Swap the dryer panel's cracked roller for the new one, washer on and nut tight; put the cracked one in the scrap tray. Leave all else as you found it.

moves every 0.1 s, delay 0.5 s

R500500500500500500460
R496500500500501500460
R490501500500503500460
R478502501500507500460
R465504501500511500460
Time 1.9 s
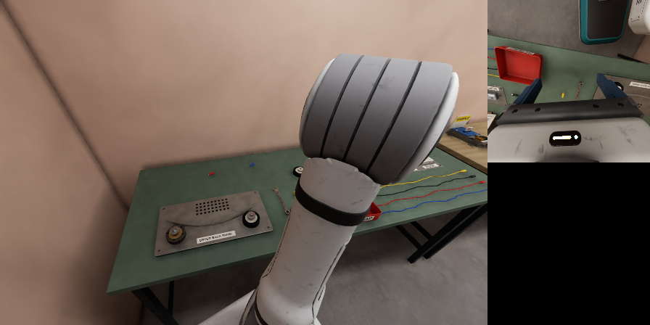C539 R577622355500600499412500453110e527521290

R451505502501514500460
R441506503501516500460
R435506504500517501460
R434506505500517501466
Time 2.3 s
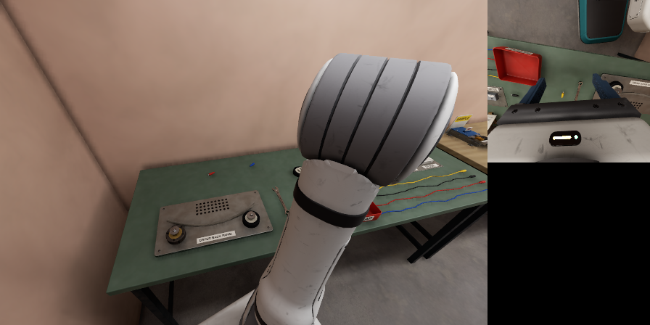C539 R574623355500600499410500456088e526521289

R434507505500516501500
R434506503500515501500
R433506502500514501500
R433507500500514501500
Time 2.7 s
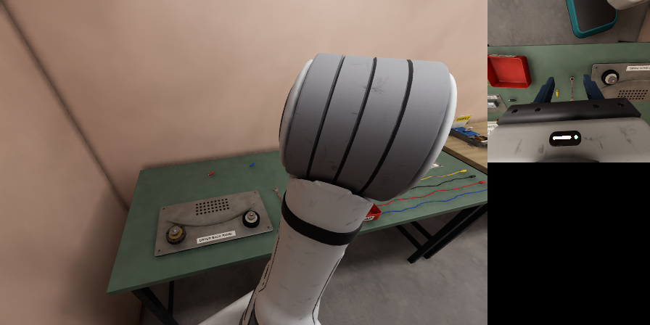C539 R554625357501600500403501474052e520520284

R433507499500514501500
R434507497500514502500
R434507495500515502500
R434507494500515501500
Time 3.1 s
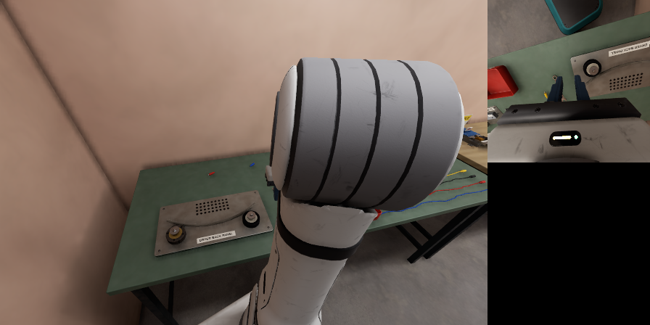C539 R528627358501600500400501496023e517520280

R433506493500515501500
R433506493500516501500
R434506492500517502500
R434507491500518501500
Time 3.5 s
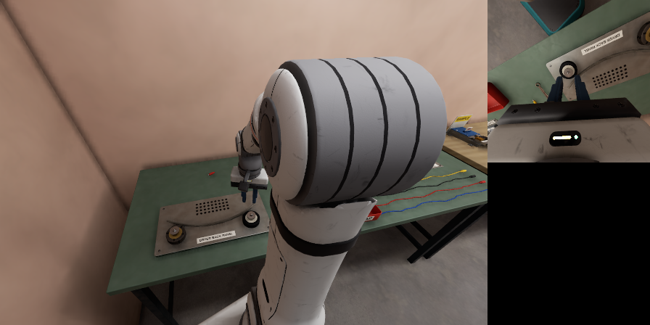C539 R502630358501600500401501516023e515520281

R435507491500518501500
R437507492499518501500
R445508494499517501500
R454510495500516501500
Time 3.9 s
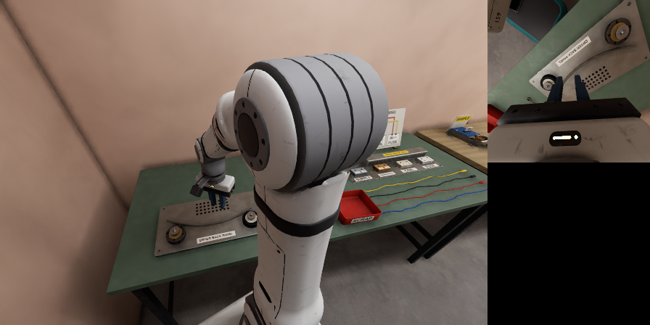C539 R475633355501600500407501537023e511520287

R466511497500514501500
R477511498500511501500
R485513500500507501500
R488517500
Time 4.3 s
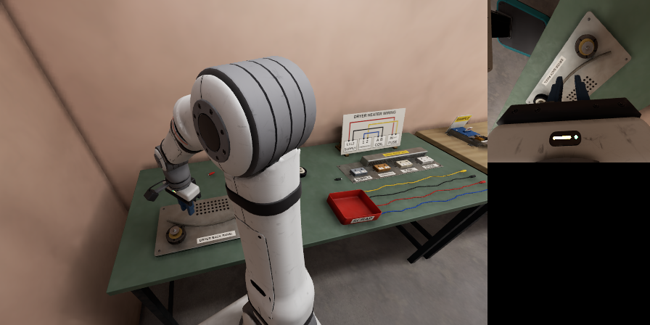C539 R450636352501600500419501559023e501522294

R492518500
R495515500
R499509499
hold
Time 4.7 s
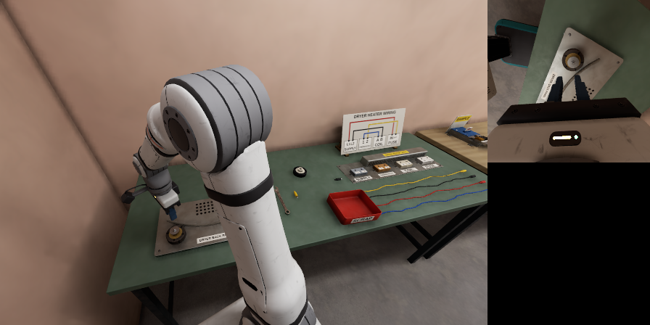C539 R438640350501600500431501572023e492525299

hold
hold
R500505501
R500513502500499500500
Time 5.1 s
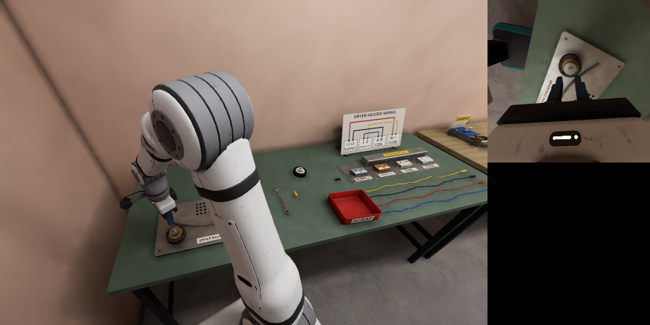C539 R435647350500600500432500573023e487527302

R501524504
R501531505500498500500
R501531504
R501526503500499500500
R501517501
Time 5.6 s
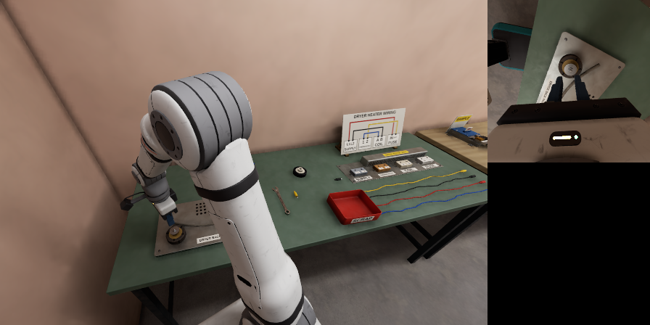C539 R435647350500600500432500573023e487528303

R500511500
hold
hold
hold
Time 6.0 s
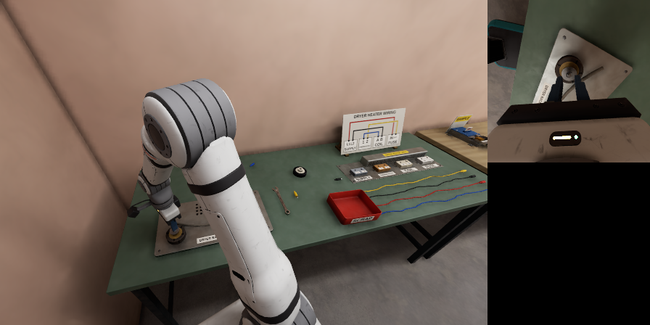C539 R435659352500600500430500571023e481532308

R501500500500500500477
hold
hold
hold
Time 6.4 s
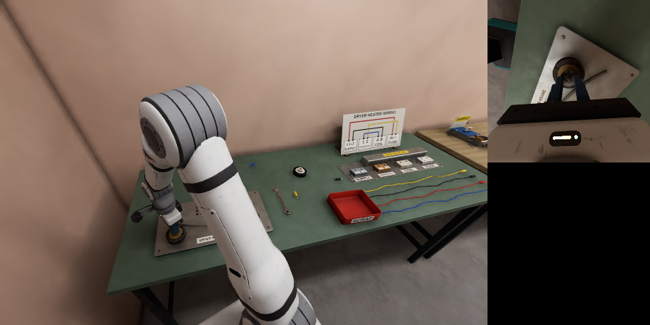C539 R435664352500600500430500571023e478534311

hold
hold
hold
hold
R500499500500477500500
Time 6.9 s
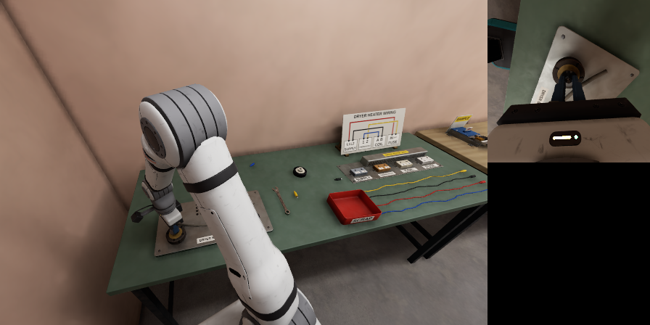C539 R435664352500600500430500571012e479534311

R500499500500454500500
R500499500500441500500
R500499500500440500500
R501499499500440500500
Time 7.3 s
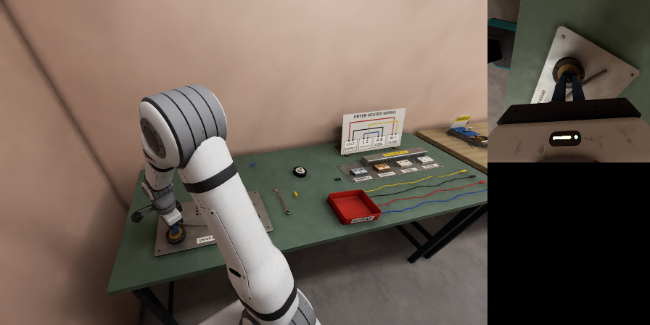C539 R435664352500600500430500571012e479534311

R501499499501441500500
R501499499501441500500
R502499499501440500500
R502499500500440499500
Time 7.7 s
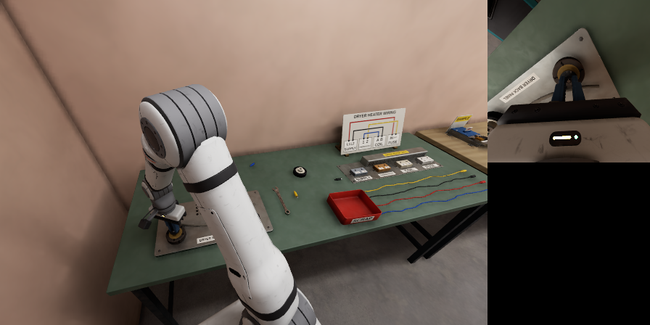C539 R435664352500600500402500519012e479534311

R502499500501440499500
R503499500501440499500
R503499500501440499500
R503499501501441499500
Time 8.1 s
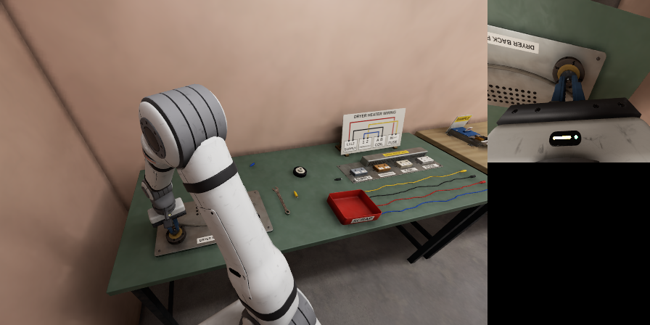C539 R435664352500600500419500441012e479534311

R503499501501441499500
R503499501501440500500
R503499502501440500500
R503499502502440500500
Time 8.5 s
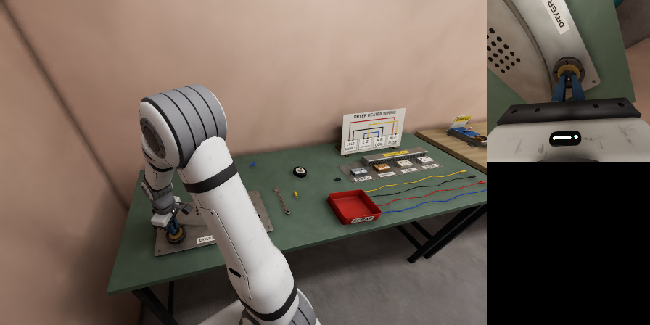C539 R435664352500600500489500401012e479534311

R502499502502441500500
R502499502502440500500
R502499503502440500500
R501499503502440500500
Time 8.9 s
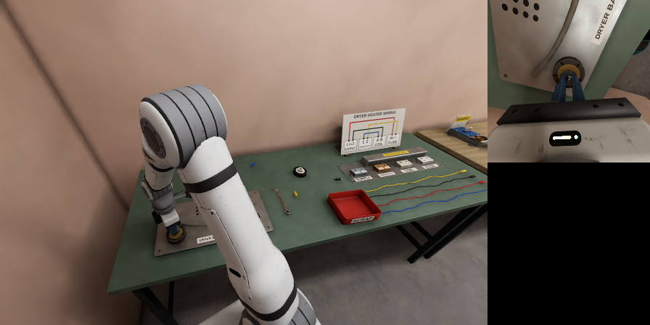C539 R435664352500600499566500425012e479534311

R501499503502445500500
R501499503501463500500
hold
hold
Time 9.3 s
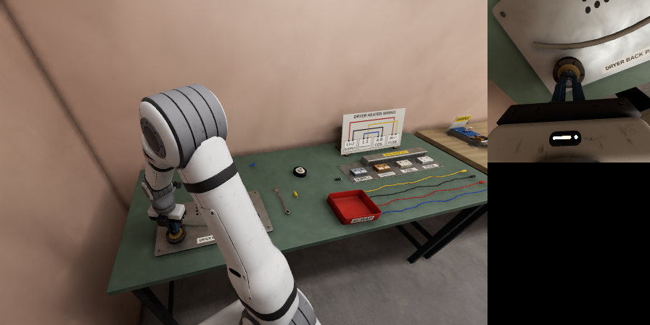C539 R435664352500600499599500487012e479534311

hold
R500500500500500500500
hold
hold
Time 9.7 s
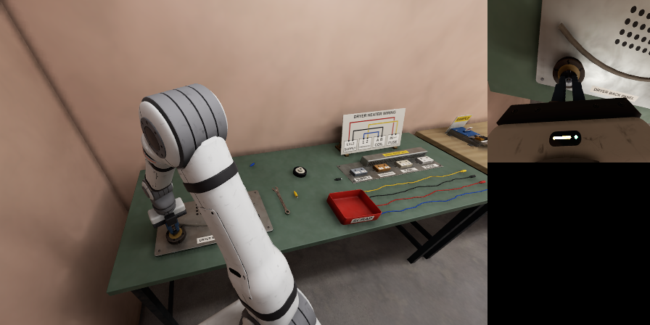C539 R435664352500600499582501557012e479534311

hold
R500500500500500500510
R500500500500500500508
hold
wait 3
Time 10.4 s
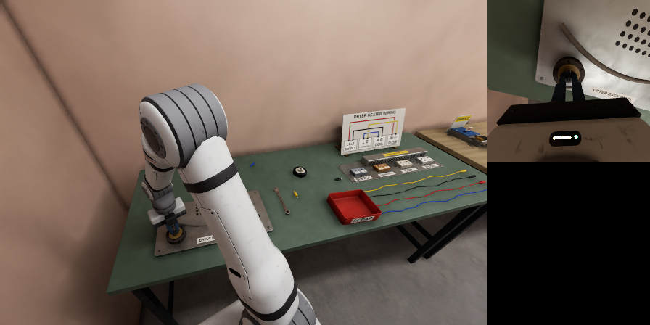C539 R435664352500600499582501557012e479534311

R500500501501509500500
R500499502501530500500
R500499502500550500500
R500499501500560500500
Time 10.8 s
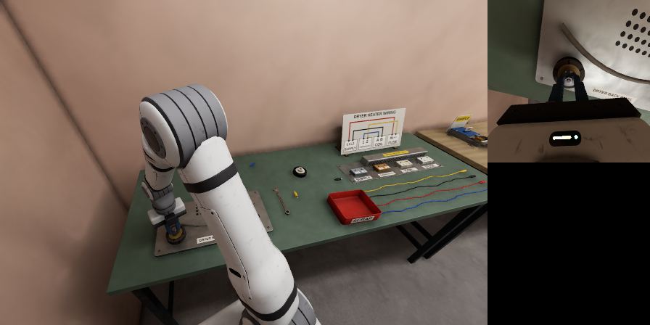C539 R435664352500600499582501557020e479534311

R500500500500563500500
R500500499500563500500
R501500500499563500500
R501499500499563500500
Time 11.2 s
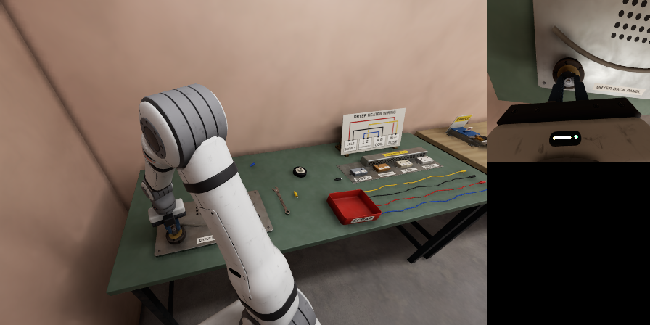C539 R435664352500600500594500535020e479534311

R500499500500563500500
R500500500500563500500
R500500500500563500500
R500500500499563500500
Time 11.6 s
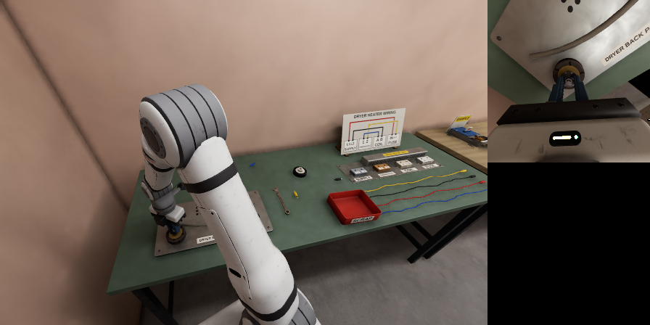C539 R435664352500600500587500451020e479534311

R500499500500563500500
R500500500500563500500
R500500500500563501500
R500500500500563501500
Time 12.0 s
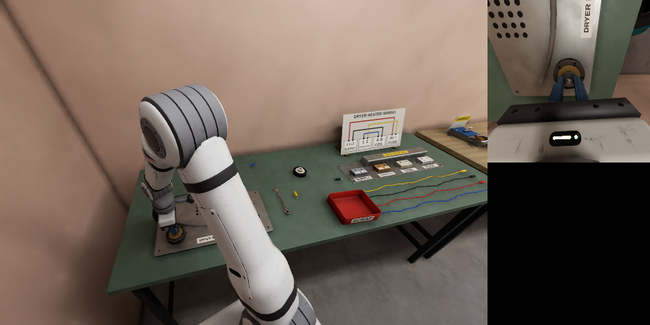C539 R435664352500600500530500404020e479534311

R500500500499563500500
R500500499499563500500
R500500500499563500500
R500499500500563500500
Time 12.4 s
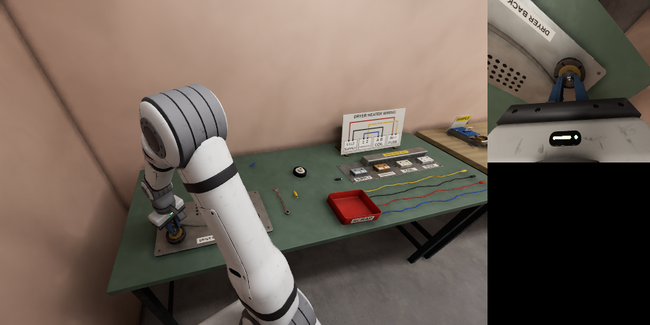C539 R435664352501600500437500422020e479534311

R500499500500563500500
R500500500500563500500
R500500500500563501500
R500500500500563501500
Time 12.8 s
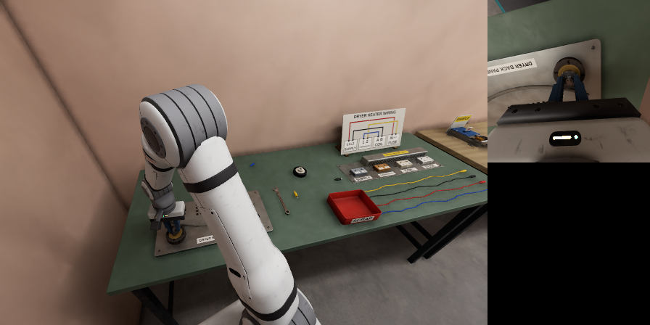C539 R435664352500600500400500498020e479534311

R500500500500556500480
R500500500500534500500
R500500500500513500500
hold
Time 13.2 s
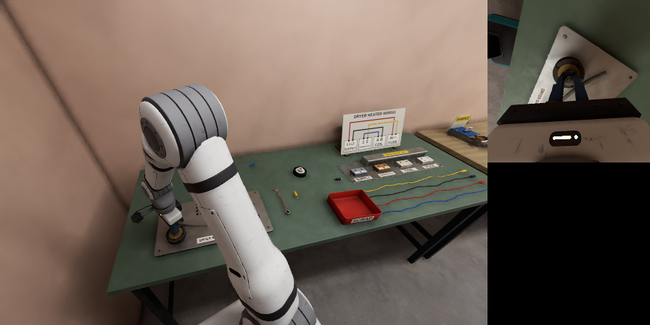C539 R435664352500600500434500575020e479534311

R499499501500493500500
R499499501500471500500
R499499501500449500500
R499499501500438500500
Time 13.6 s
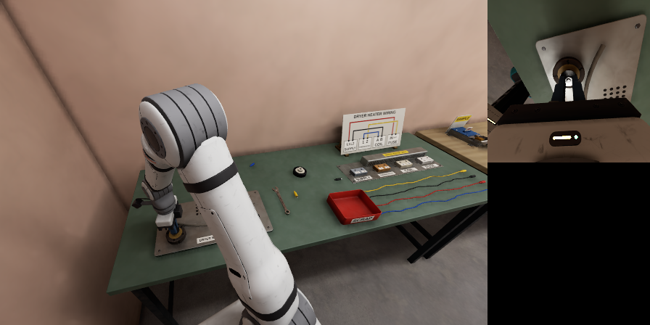C539 R435664352500600500491500600012e479534311

R500499500500436500500
R500499500501436500500
R500499500501437500500
R500499499501437500500
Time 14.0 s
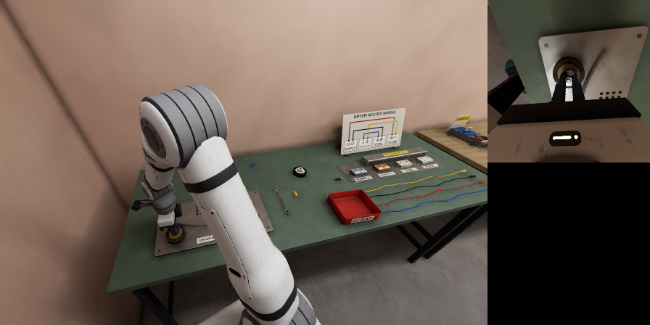C539 R435664352500600500469500595012e479534311

R501499499500437500500
R501499499500437500500
R502499499500437500500
R502499499501437500500
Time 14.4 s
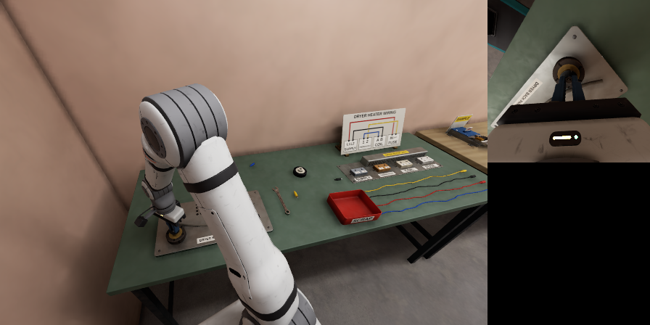C539 R435664352500600500407500536012e479534311

R502499500501437500500
R503499500501437499500
R503499500501437499500
R503499500501436499500
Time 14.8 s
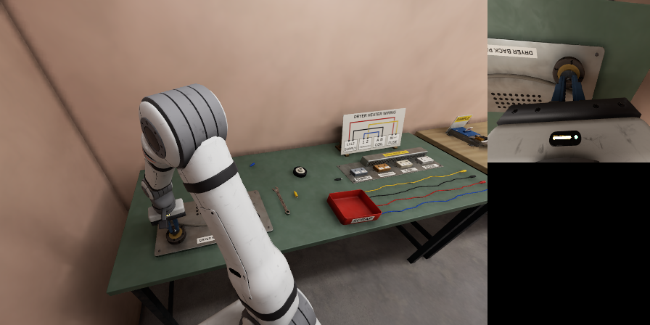C539 R435664352500600500412500452012e479534311

R503499501501436499500
R503499501501437499500
R503499502502437500500
R503499502502437500500
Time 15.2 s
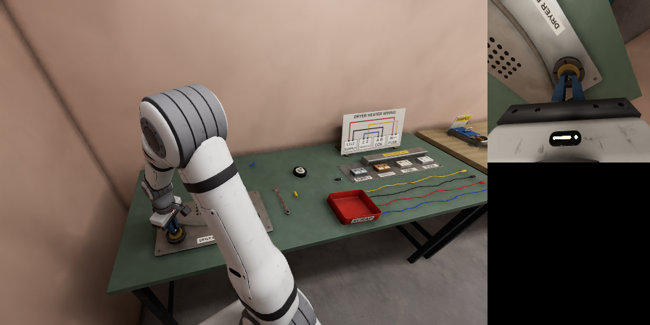C539 R435664352500600500480500402012e479534311

R502499502502437500500
R502499503502437500500
R502499503502437500500
R501499503502437500500
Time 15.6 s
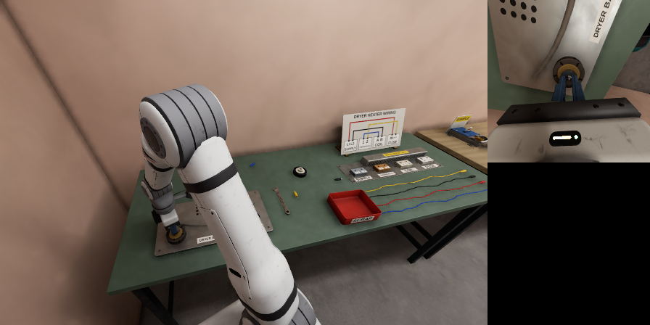C539 R435664352500600499562499422012e479534311

R501499503502444500500
R501499503501466500500
R500499503501487500500
hold
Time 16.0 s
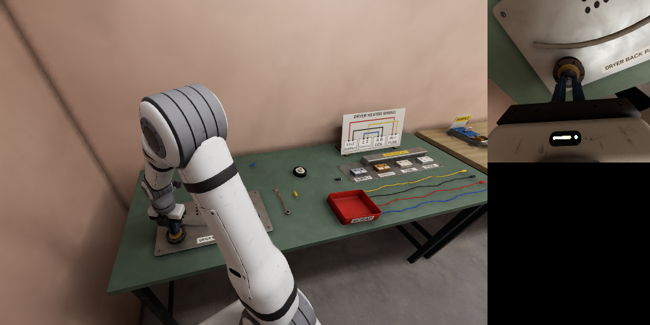C539 R435664352500600499600500497012e479534311

hold
R500500500500500500500
hold
hold
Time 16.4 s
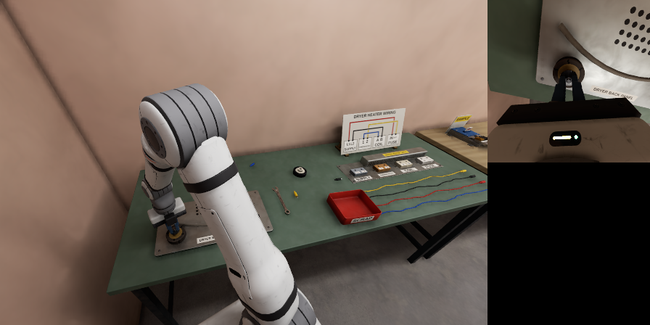C539 R435664352500600499583500556012e479534311

hold
R500500500500500500510
R500500500500500500508
hold
hold
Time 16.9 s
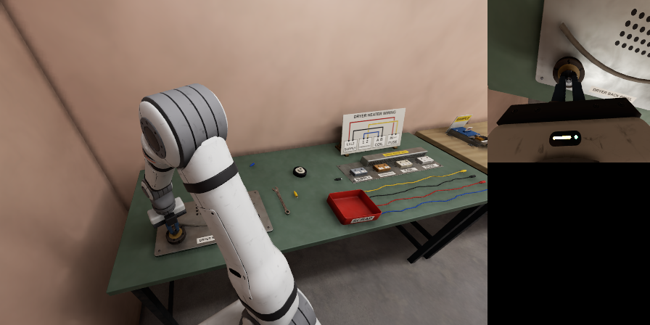C539 R435664352500600499582500557012e479533311

R500500501500505500500
R500499501501525500500
R500499502501547500500
R500499501500560500500
R500500501500563501500
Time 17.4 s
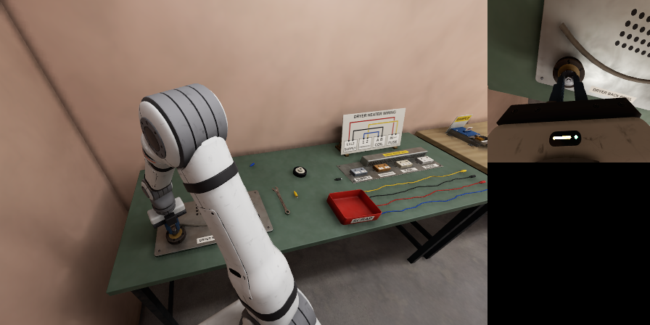C539 R435664352500600499582500557020e479534311

R500500500500563500500
R501500499500563500500
R500500500499563500500
R500500500499563500500
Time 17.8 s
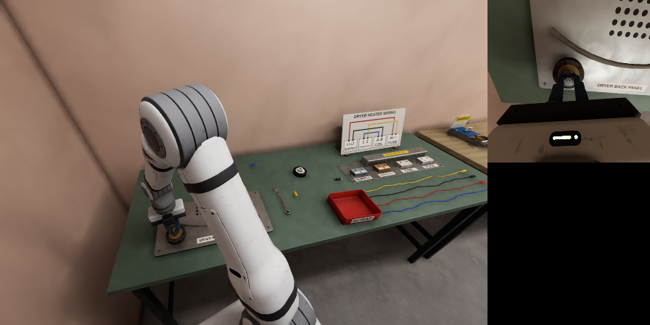C539 R435663352500600500596500529020e479533311

R500499500499563500500
R500499500500563500500
R500500500500563500500
R500500500500563500500
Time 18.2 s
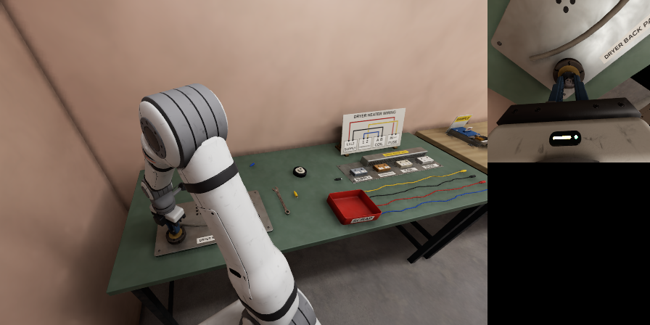C539 R435663352500600500584500445020e479533311

R500500500500563500500
R500499500500563500500
R500500500499563501500
R500500500499563501500
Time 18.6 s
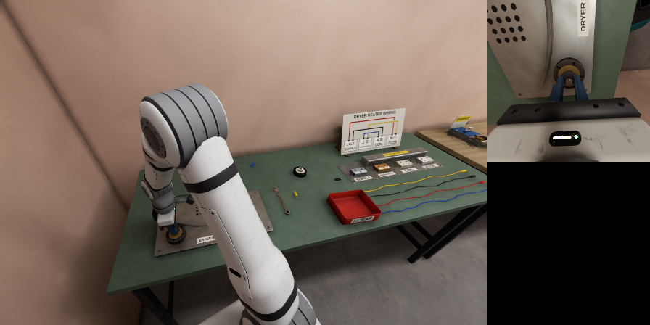C539 R435663352500600500512500401020e479533311

R501500500500563500500
R500500500500563500500
R500500499500563500500
R500500500499563500500
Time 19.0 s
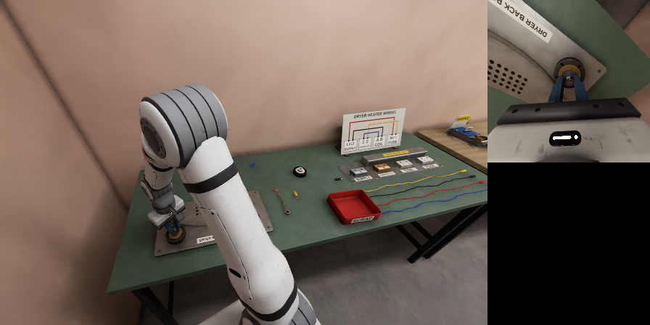C539 R435663352501600500432501427020e479534311

R500499500499563500500
R500499500500563501500
R500500500500563501500
R500500500500559500480
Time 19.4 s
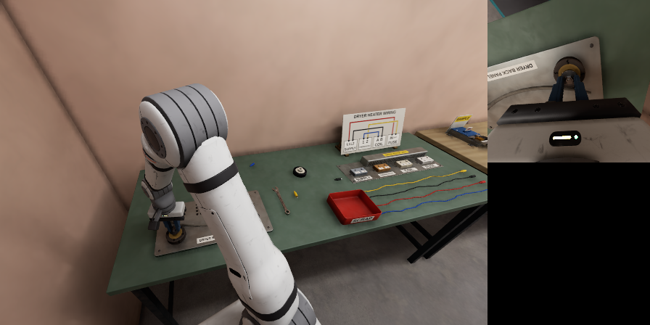C539 R435663352500600500400500505020e479533311

R500500500500539500500
R500500500500517500500
hold
R500499501500496500500
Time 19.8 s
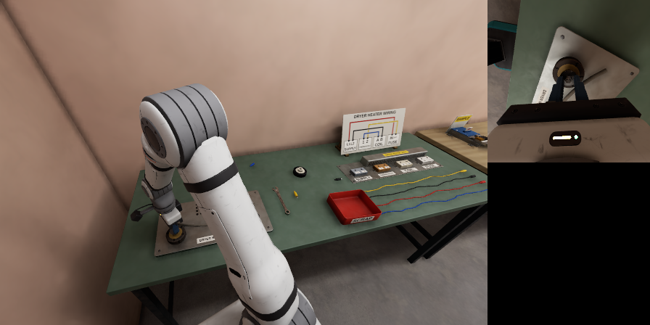C539 R435663352500600500440500580020e479533311

R500499501500475500500
R500499501500452500500
R500499501501439500500
R500499500501437500500
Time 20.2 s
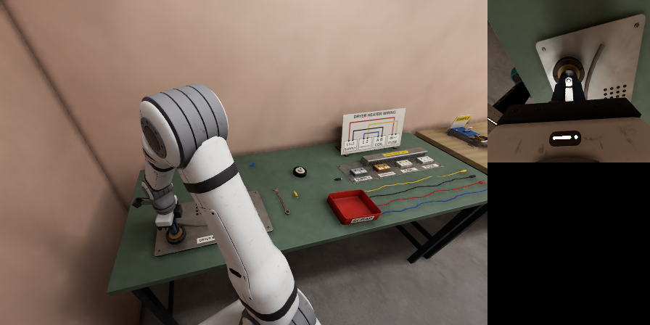C539 R435663352500600500492500600012e479533311

R500499500501437500500
R500499500501437500500
R501499500501437500500
R501499500501437500500
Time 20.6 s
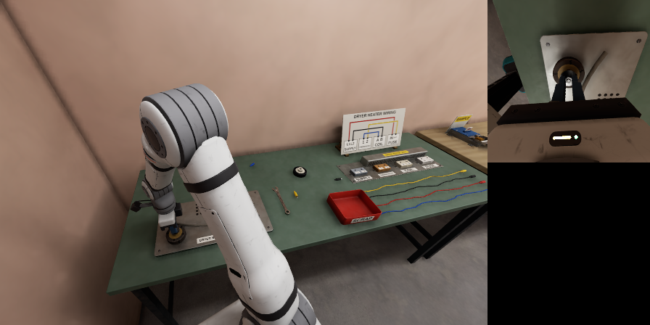C539 R435663352500600500462500593012e479533311

R501499500501437500500
R501499500501437500500
R502499500501437500500
R502499500501436500500
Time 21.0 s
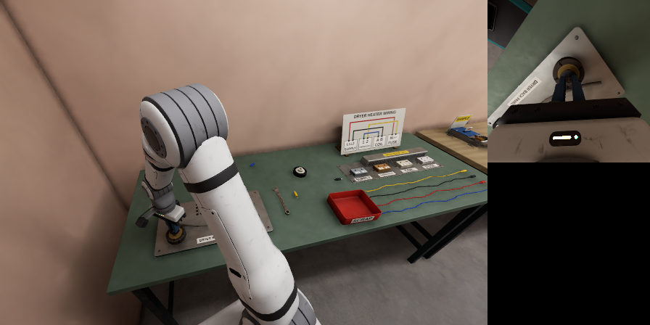C539 R435663352500600500405500531012e479533311

R502499500501437499500
R502499500501437499500
R503499501501437499500
R503499501501437500500
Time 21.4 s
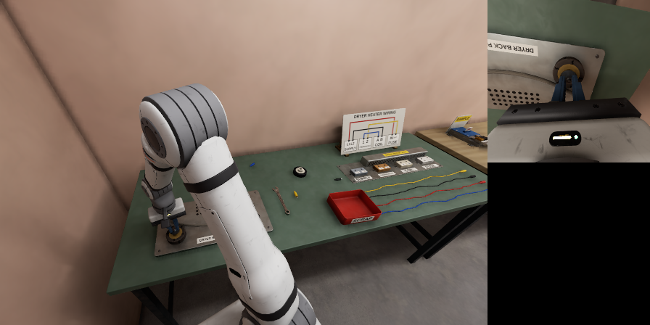C539 R435663352500600500415500447012e479534311

R503499501501437500500
R503499501502437500500
R502499502502437499500
R502499502502437500500
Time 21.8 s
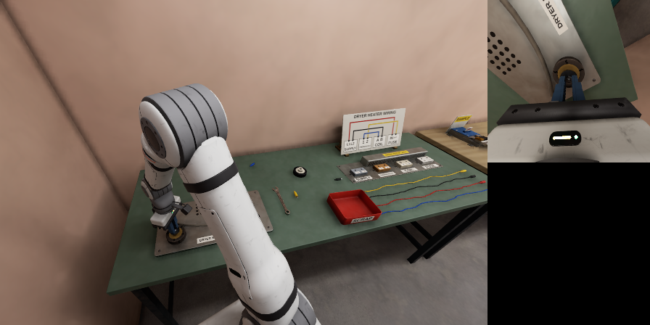C539 R435663352500600499486499401012e479533311

R502499502502437500500
R502499502502437500500
R501499502502437500500
R501499502501441500500
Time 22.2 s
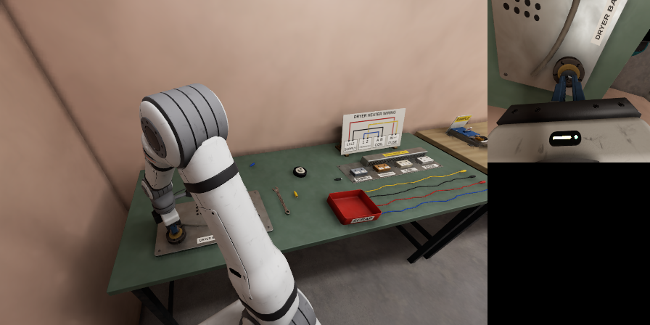C539 R435663352499600499567500426012e479533311

R501499502501461500500
R501499502501483500500
hold
hold
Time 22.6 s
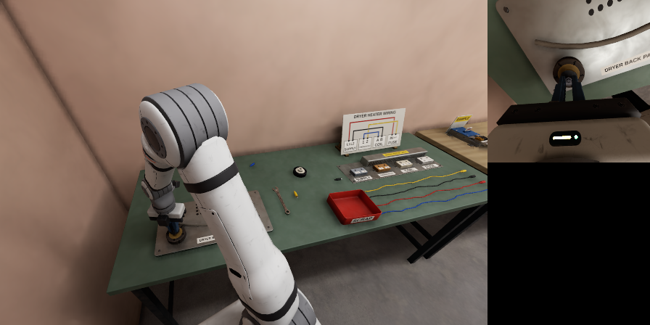C539 R435663352500600499600500504012e479533311

R500500500500500500500
hold
hold
hold
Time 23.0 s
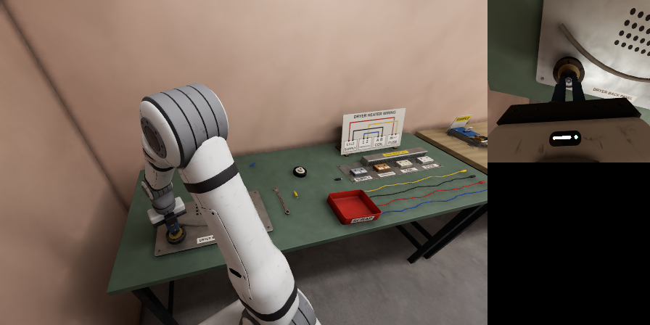C539 R435663352500600499582500557012e479533311

R500500500500500500510
R500500500500500500508
hold
hold
R500500500500502500500
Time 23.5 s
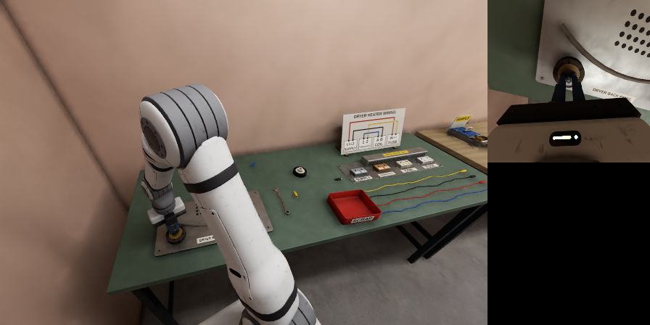C539 R435663352500600499582500557012e479533311

R500499501501519500500
R500499502501541500500
R501499501500557500500
R501500500500562500500
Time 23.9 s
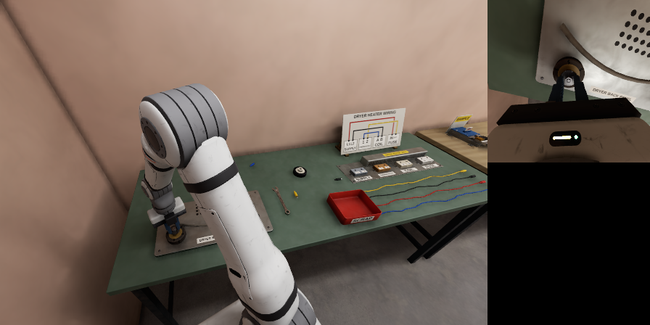C539 R435663352500600499582500557020e479533311

R500500500500563500500
R500500500500563500500
R500500500499563501500
R500500500499563501500
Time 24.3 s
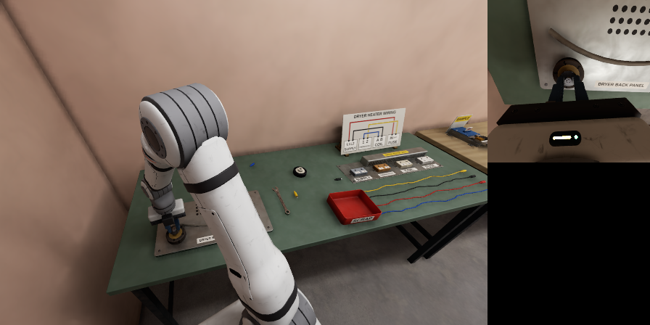C539 R435663352500600500597500525020e479533311

R500499500500563500500
R500499500500563500500
R500500500499563500500
R500500500499563500500
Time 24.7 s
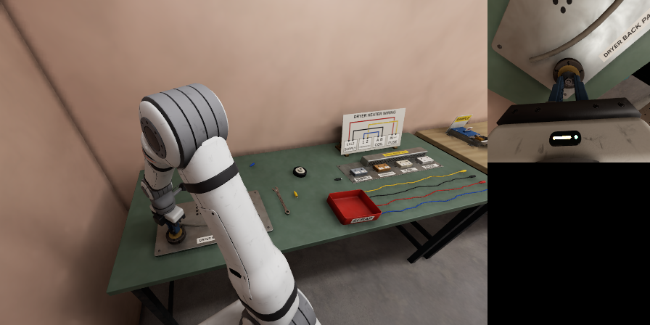C539 R435663352500600500587500451020e479533311

R500500500499563500500
R500500500500563500500
R500500500500563500500
R500500500500563500500
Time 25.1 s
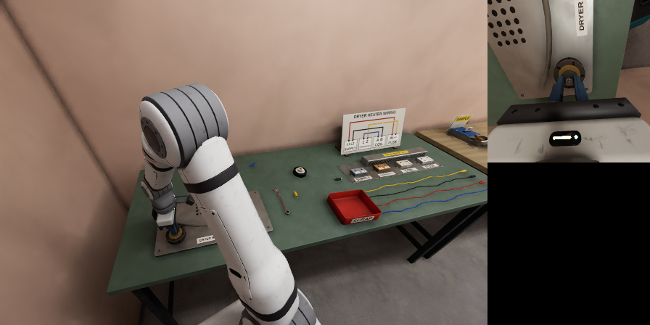C539 R435663352500600501508501400020e479533311

R500499500499563500500
R500499499499563501500
R500500500500563501500
R500500500500563500500
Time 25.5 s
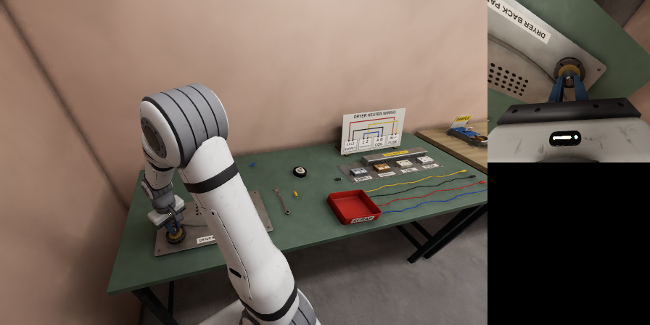C539 R435663352500600500429500430020e479533311

R500500500500563500500
R500500500499563500500
R500500500499563500500
R500500500500563500480
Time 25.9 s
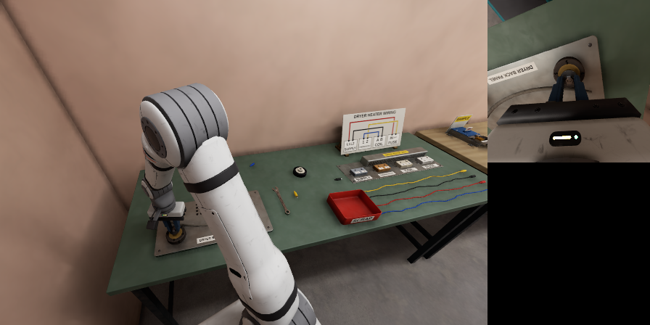C539 R435663352500600500400500509020e479533311

R500499500500546500500
R500499499500522500500
R500499501
hold
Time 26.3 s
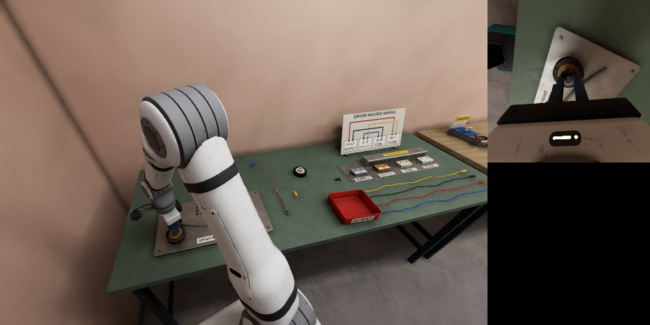C539 R435663352500600500443500582020e479533311

R500499501500483501500
R500499501501460500500
R500499501501444500500
R500499501501439500500
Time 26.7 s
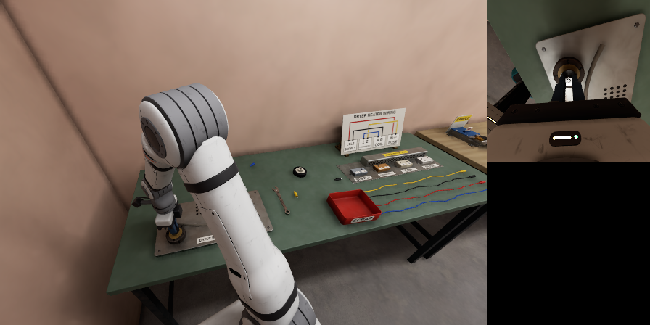C539 R435663352500600500492500600012e479533311

R500499500500439500500
R500499500501440500500
R500499500501440500500
R501499500501439500500
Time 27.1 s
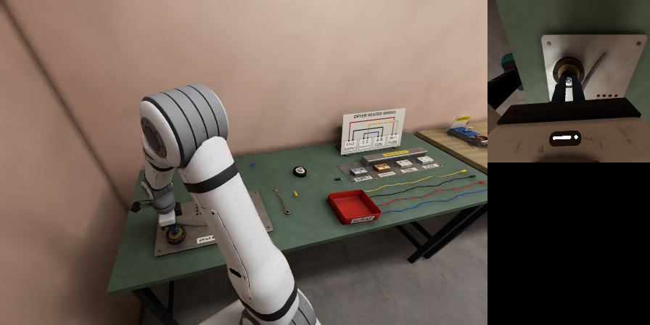C539 R435663352500600500459500591012e479533311

R501499500500439500500
R501499500500439500500
R502499500501439500500
R502499500501439500500
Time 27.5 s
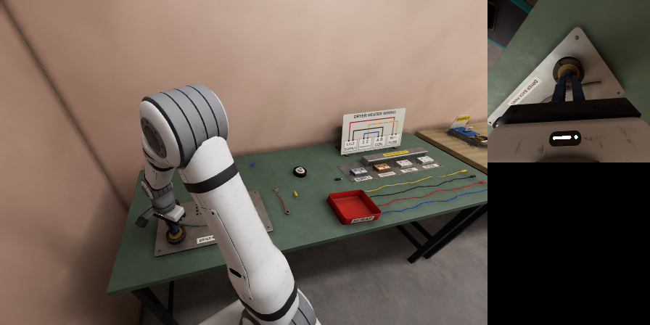C539 R435663352500600500405500531012e479533311

R502499500501439499500
R502499500501439499500
R502499500501439499500
R503499501501440499500
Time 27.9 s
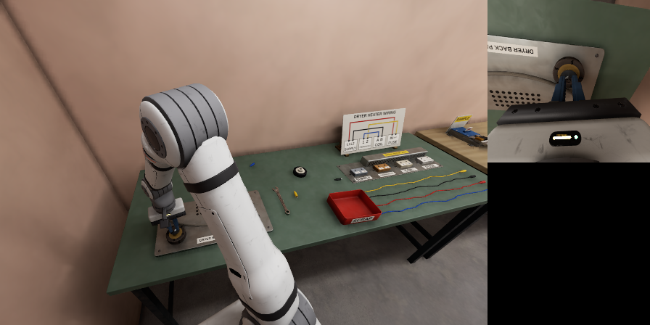C539 R435663352500600500414500449012e479533311

R503499501501439500500
R503499501501439500500
R502499501502439500500
R502499502502440500500
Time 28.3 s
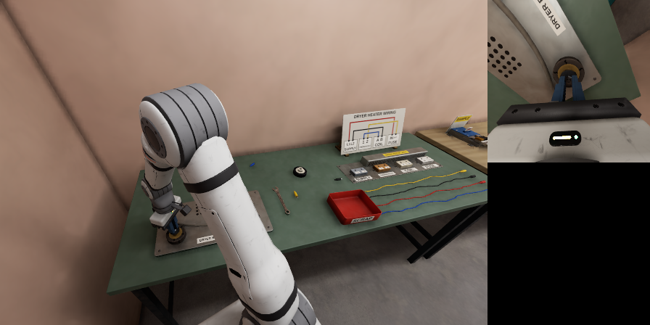C539 R435663352500600499480499402012e479533311

R502499502501439500500
R502499502501440499500
R501500502501456499500
R501500502501479500500
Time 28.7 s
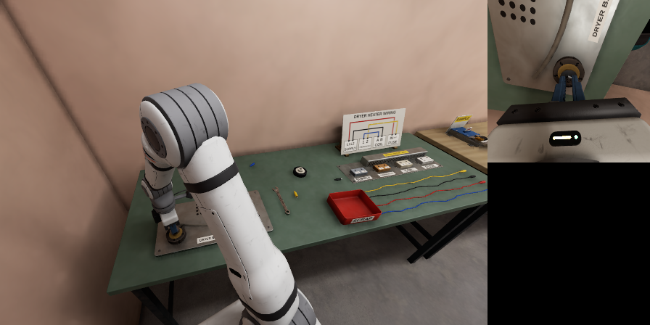C539 R435663352500600499560499420012e479533311

hold
R501500502501499500500
hold
hold
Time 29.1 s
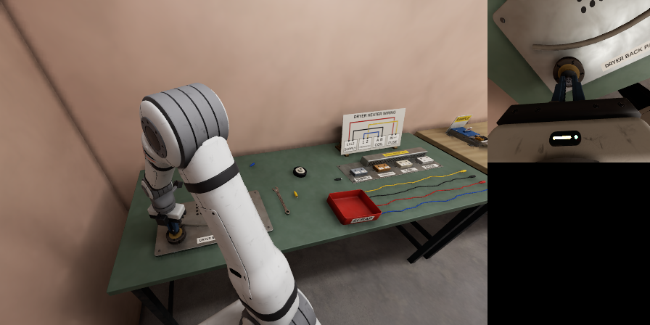C539 R435663352500600499599500490012e479533311

R501499502
R501497502
R501495502
R501494502
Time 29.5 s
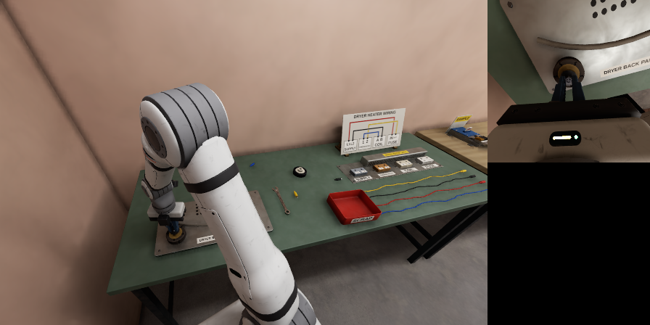C539 R435663352500600500600500500012e479533311

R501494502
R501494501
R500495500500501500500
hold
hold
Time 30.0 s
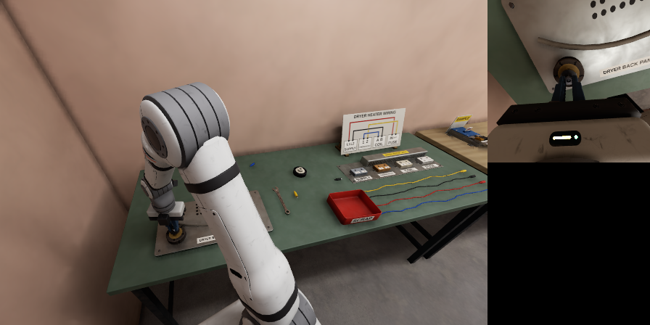C539 R435662352500600500600500500012e480533310

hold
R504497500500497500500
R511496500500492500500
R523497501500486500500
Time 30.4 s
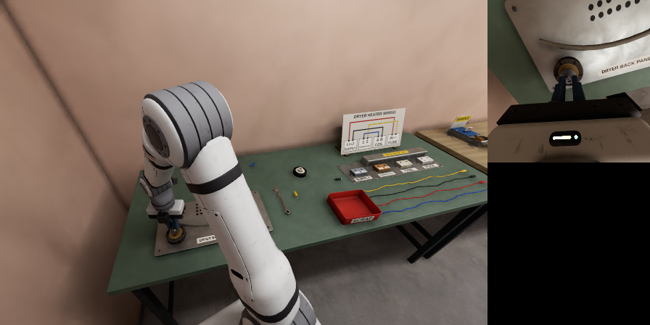C539 R435660352500600500600500500013e481532309

R532502502500482500500
R532506502500481500500
R526510502500483499500
R518510501500489499500
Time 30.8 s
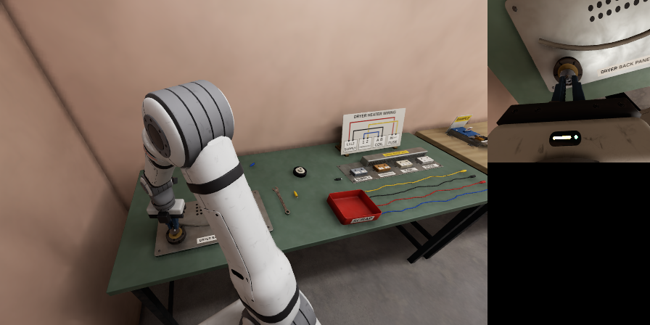C539 R436659352500600500600500501012e481532309

R512511501
R511517500
R510524500
R508527501
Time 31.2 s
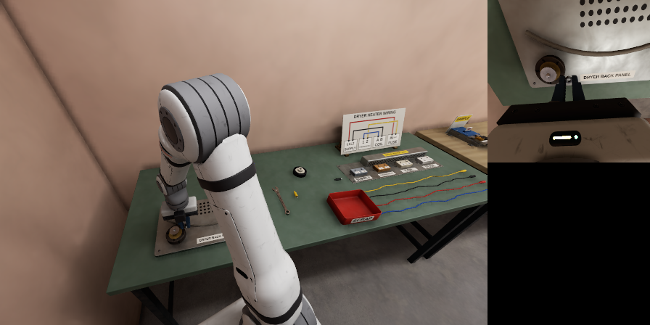C539 R447660353499600500597501526012e486530308

R504524501
R502517500
R500511500501501500512
R500505500
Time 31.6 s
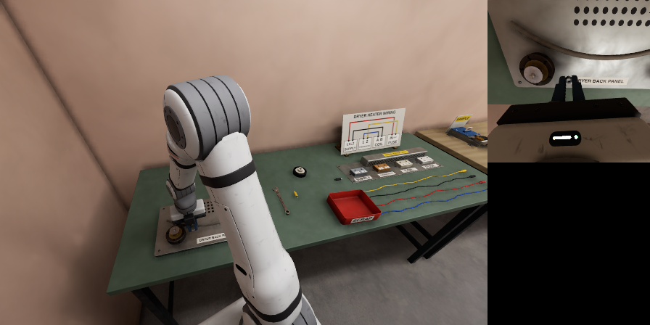C539 R452665353500600500595500532012e487531311

R500501499500500500500
hold
hold
R500500500
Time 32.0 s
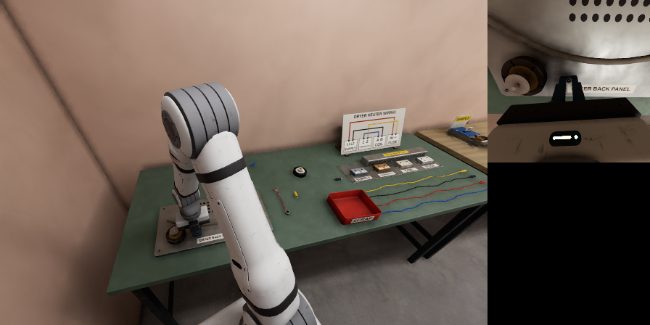C539 R454675353500600500595500532012e483535317

hold
hold
R500493500
R499485500
R496471500500499500500
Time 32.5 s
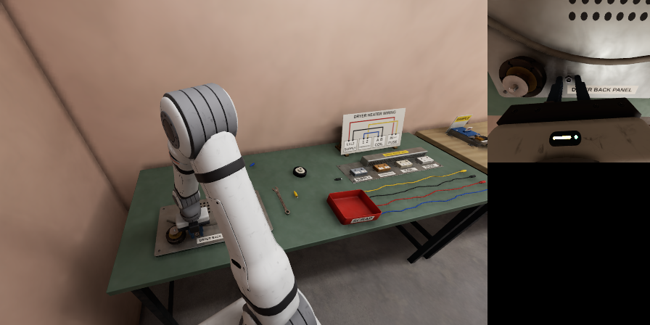C539 R454676353500600500595500532024e482535318

R491463499500498500523
R478464498500495500500
R466473497500492500500
R461486498500491500500
R464496498500493500500
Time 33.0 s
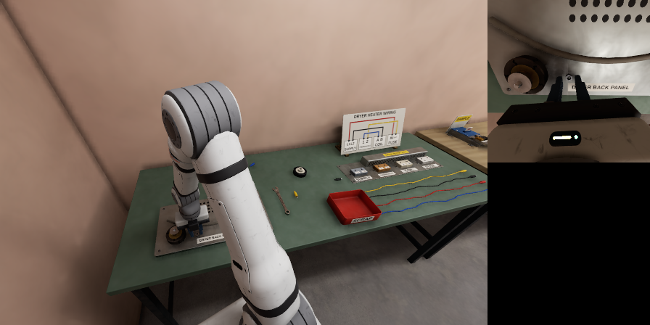C539 R454672353500600500595500532024e484534316

R475502498499495500500
R485504499
R495503499500499501500
R499501500
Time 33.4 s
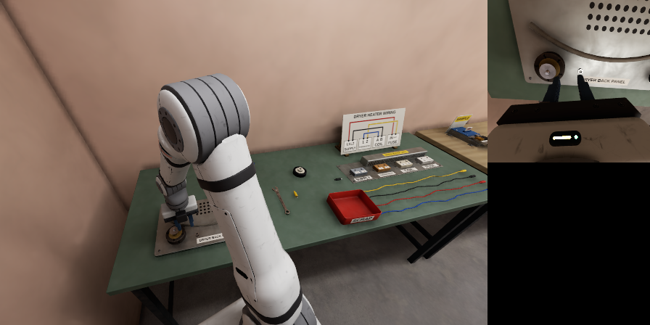C539 R444659353500600501592500539038e486530308

hold
hold
R500506500
R500512499
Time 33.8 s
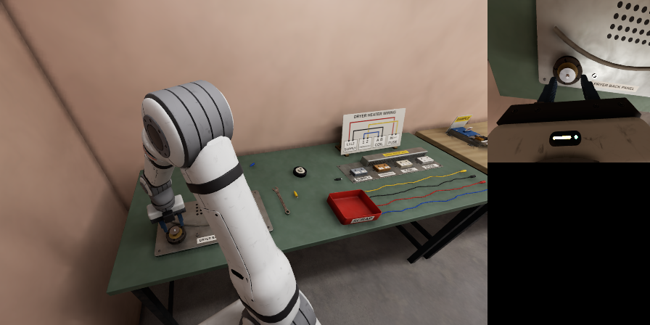C539 R435660352501600500589500545047e481532309

R499514499
R499512499
hold
hold
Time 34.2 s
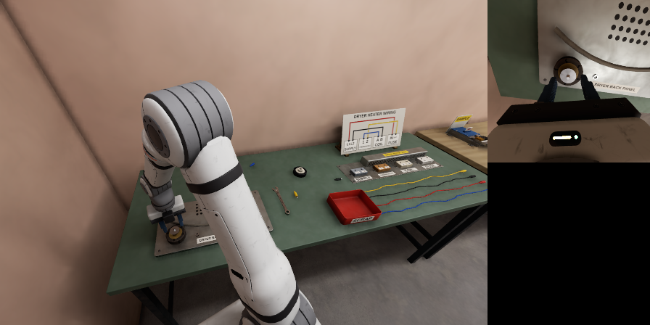C539 R435660352500600500589500545047e481532309

R500500500
R500500500500500500481
hold
hold
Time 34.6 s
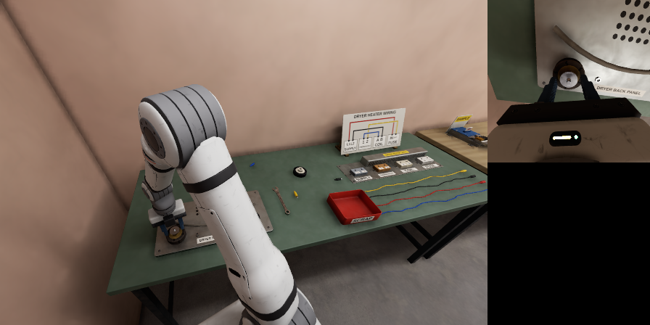C539 R435665352500600500589500545047e478534311

hold
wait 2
R501498500
R501495500
R500491500
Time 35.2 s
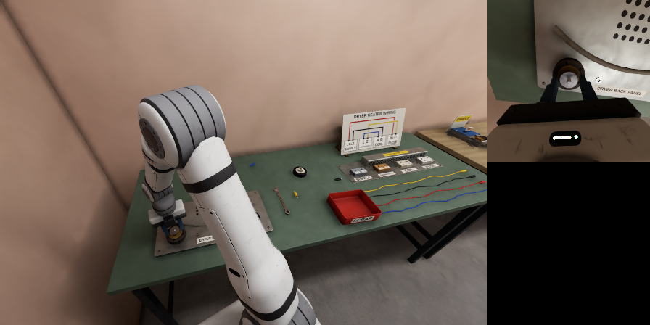C539 R435665352500600500589500545037e478534311

R500488500
R500488500
R500490500
R500494500
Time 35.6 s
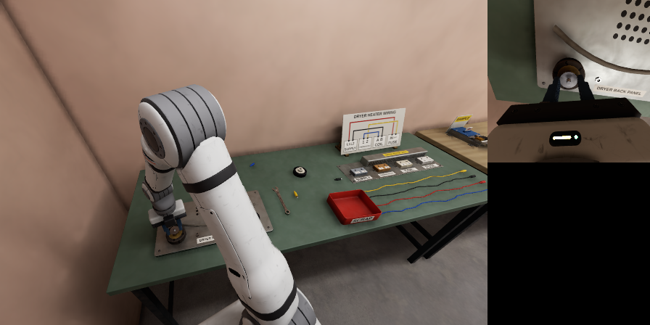C539 R435665352500600500589500545034e478534311

R500497500
hold
hold
R503496500500501500500
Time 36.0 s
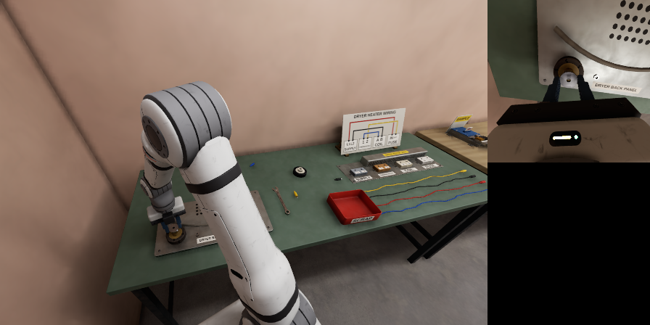C539 R435661352500600500589500545034e480532309

R509493501500503500500
R524493502500507500500
R539497504500511499500
R549500505500514499500
R552502505500515500500
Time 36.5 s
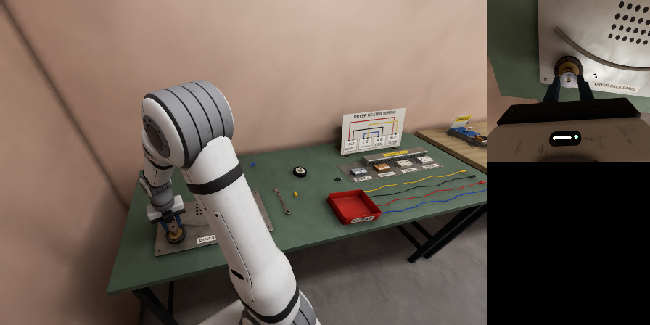C539 R435659352500600500589500545034e481532309

R544506504500514500500
R534509503500512499500
R521511502500509499500
R513511502500507500500
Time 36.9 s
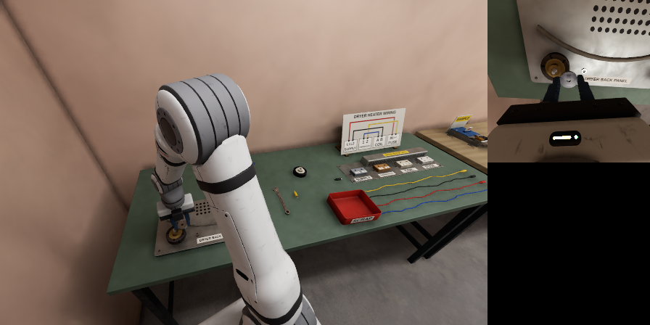C539 R446657353500600500594500534034e486529307

R511517501500505500500
R511524501
R508528501
R504526501
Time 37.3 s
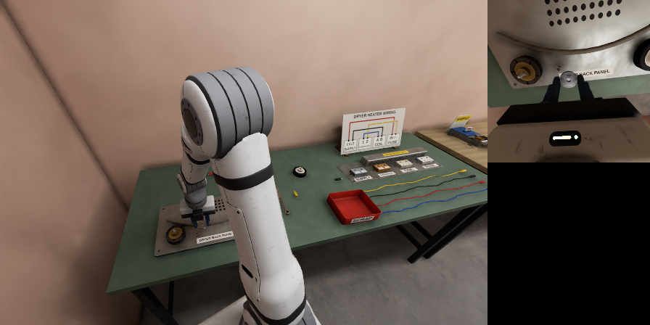C539 R462660354500600500599500517034e494527307

R502520500
R501513500500500500513
R500506500
hold
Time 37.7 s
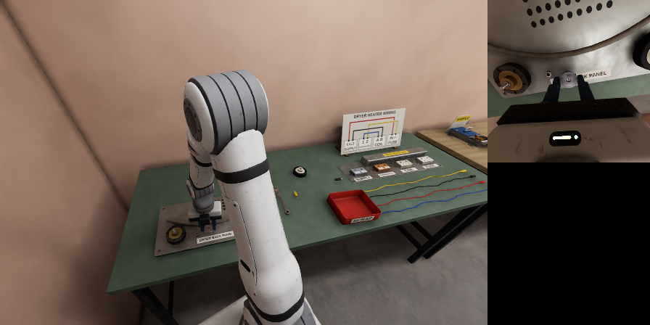C539 R467668355500600500599500511034e493529312

hold
hold
hold
R500493500500499500500
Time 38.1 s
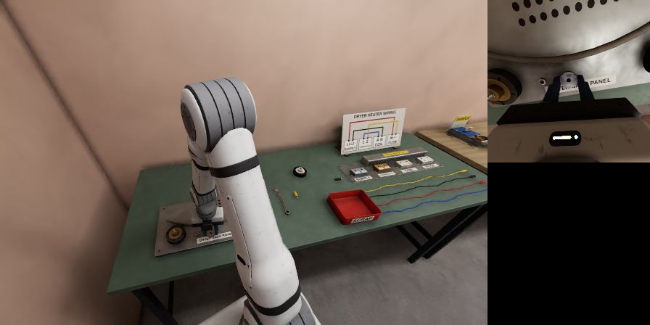C539 R468675355500600500599500511037e490533319

R500484500500499500540
R497471499500497500540
R491464499500495500540
R476468497500491500540
R462478496500487500500
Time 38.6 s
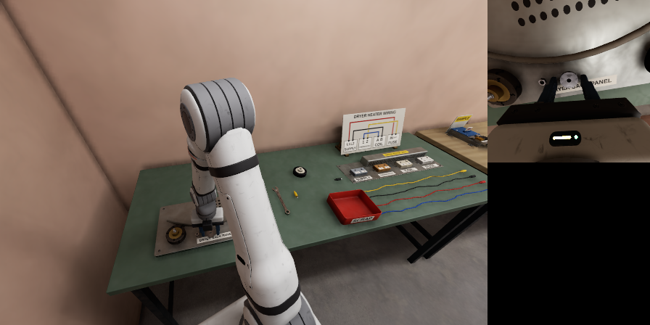C539 R467675355500600500599500511047e489533319

R449489495500484500500
R445496495500484500500
R450500494500487500500
R460500495500490500500
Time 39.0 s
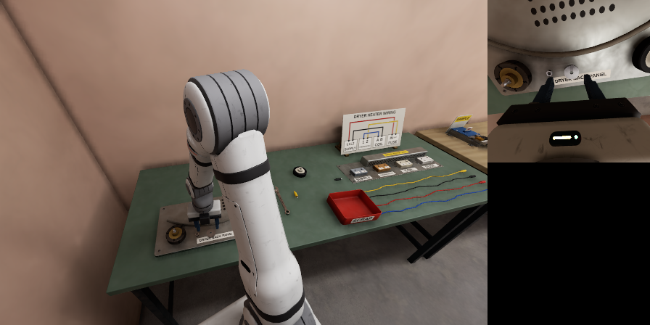C539 R465664355500600500599500516064e493529312

R473500497500493501500
R484500498499495501500
R493500499
R497500500
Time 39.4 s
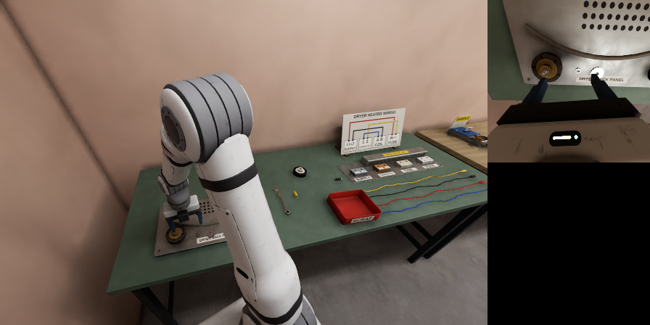C539 R445660353501600500593499537087e487529308

hold
hold
hold
R501506500
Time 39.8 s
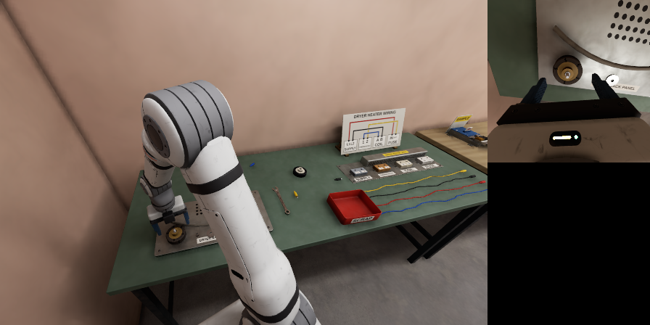C539 R435660352500600500589500545090e481532309

R501515500
R500524500
R500528500
R500524500501500500500
R501516500
R500507500
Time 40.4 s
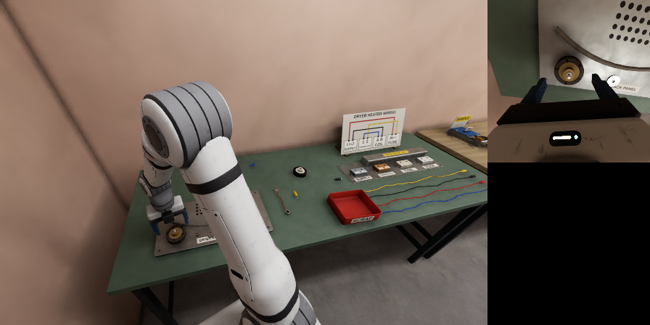C539 R435660352500600500589500545090e480532309

R500502500
hold
R500500500500500500475
hold
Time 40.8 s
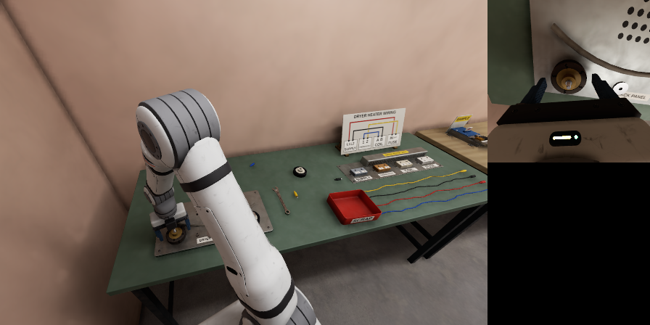C539 R435670352500600500589500545090e475537314

hold
hold
hold
hold
R500499499
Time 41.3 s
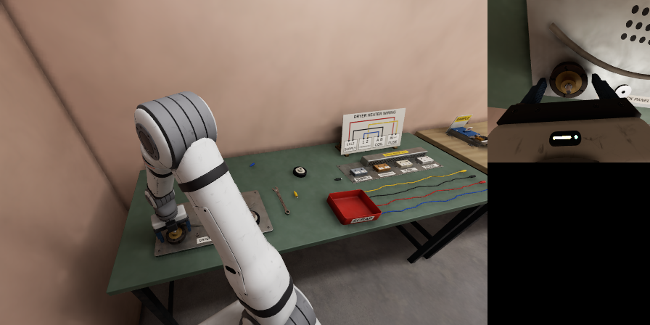C539 R435672352500600500589500545090e474537315

R500495499
R500488500
R500479500
R501473500
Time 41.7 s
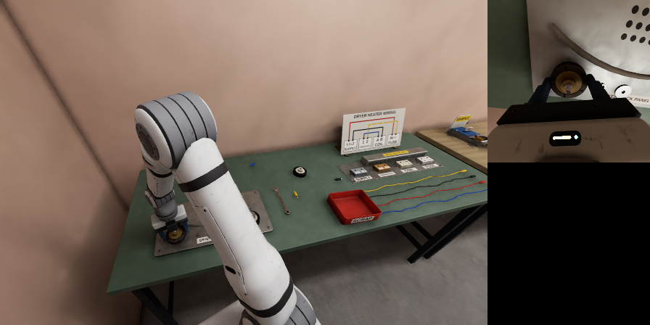C539 R435672352500600500589500545070e474537315

R501471500
R500473500
R500479500
R500487500
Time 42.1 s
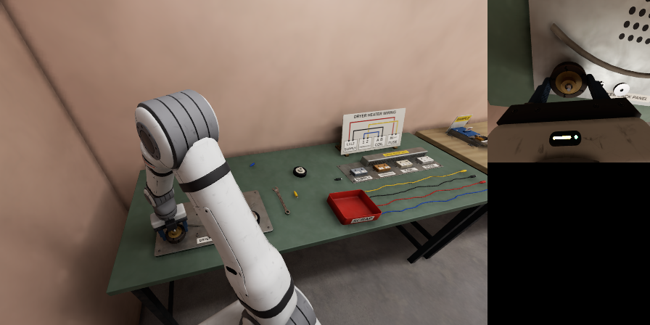C539 R435670352500600500589500545070e475537314

R500494500
hold
hold
R502494500500501500500
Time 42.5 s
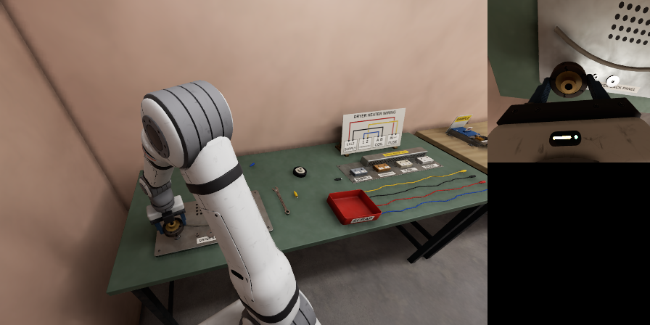C539 R435659352500600500589500545070e481532309

R506489501500502500500
R519489504500505500500
R534493506500508500500
R550497509500513500500
R561499511500516500500
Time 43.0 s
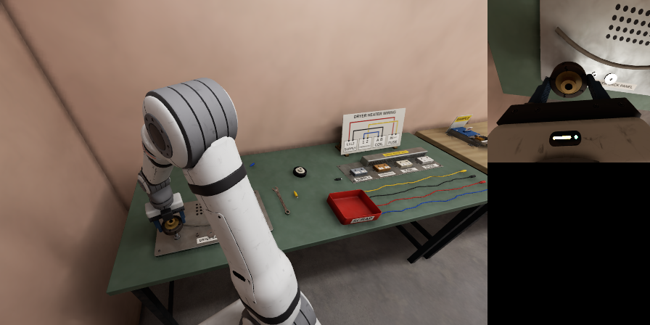C539 R435656352500600500589500545070e482531307

R567500513500519500500
R568500513500520499500
R568499512500522499500
R568499512500522499500
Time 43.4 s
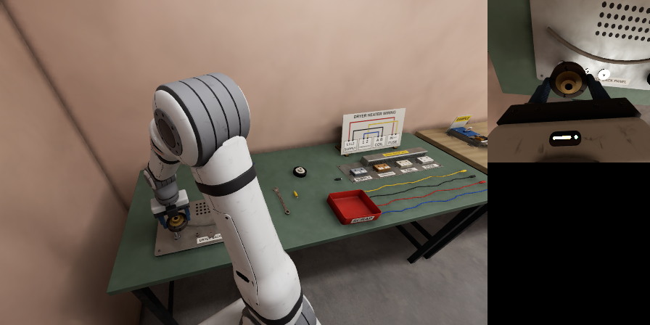C539 R442653353500600500592500539070e488528305

R569500513500523499500
R569500513500523499500
R568500513500524499500
R568499513500524499500
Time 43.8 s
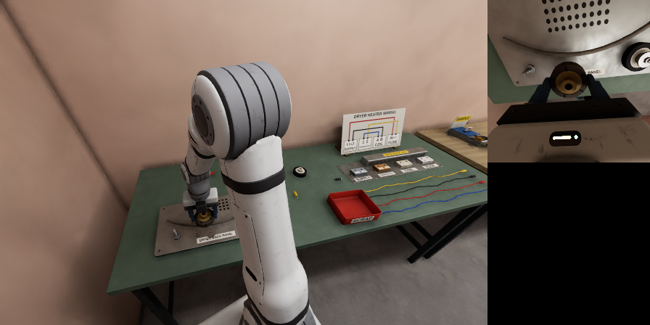C539 R467653358499600500599501515070e499525304

R568500513500524499500
R569500513500523499500
R569500513500522499500
R569499514500522499500
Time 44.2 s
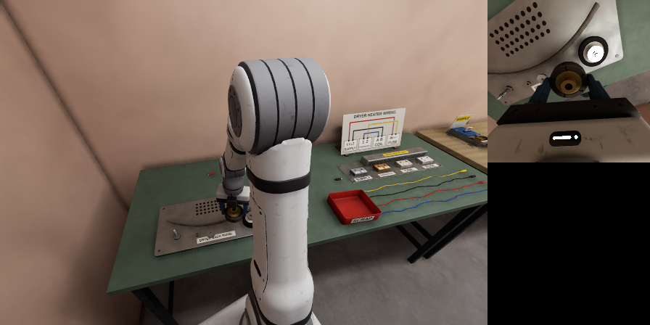C539 R494653362499600500599501484070e509523303

R569500513500521499500
R569500513500520499500
R569500513500518499500
R569499514500517499500
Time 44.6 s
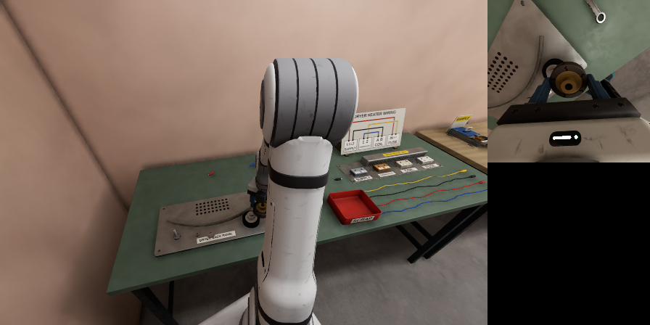C539 R521653367499600500588501453070e518524306

R569500514500516499500
R569500513500516499500
R569500513500515499500
R568500513500513499500
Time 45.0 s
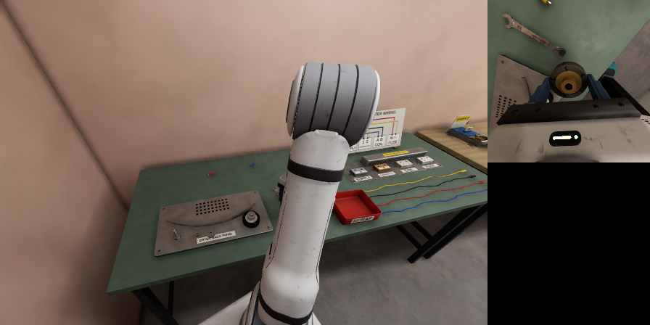C539 R545653371499600500573501432070e528527311

R567500513500512499500
R565500513500511499500
R559500511500509500500
R549502509500508500500
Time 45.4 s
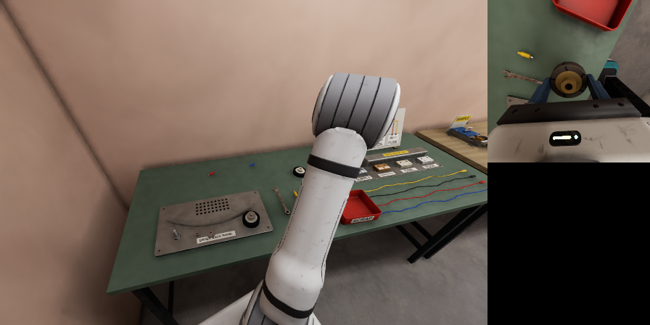C539 R576653377499600500553500415070e540532317

R536508507500506499500
R524513505500504499500
R512515503
R505512501
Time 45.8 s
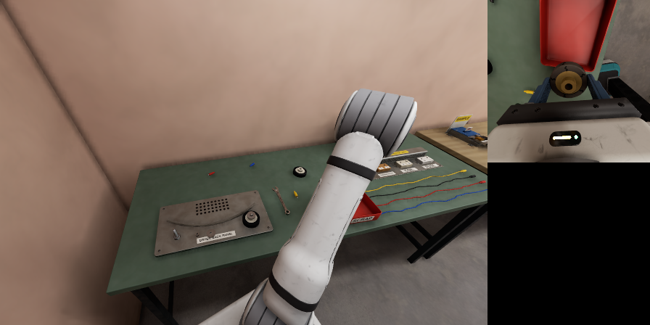C539 R602653381500600500537500407070e554540323

R501507500
hold
hold
hold
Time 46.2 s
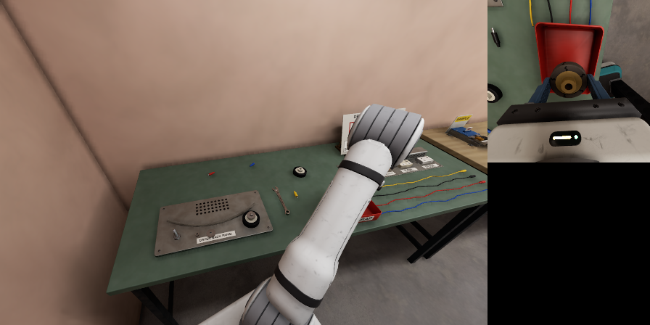C539 R618656384500600500529500404070e564548327

R504501501
R508504502
R513512503
R514520504
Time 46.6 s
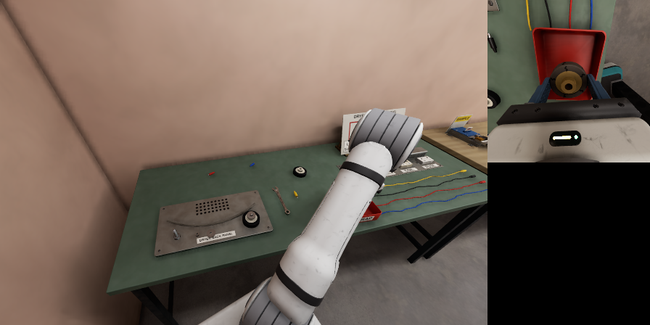C539 R619659385500600500528500404070e565550328

R509527503
R504529501
R500526500
R500519500
R499513500
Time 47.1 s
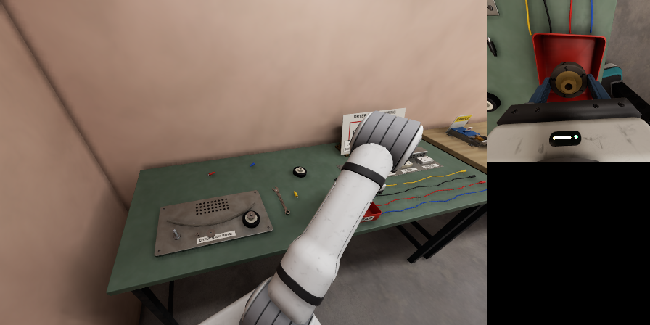C539 R622661385500600500528500404070e568552329

R499508500500500500513
R500504499
R500501500
hold
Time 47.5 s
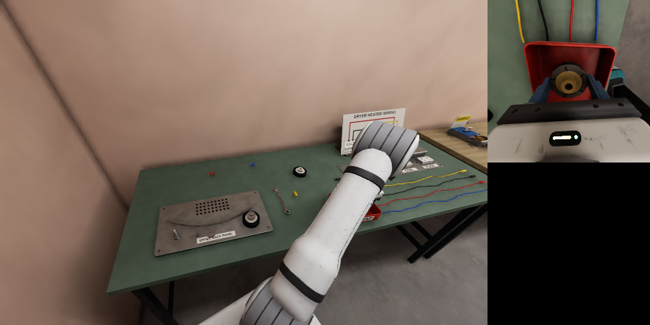C539 R625672386500600500528500404070e572558332

hold
hold
hold
hold
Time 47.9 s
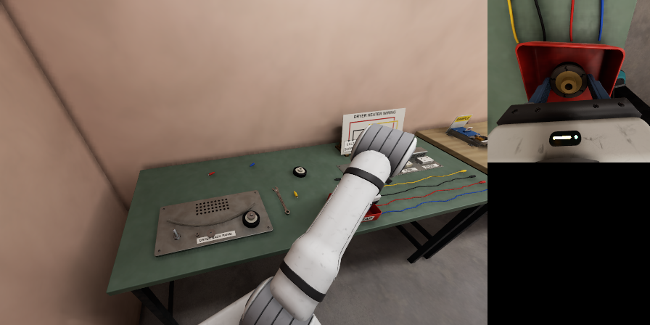C539 R625676386500600500528500404070e573560334

hold
hold
R500493500
R500485500
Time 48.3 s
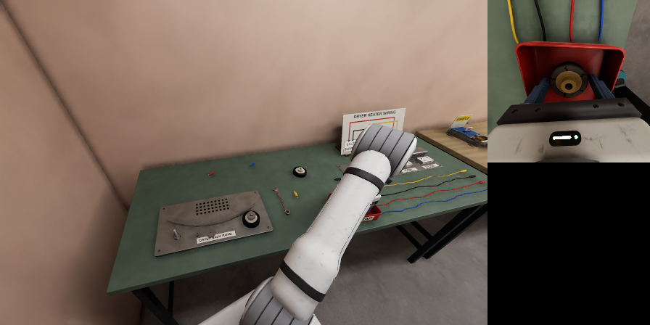C539 R625676386500600500528500404083e573560334

R500473500
R499465501500500500511
R494467508500498500500
R486476518500496500500
R476489532500493500500
R468496543500491500500
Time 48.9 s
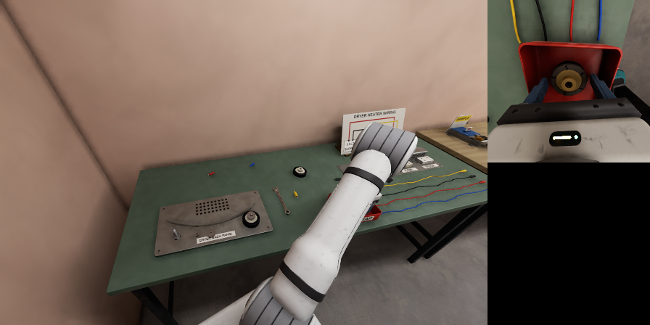C539 R625674386500600500528500404083e572559333

R462500550500489500500
R459500553500489500500
R459500554500489500500
R458500554500489500500
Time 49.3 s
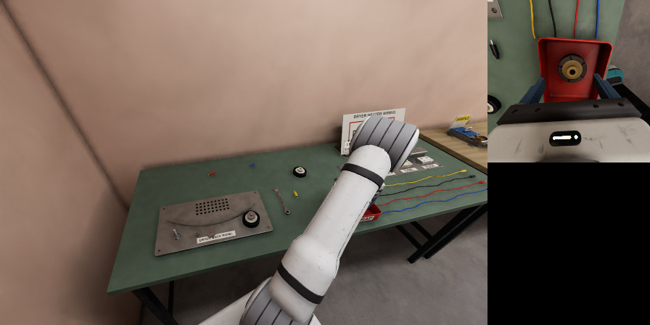C539 R623662388500600500530500405094e568554332

R459500555500490500500
R459500554501490501500
R462500551501491501500
R465500546501492500500
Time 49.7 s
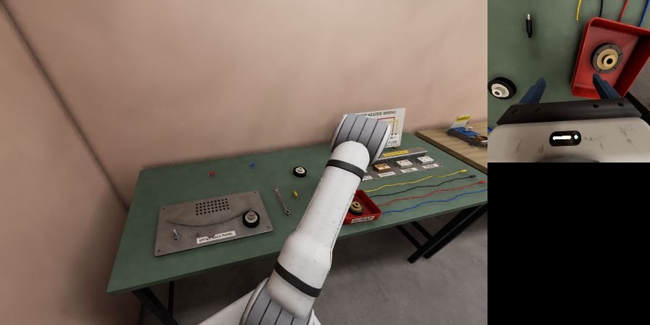C539 R608660408500600500544500410094e561558341

R471503537500494500500
R478506528500495500500
R486512519
R491516513501498500500
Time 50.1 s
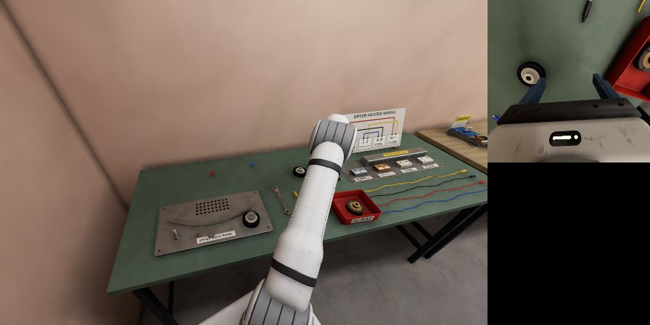C539 R594660427501600499555499416094e553567353

R496516506
R499513502
R500507500
hold
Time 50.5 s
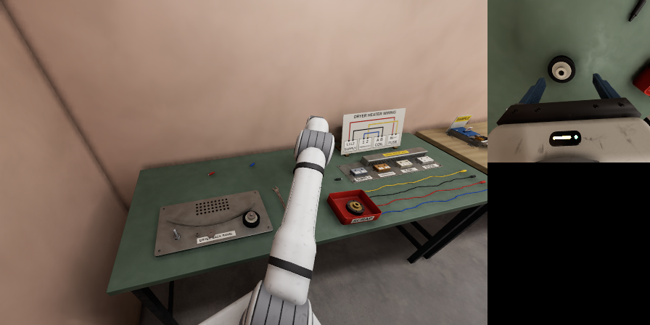C539 R580662445500600499564499423094e548579362

hold
hold
R500504497
R501510495
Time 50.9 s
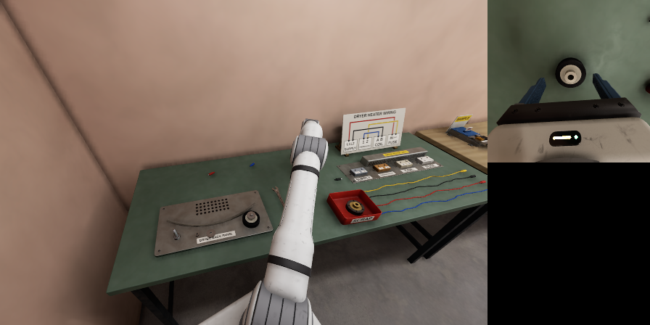C539 R577668449500600500565500424094e547584364

R501517496
R501520499
R500518500
R500512500
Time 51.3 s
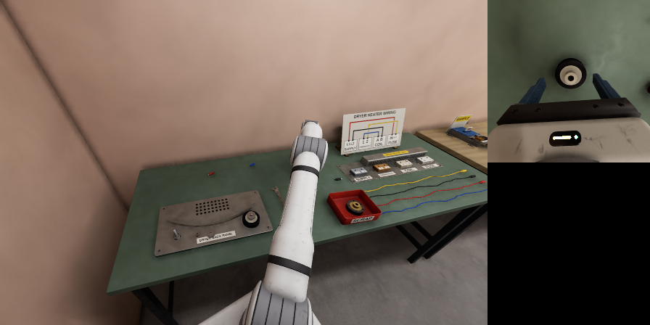C539 R577668449500600500565500424094e547584365

hold
R500502500
hold
R500500500500500500471
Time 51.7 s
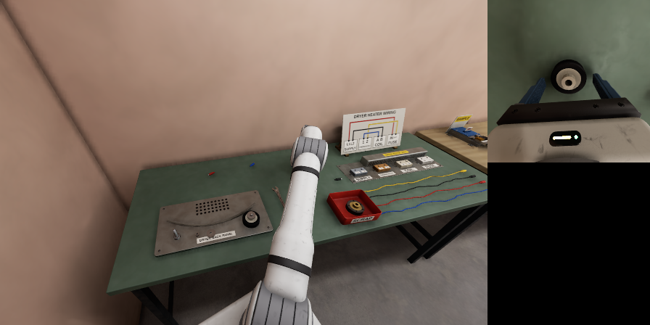C539 R578675448500600500565500424094e548586365

hold
hold
hold
hold
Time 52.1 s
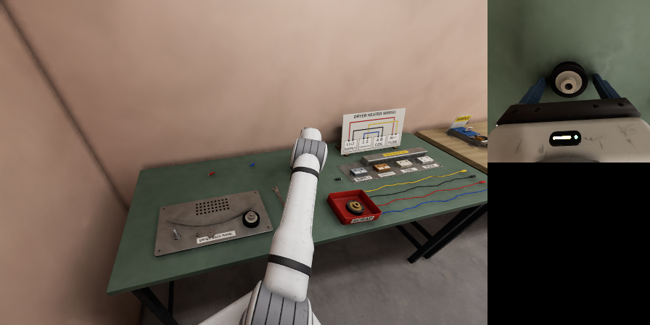C539 R578678448500600500565500424094e548587365

hold
R500497500
R500492500
R500484500
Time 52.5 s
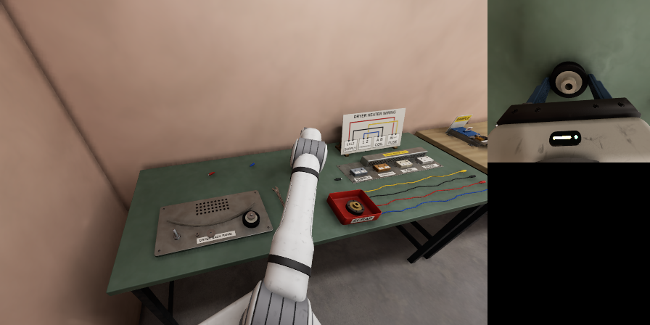C539 R578678448500600500565500424071e548587365

R500477499
R500476500
R500482500
R500491500
R500496500
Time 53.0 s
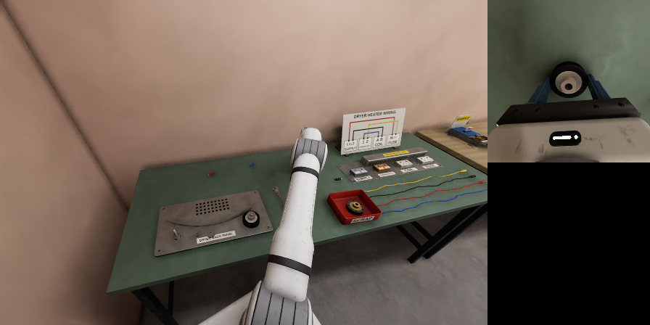C539 R578677448500600500565500424070e548587365

hold
hold
hold
R500493499
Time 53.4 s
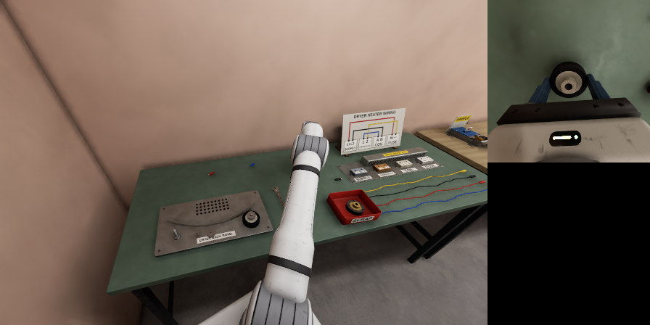C539 R578668448500600500565500424070e547583364

R499485499
R493475495500498500500
R485471489500497500500
R470475480500495500500
R457486471500493500500
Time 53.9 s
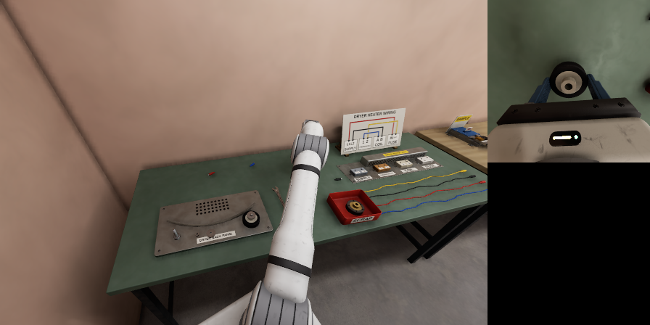C539 R578668448500600500565500424070e547582364

R448495465499491500500
R445498462499491501500
R444499461499490501500
R444499461500490500500
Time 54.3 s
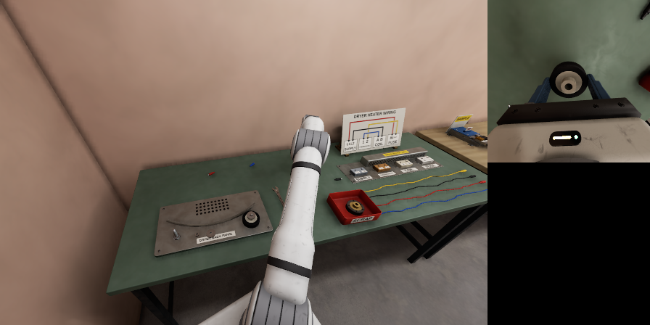C539 R575660446500600500567500425070e545575361

R443499461500489500500
R444499461500488500500
R444500461499488501500
R444500462499487501500
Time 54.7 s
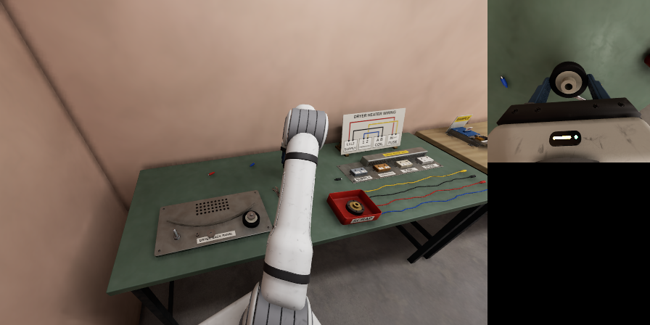C539 R556656433500600500575500433070e535557352

R443500462499486500500
R444499462500486500500
R444499462500485500500
R444499462500484501500
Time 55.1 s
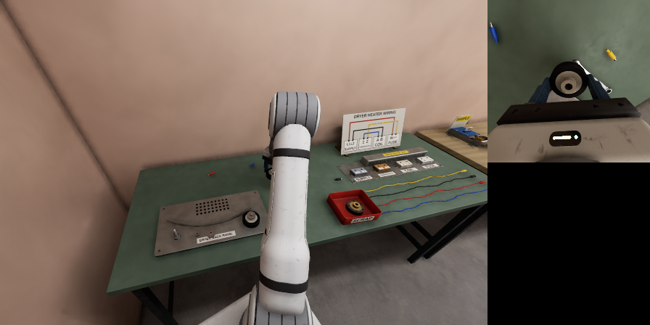C539 R533656418500600500584500446070e524544341

R443500462499483501500
R443500461499483501500
R443499462500482500500
R443499462500482500500
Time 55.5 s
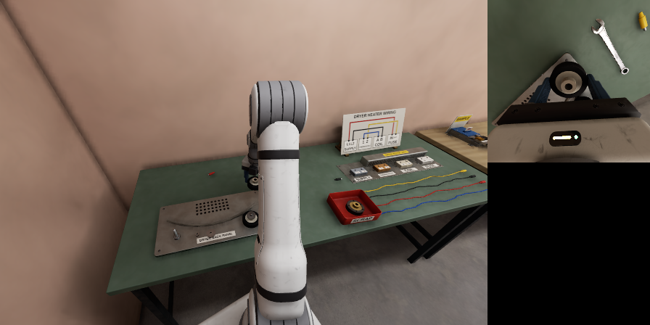C539 R510656403501600500593499462070e513537332

R443499462500481501500
R444500462499481501500
R443499462499481501500
R443500462499481500500
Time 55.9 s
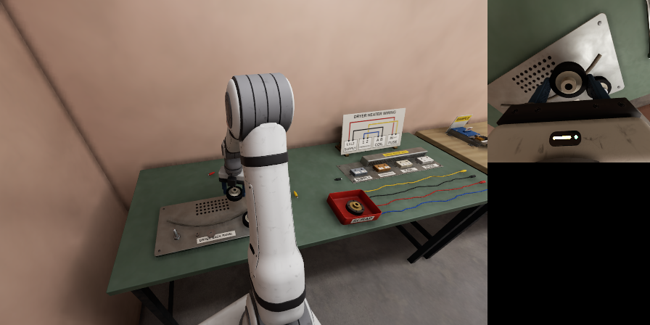C539 R490656389500600500598500481070e504532323

R446500464500481500500
R451500468500483501500
R460501474499486501500
R469503480499489501500
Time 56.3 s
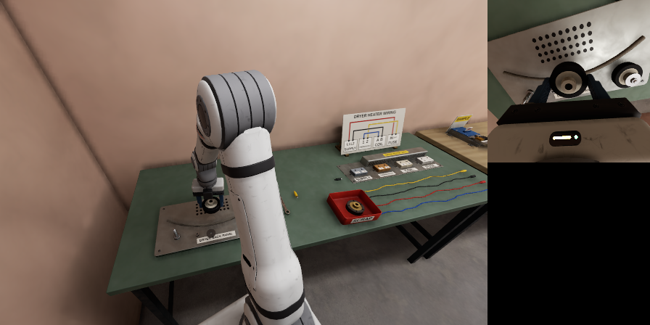C539 R465656372500600500599500510070e495530315

R481506488
R490508495500497500500
R497506499
hold
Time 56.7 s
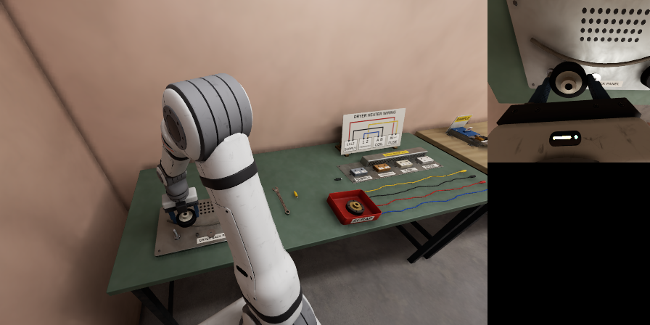C539 R444656358501600500594499535070e487530309

hold
hold
hold
R500503501
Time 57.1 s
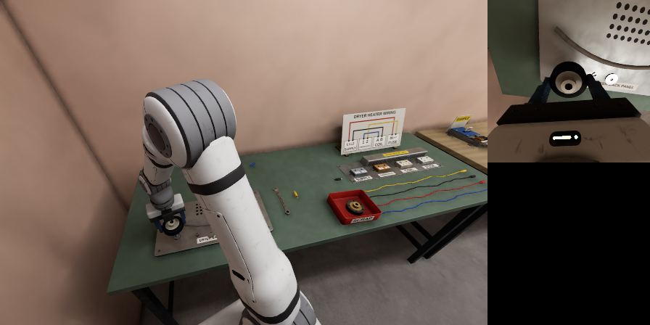C539 R435658352500600500589500545070e481531308

R500507501
R500510501
R500510500
R501510499
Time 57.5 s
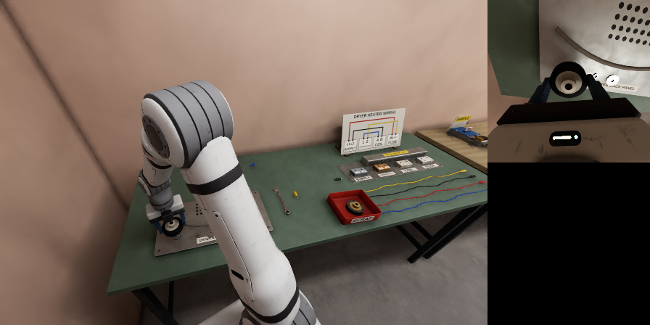C539 R435659352500600500589500545070e481532309

R500510500
R500511500
R500513500
R500515500
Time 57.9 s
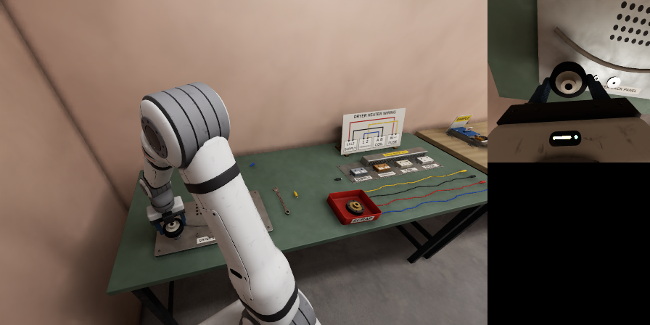C539 R435661352500600500589500545070e480533310

R500514500
R500511500
R500508500
hold
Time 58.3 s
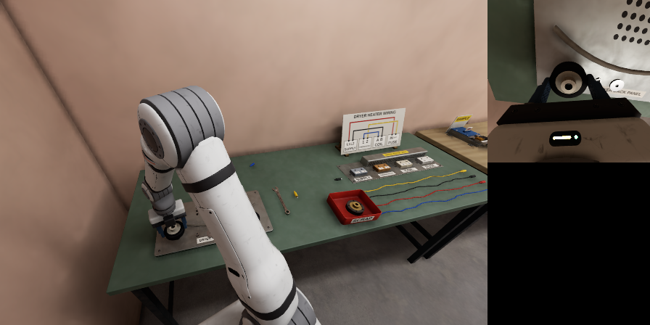C539 R435666352500600500589500545070e477534312

R500501501
hold
hold
R500500501500500501514
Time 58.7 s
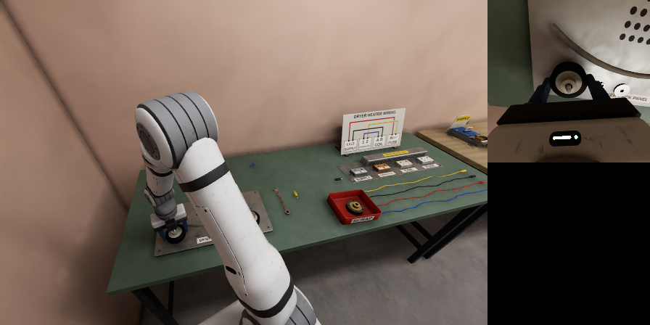C539 R435672352500600500589500545070e475537315

hold
hold
R500500500
hold
hold
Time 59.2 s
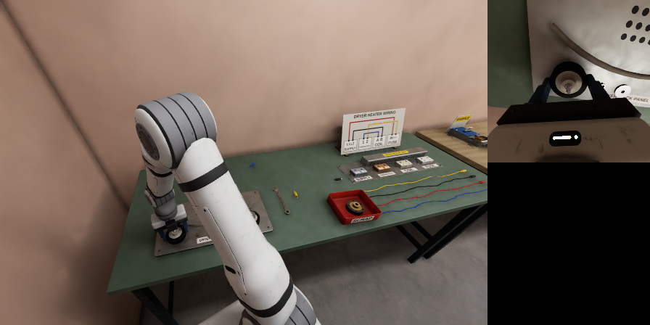C539 R435672352500600500589500545070e474538315

R500497500
R500491499500501499500
R500482500
R501472500500502500500
R506472500500503501463
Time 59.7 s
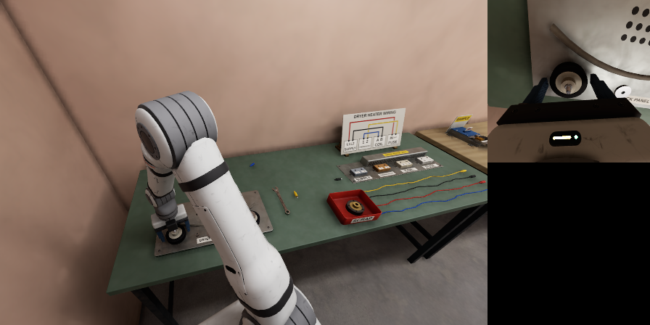C539 R435672352500600500589501545084e474537315

R515479501500505500500
R529490503500508500500
R543496505500512500500
R550499505500514500500
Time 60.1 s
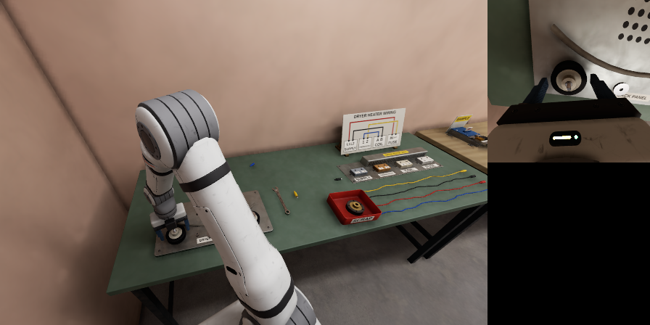C539 R435669352500600500590500544084e476536313

R550500504500514499500
R542503504500512499500
R532506503500510499500
R522509502500508500500
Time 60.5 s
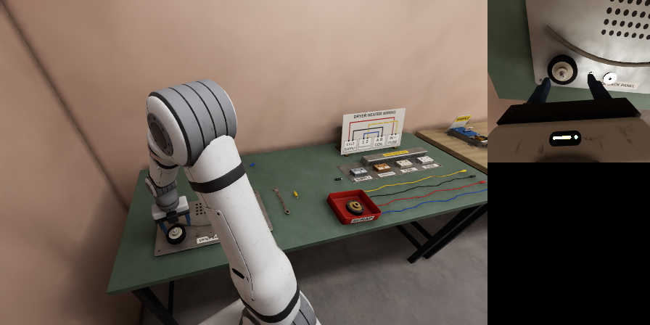C539 R440660353500600500592500538069e483531309

R514510501500506500500
R510514501
R507520501
R505523501
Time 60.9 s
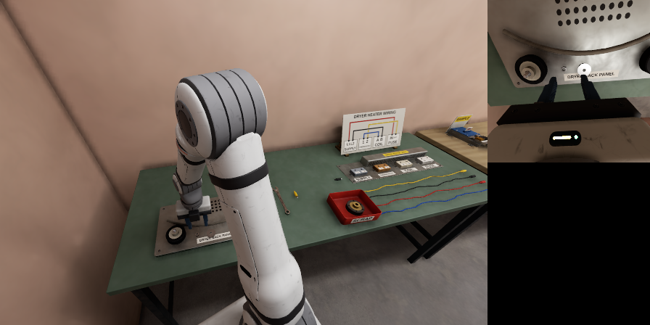C539 R459660354500600500598500520047e493528308

R502518500
R501510500
R500504499
R500501500
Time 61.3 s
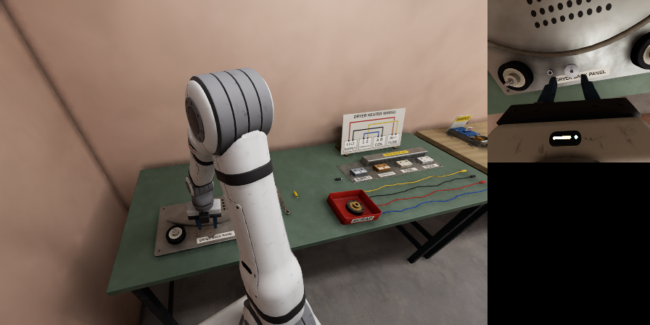C539 R466665355499600500599501512047e494528311

hold
hold
R500503500
R500507500
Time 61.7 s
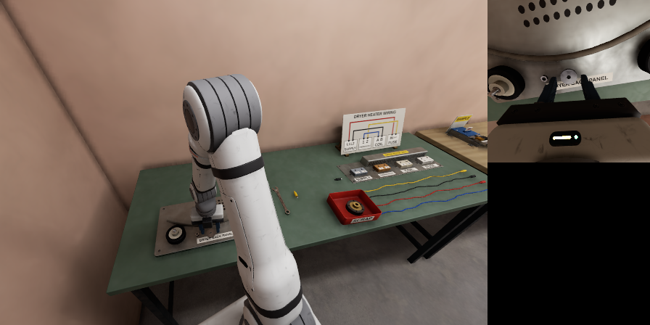C539 R468672355500600500599500512047e491532317

R500509500500501500500
R500507500
R500504499
hold
R500500500
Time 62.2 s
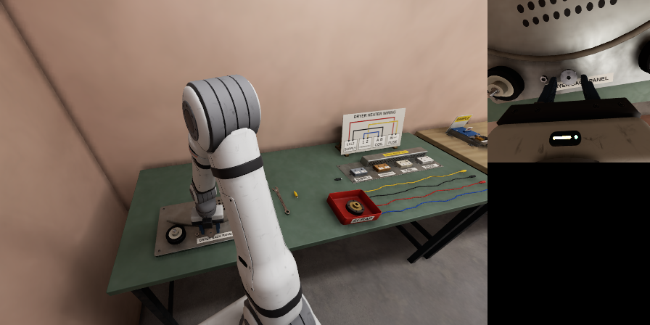C539 R467673355500600500599500512047e491532317

R500499500501500500460
R500499500501500500460
R500500500500500500460
R500500500500500500463
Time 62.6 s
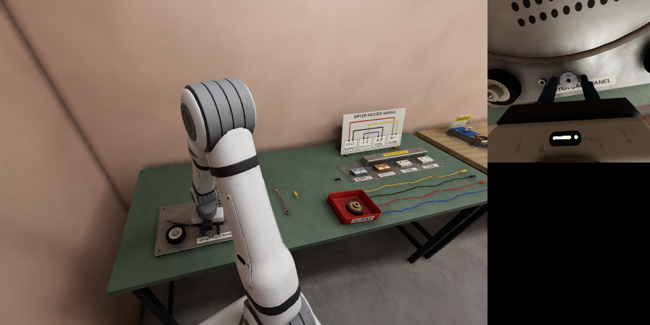C539 R468675355500600500599500511047e489533319

hold
hold
R500499500
R500494500
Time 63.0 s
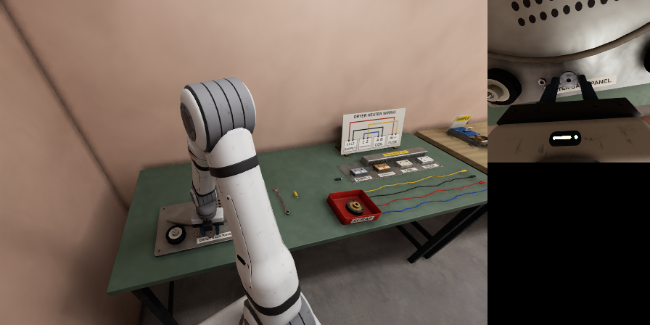C539 R467675355500600500599500511037e489533319

R500488500
R500486500
R501488500
R500493501
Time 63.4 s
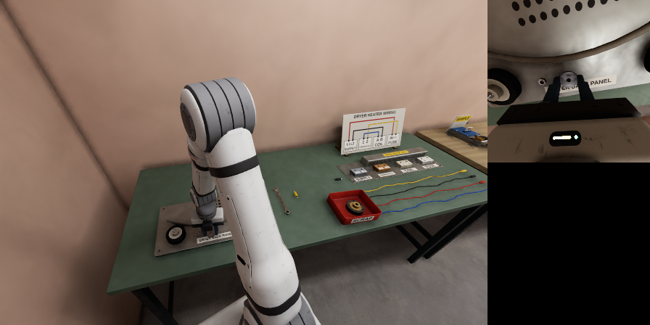C539 R467675355500600500599500511033e489533319

R500497500
hold
hold
hold
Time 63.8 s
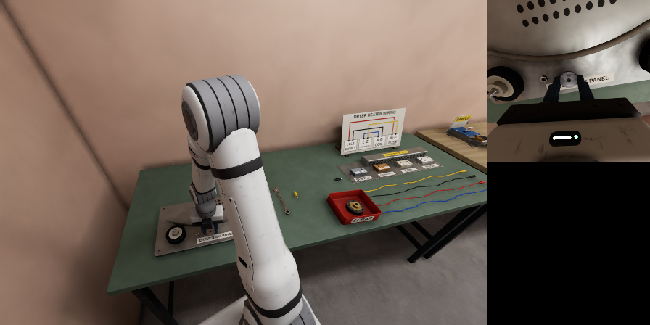C539 R467672355500600500599500511033e491531316

R500493500
R499486500500499500500
R495475499500497500500
R488471498499494500500
R472476497499490500500
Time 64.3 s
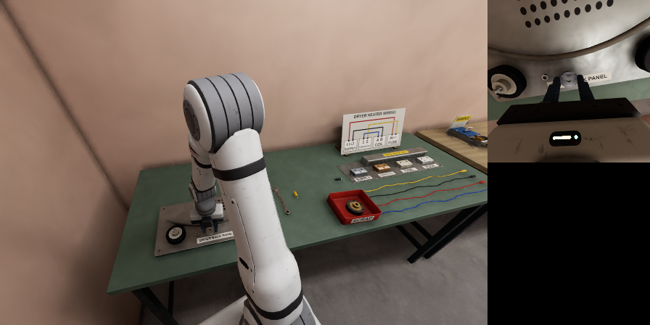C539 R467670355500600500599500511033e492531315

R457487495500486500500
R447496494500484500500
R445499494500484500500
R452500495500486500500
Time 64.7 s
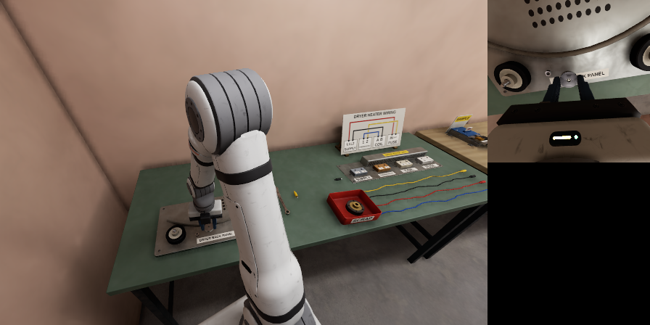C539 R466663355500600500599500514033e494528311

R461501496500490500500
R476504497500494501500
R488505499500497501500
R496505500
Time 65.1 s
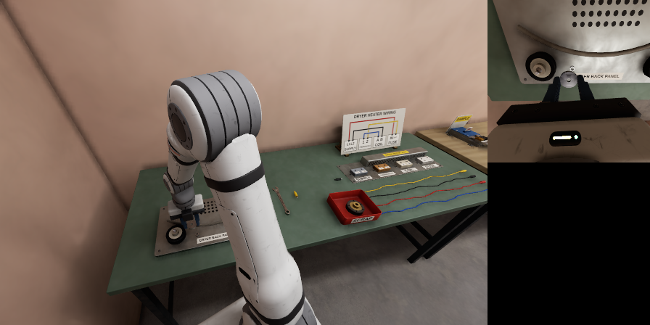C539 R449658353500600500595500532033e490528307

hold
hold
hold
hold
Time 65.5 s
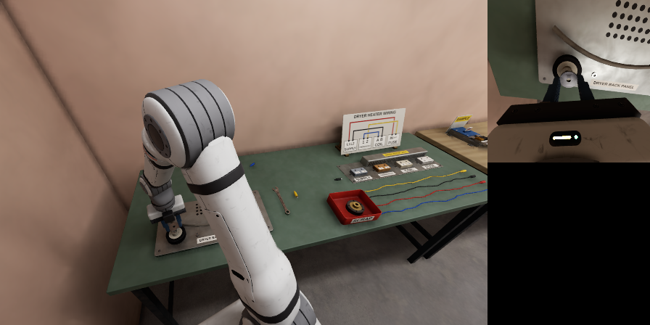C539 R436659352500600500590499544033e482531308

R501501500
R501502500
R500503500
R500504500
R500505500
R500506500
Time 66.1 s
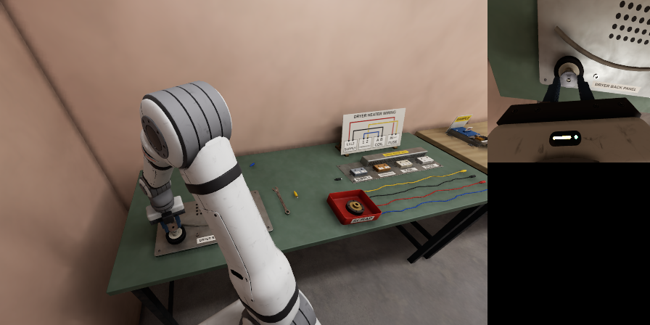C539 R435660352500600500589500545033e480532309

R500506500
R500506499
R500505499
R500504500
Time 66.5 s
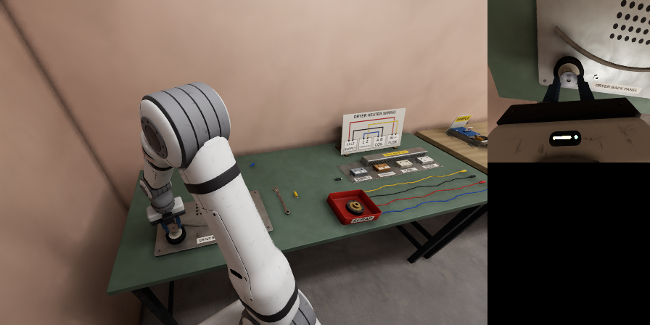C539 R435662352500600500589500545033e480533310

R500503500
hold
hold
R500500500500500500512
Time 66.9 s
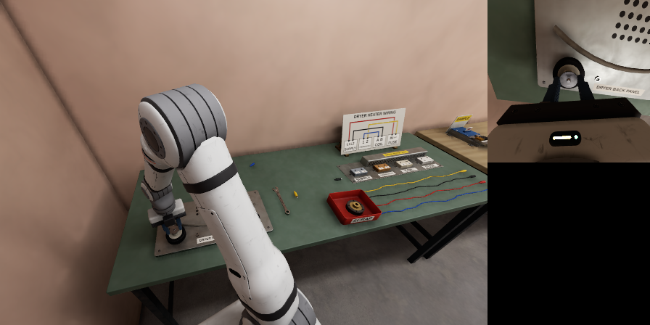C539 R435664352500600500589500545033e478534311

hold
hold
hold
R500499500
R500495500
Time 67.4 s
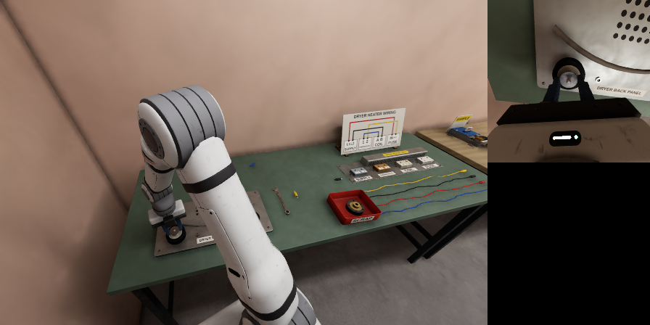C539 R435665352500600500589500545033e478534311

R502489500500500500479
R508487500500501500500
R517488501500503500500
R528493503500506500500
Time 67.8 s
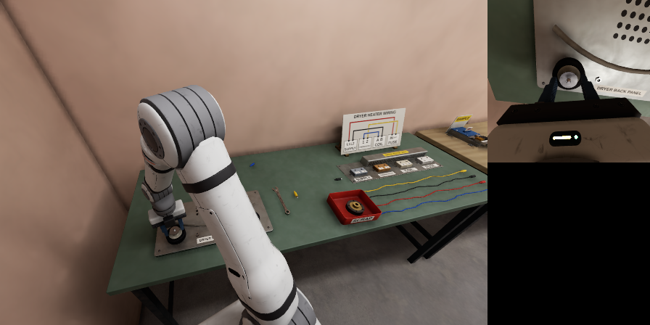C539 R435665352500600500589500545045e478534311

R536497505500507500500
R535501504499507500500
R529504503500506500500
R519509502500505500500
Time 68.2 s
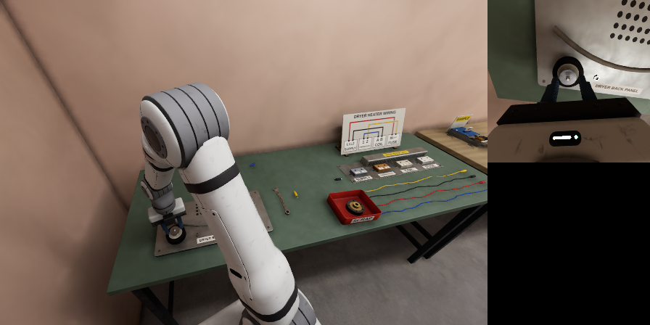C539 R436662352500600500590500544035e480532310

R513514501
R506520501
R503524500500501499500
R500520500
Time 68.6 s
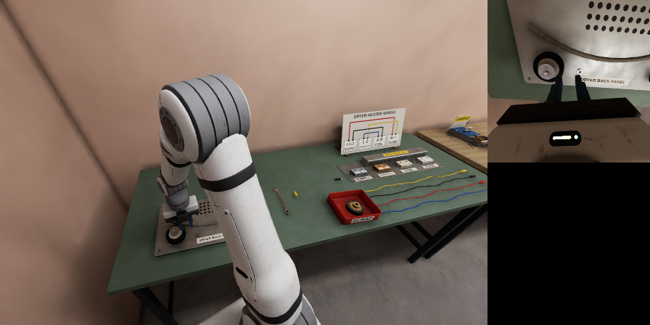C539 R447660353500600500593500537024e487529309

R500514500
R500506500
hold
hold
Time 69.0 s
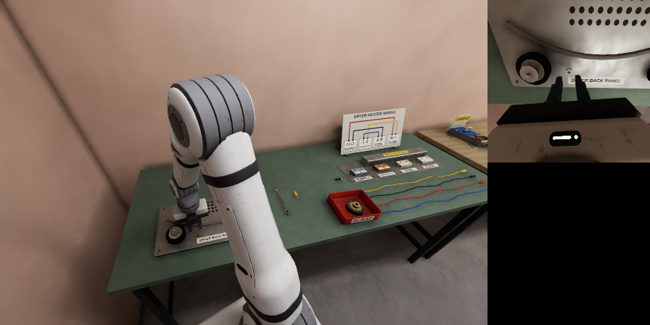C539 R454666354500600500595501532024e488531312

hold
R500504500500501500500
R500508500500502500500
R500509500500502500500
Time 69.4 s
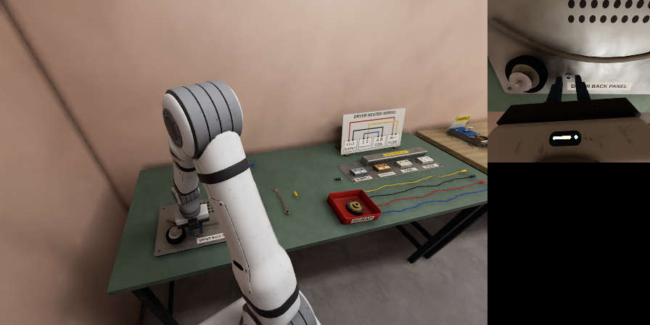C539 R454672354500600500595500531024e484533316

R500507500
R500504500
R500502500
hold
R500500500500500500476
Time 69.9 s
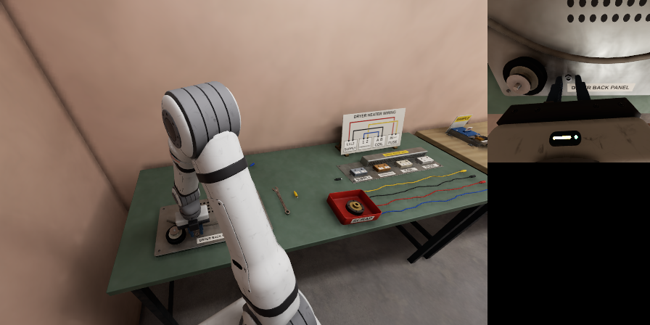C539 R454674354500600500595500530024e484534317

hold
hold
hold
hold
hold
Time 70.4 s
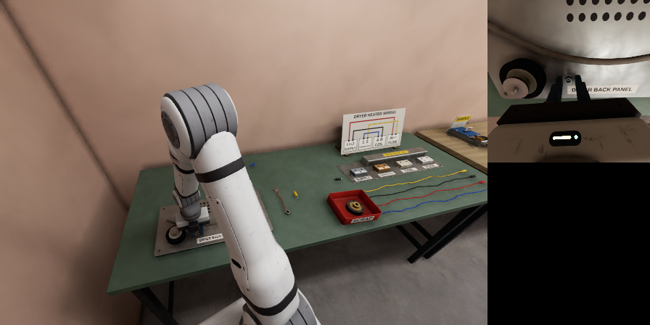C539 R454676354500600500596500529024e482535318

R500498500
R500493500
R500488500
R500486500
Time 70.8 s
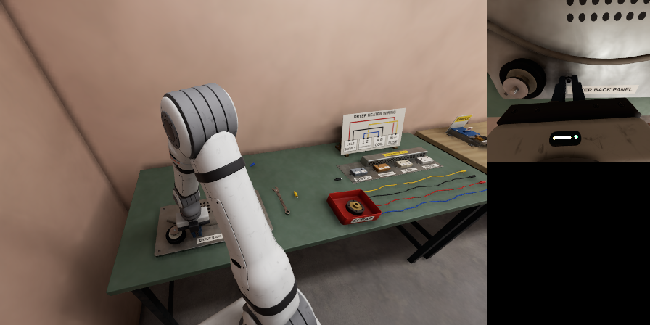C539 R454676354500600500596500529012e482535318

R500488500
R500493500
hold
hold
R500493500500499500500
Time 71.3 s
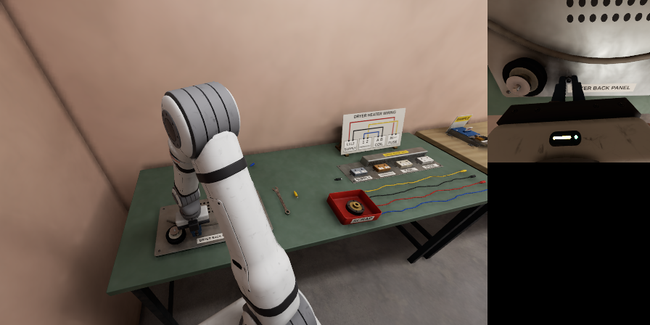C539 R454673354500600500596500529012e484534317

R500484500500498500500
R497474499500496500500
R492470499500494500500
R478477498500490500500
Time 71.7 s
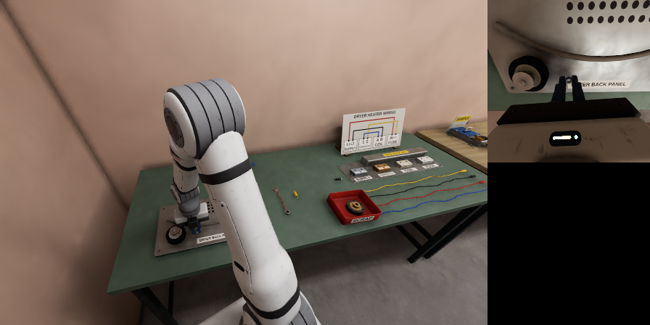C539 R454670354500600500596500529012e485533315

R465488496500487500500
R459497496500485500500
R461500496500487501500
R474504497500491501500
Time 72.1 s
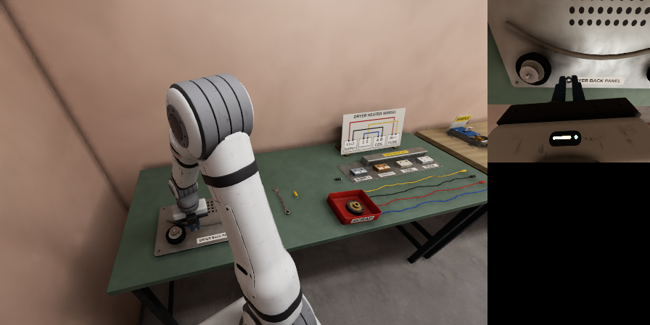C539 R453663354500600500594500533012e488530311

R485506498
R495505499500498500500
hold
hold
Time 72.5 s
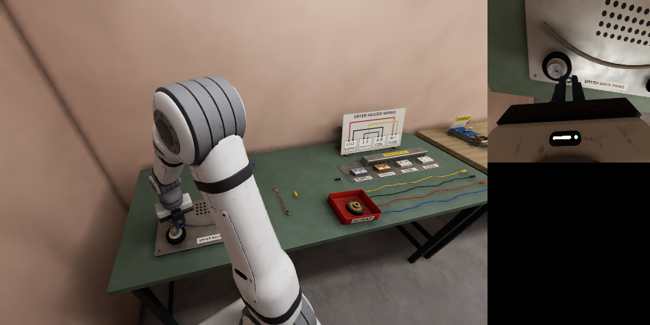C539 R440658352501600500587499549012e485530308

R500500500
R500501501
R500503501
R500504500
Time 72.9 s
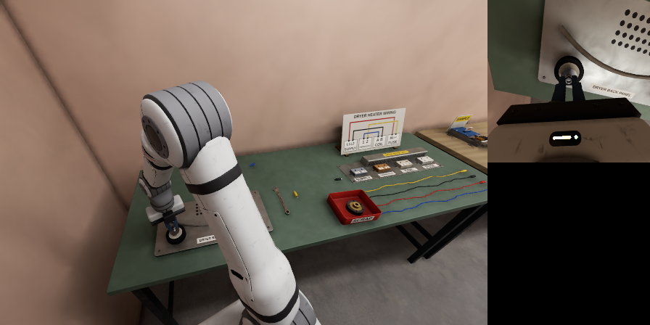C539 R435660352500600500584500555012e480532309

R500505500
R501506500
R501506500
R500504500
hold
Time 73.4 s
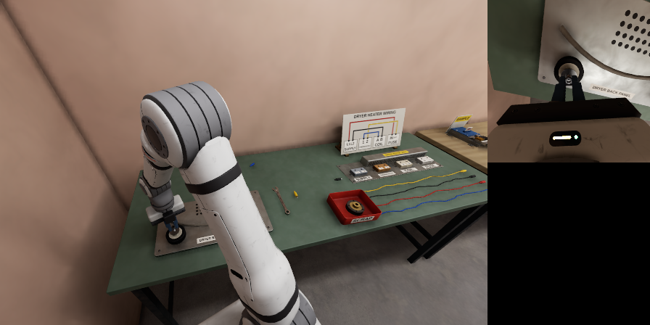C539 R435661352500600500584500555012e480532309

hold
R500500500500523500500
R500500500500547501500
R500500500500559501500
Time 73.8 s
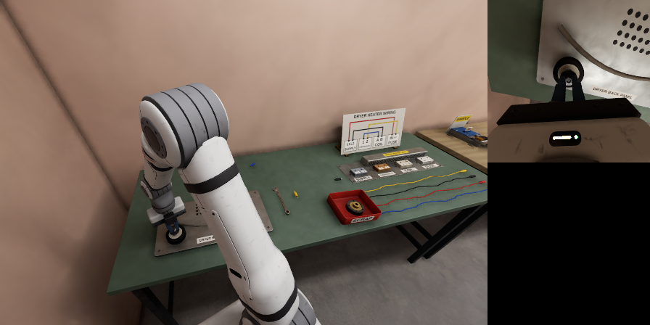C539 R435663352500600500584500555012e479533310

R500500500499560501500
R500500500499560501500
R500500500499560501500
R500500500500560500500
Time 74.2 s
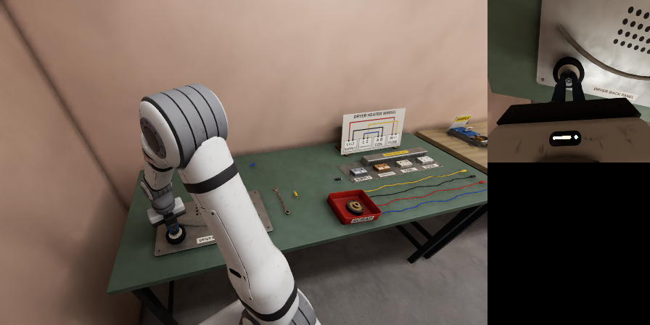C539 R435663352500600500589500546012e479533311

R500499500500560500500
R500499500499560501500
R500499500499560501500
R500499500499560500500
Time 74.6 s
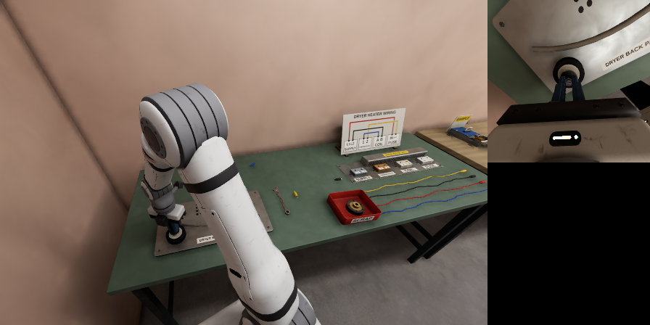C539 R435663352500600500594500466012e479533311

R500499500499560500500
R500499500500561500500
R500499500500561500500
R500499500499560501500
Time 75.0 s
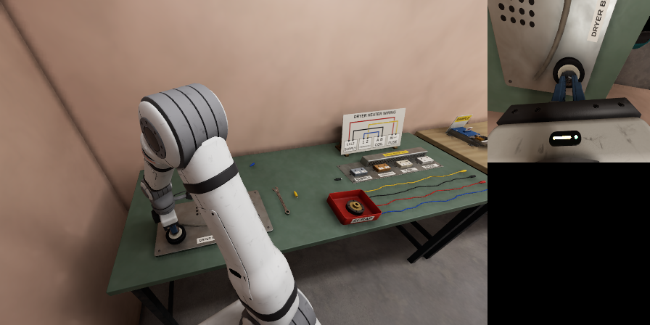C539 R435663352500600500539500408012e479533310

R500499500499560501500
R500499499499560501500
R500499499499560500500
R500499499499560500500
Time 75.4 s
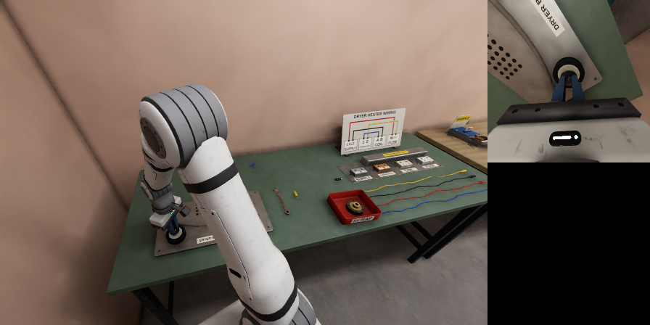C539 R435663352500600500458501409012e479533310

R500499499500560501500
R500499499500560501500
R500499499499560501500
R500499499499561501500
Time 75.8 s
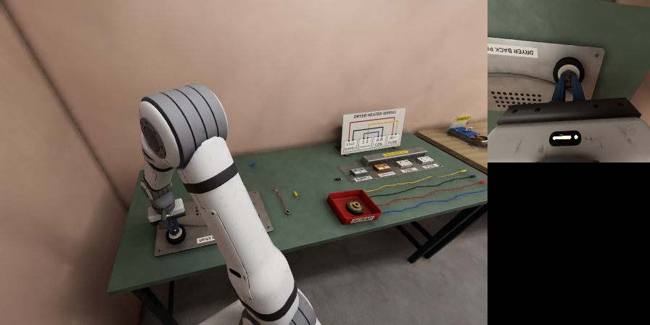C539 R435663352500600500405500470012e479533311

R500499499499561501500
R500499500499560501500
R500499500499560501500
R500499500499560500500
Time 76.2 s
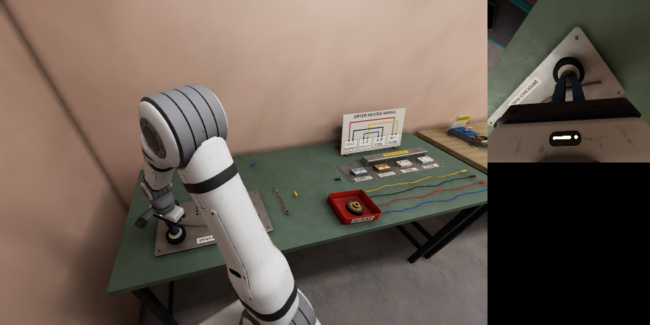C539 R435663352500600500414500550012e479533310

R500499500499556500500
R500499500500537500500
R500499500500516500500
hold
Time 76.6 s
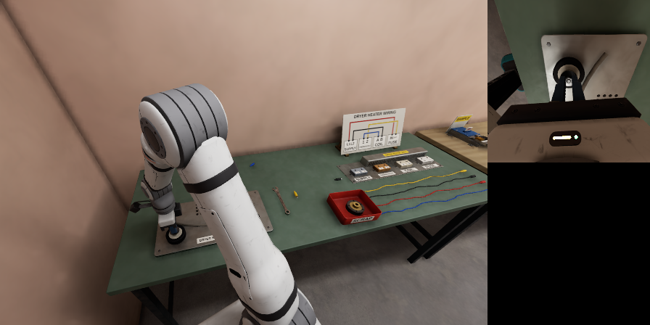C539 R435663352500600500479500598012e479533311

hold
R500499500500500500510
R500499500500500500508
hold
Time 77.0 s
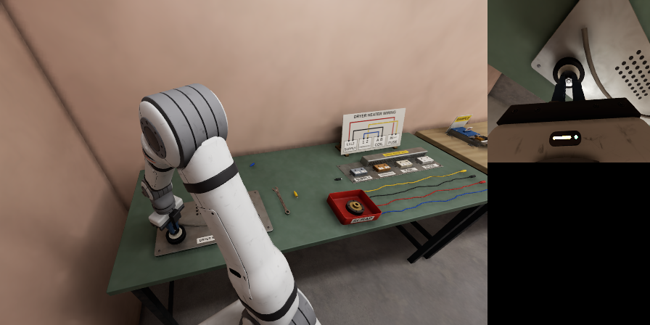C539 R435663352500600500549500587012e479533311

hold
R500500500500496500500
R500500500500476500500
R500499500500453500500
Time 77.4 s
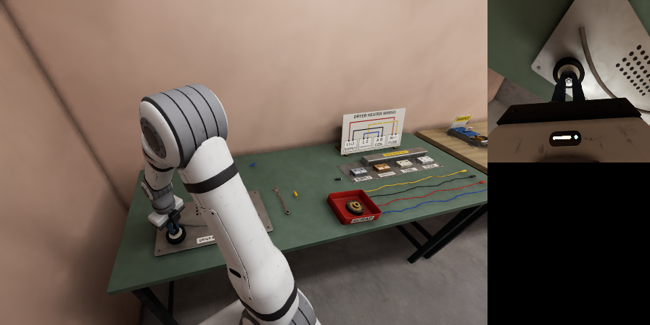C539 R435663352500600500552500586014e479533311

R500499500500440500500
R500500500500437500500
R500500500501437500500
R500500500501437500500
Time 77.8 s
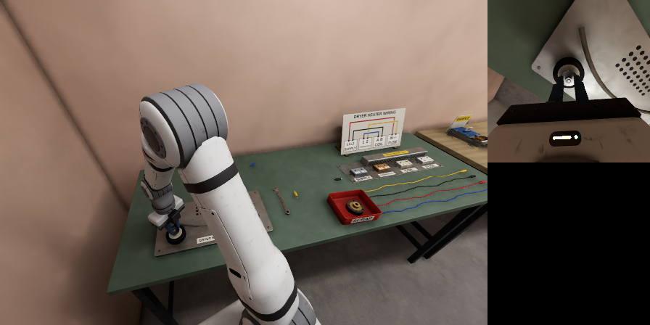C539 R435663352500600500550500586020e479533311

R500499499500437500500
R500500499500437500500
R500500500500437500500
R500500500501437500500
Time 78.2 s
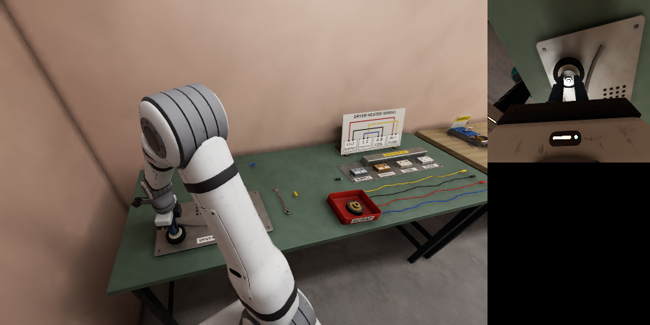C539 R435663352500600500480500598020e479533311

R500500500501437500500
R500500500501437499500
R501500500500437499500
R500500500500437499500
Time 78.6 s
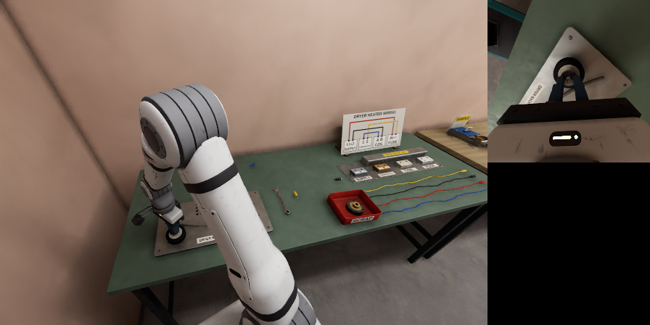C539 R435663352500600500412500548020e479533311

R500500500500437500500
R500499500500437500500
R500499500500437500500
R500499500501437500500
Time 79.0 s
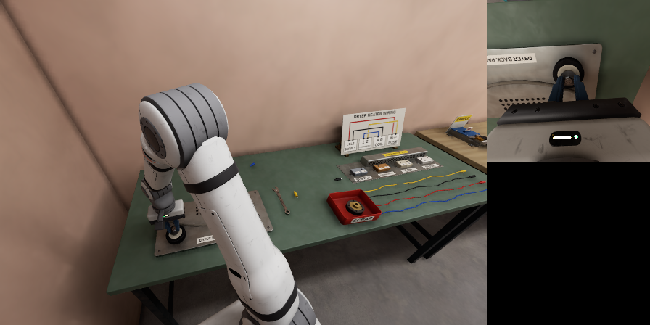C539 R435663352500600500407500463020e479533310

R500500500501437500500
R500500500501437500500
R500500500500437500500
R500500500500437500500
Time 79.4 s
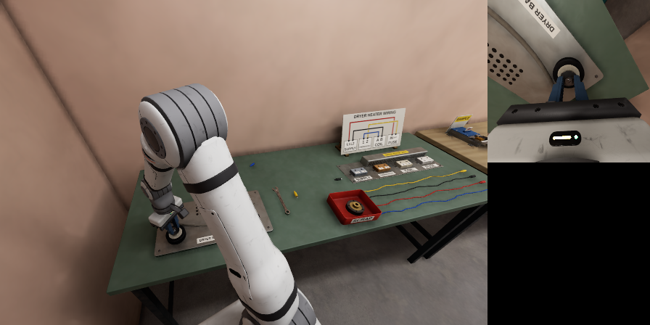C539 R435663352500600500468500405020e479533311

R500500500500437500500
R500500500501441500480
R500500500501461500500
hold
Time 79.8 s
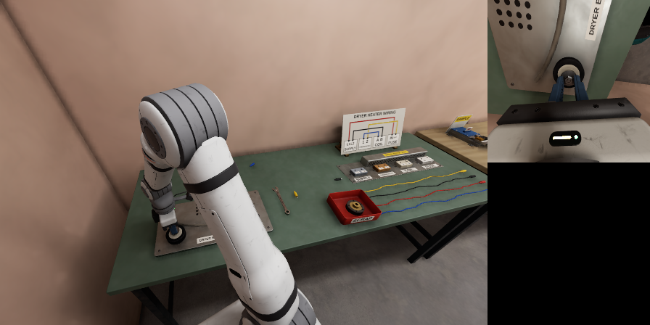C539 R435663352500600500552500415020e479533310

R501499500500497500500
R500499500
hold
R500499500500504500500
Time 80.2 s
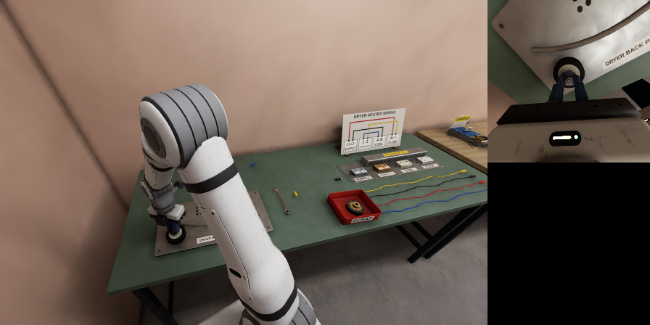C539 R435663352500600500599500484020e479533311

R500499500500524500500
R500499500500547500500
R500499500500560500500
R500500500499563500500
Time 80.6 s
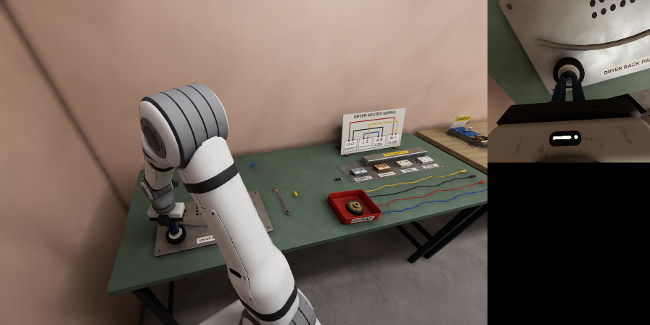C539 R435663352500600500600500498012e479533311

R500500500499563501500
R500500500500563501500
R500500500500563500500
R500500500499563500500
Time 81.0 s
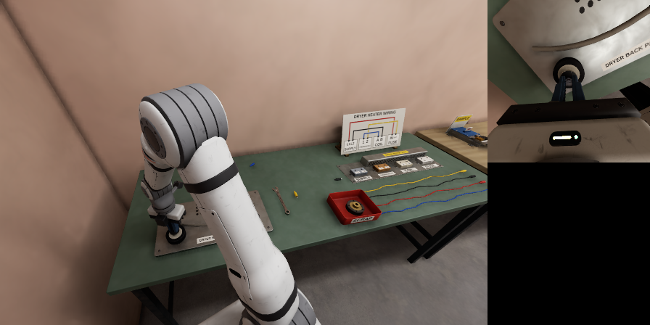C539 R435663352500600500595500468012e479533311

R500500500500563501500
R500500500500563501500
R500500500499563501500
R500500500499563500500
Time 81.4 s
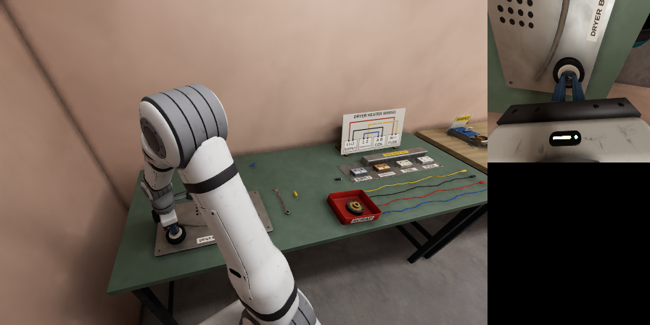C539 R435663352500600500536500407012e479533311

R500500500499563500500
R500500500499563500500
R500500500500563501500
R500500500500564501500
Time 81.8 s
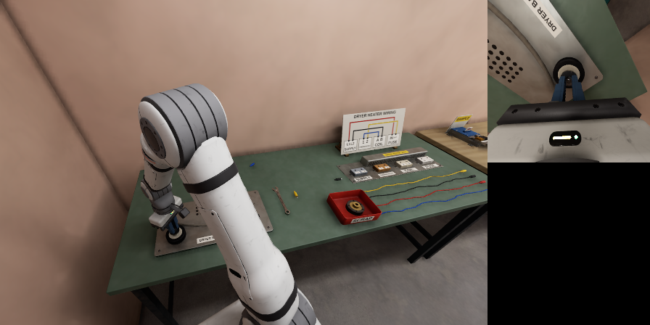C539 R435663352500600500452501412012e479533311

R500500500500563501500
R500500500499563501500
R500500500499563501500
R500500500499563501500
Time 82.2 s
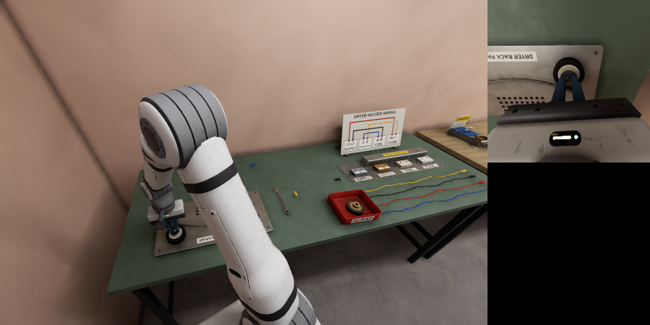C539 R435663352501600500402501480012e479534311

R500500500500563500500
R500500500500563500500
R500500500500563500500
R500500500500559500500
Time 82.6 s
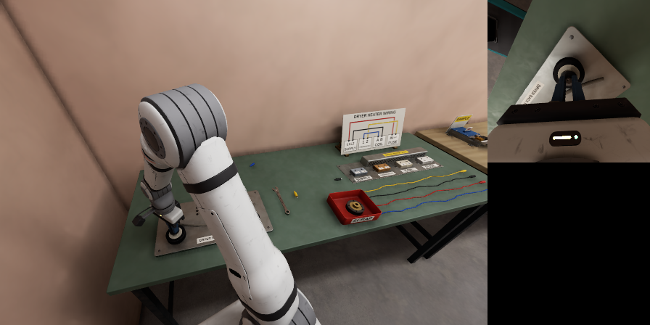C539 R435663352500600500422500562012e479534311

R500500500500539500500
R500500500500517500500
hold
hold
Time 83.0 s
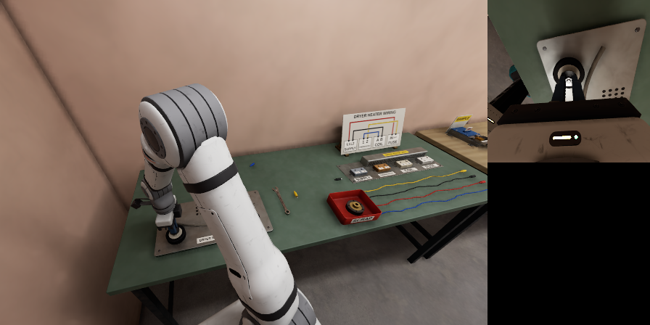C539 R435663352500600500498500600012e479534311

R500500500500500500510
R500500500500500500508
hold
hold
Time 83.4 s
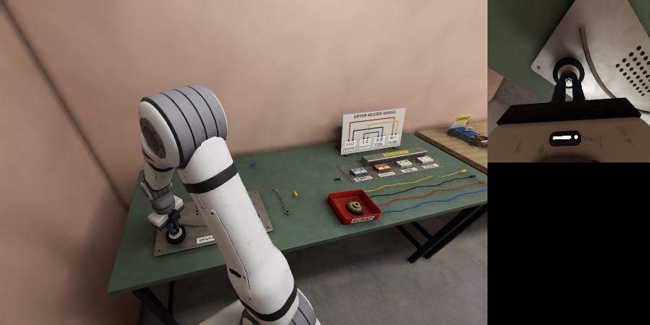C539 R435664352500600500552500586012e479534311

R500499500500495500500
R500499500500475500500
R500499500500453500500
R500500500500441500500
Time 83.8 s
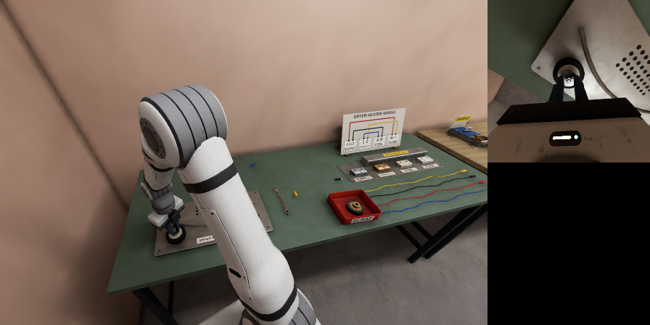C539 R435664352500600500552500585022e479534311

R500500500500438500500
R500500500500437500500
R500500500500436500500
R500500500500437500500
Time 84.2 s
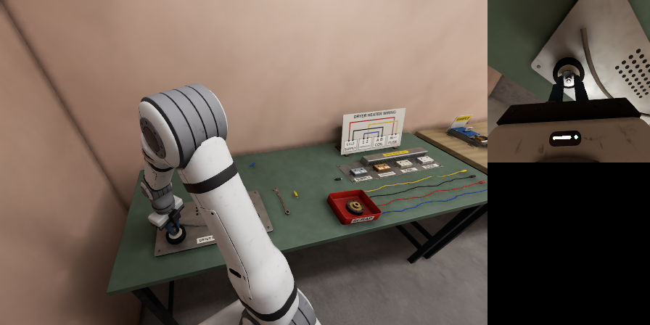C539 R435663352500600500541500591020e479533311

R500500500501437500500
R500500500501437500500
R501500499500437500500
R501500499500437500500
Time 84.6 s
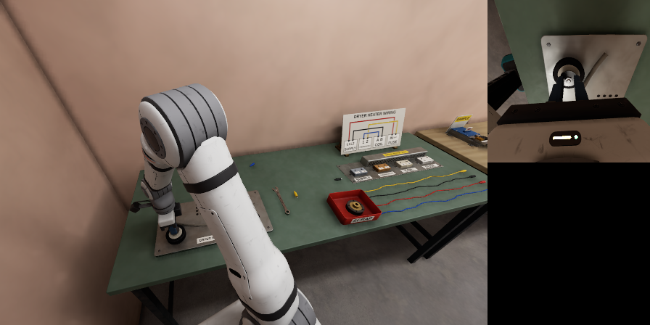C539 R435663352500600500459500591020e479534311

R500499500500437500500
R500499500501437500500
R500500500501437500500
R500500500501437500500
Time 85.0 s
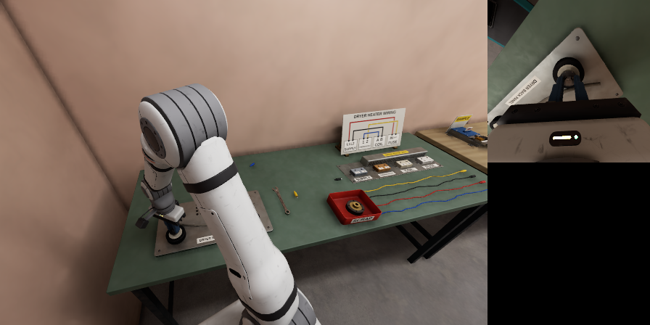C539 R435664352500600500404500527020e479533311

R500500500501437499500
R500500500501437499500
R500500500500437499500
R500500500500437500500
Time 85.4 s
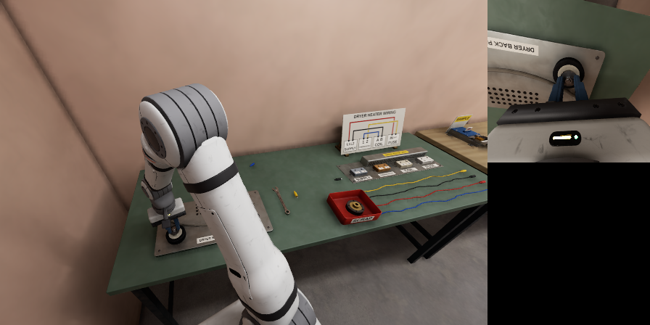C539 R435663352500600500417500444020e479533311

R500500500500437500500
R500499500501437500500
R500499500501437500500
R500500500500437500500
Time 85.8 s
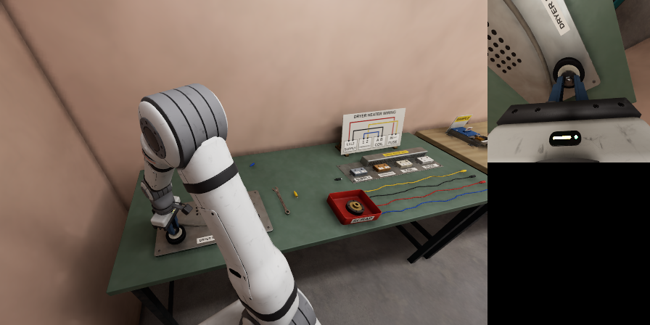C539 R435663352500600501489501401020e479533311

R500500500500441500480
R500500500500461500500
R500499500501483500500
hold
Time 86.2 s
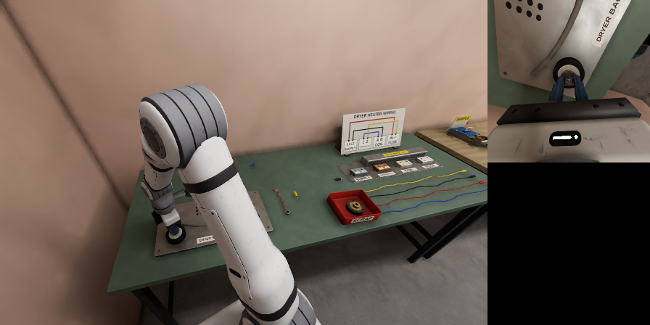C539 R435663352500600500569500428020e479533311

R500500500500500500500
hold
R500500500500504500500
R500500500500524500500
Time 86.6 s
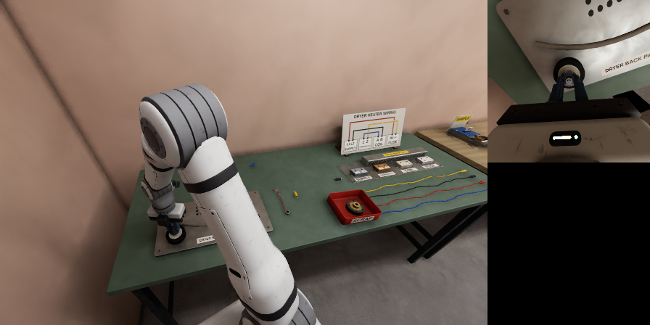C539 R435663352500600500600500495015e479533311

R500500500500547500500
R500500500500560500500
R500500500499563501500
R500500500499563501500
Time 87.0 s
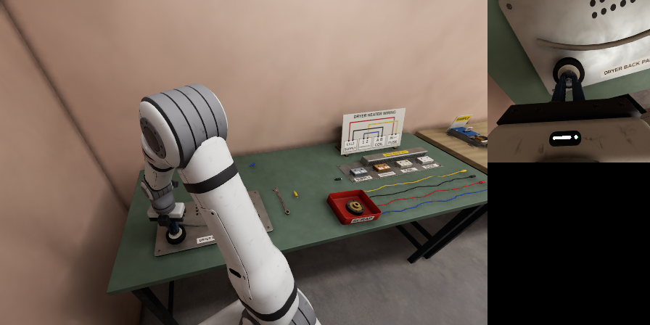C539 R435663352500600500600500498012e479533311

R500500500499563501500
R500500500500563500500
R500500500499563500500
R500500500499563500500
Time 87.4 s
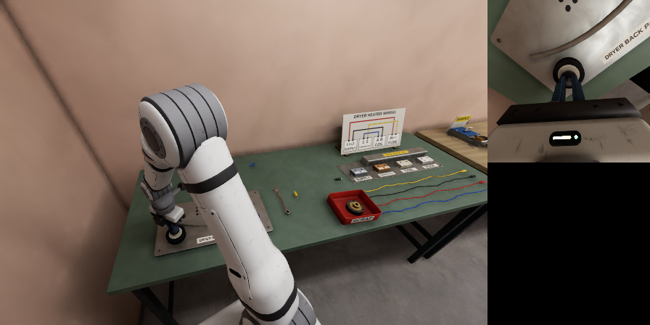C539 R435663352500600500586500448012e479533311

R500500500499563500500
R500500500499563500500
R500500500499563500500
R500500500499563500500
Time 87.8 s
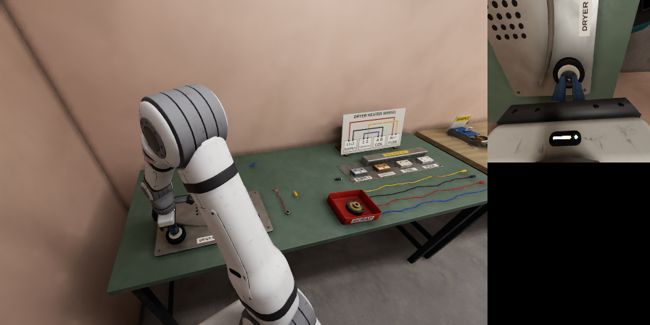C539 R435664352500600500515500401012e479533311

R500500500500564501500
R500500500500564501500
R500500500500563501500
R500500500499563501500
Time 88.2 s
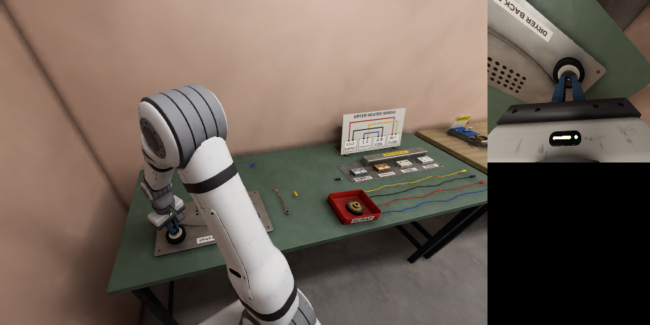C539 R435664352500600500434500425012e479534311

R500500500499563501500
R500500500499563501500
R500500500500563500500
R500500500500563500500
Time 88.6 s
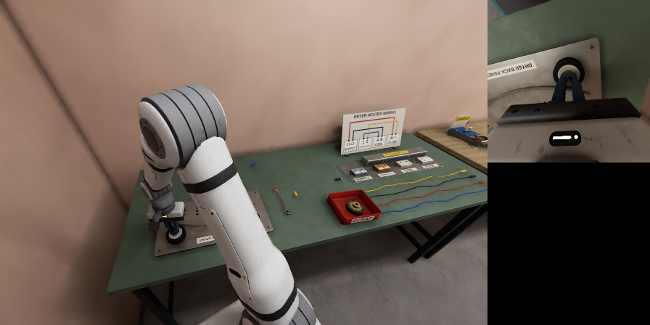C539 R435664352501600500400501503012e478534311

R500500500500563500500
R500500500500563500500
R500500500500559501500
R500500500500539501500
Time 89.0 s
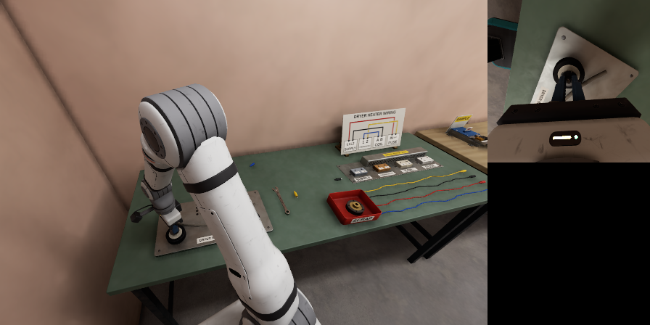C539 R435664352500600500429500571012e478534311

hold
R500500500500503500500
hold
hold
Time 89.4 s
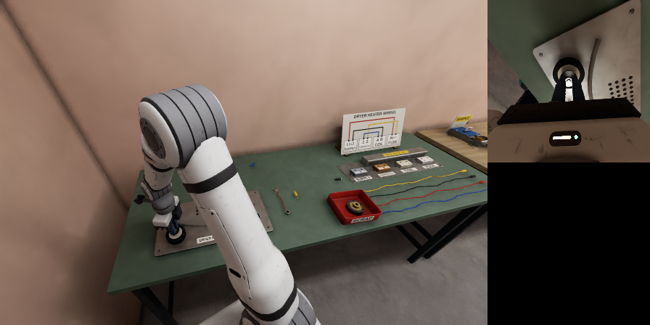C539 R435664352500600500520500598012e478534311

hold
R500500500500500500510
R500500500500500500508
hold
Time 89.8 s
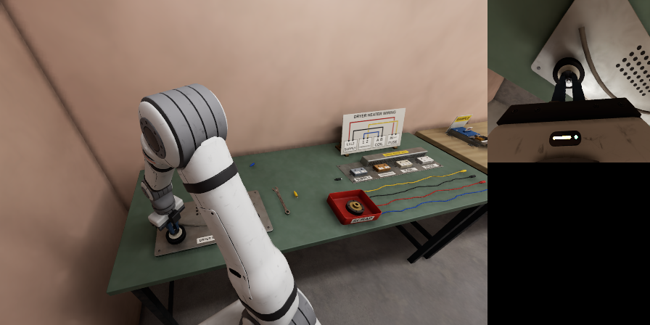C539 R435664352500600500552500586012e479534311

hold
R500500500500488500500
R500500500500467500500
R500500500500451500500
R500499500500444500500
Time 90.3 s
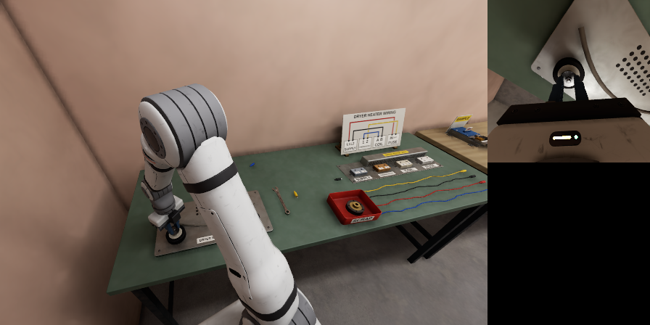C539 R435664352500600500552500585020e479534311

R500499500500443500500
R500500500500443500500
R500500500501444500500
R500500500501444500500
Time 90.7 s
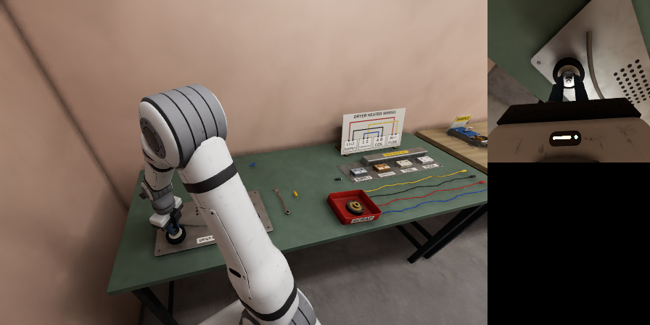C539 R435664352500600500526500597020e478534311

R500499499500443500500
R501500499500443499500
R500500500500443500500
R500500500501443500500
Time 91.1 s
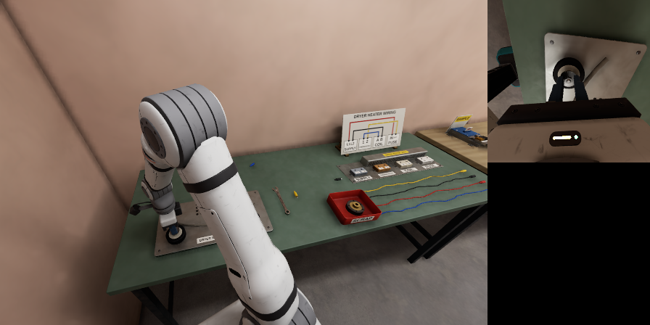C539 R435664352500600500450500587020e478534311

R500500500501443500500
R500500500501443500500
R500500500500444500500
R500500500500444499500
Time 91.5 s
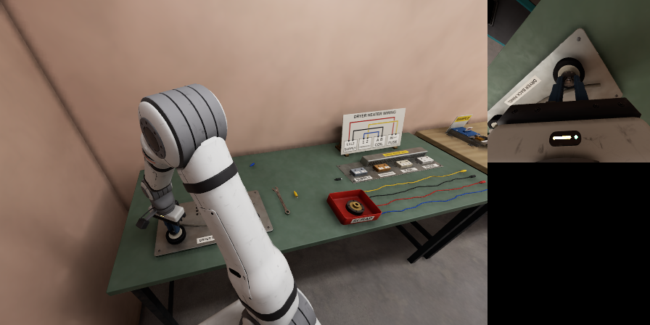C539 R435664352500600500403500526020e479534311

R500499500500455499480
R500499500500476500500
R500500500500493500500
R501500500
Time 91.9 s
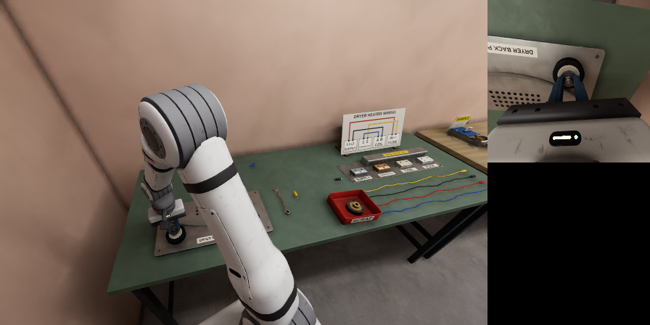C539 R435664352500600500413500450020e479534311

hold
hold
R500500500500513500500
R500500500500536500500
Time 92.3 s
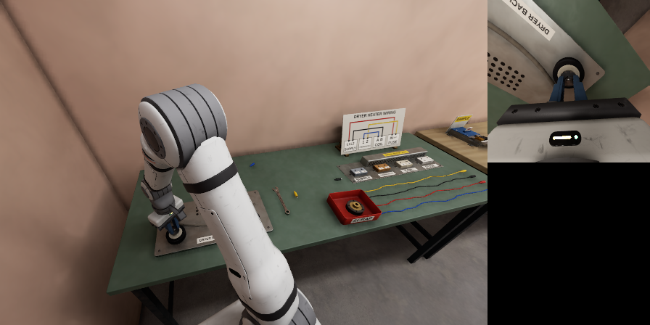C539 R435664352500600500448500414013e479534311

R500500500500555500500
R500500500500563500500
R500500500500564500500
R500500500499563501500
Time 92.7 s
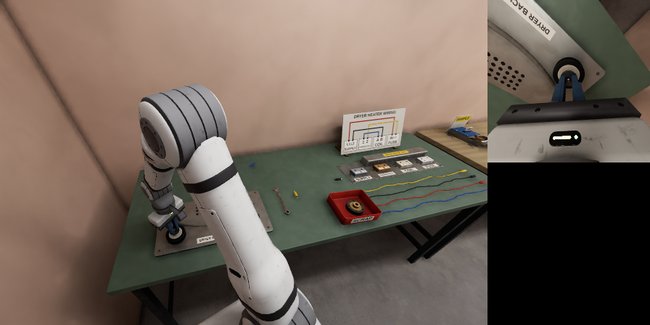C539 R435664352500600500448500415012e479534311

R500500500499563501500
R500500500500564501500
R500500500500564500500
R500500500500564501500
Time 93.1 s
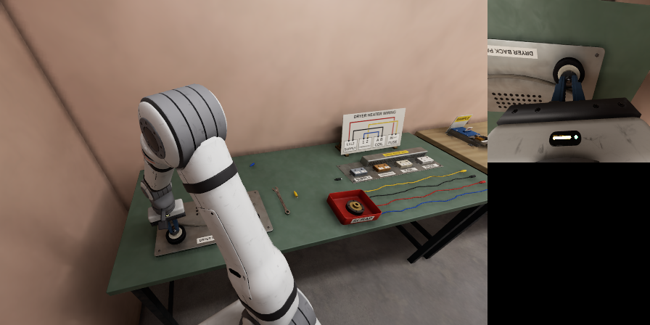C539 R435664352501600500404501473012e478534311

R500500500500559501500
R500500500500550501500
R500500500500539500500
R500500500500529500500
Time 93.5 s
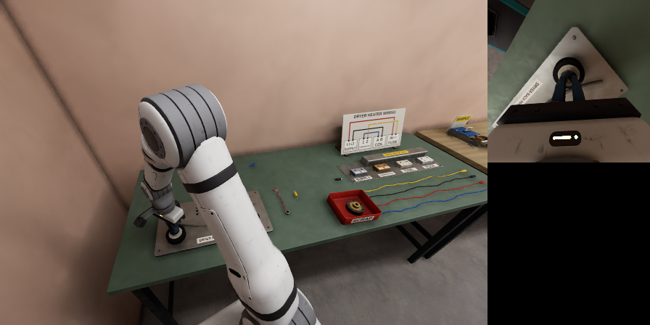C539 R435664352500600500418500557012e478534311

R500500500500519500500
hold
hold
hold
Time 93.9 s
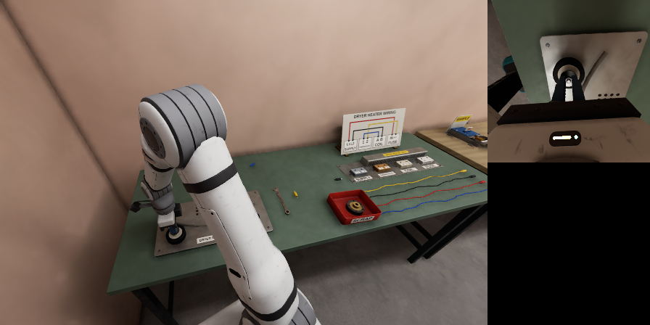C539 R435664352500600500479500598012e478534311

R500500500500501501510
hold
hold
hold
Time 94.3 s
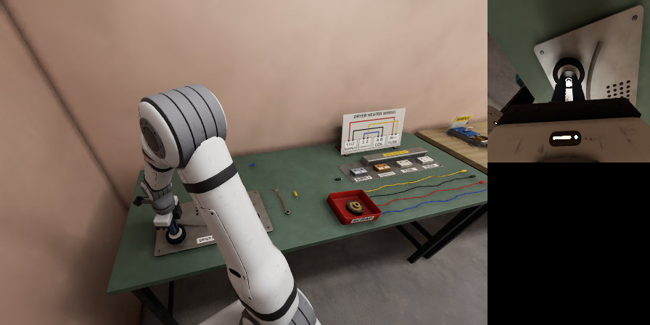C539 R435664352501600500501500600012e478534311

R500496500
R500490500500501500500
R505485502500503500506
R512484505500505500500
R526488512500509500500
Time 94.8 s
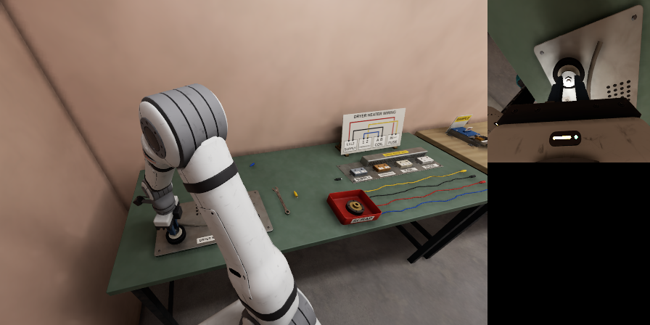C539 R435664352500600500502500600022e479534311

R540494519500514500500
R552500525500519499500
R558501529500522499500
R562501530500523500500
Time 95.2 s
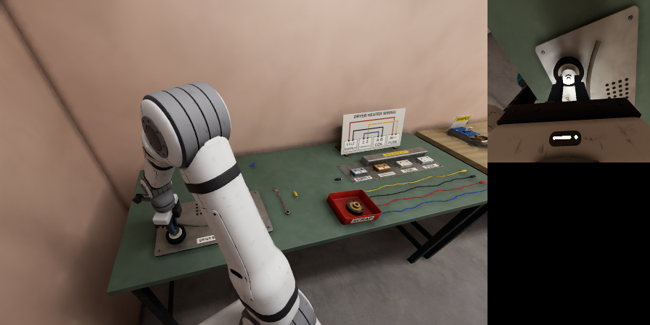C539 R435661352500600500503500600022e481532309

R563500530500523500500
R563501530500524499500
R562501530500524499500
R563501531500524499500
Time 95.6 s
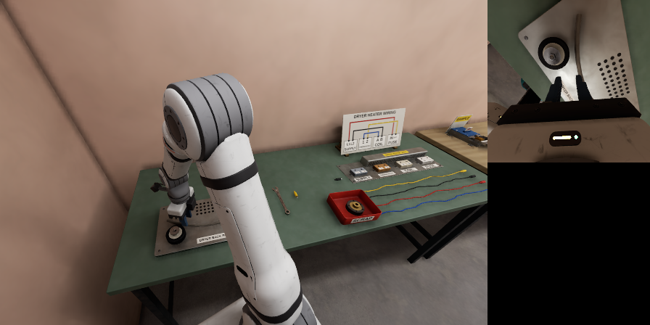C539 R449658359500600500521500598028e489530310

R564501531501523499500
R563501530501522499500
R563501530500522499500
R563501531500521500500
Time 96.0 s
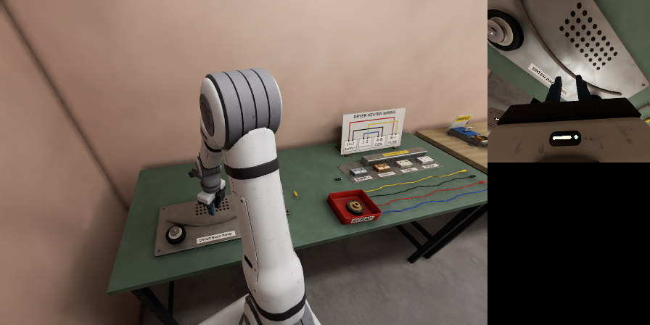C539 R474658371499600499551501586028e499529315

R563501531500521500500
R560501529500519499500
R556501527500517499500
R548502524500514499500
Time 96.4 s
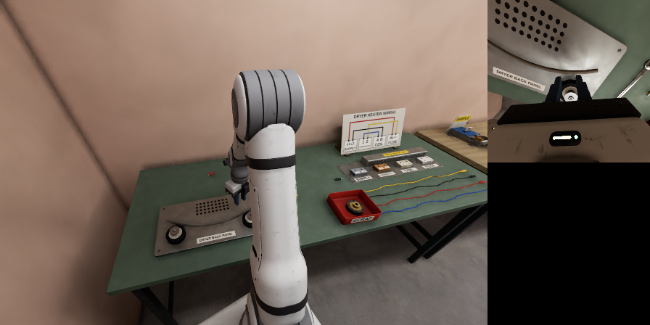C539 R499658382499600500576500565028e509530321

R538504520501511499500
R527508513501508499500
R518513509500505499500
R511519505500503500500
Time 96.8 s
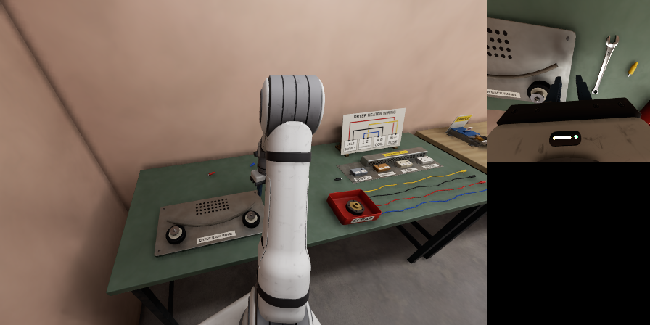C539 R524659394499600499591501541028e520534328

R505527503
R502528501
R500522500
R500512500
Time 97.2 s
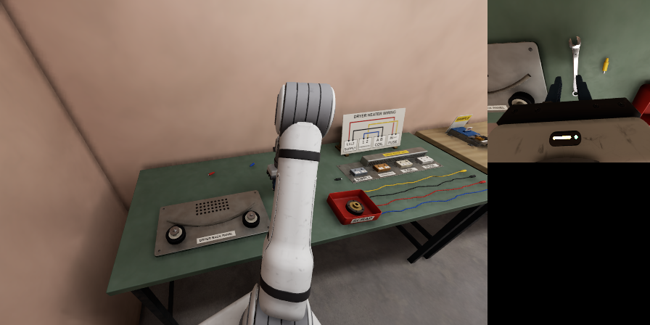C539 R540660402500600500597500525028e527539334

hold
hold
hold
R500504500500501500500
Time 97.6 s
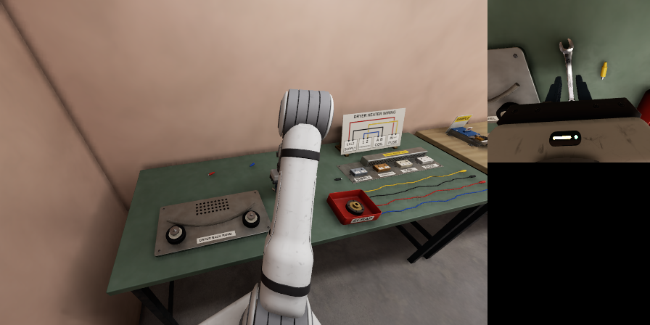C539 R543670403499600500597501523028e530544340

R501508500
R501512500500501500500
R501512500
R500510500
R500507500
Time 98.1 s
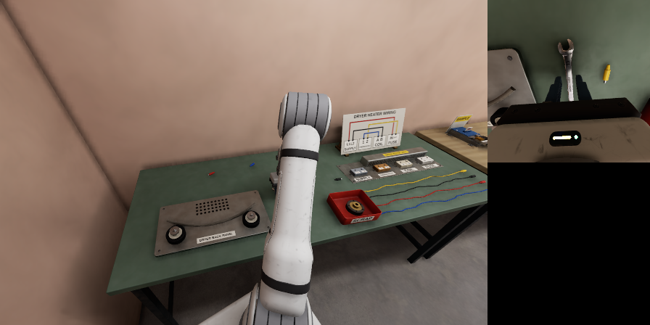C539 R543673403500600500597500523028e530545342

R500504500
hold
hold
R500500500500500500472
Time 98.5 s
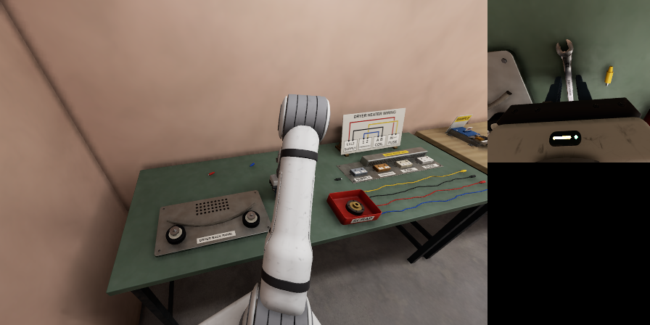C539 R544677403500600500598500522028e531547344

hold
hold
hold
hold
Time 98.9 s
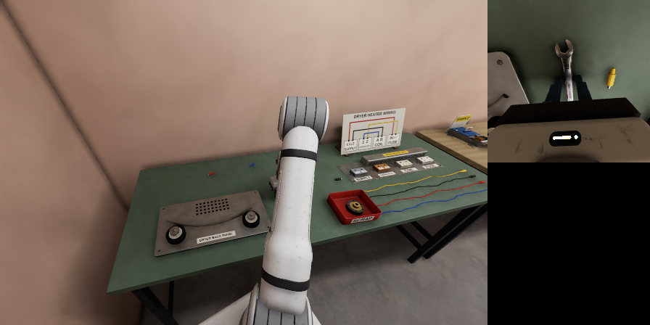C539 R544679403500600500598500522028e531549345

hold
R500498500
R500495500
R500489500
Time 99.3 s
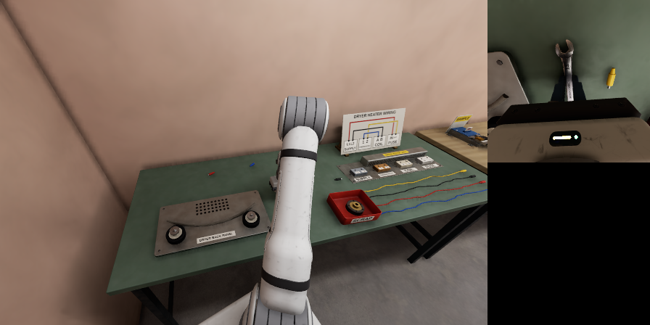C539 R544679403500600500598500522014e531549345

R500484500
R500484500
R500488500
R500493500
hold
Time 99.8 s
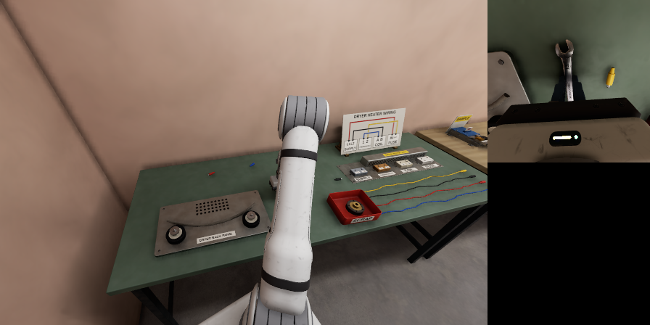C539 R544678403500600500598500522013e531548345

hold
hold
R500493500500497500500
R499484499500493500500
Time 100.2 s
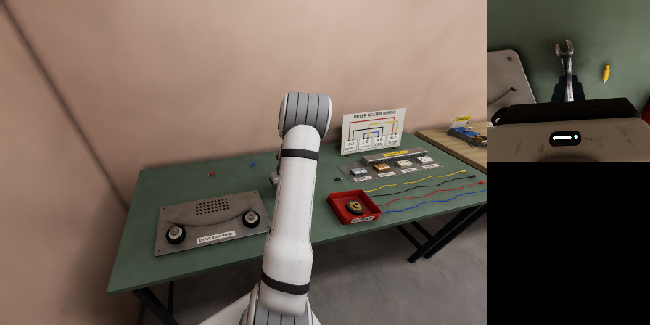C539 R544673403500600500598500522013e530545342

R495472498500484499500
R488466496500476499500
R472472493500467500500
R456483488500461500500
R442494484500456500500
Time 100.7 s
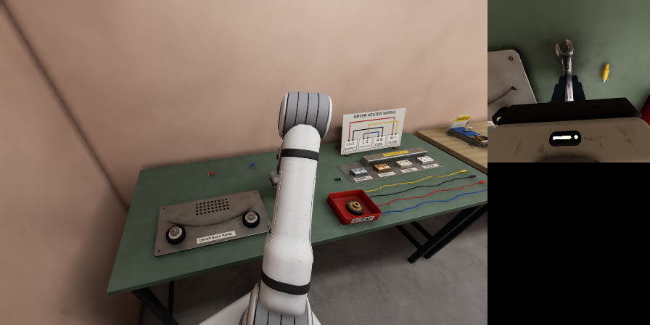C539 R543671403500600500597500523013e530545341

R435498482500453500500
R433500481499451500500
R432500481499450500500
R431500481500450500500
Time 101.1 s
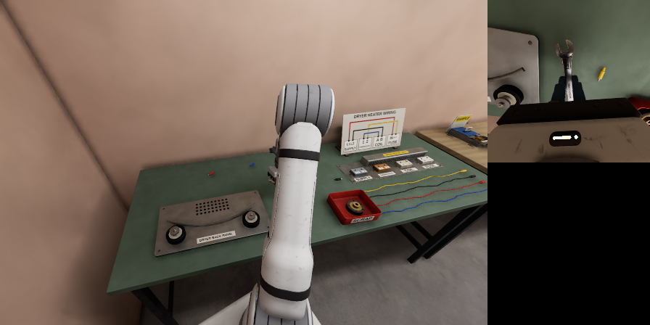C539 R538660402500600500586500551013e526539334

R431500481500450501500
R432499481500449501500
R432499482500449501500
R431500482500449500500
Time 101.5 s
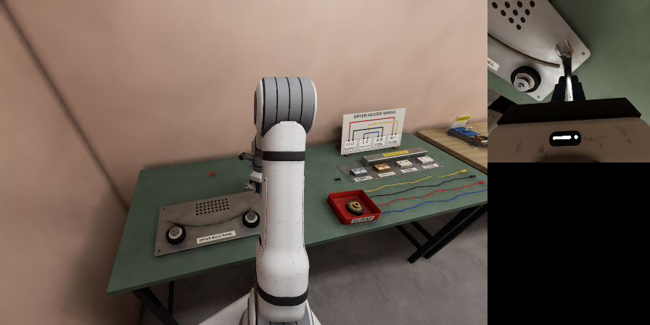C539 R514658396501600500538499593013e515534329

R431500482500450500500
R431500482500450500500
R432500482499450501500
R434500482499452501500
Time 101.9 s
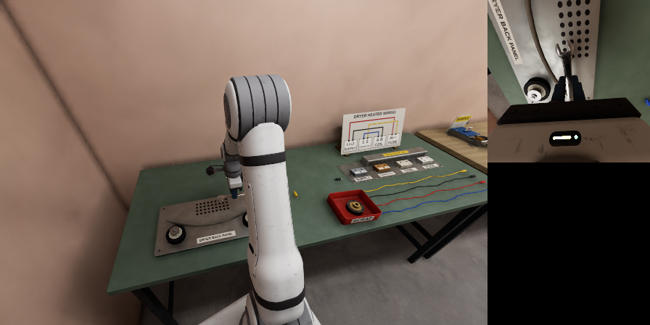C539 R487658388501600500469500595013e503533325

R438500484500456501500
R447500486500463500500
R458502489500470500500
R473510493500481501500
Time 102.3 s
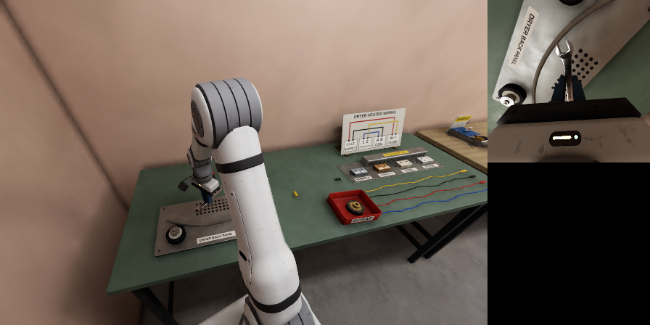C539 R459658381501600501415500552013e491534322

R487516495500490501500
R497513494
R502506493
R503501495
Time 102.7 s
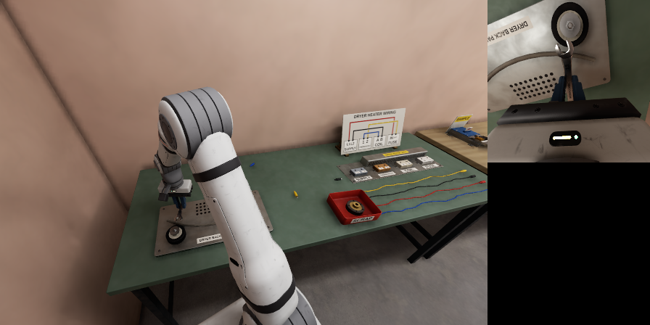C539 R435658374500600500400500493013e479538320

hold
hold
hold
R501500499500499500500
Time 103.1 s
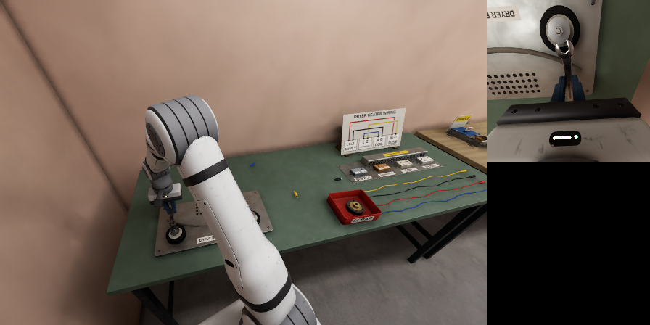C539 R427663371500600500403500475013e474541321

R501500498
R501500496500499500500
R502500495
R503500495
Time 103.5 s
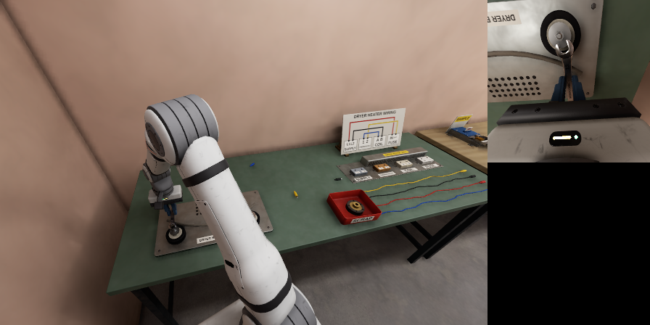C539 R428664370500600500403500475013e474541321

R504500494
R503500495
R503500495
R503501496
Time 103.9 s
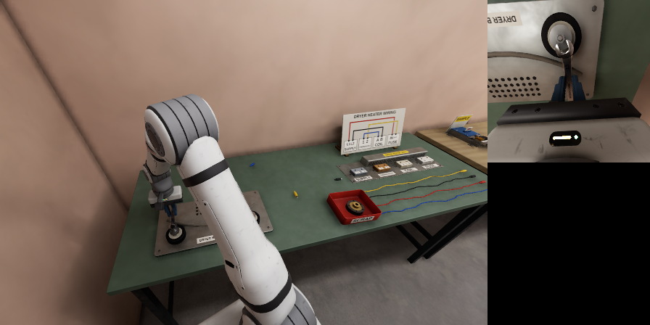C539 R428664369500600500404500474013e474540321

R503500496
hold
hold
R503500499500504500500
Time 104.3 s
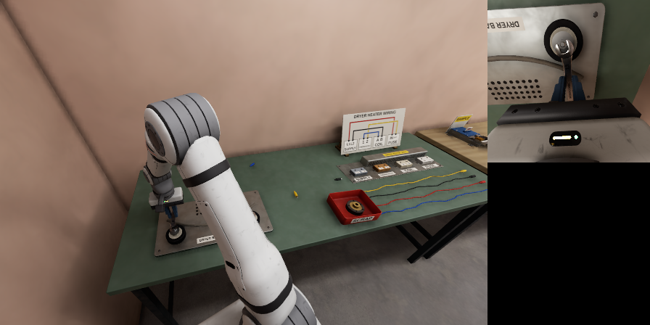C539 R430664368500600500404500474013e475539320

R506500500500510500500
R510500500500518500500
R513500500500523500500
R515500499500526500500
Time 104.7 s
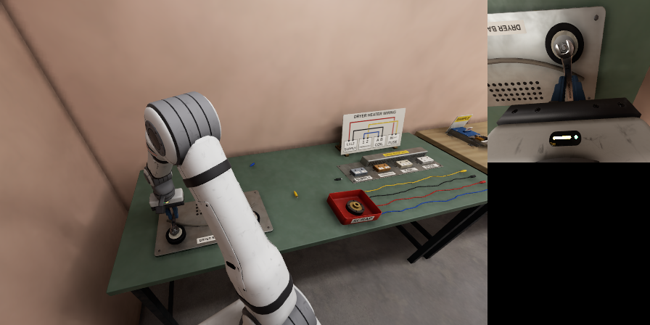C539 R430664366500600500403500474013e475539319

R515501498499526500500
R515501497499527500500
R515500496499527500500
R515500494499528499500
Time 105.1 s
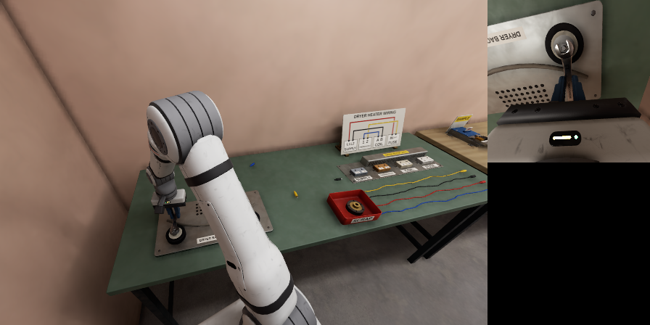C539 R433664367500600500400500490013e476538319

R514500493499527499500
R514500492499528500500
R513500490499528500500
R512500489499529500500
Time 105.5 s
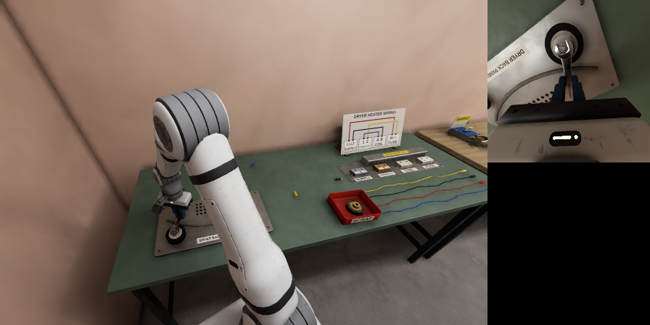C539 R438664367499600500403499525013e479537319

R511500488499529500500
R511500487499529500500
R509500486499529500500
R508500485499530500500
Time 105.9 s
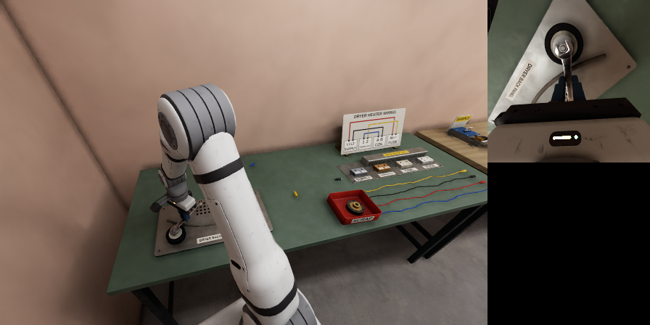C539 R443664365499600501418499557013e482535317

R507500484498530500500
R506500483498530500500
R504500483498531500500
R503500482498531500500
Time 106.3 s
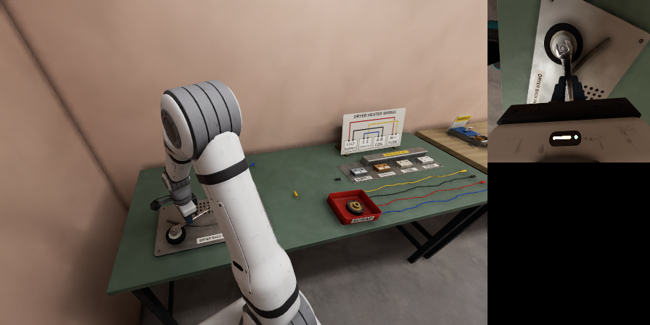C539 R447664361499600501443499582013e484533315

R501500482498531500500
R499500481498531501500
R498500482498530501500
R497500484498526501500
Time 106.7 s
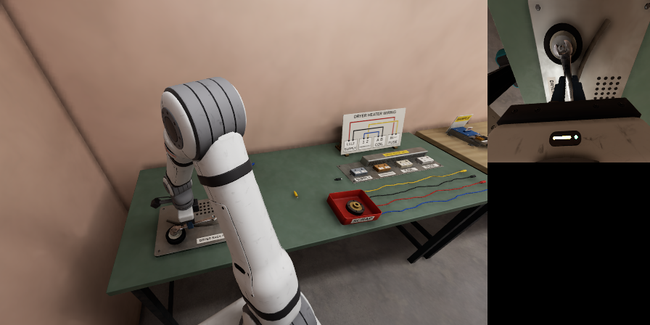C539 R449664356500600501475499597013e485532312

R496500486498521501500
R496500489498517501500
R496500490498514501500
R496500492498511501500
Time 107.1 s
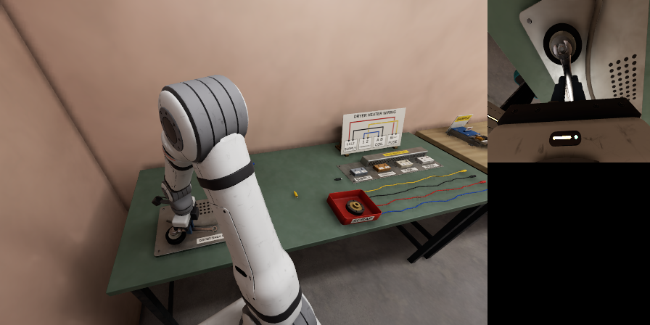C539 R450664351501600502510498599013e486530309

hold
hold
R498499497499501501500
R498500499499496501500
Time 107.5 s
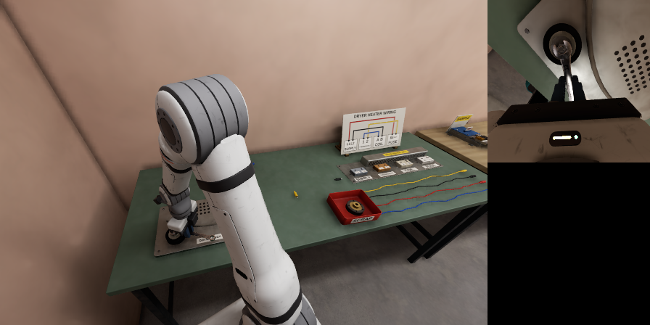C539 R449664348501600501530498595013e486530308

R499500501499493501500
R500499503499493501500
R504498503
R508496502500500500500
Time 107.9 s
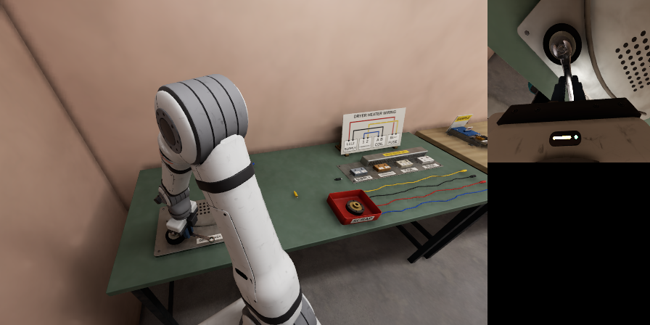C539 R449664348501600501533499594013e485530307

R513490501500503500500
R516485503500506500500
R523485510500509500500
R532490517500512499500
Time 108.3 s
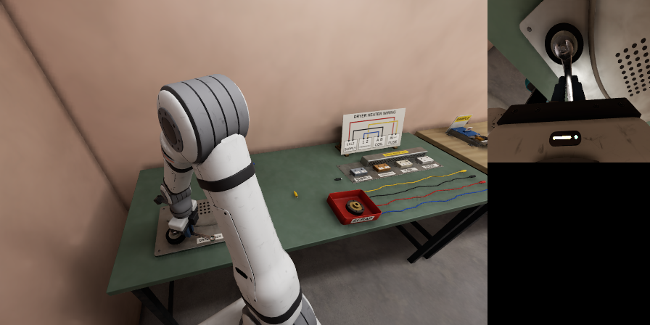C539 R450664349500600500524500597013e486530309

R542495526500517499500
R551498531500521500500
R556500534501523500500
R558500535501523499500
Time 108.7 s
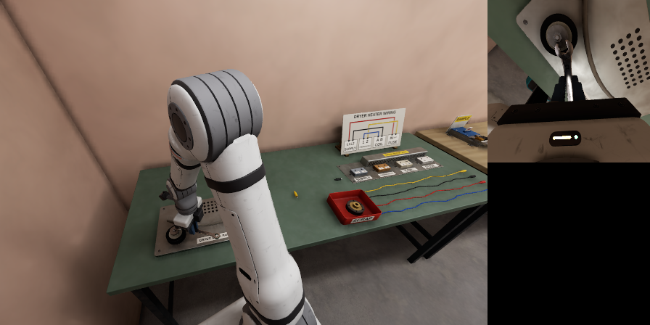C539 R455660350500600500529500596013e490528307

R557500535500522499500
R557499536500522499500
R558500536500521499500
R558500536501520499500
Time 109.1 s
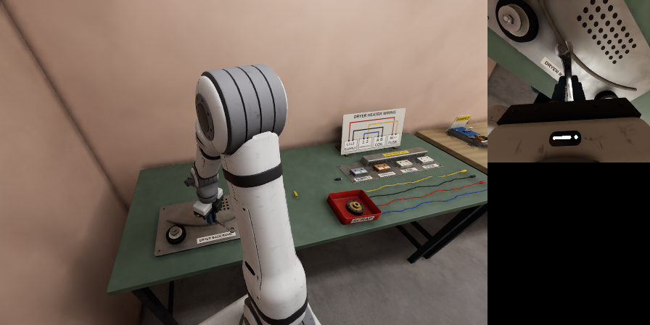C539 R473658360499600499551501586013e498527308

R557500535500519499500
R557499536500519499500
R557500536500518500500
R555500535501516500500
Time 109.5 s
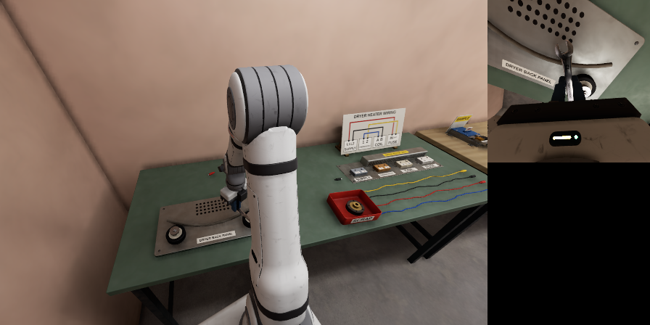C539 R495658374499600500575501566013e507528315

R549500531501514499500
R542501526500511499500
R531505519500508499500
R523509514500506500500
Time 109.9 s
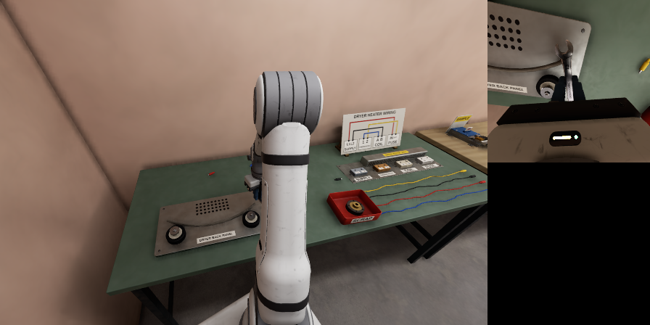C539 R518658388500600499590500544013e516531323

R515513510501504500500
R510518507500503500500
R506527504
R503534502
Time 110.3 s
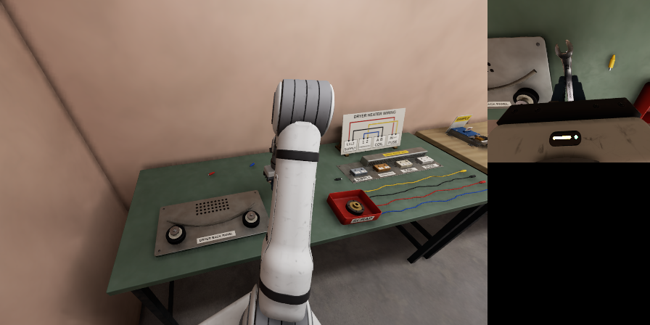C539 R537659399500600500596500527013e525536331

R501533501
R501525500
R500516500
R500510499501500500515
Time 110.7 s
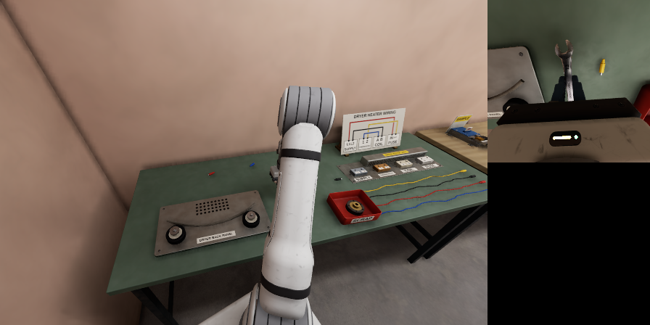C539 R543665403500600500598501521013e529541337

R500506500
hold
hold
hold
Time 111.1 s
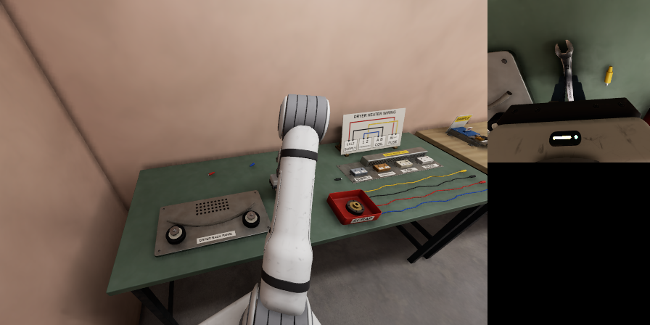C539 R544677403500600500598500521013e531547344

hold
R500495500
R500487500500500500532
R500473500
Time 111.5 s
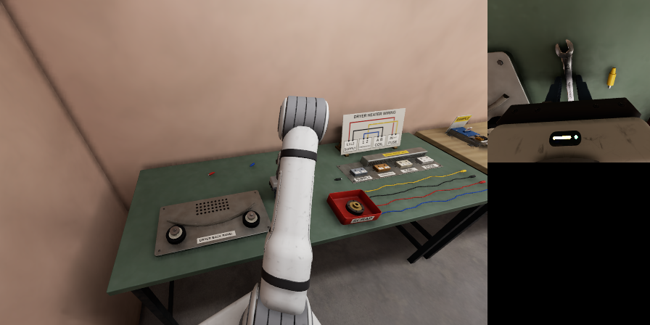C539 R544679403500600500598500521028e531549345

R500460499
R500448500
R500441498
R498440491
R496446481
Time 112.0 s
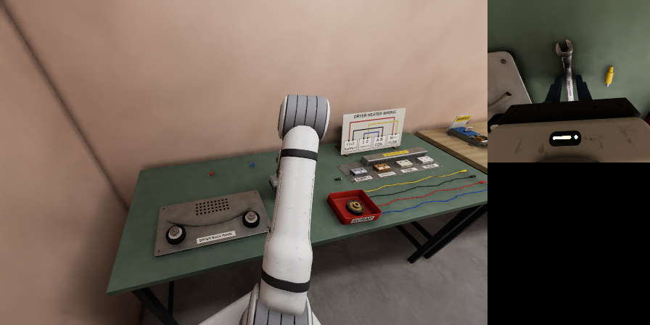C539 R543677403500600500598500521028e531547344

R493460468
R492474460
R492487461
R493495467
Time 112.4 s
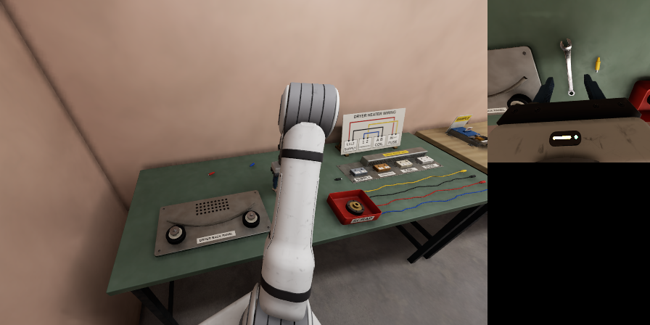C539 R543655403500600501598500521060e528539333

R495500477499500500500
R497500486
R499500494
hold
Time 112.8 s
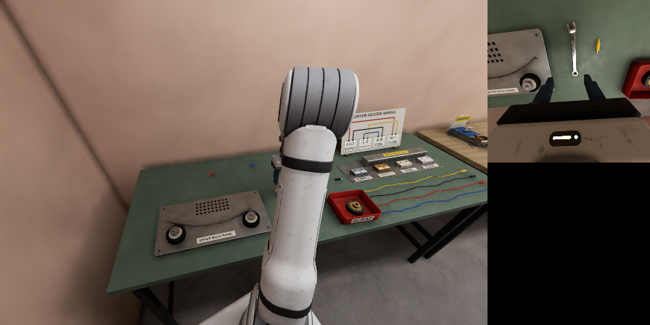C539 R541641392500600501598500521060e525529317

hold
R500500500
hold
hold
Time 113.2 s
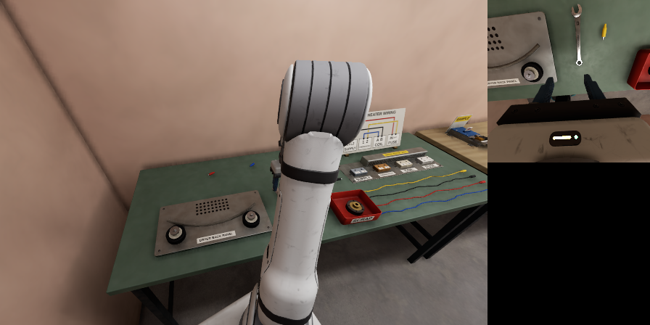C539 R539639382500600500598500521060e523525309

hold
hold
hold
hold
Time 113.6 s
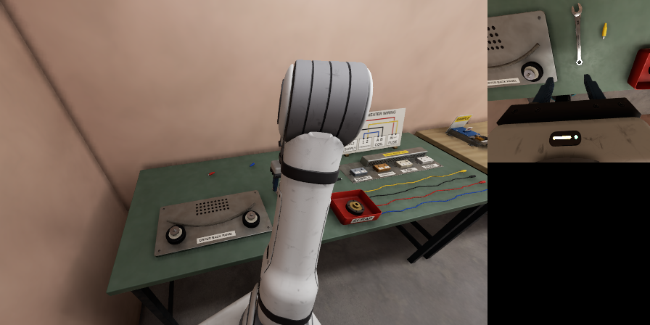C539 R539639381500600500598500521060e523525308

hold
hold
hold
hold
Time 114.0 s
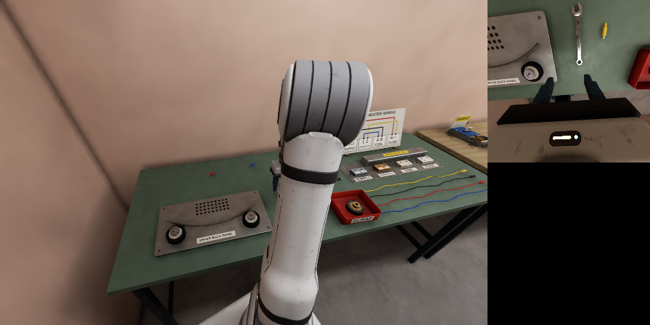C539 R539639381500600500598500521060e523525308

done
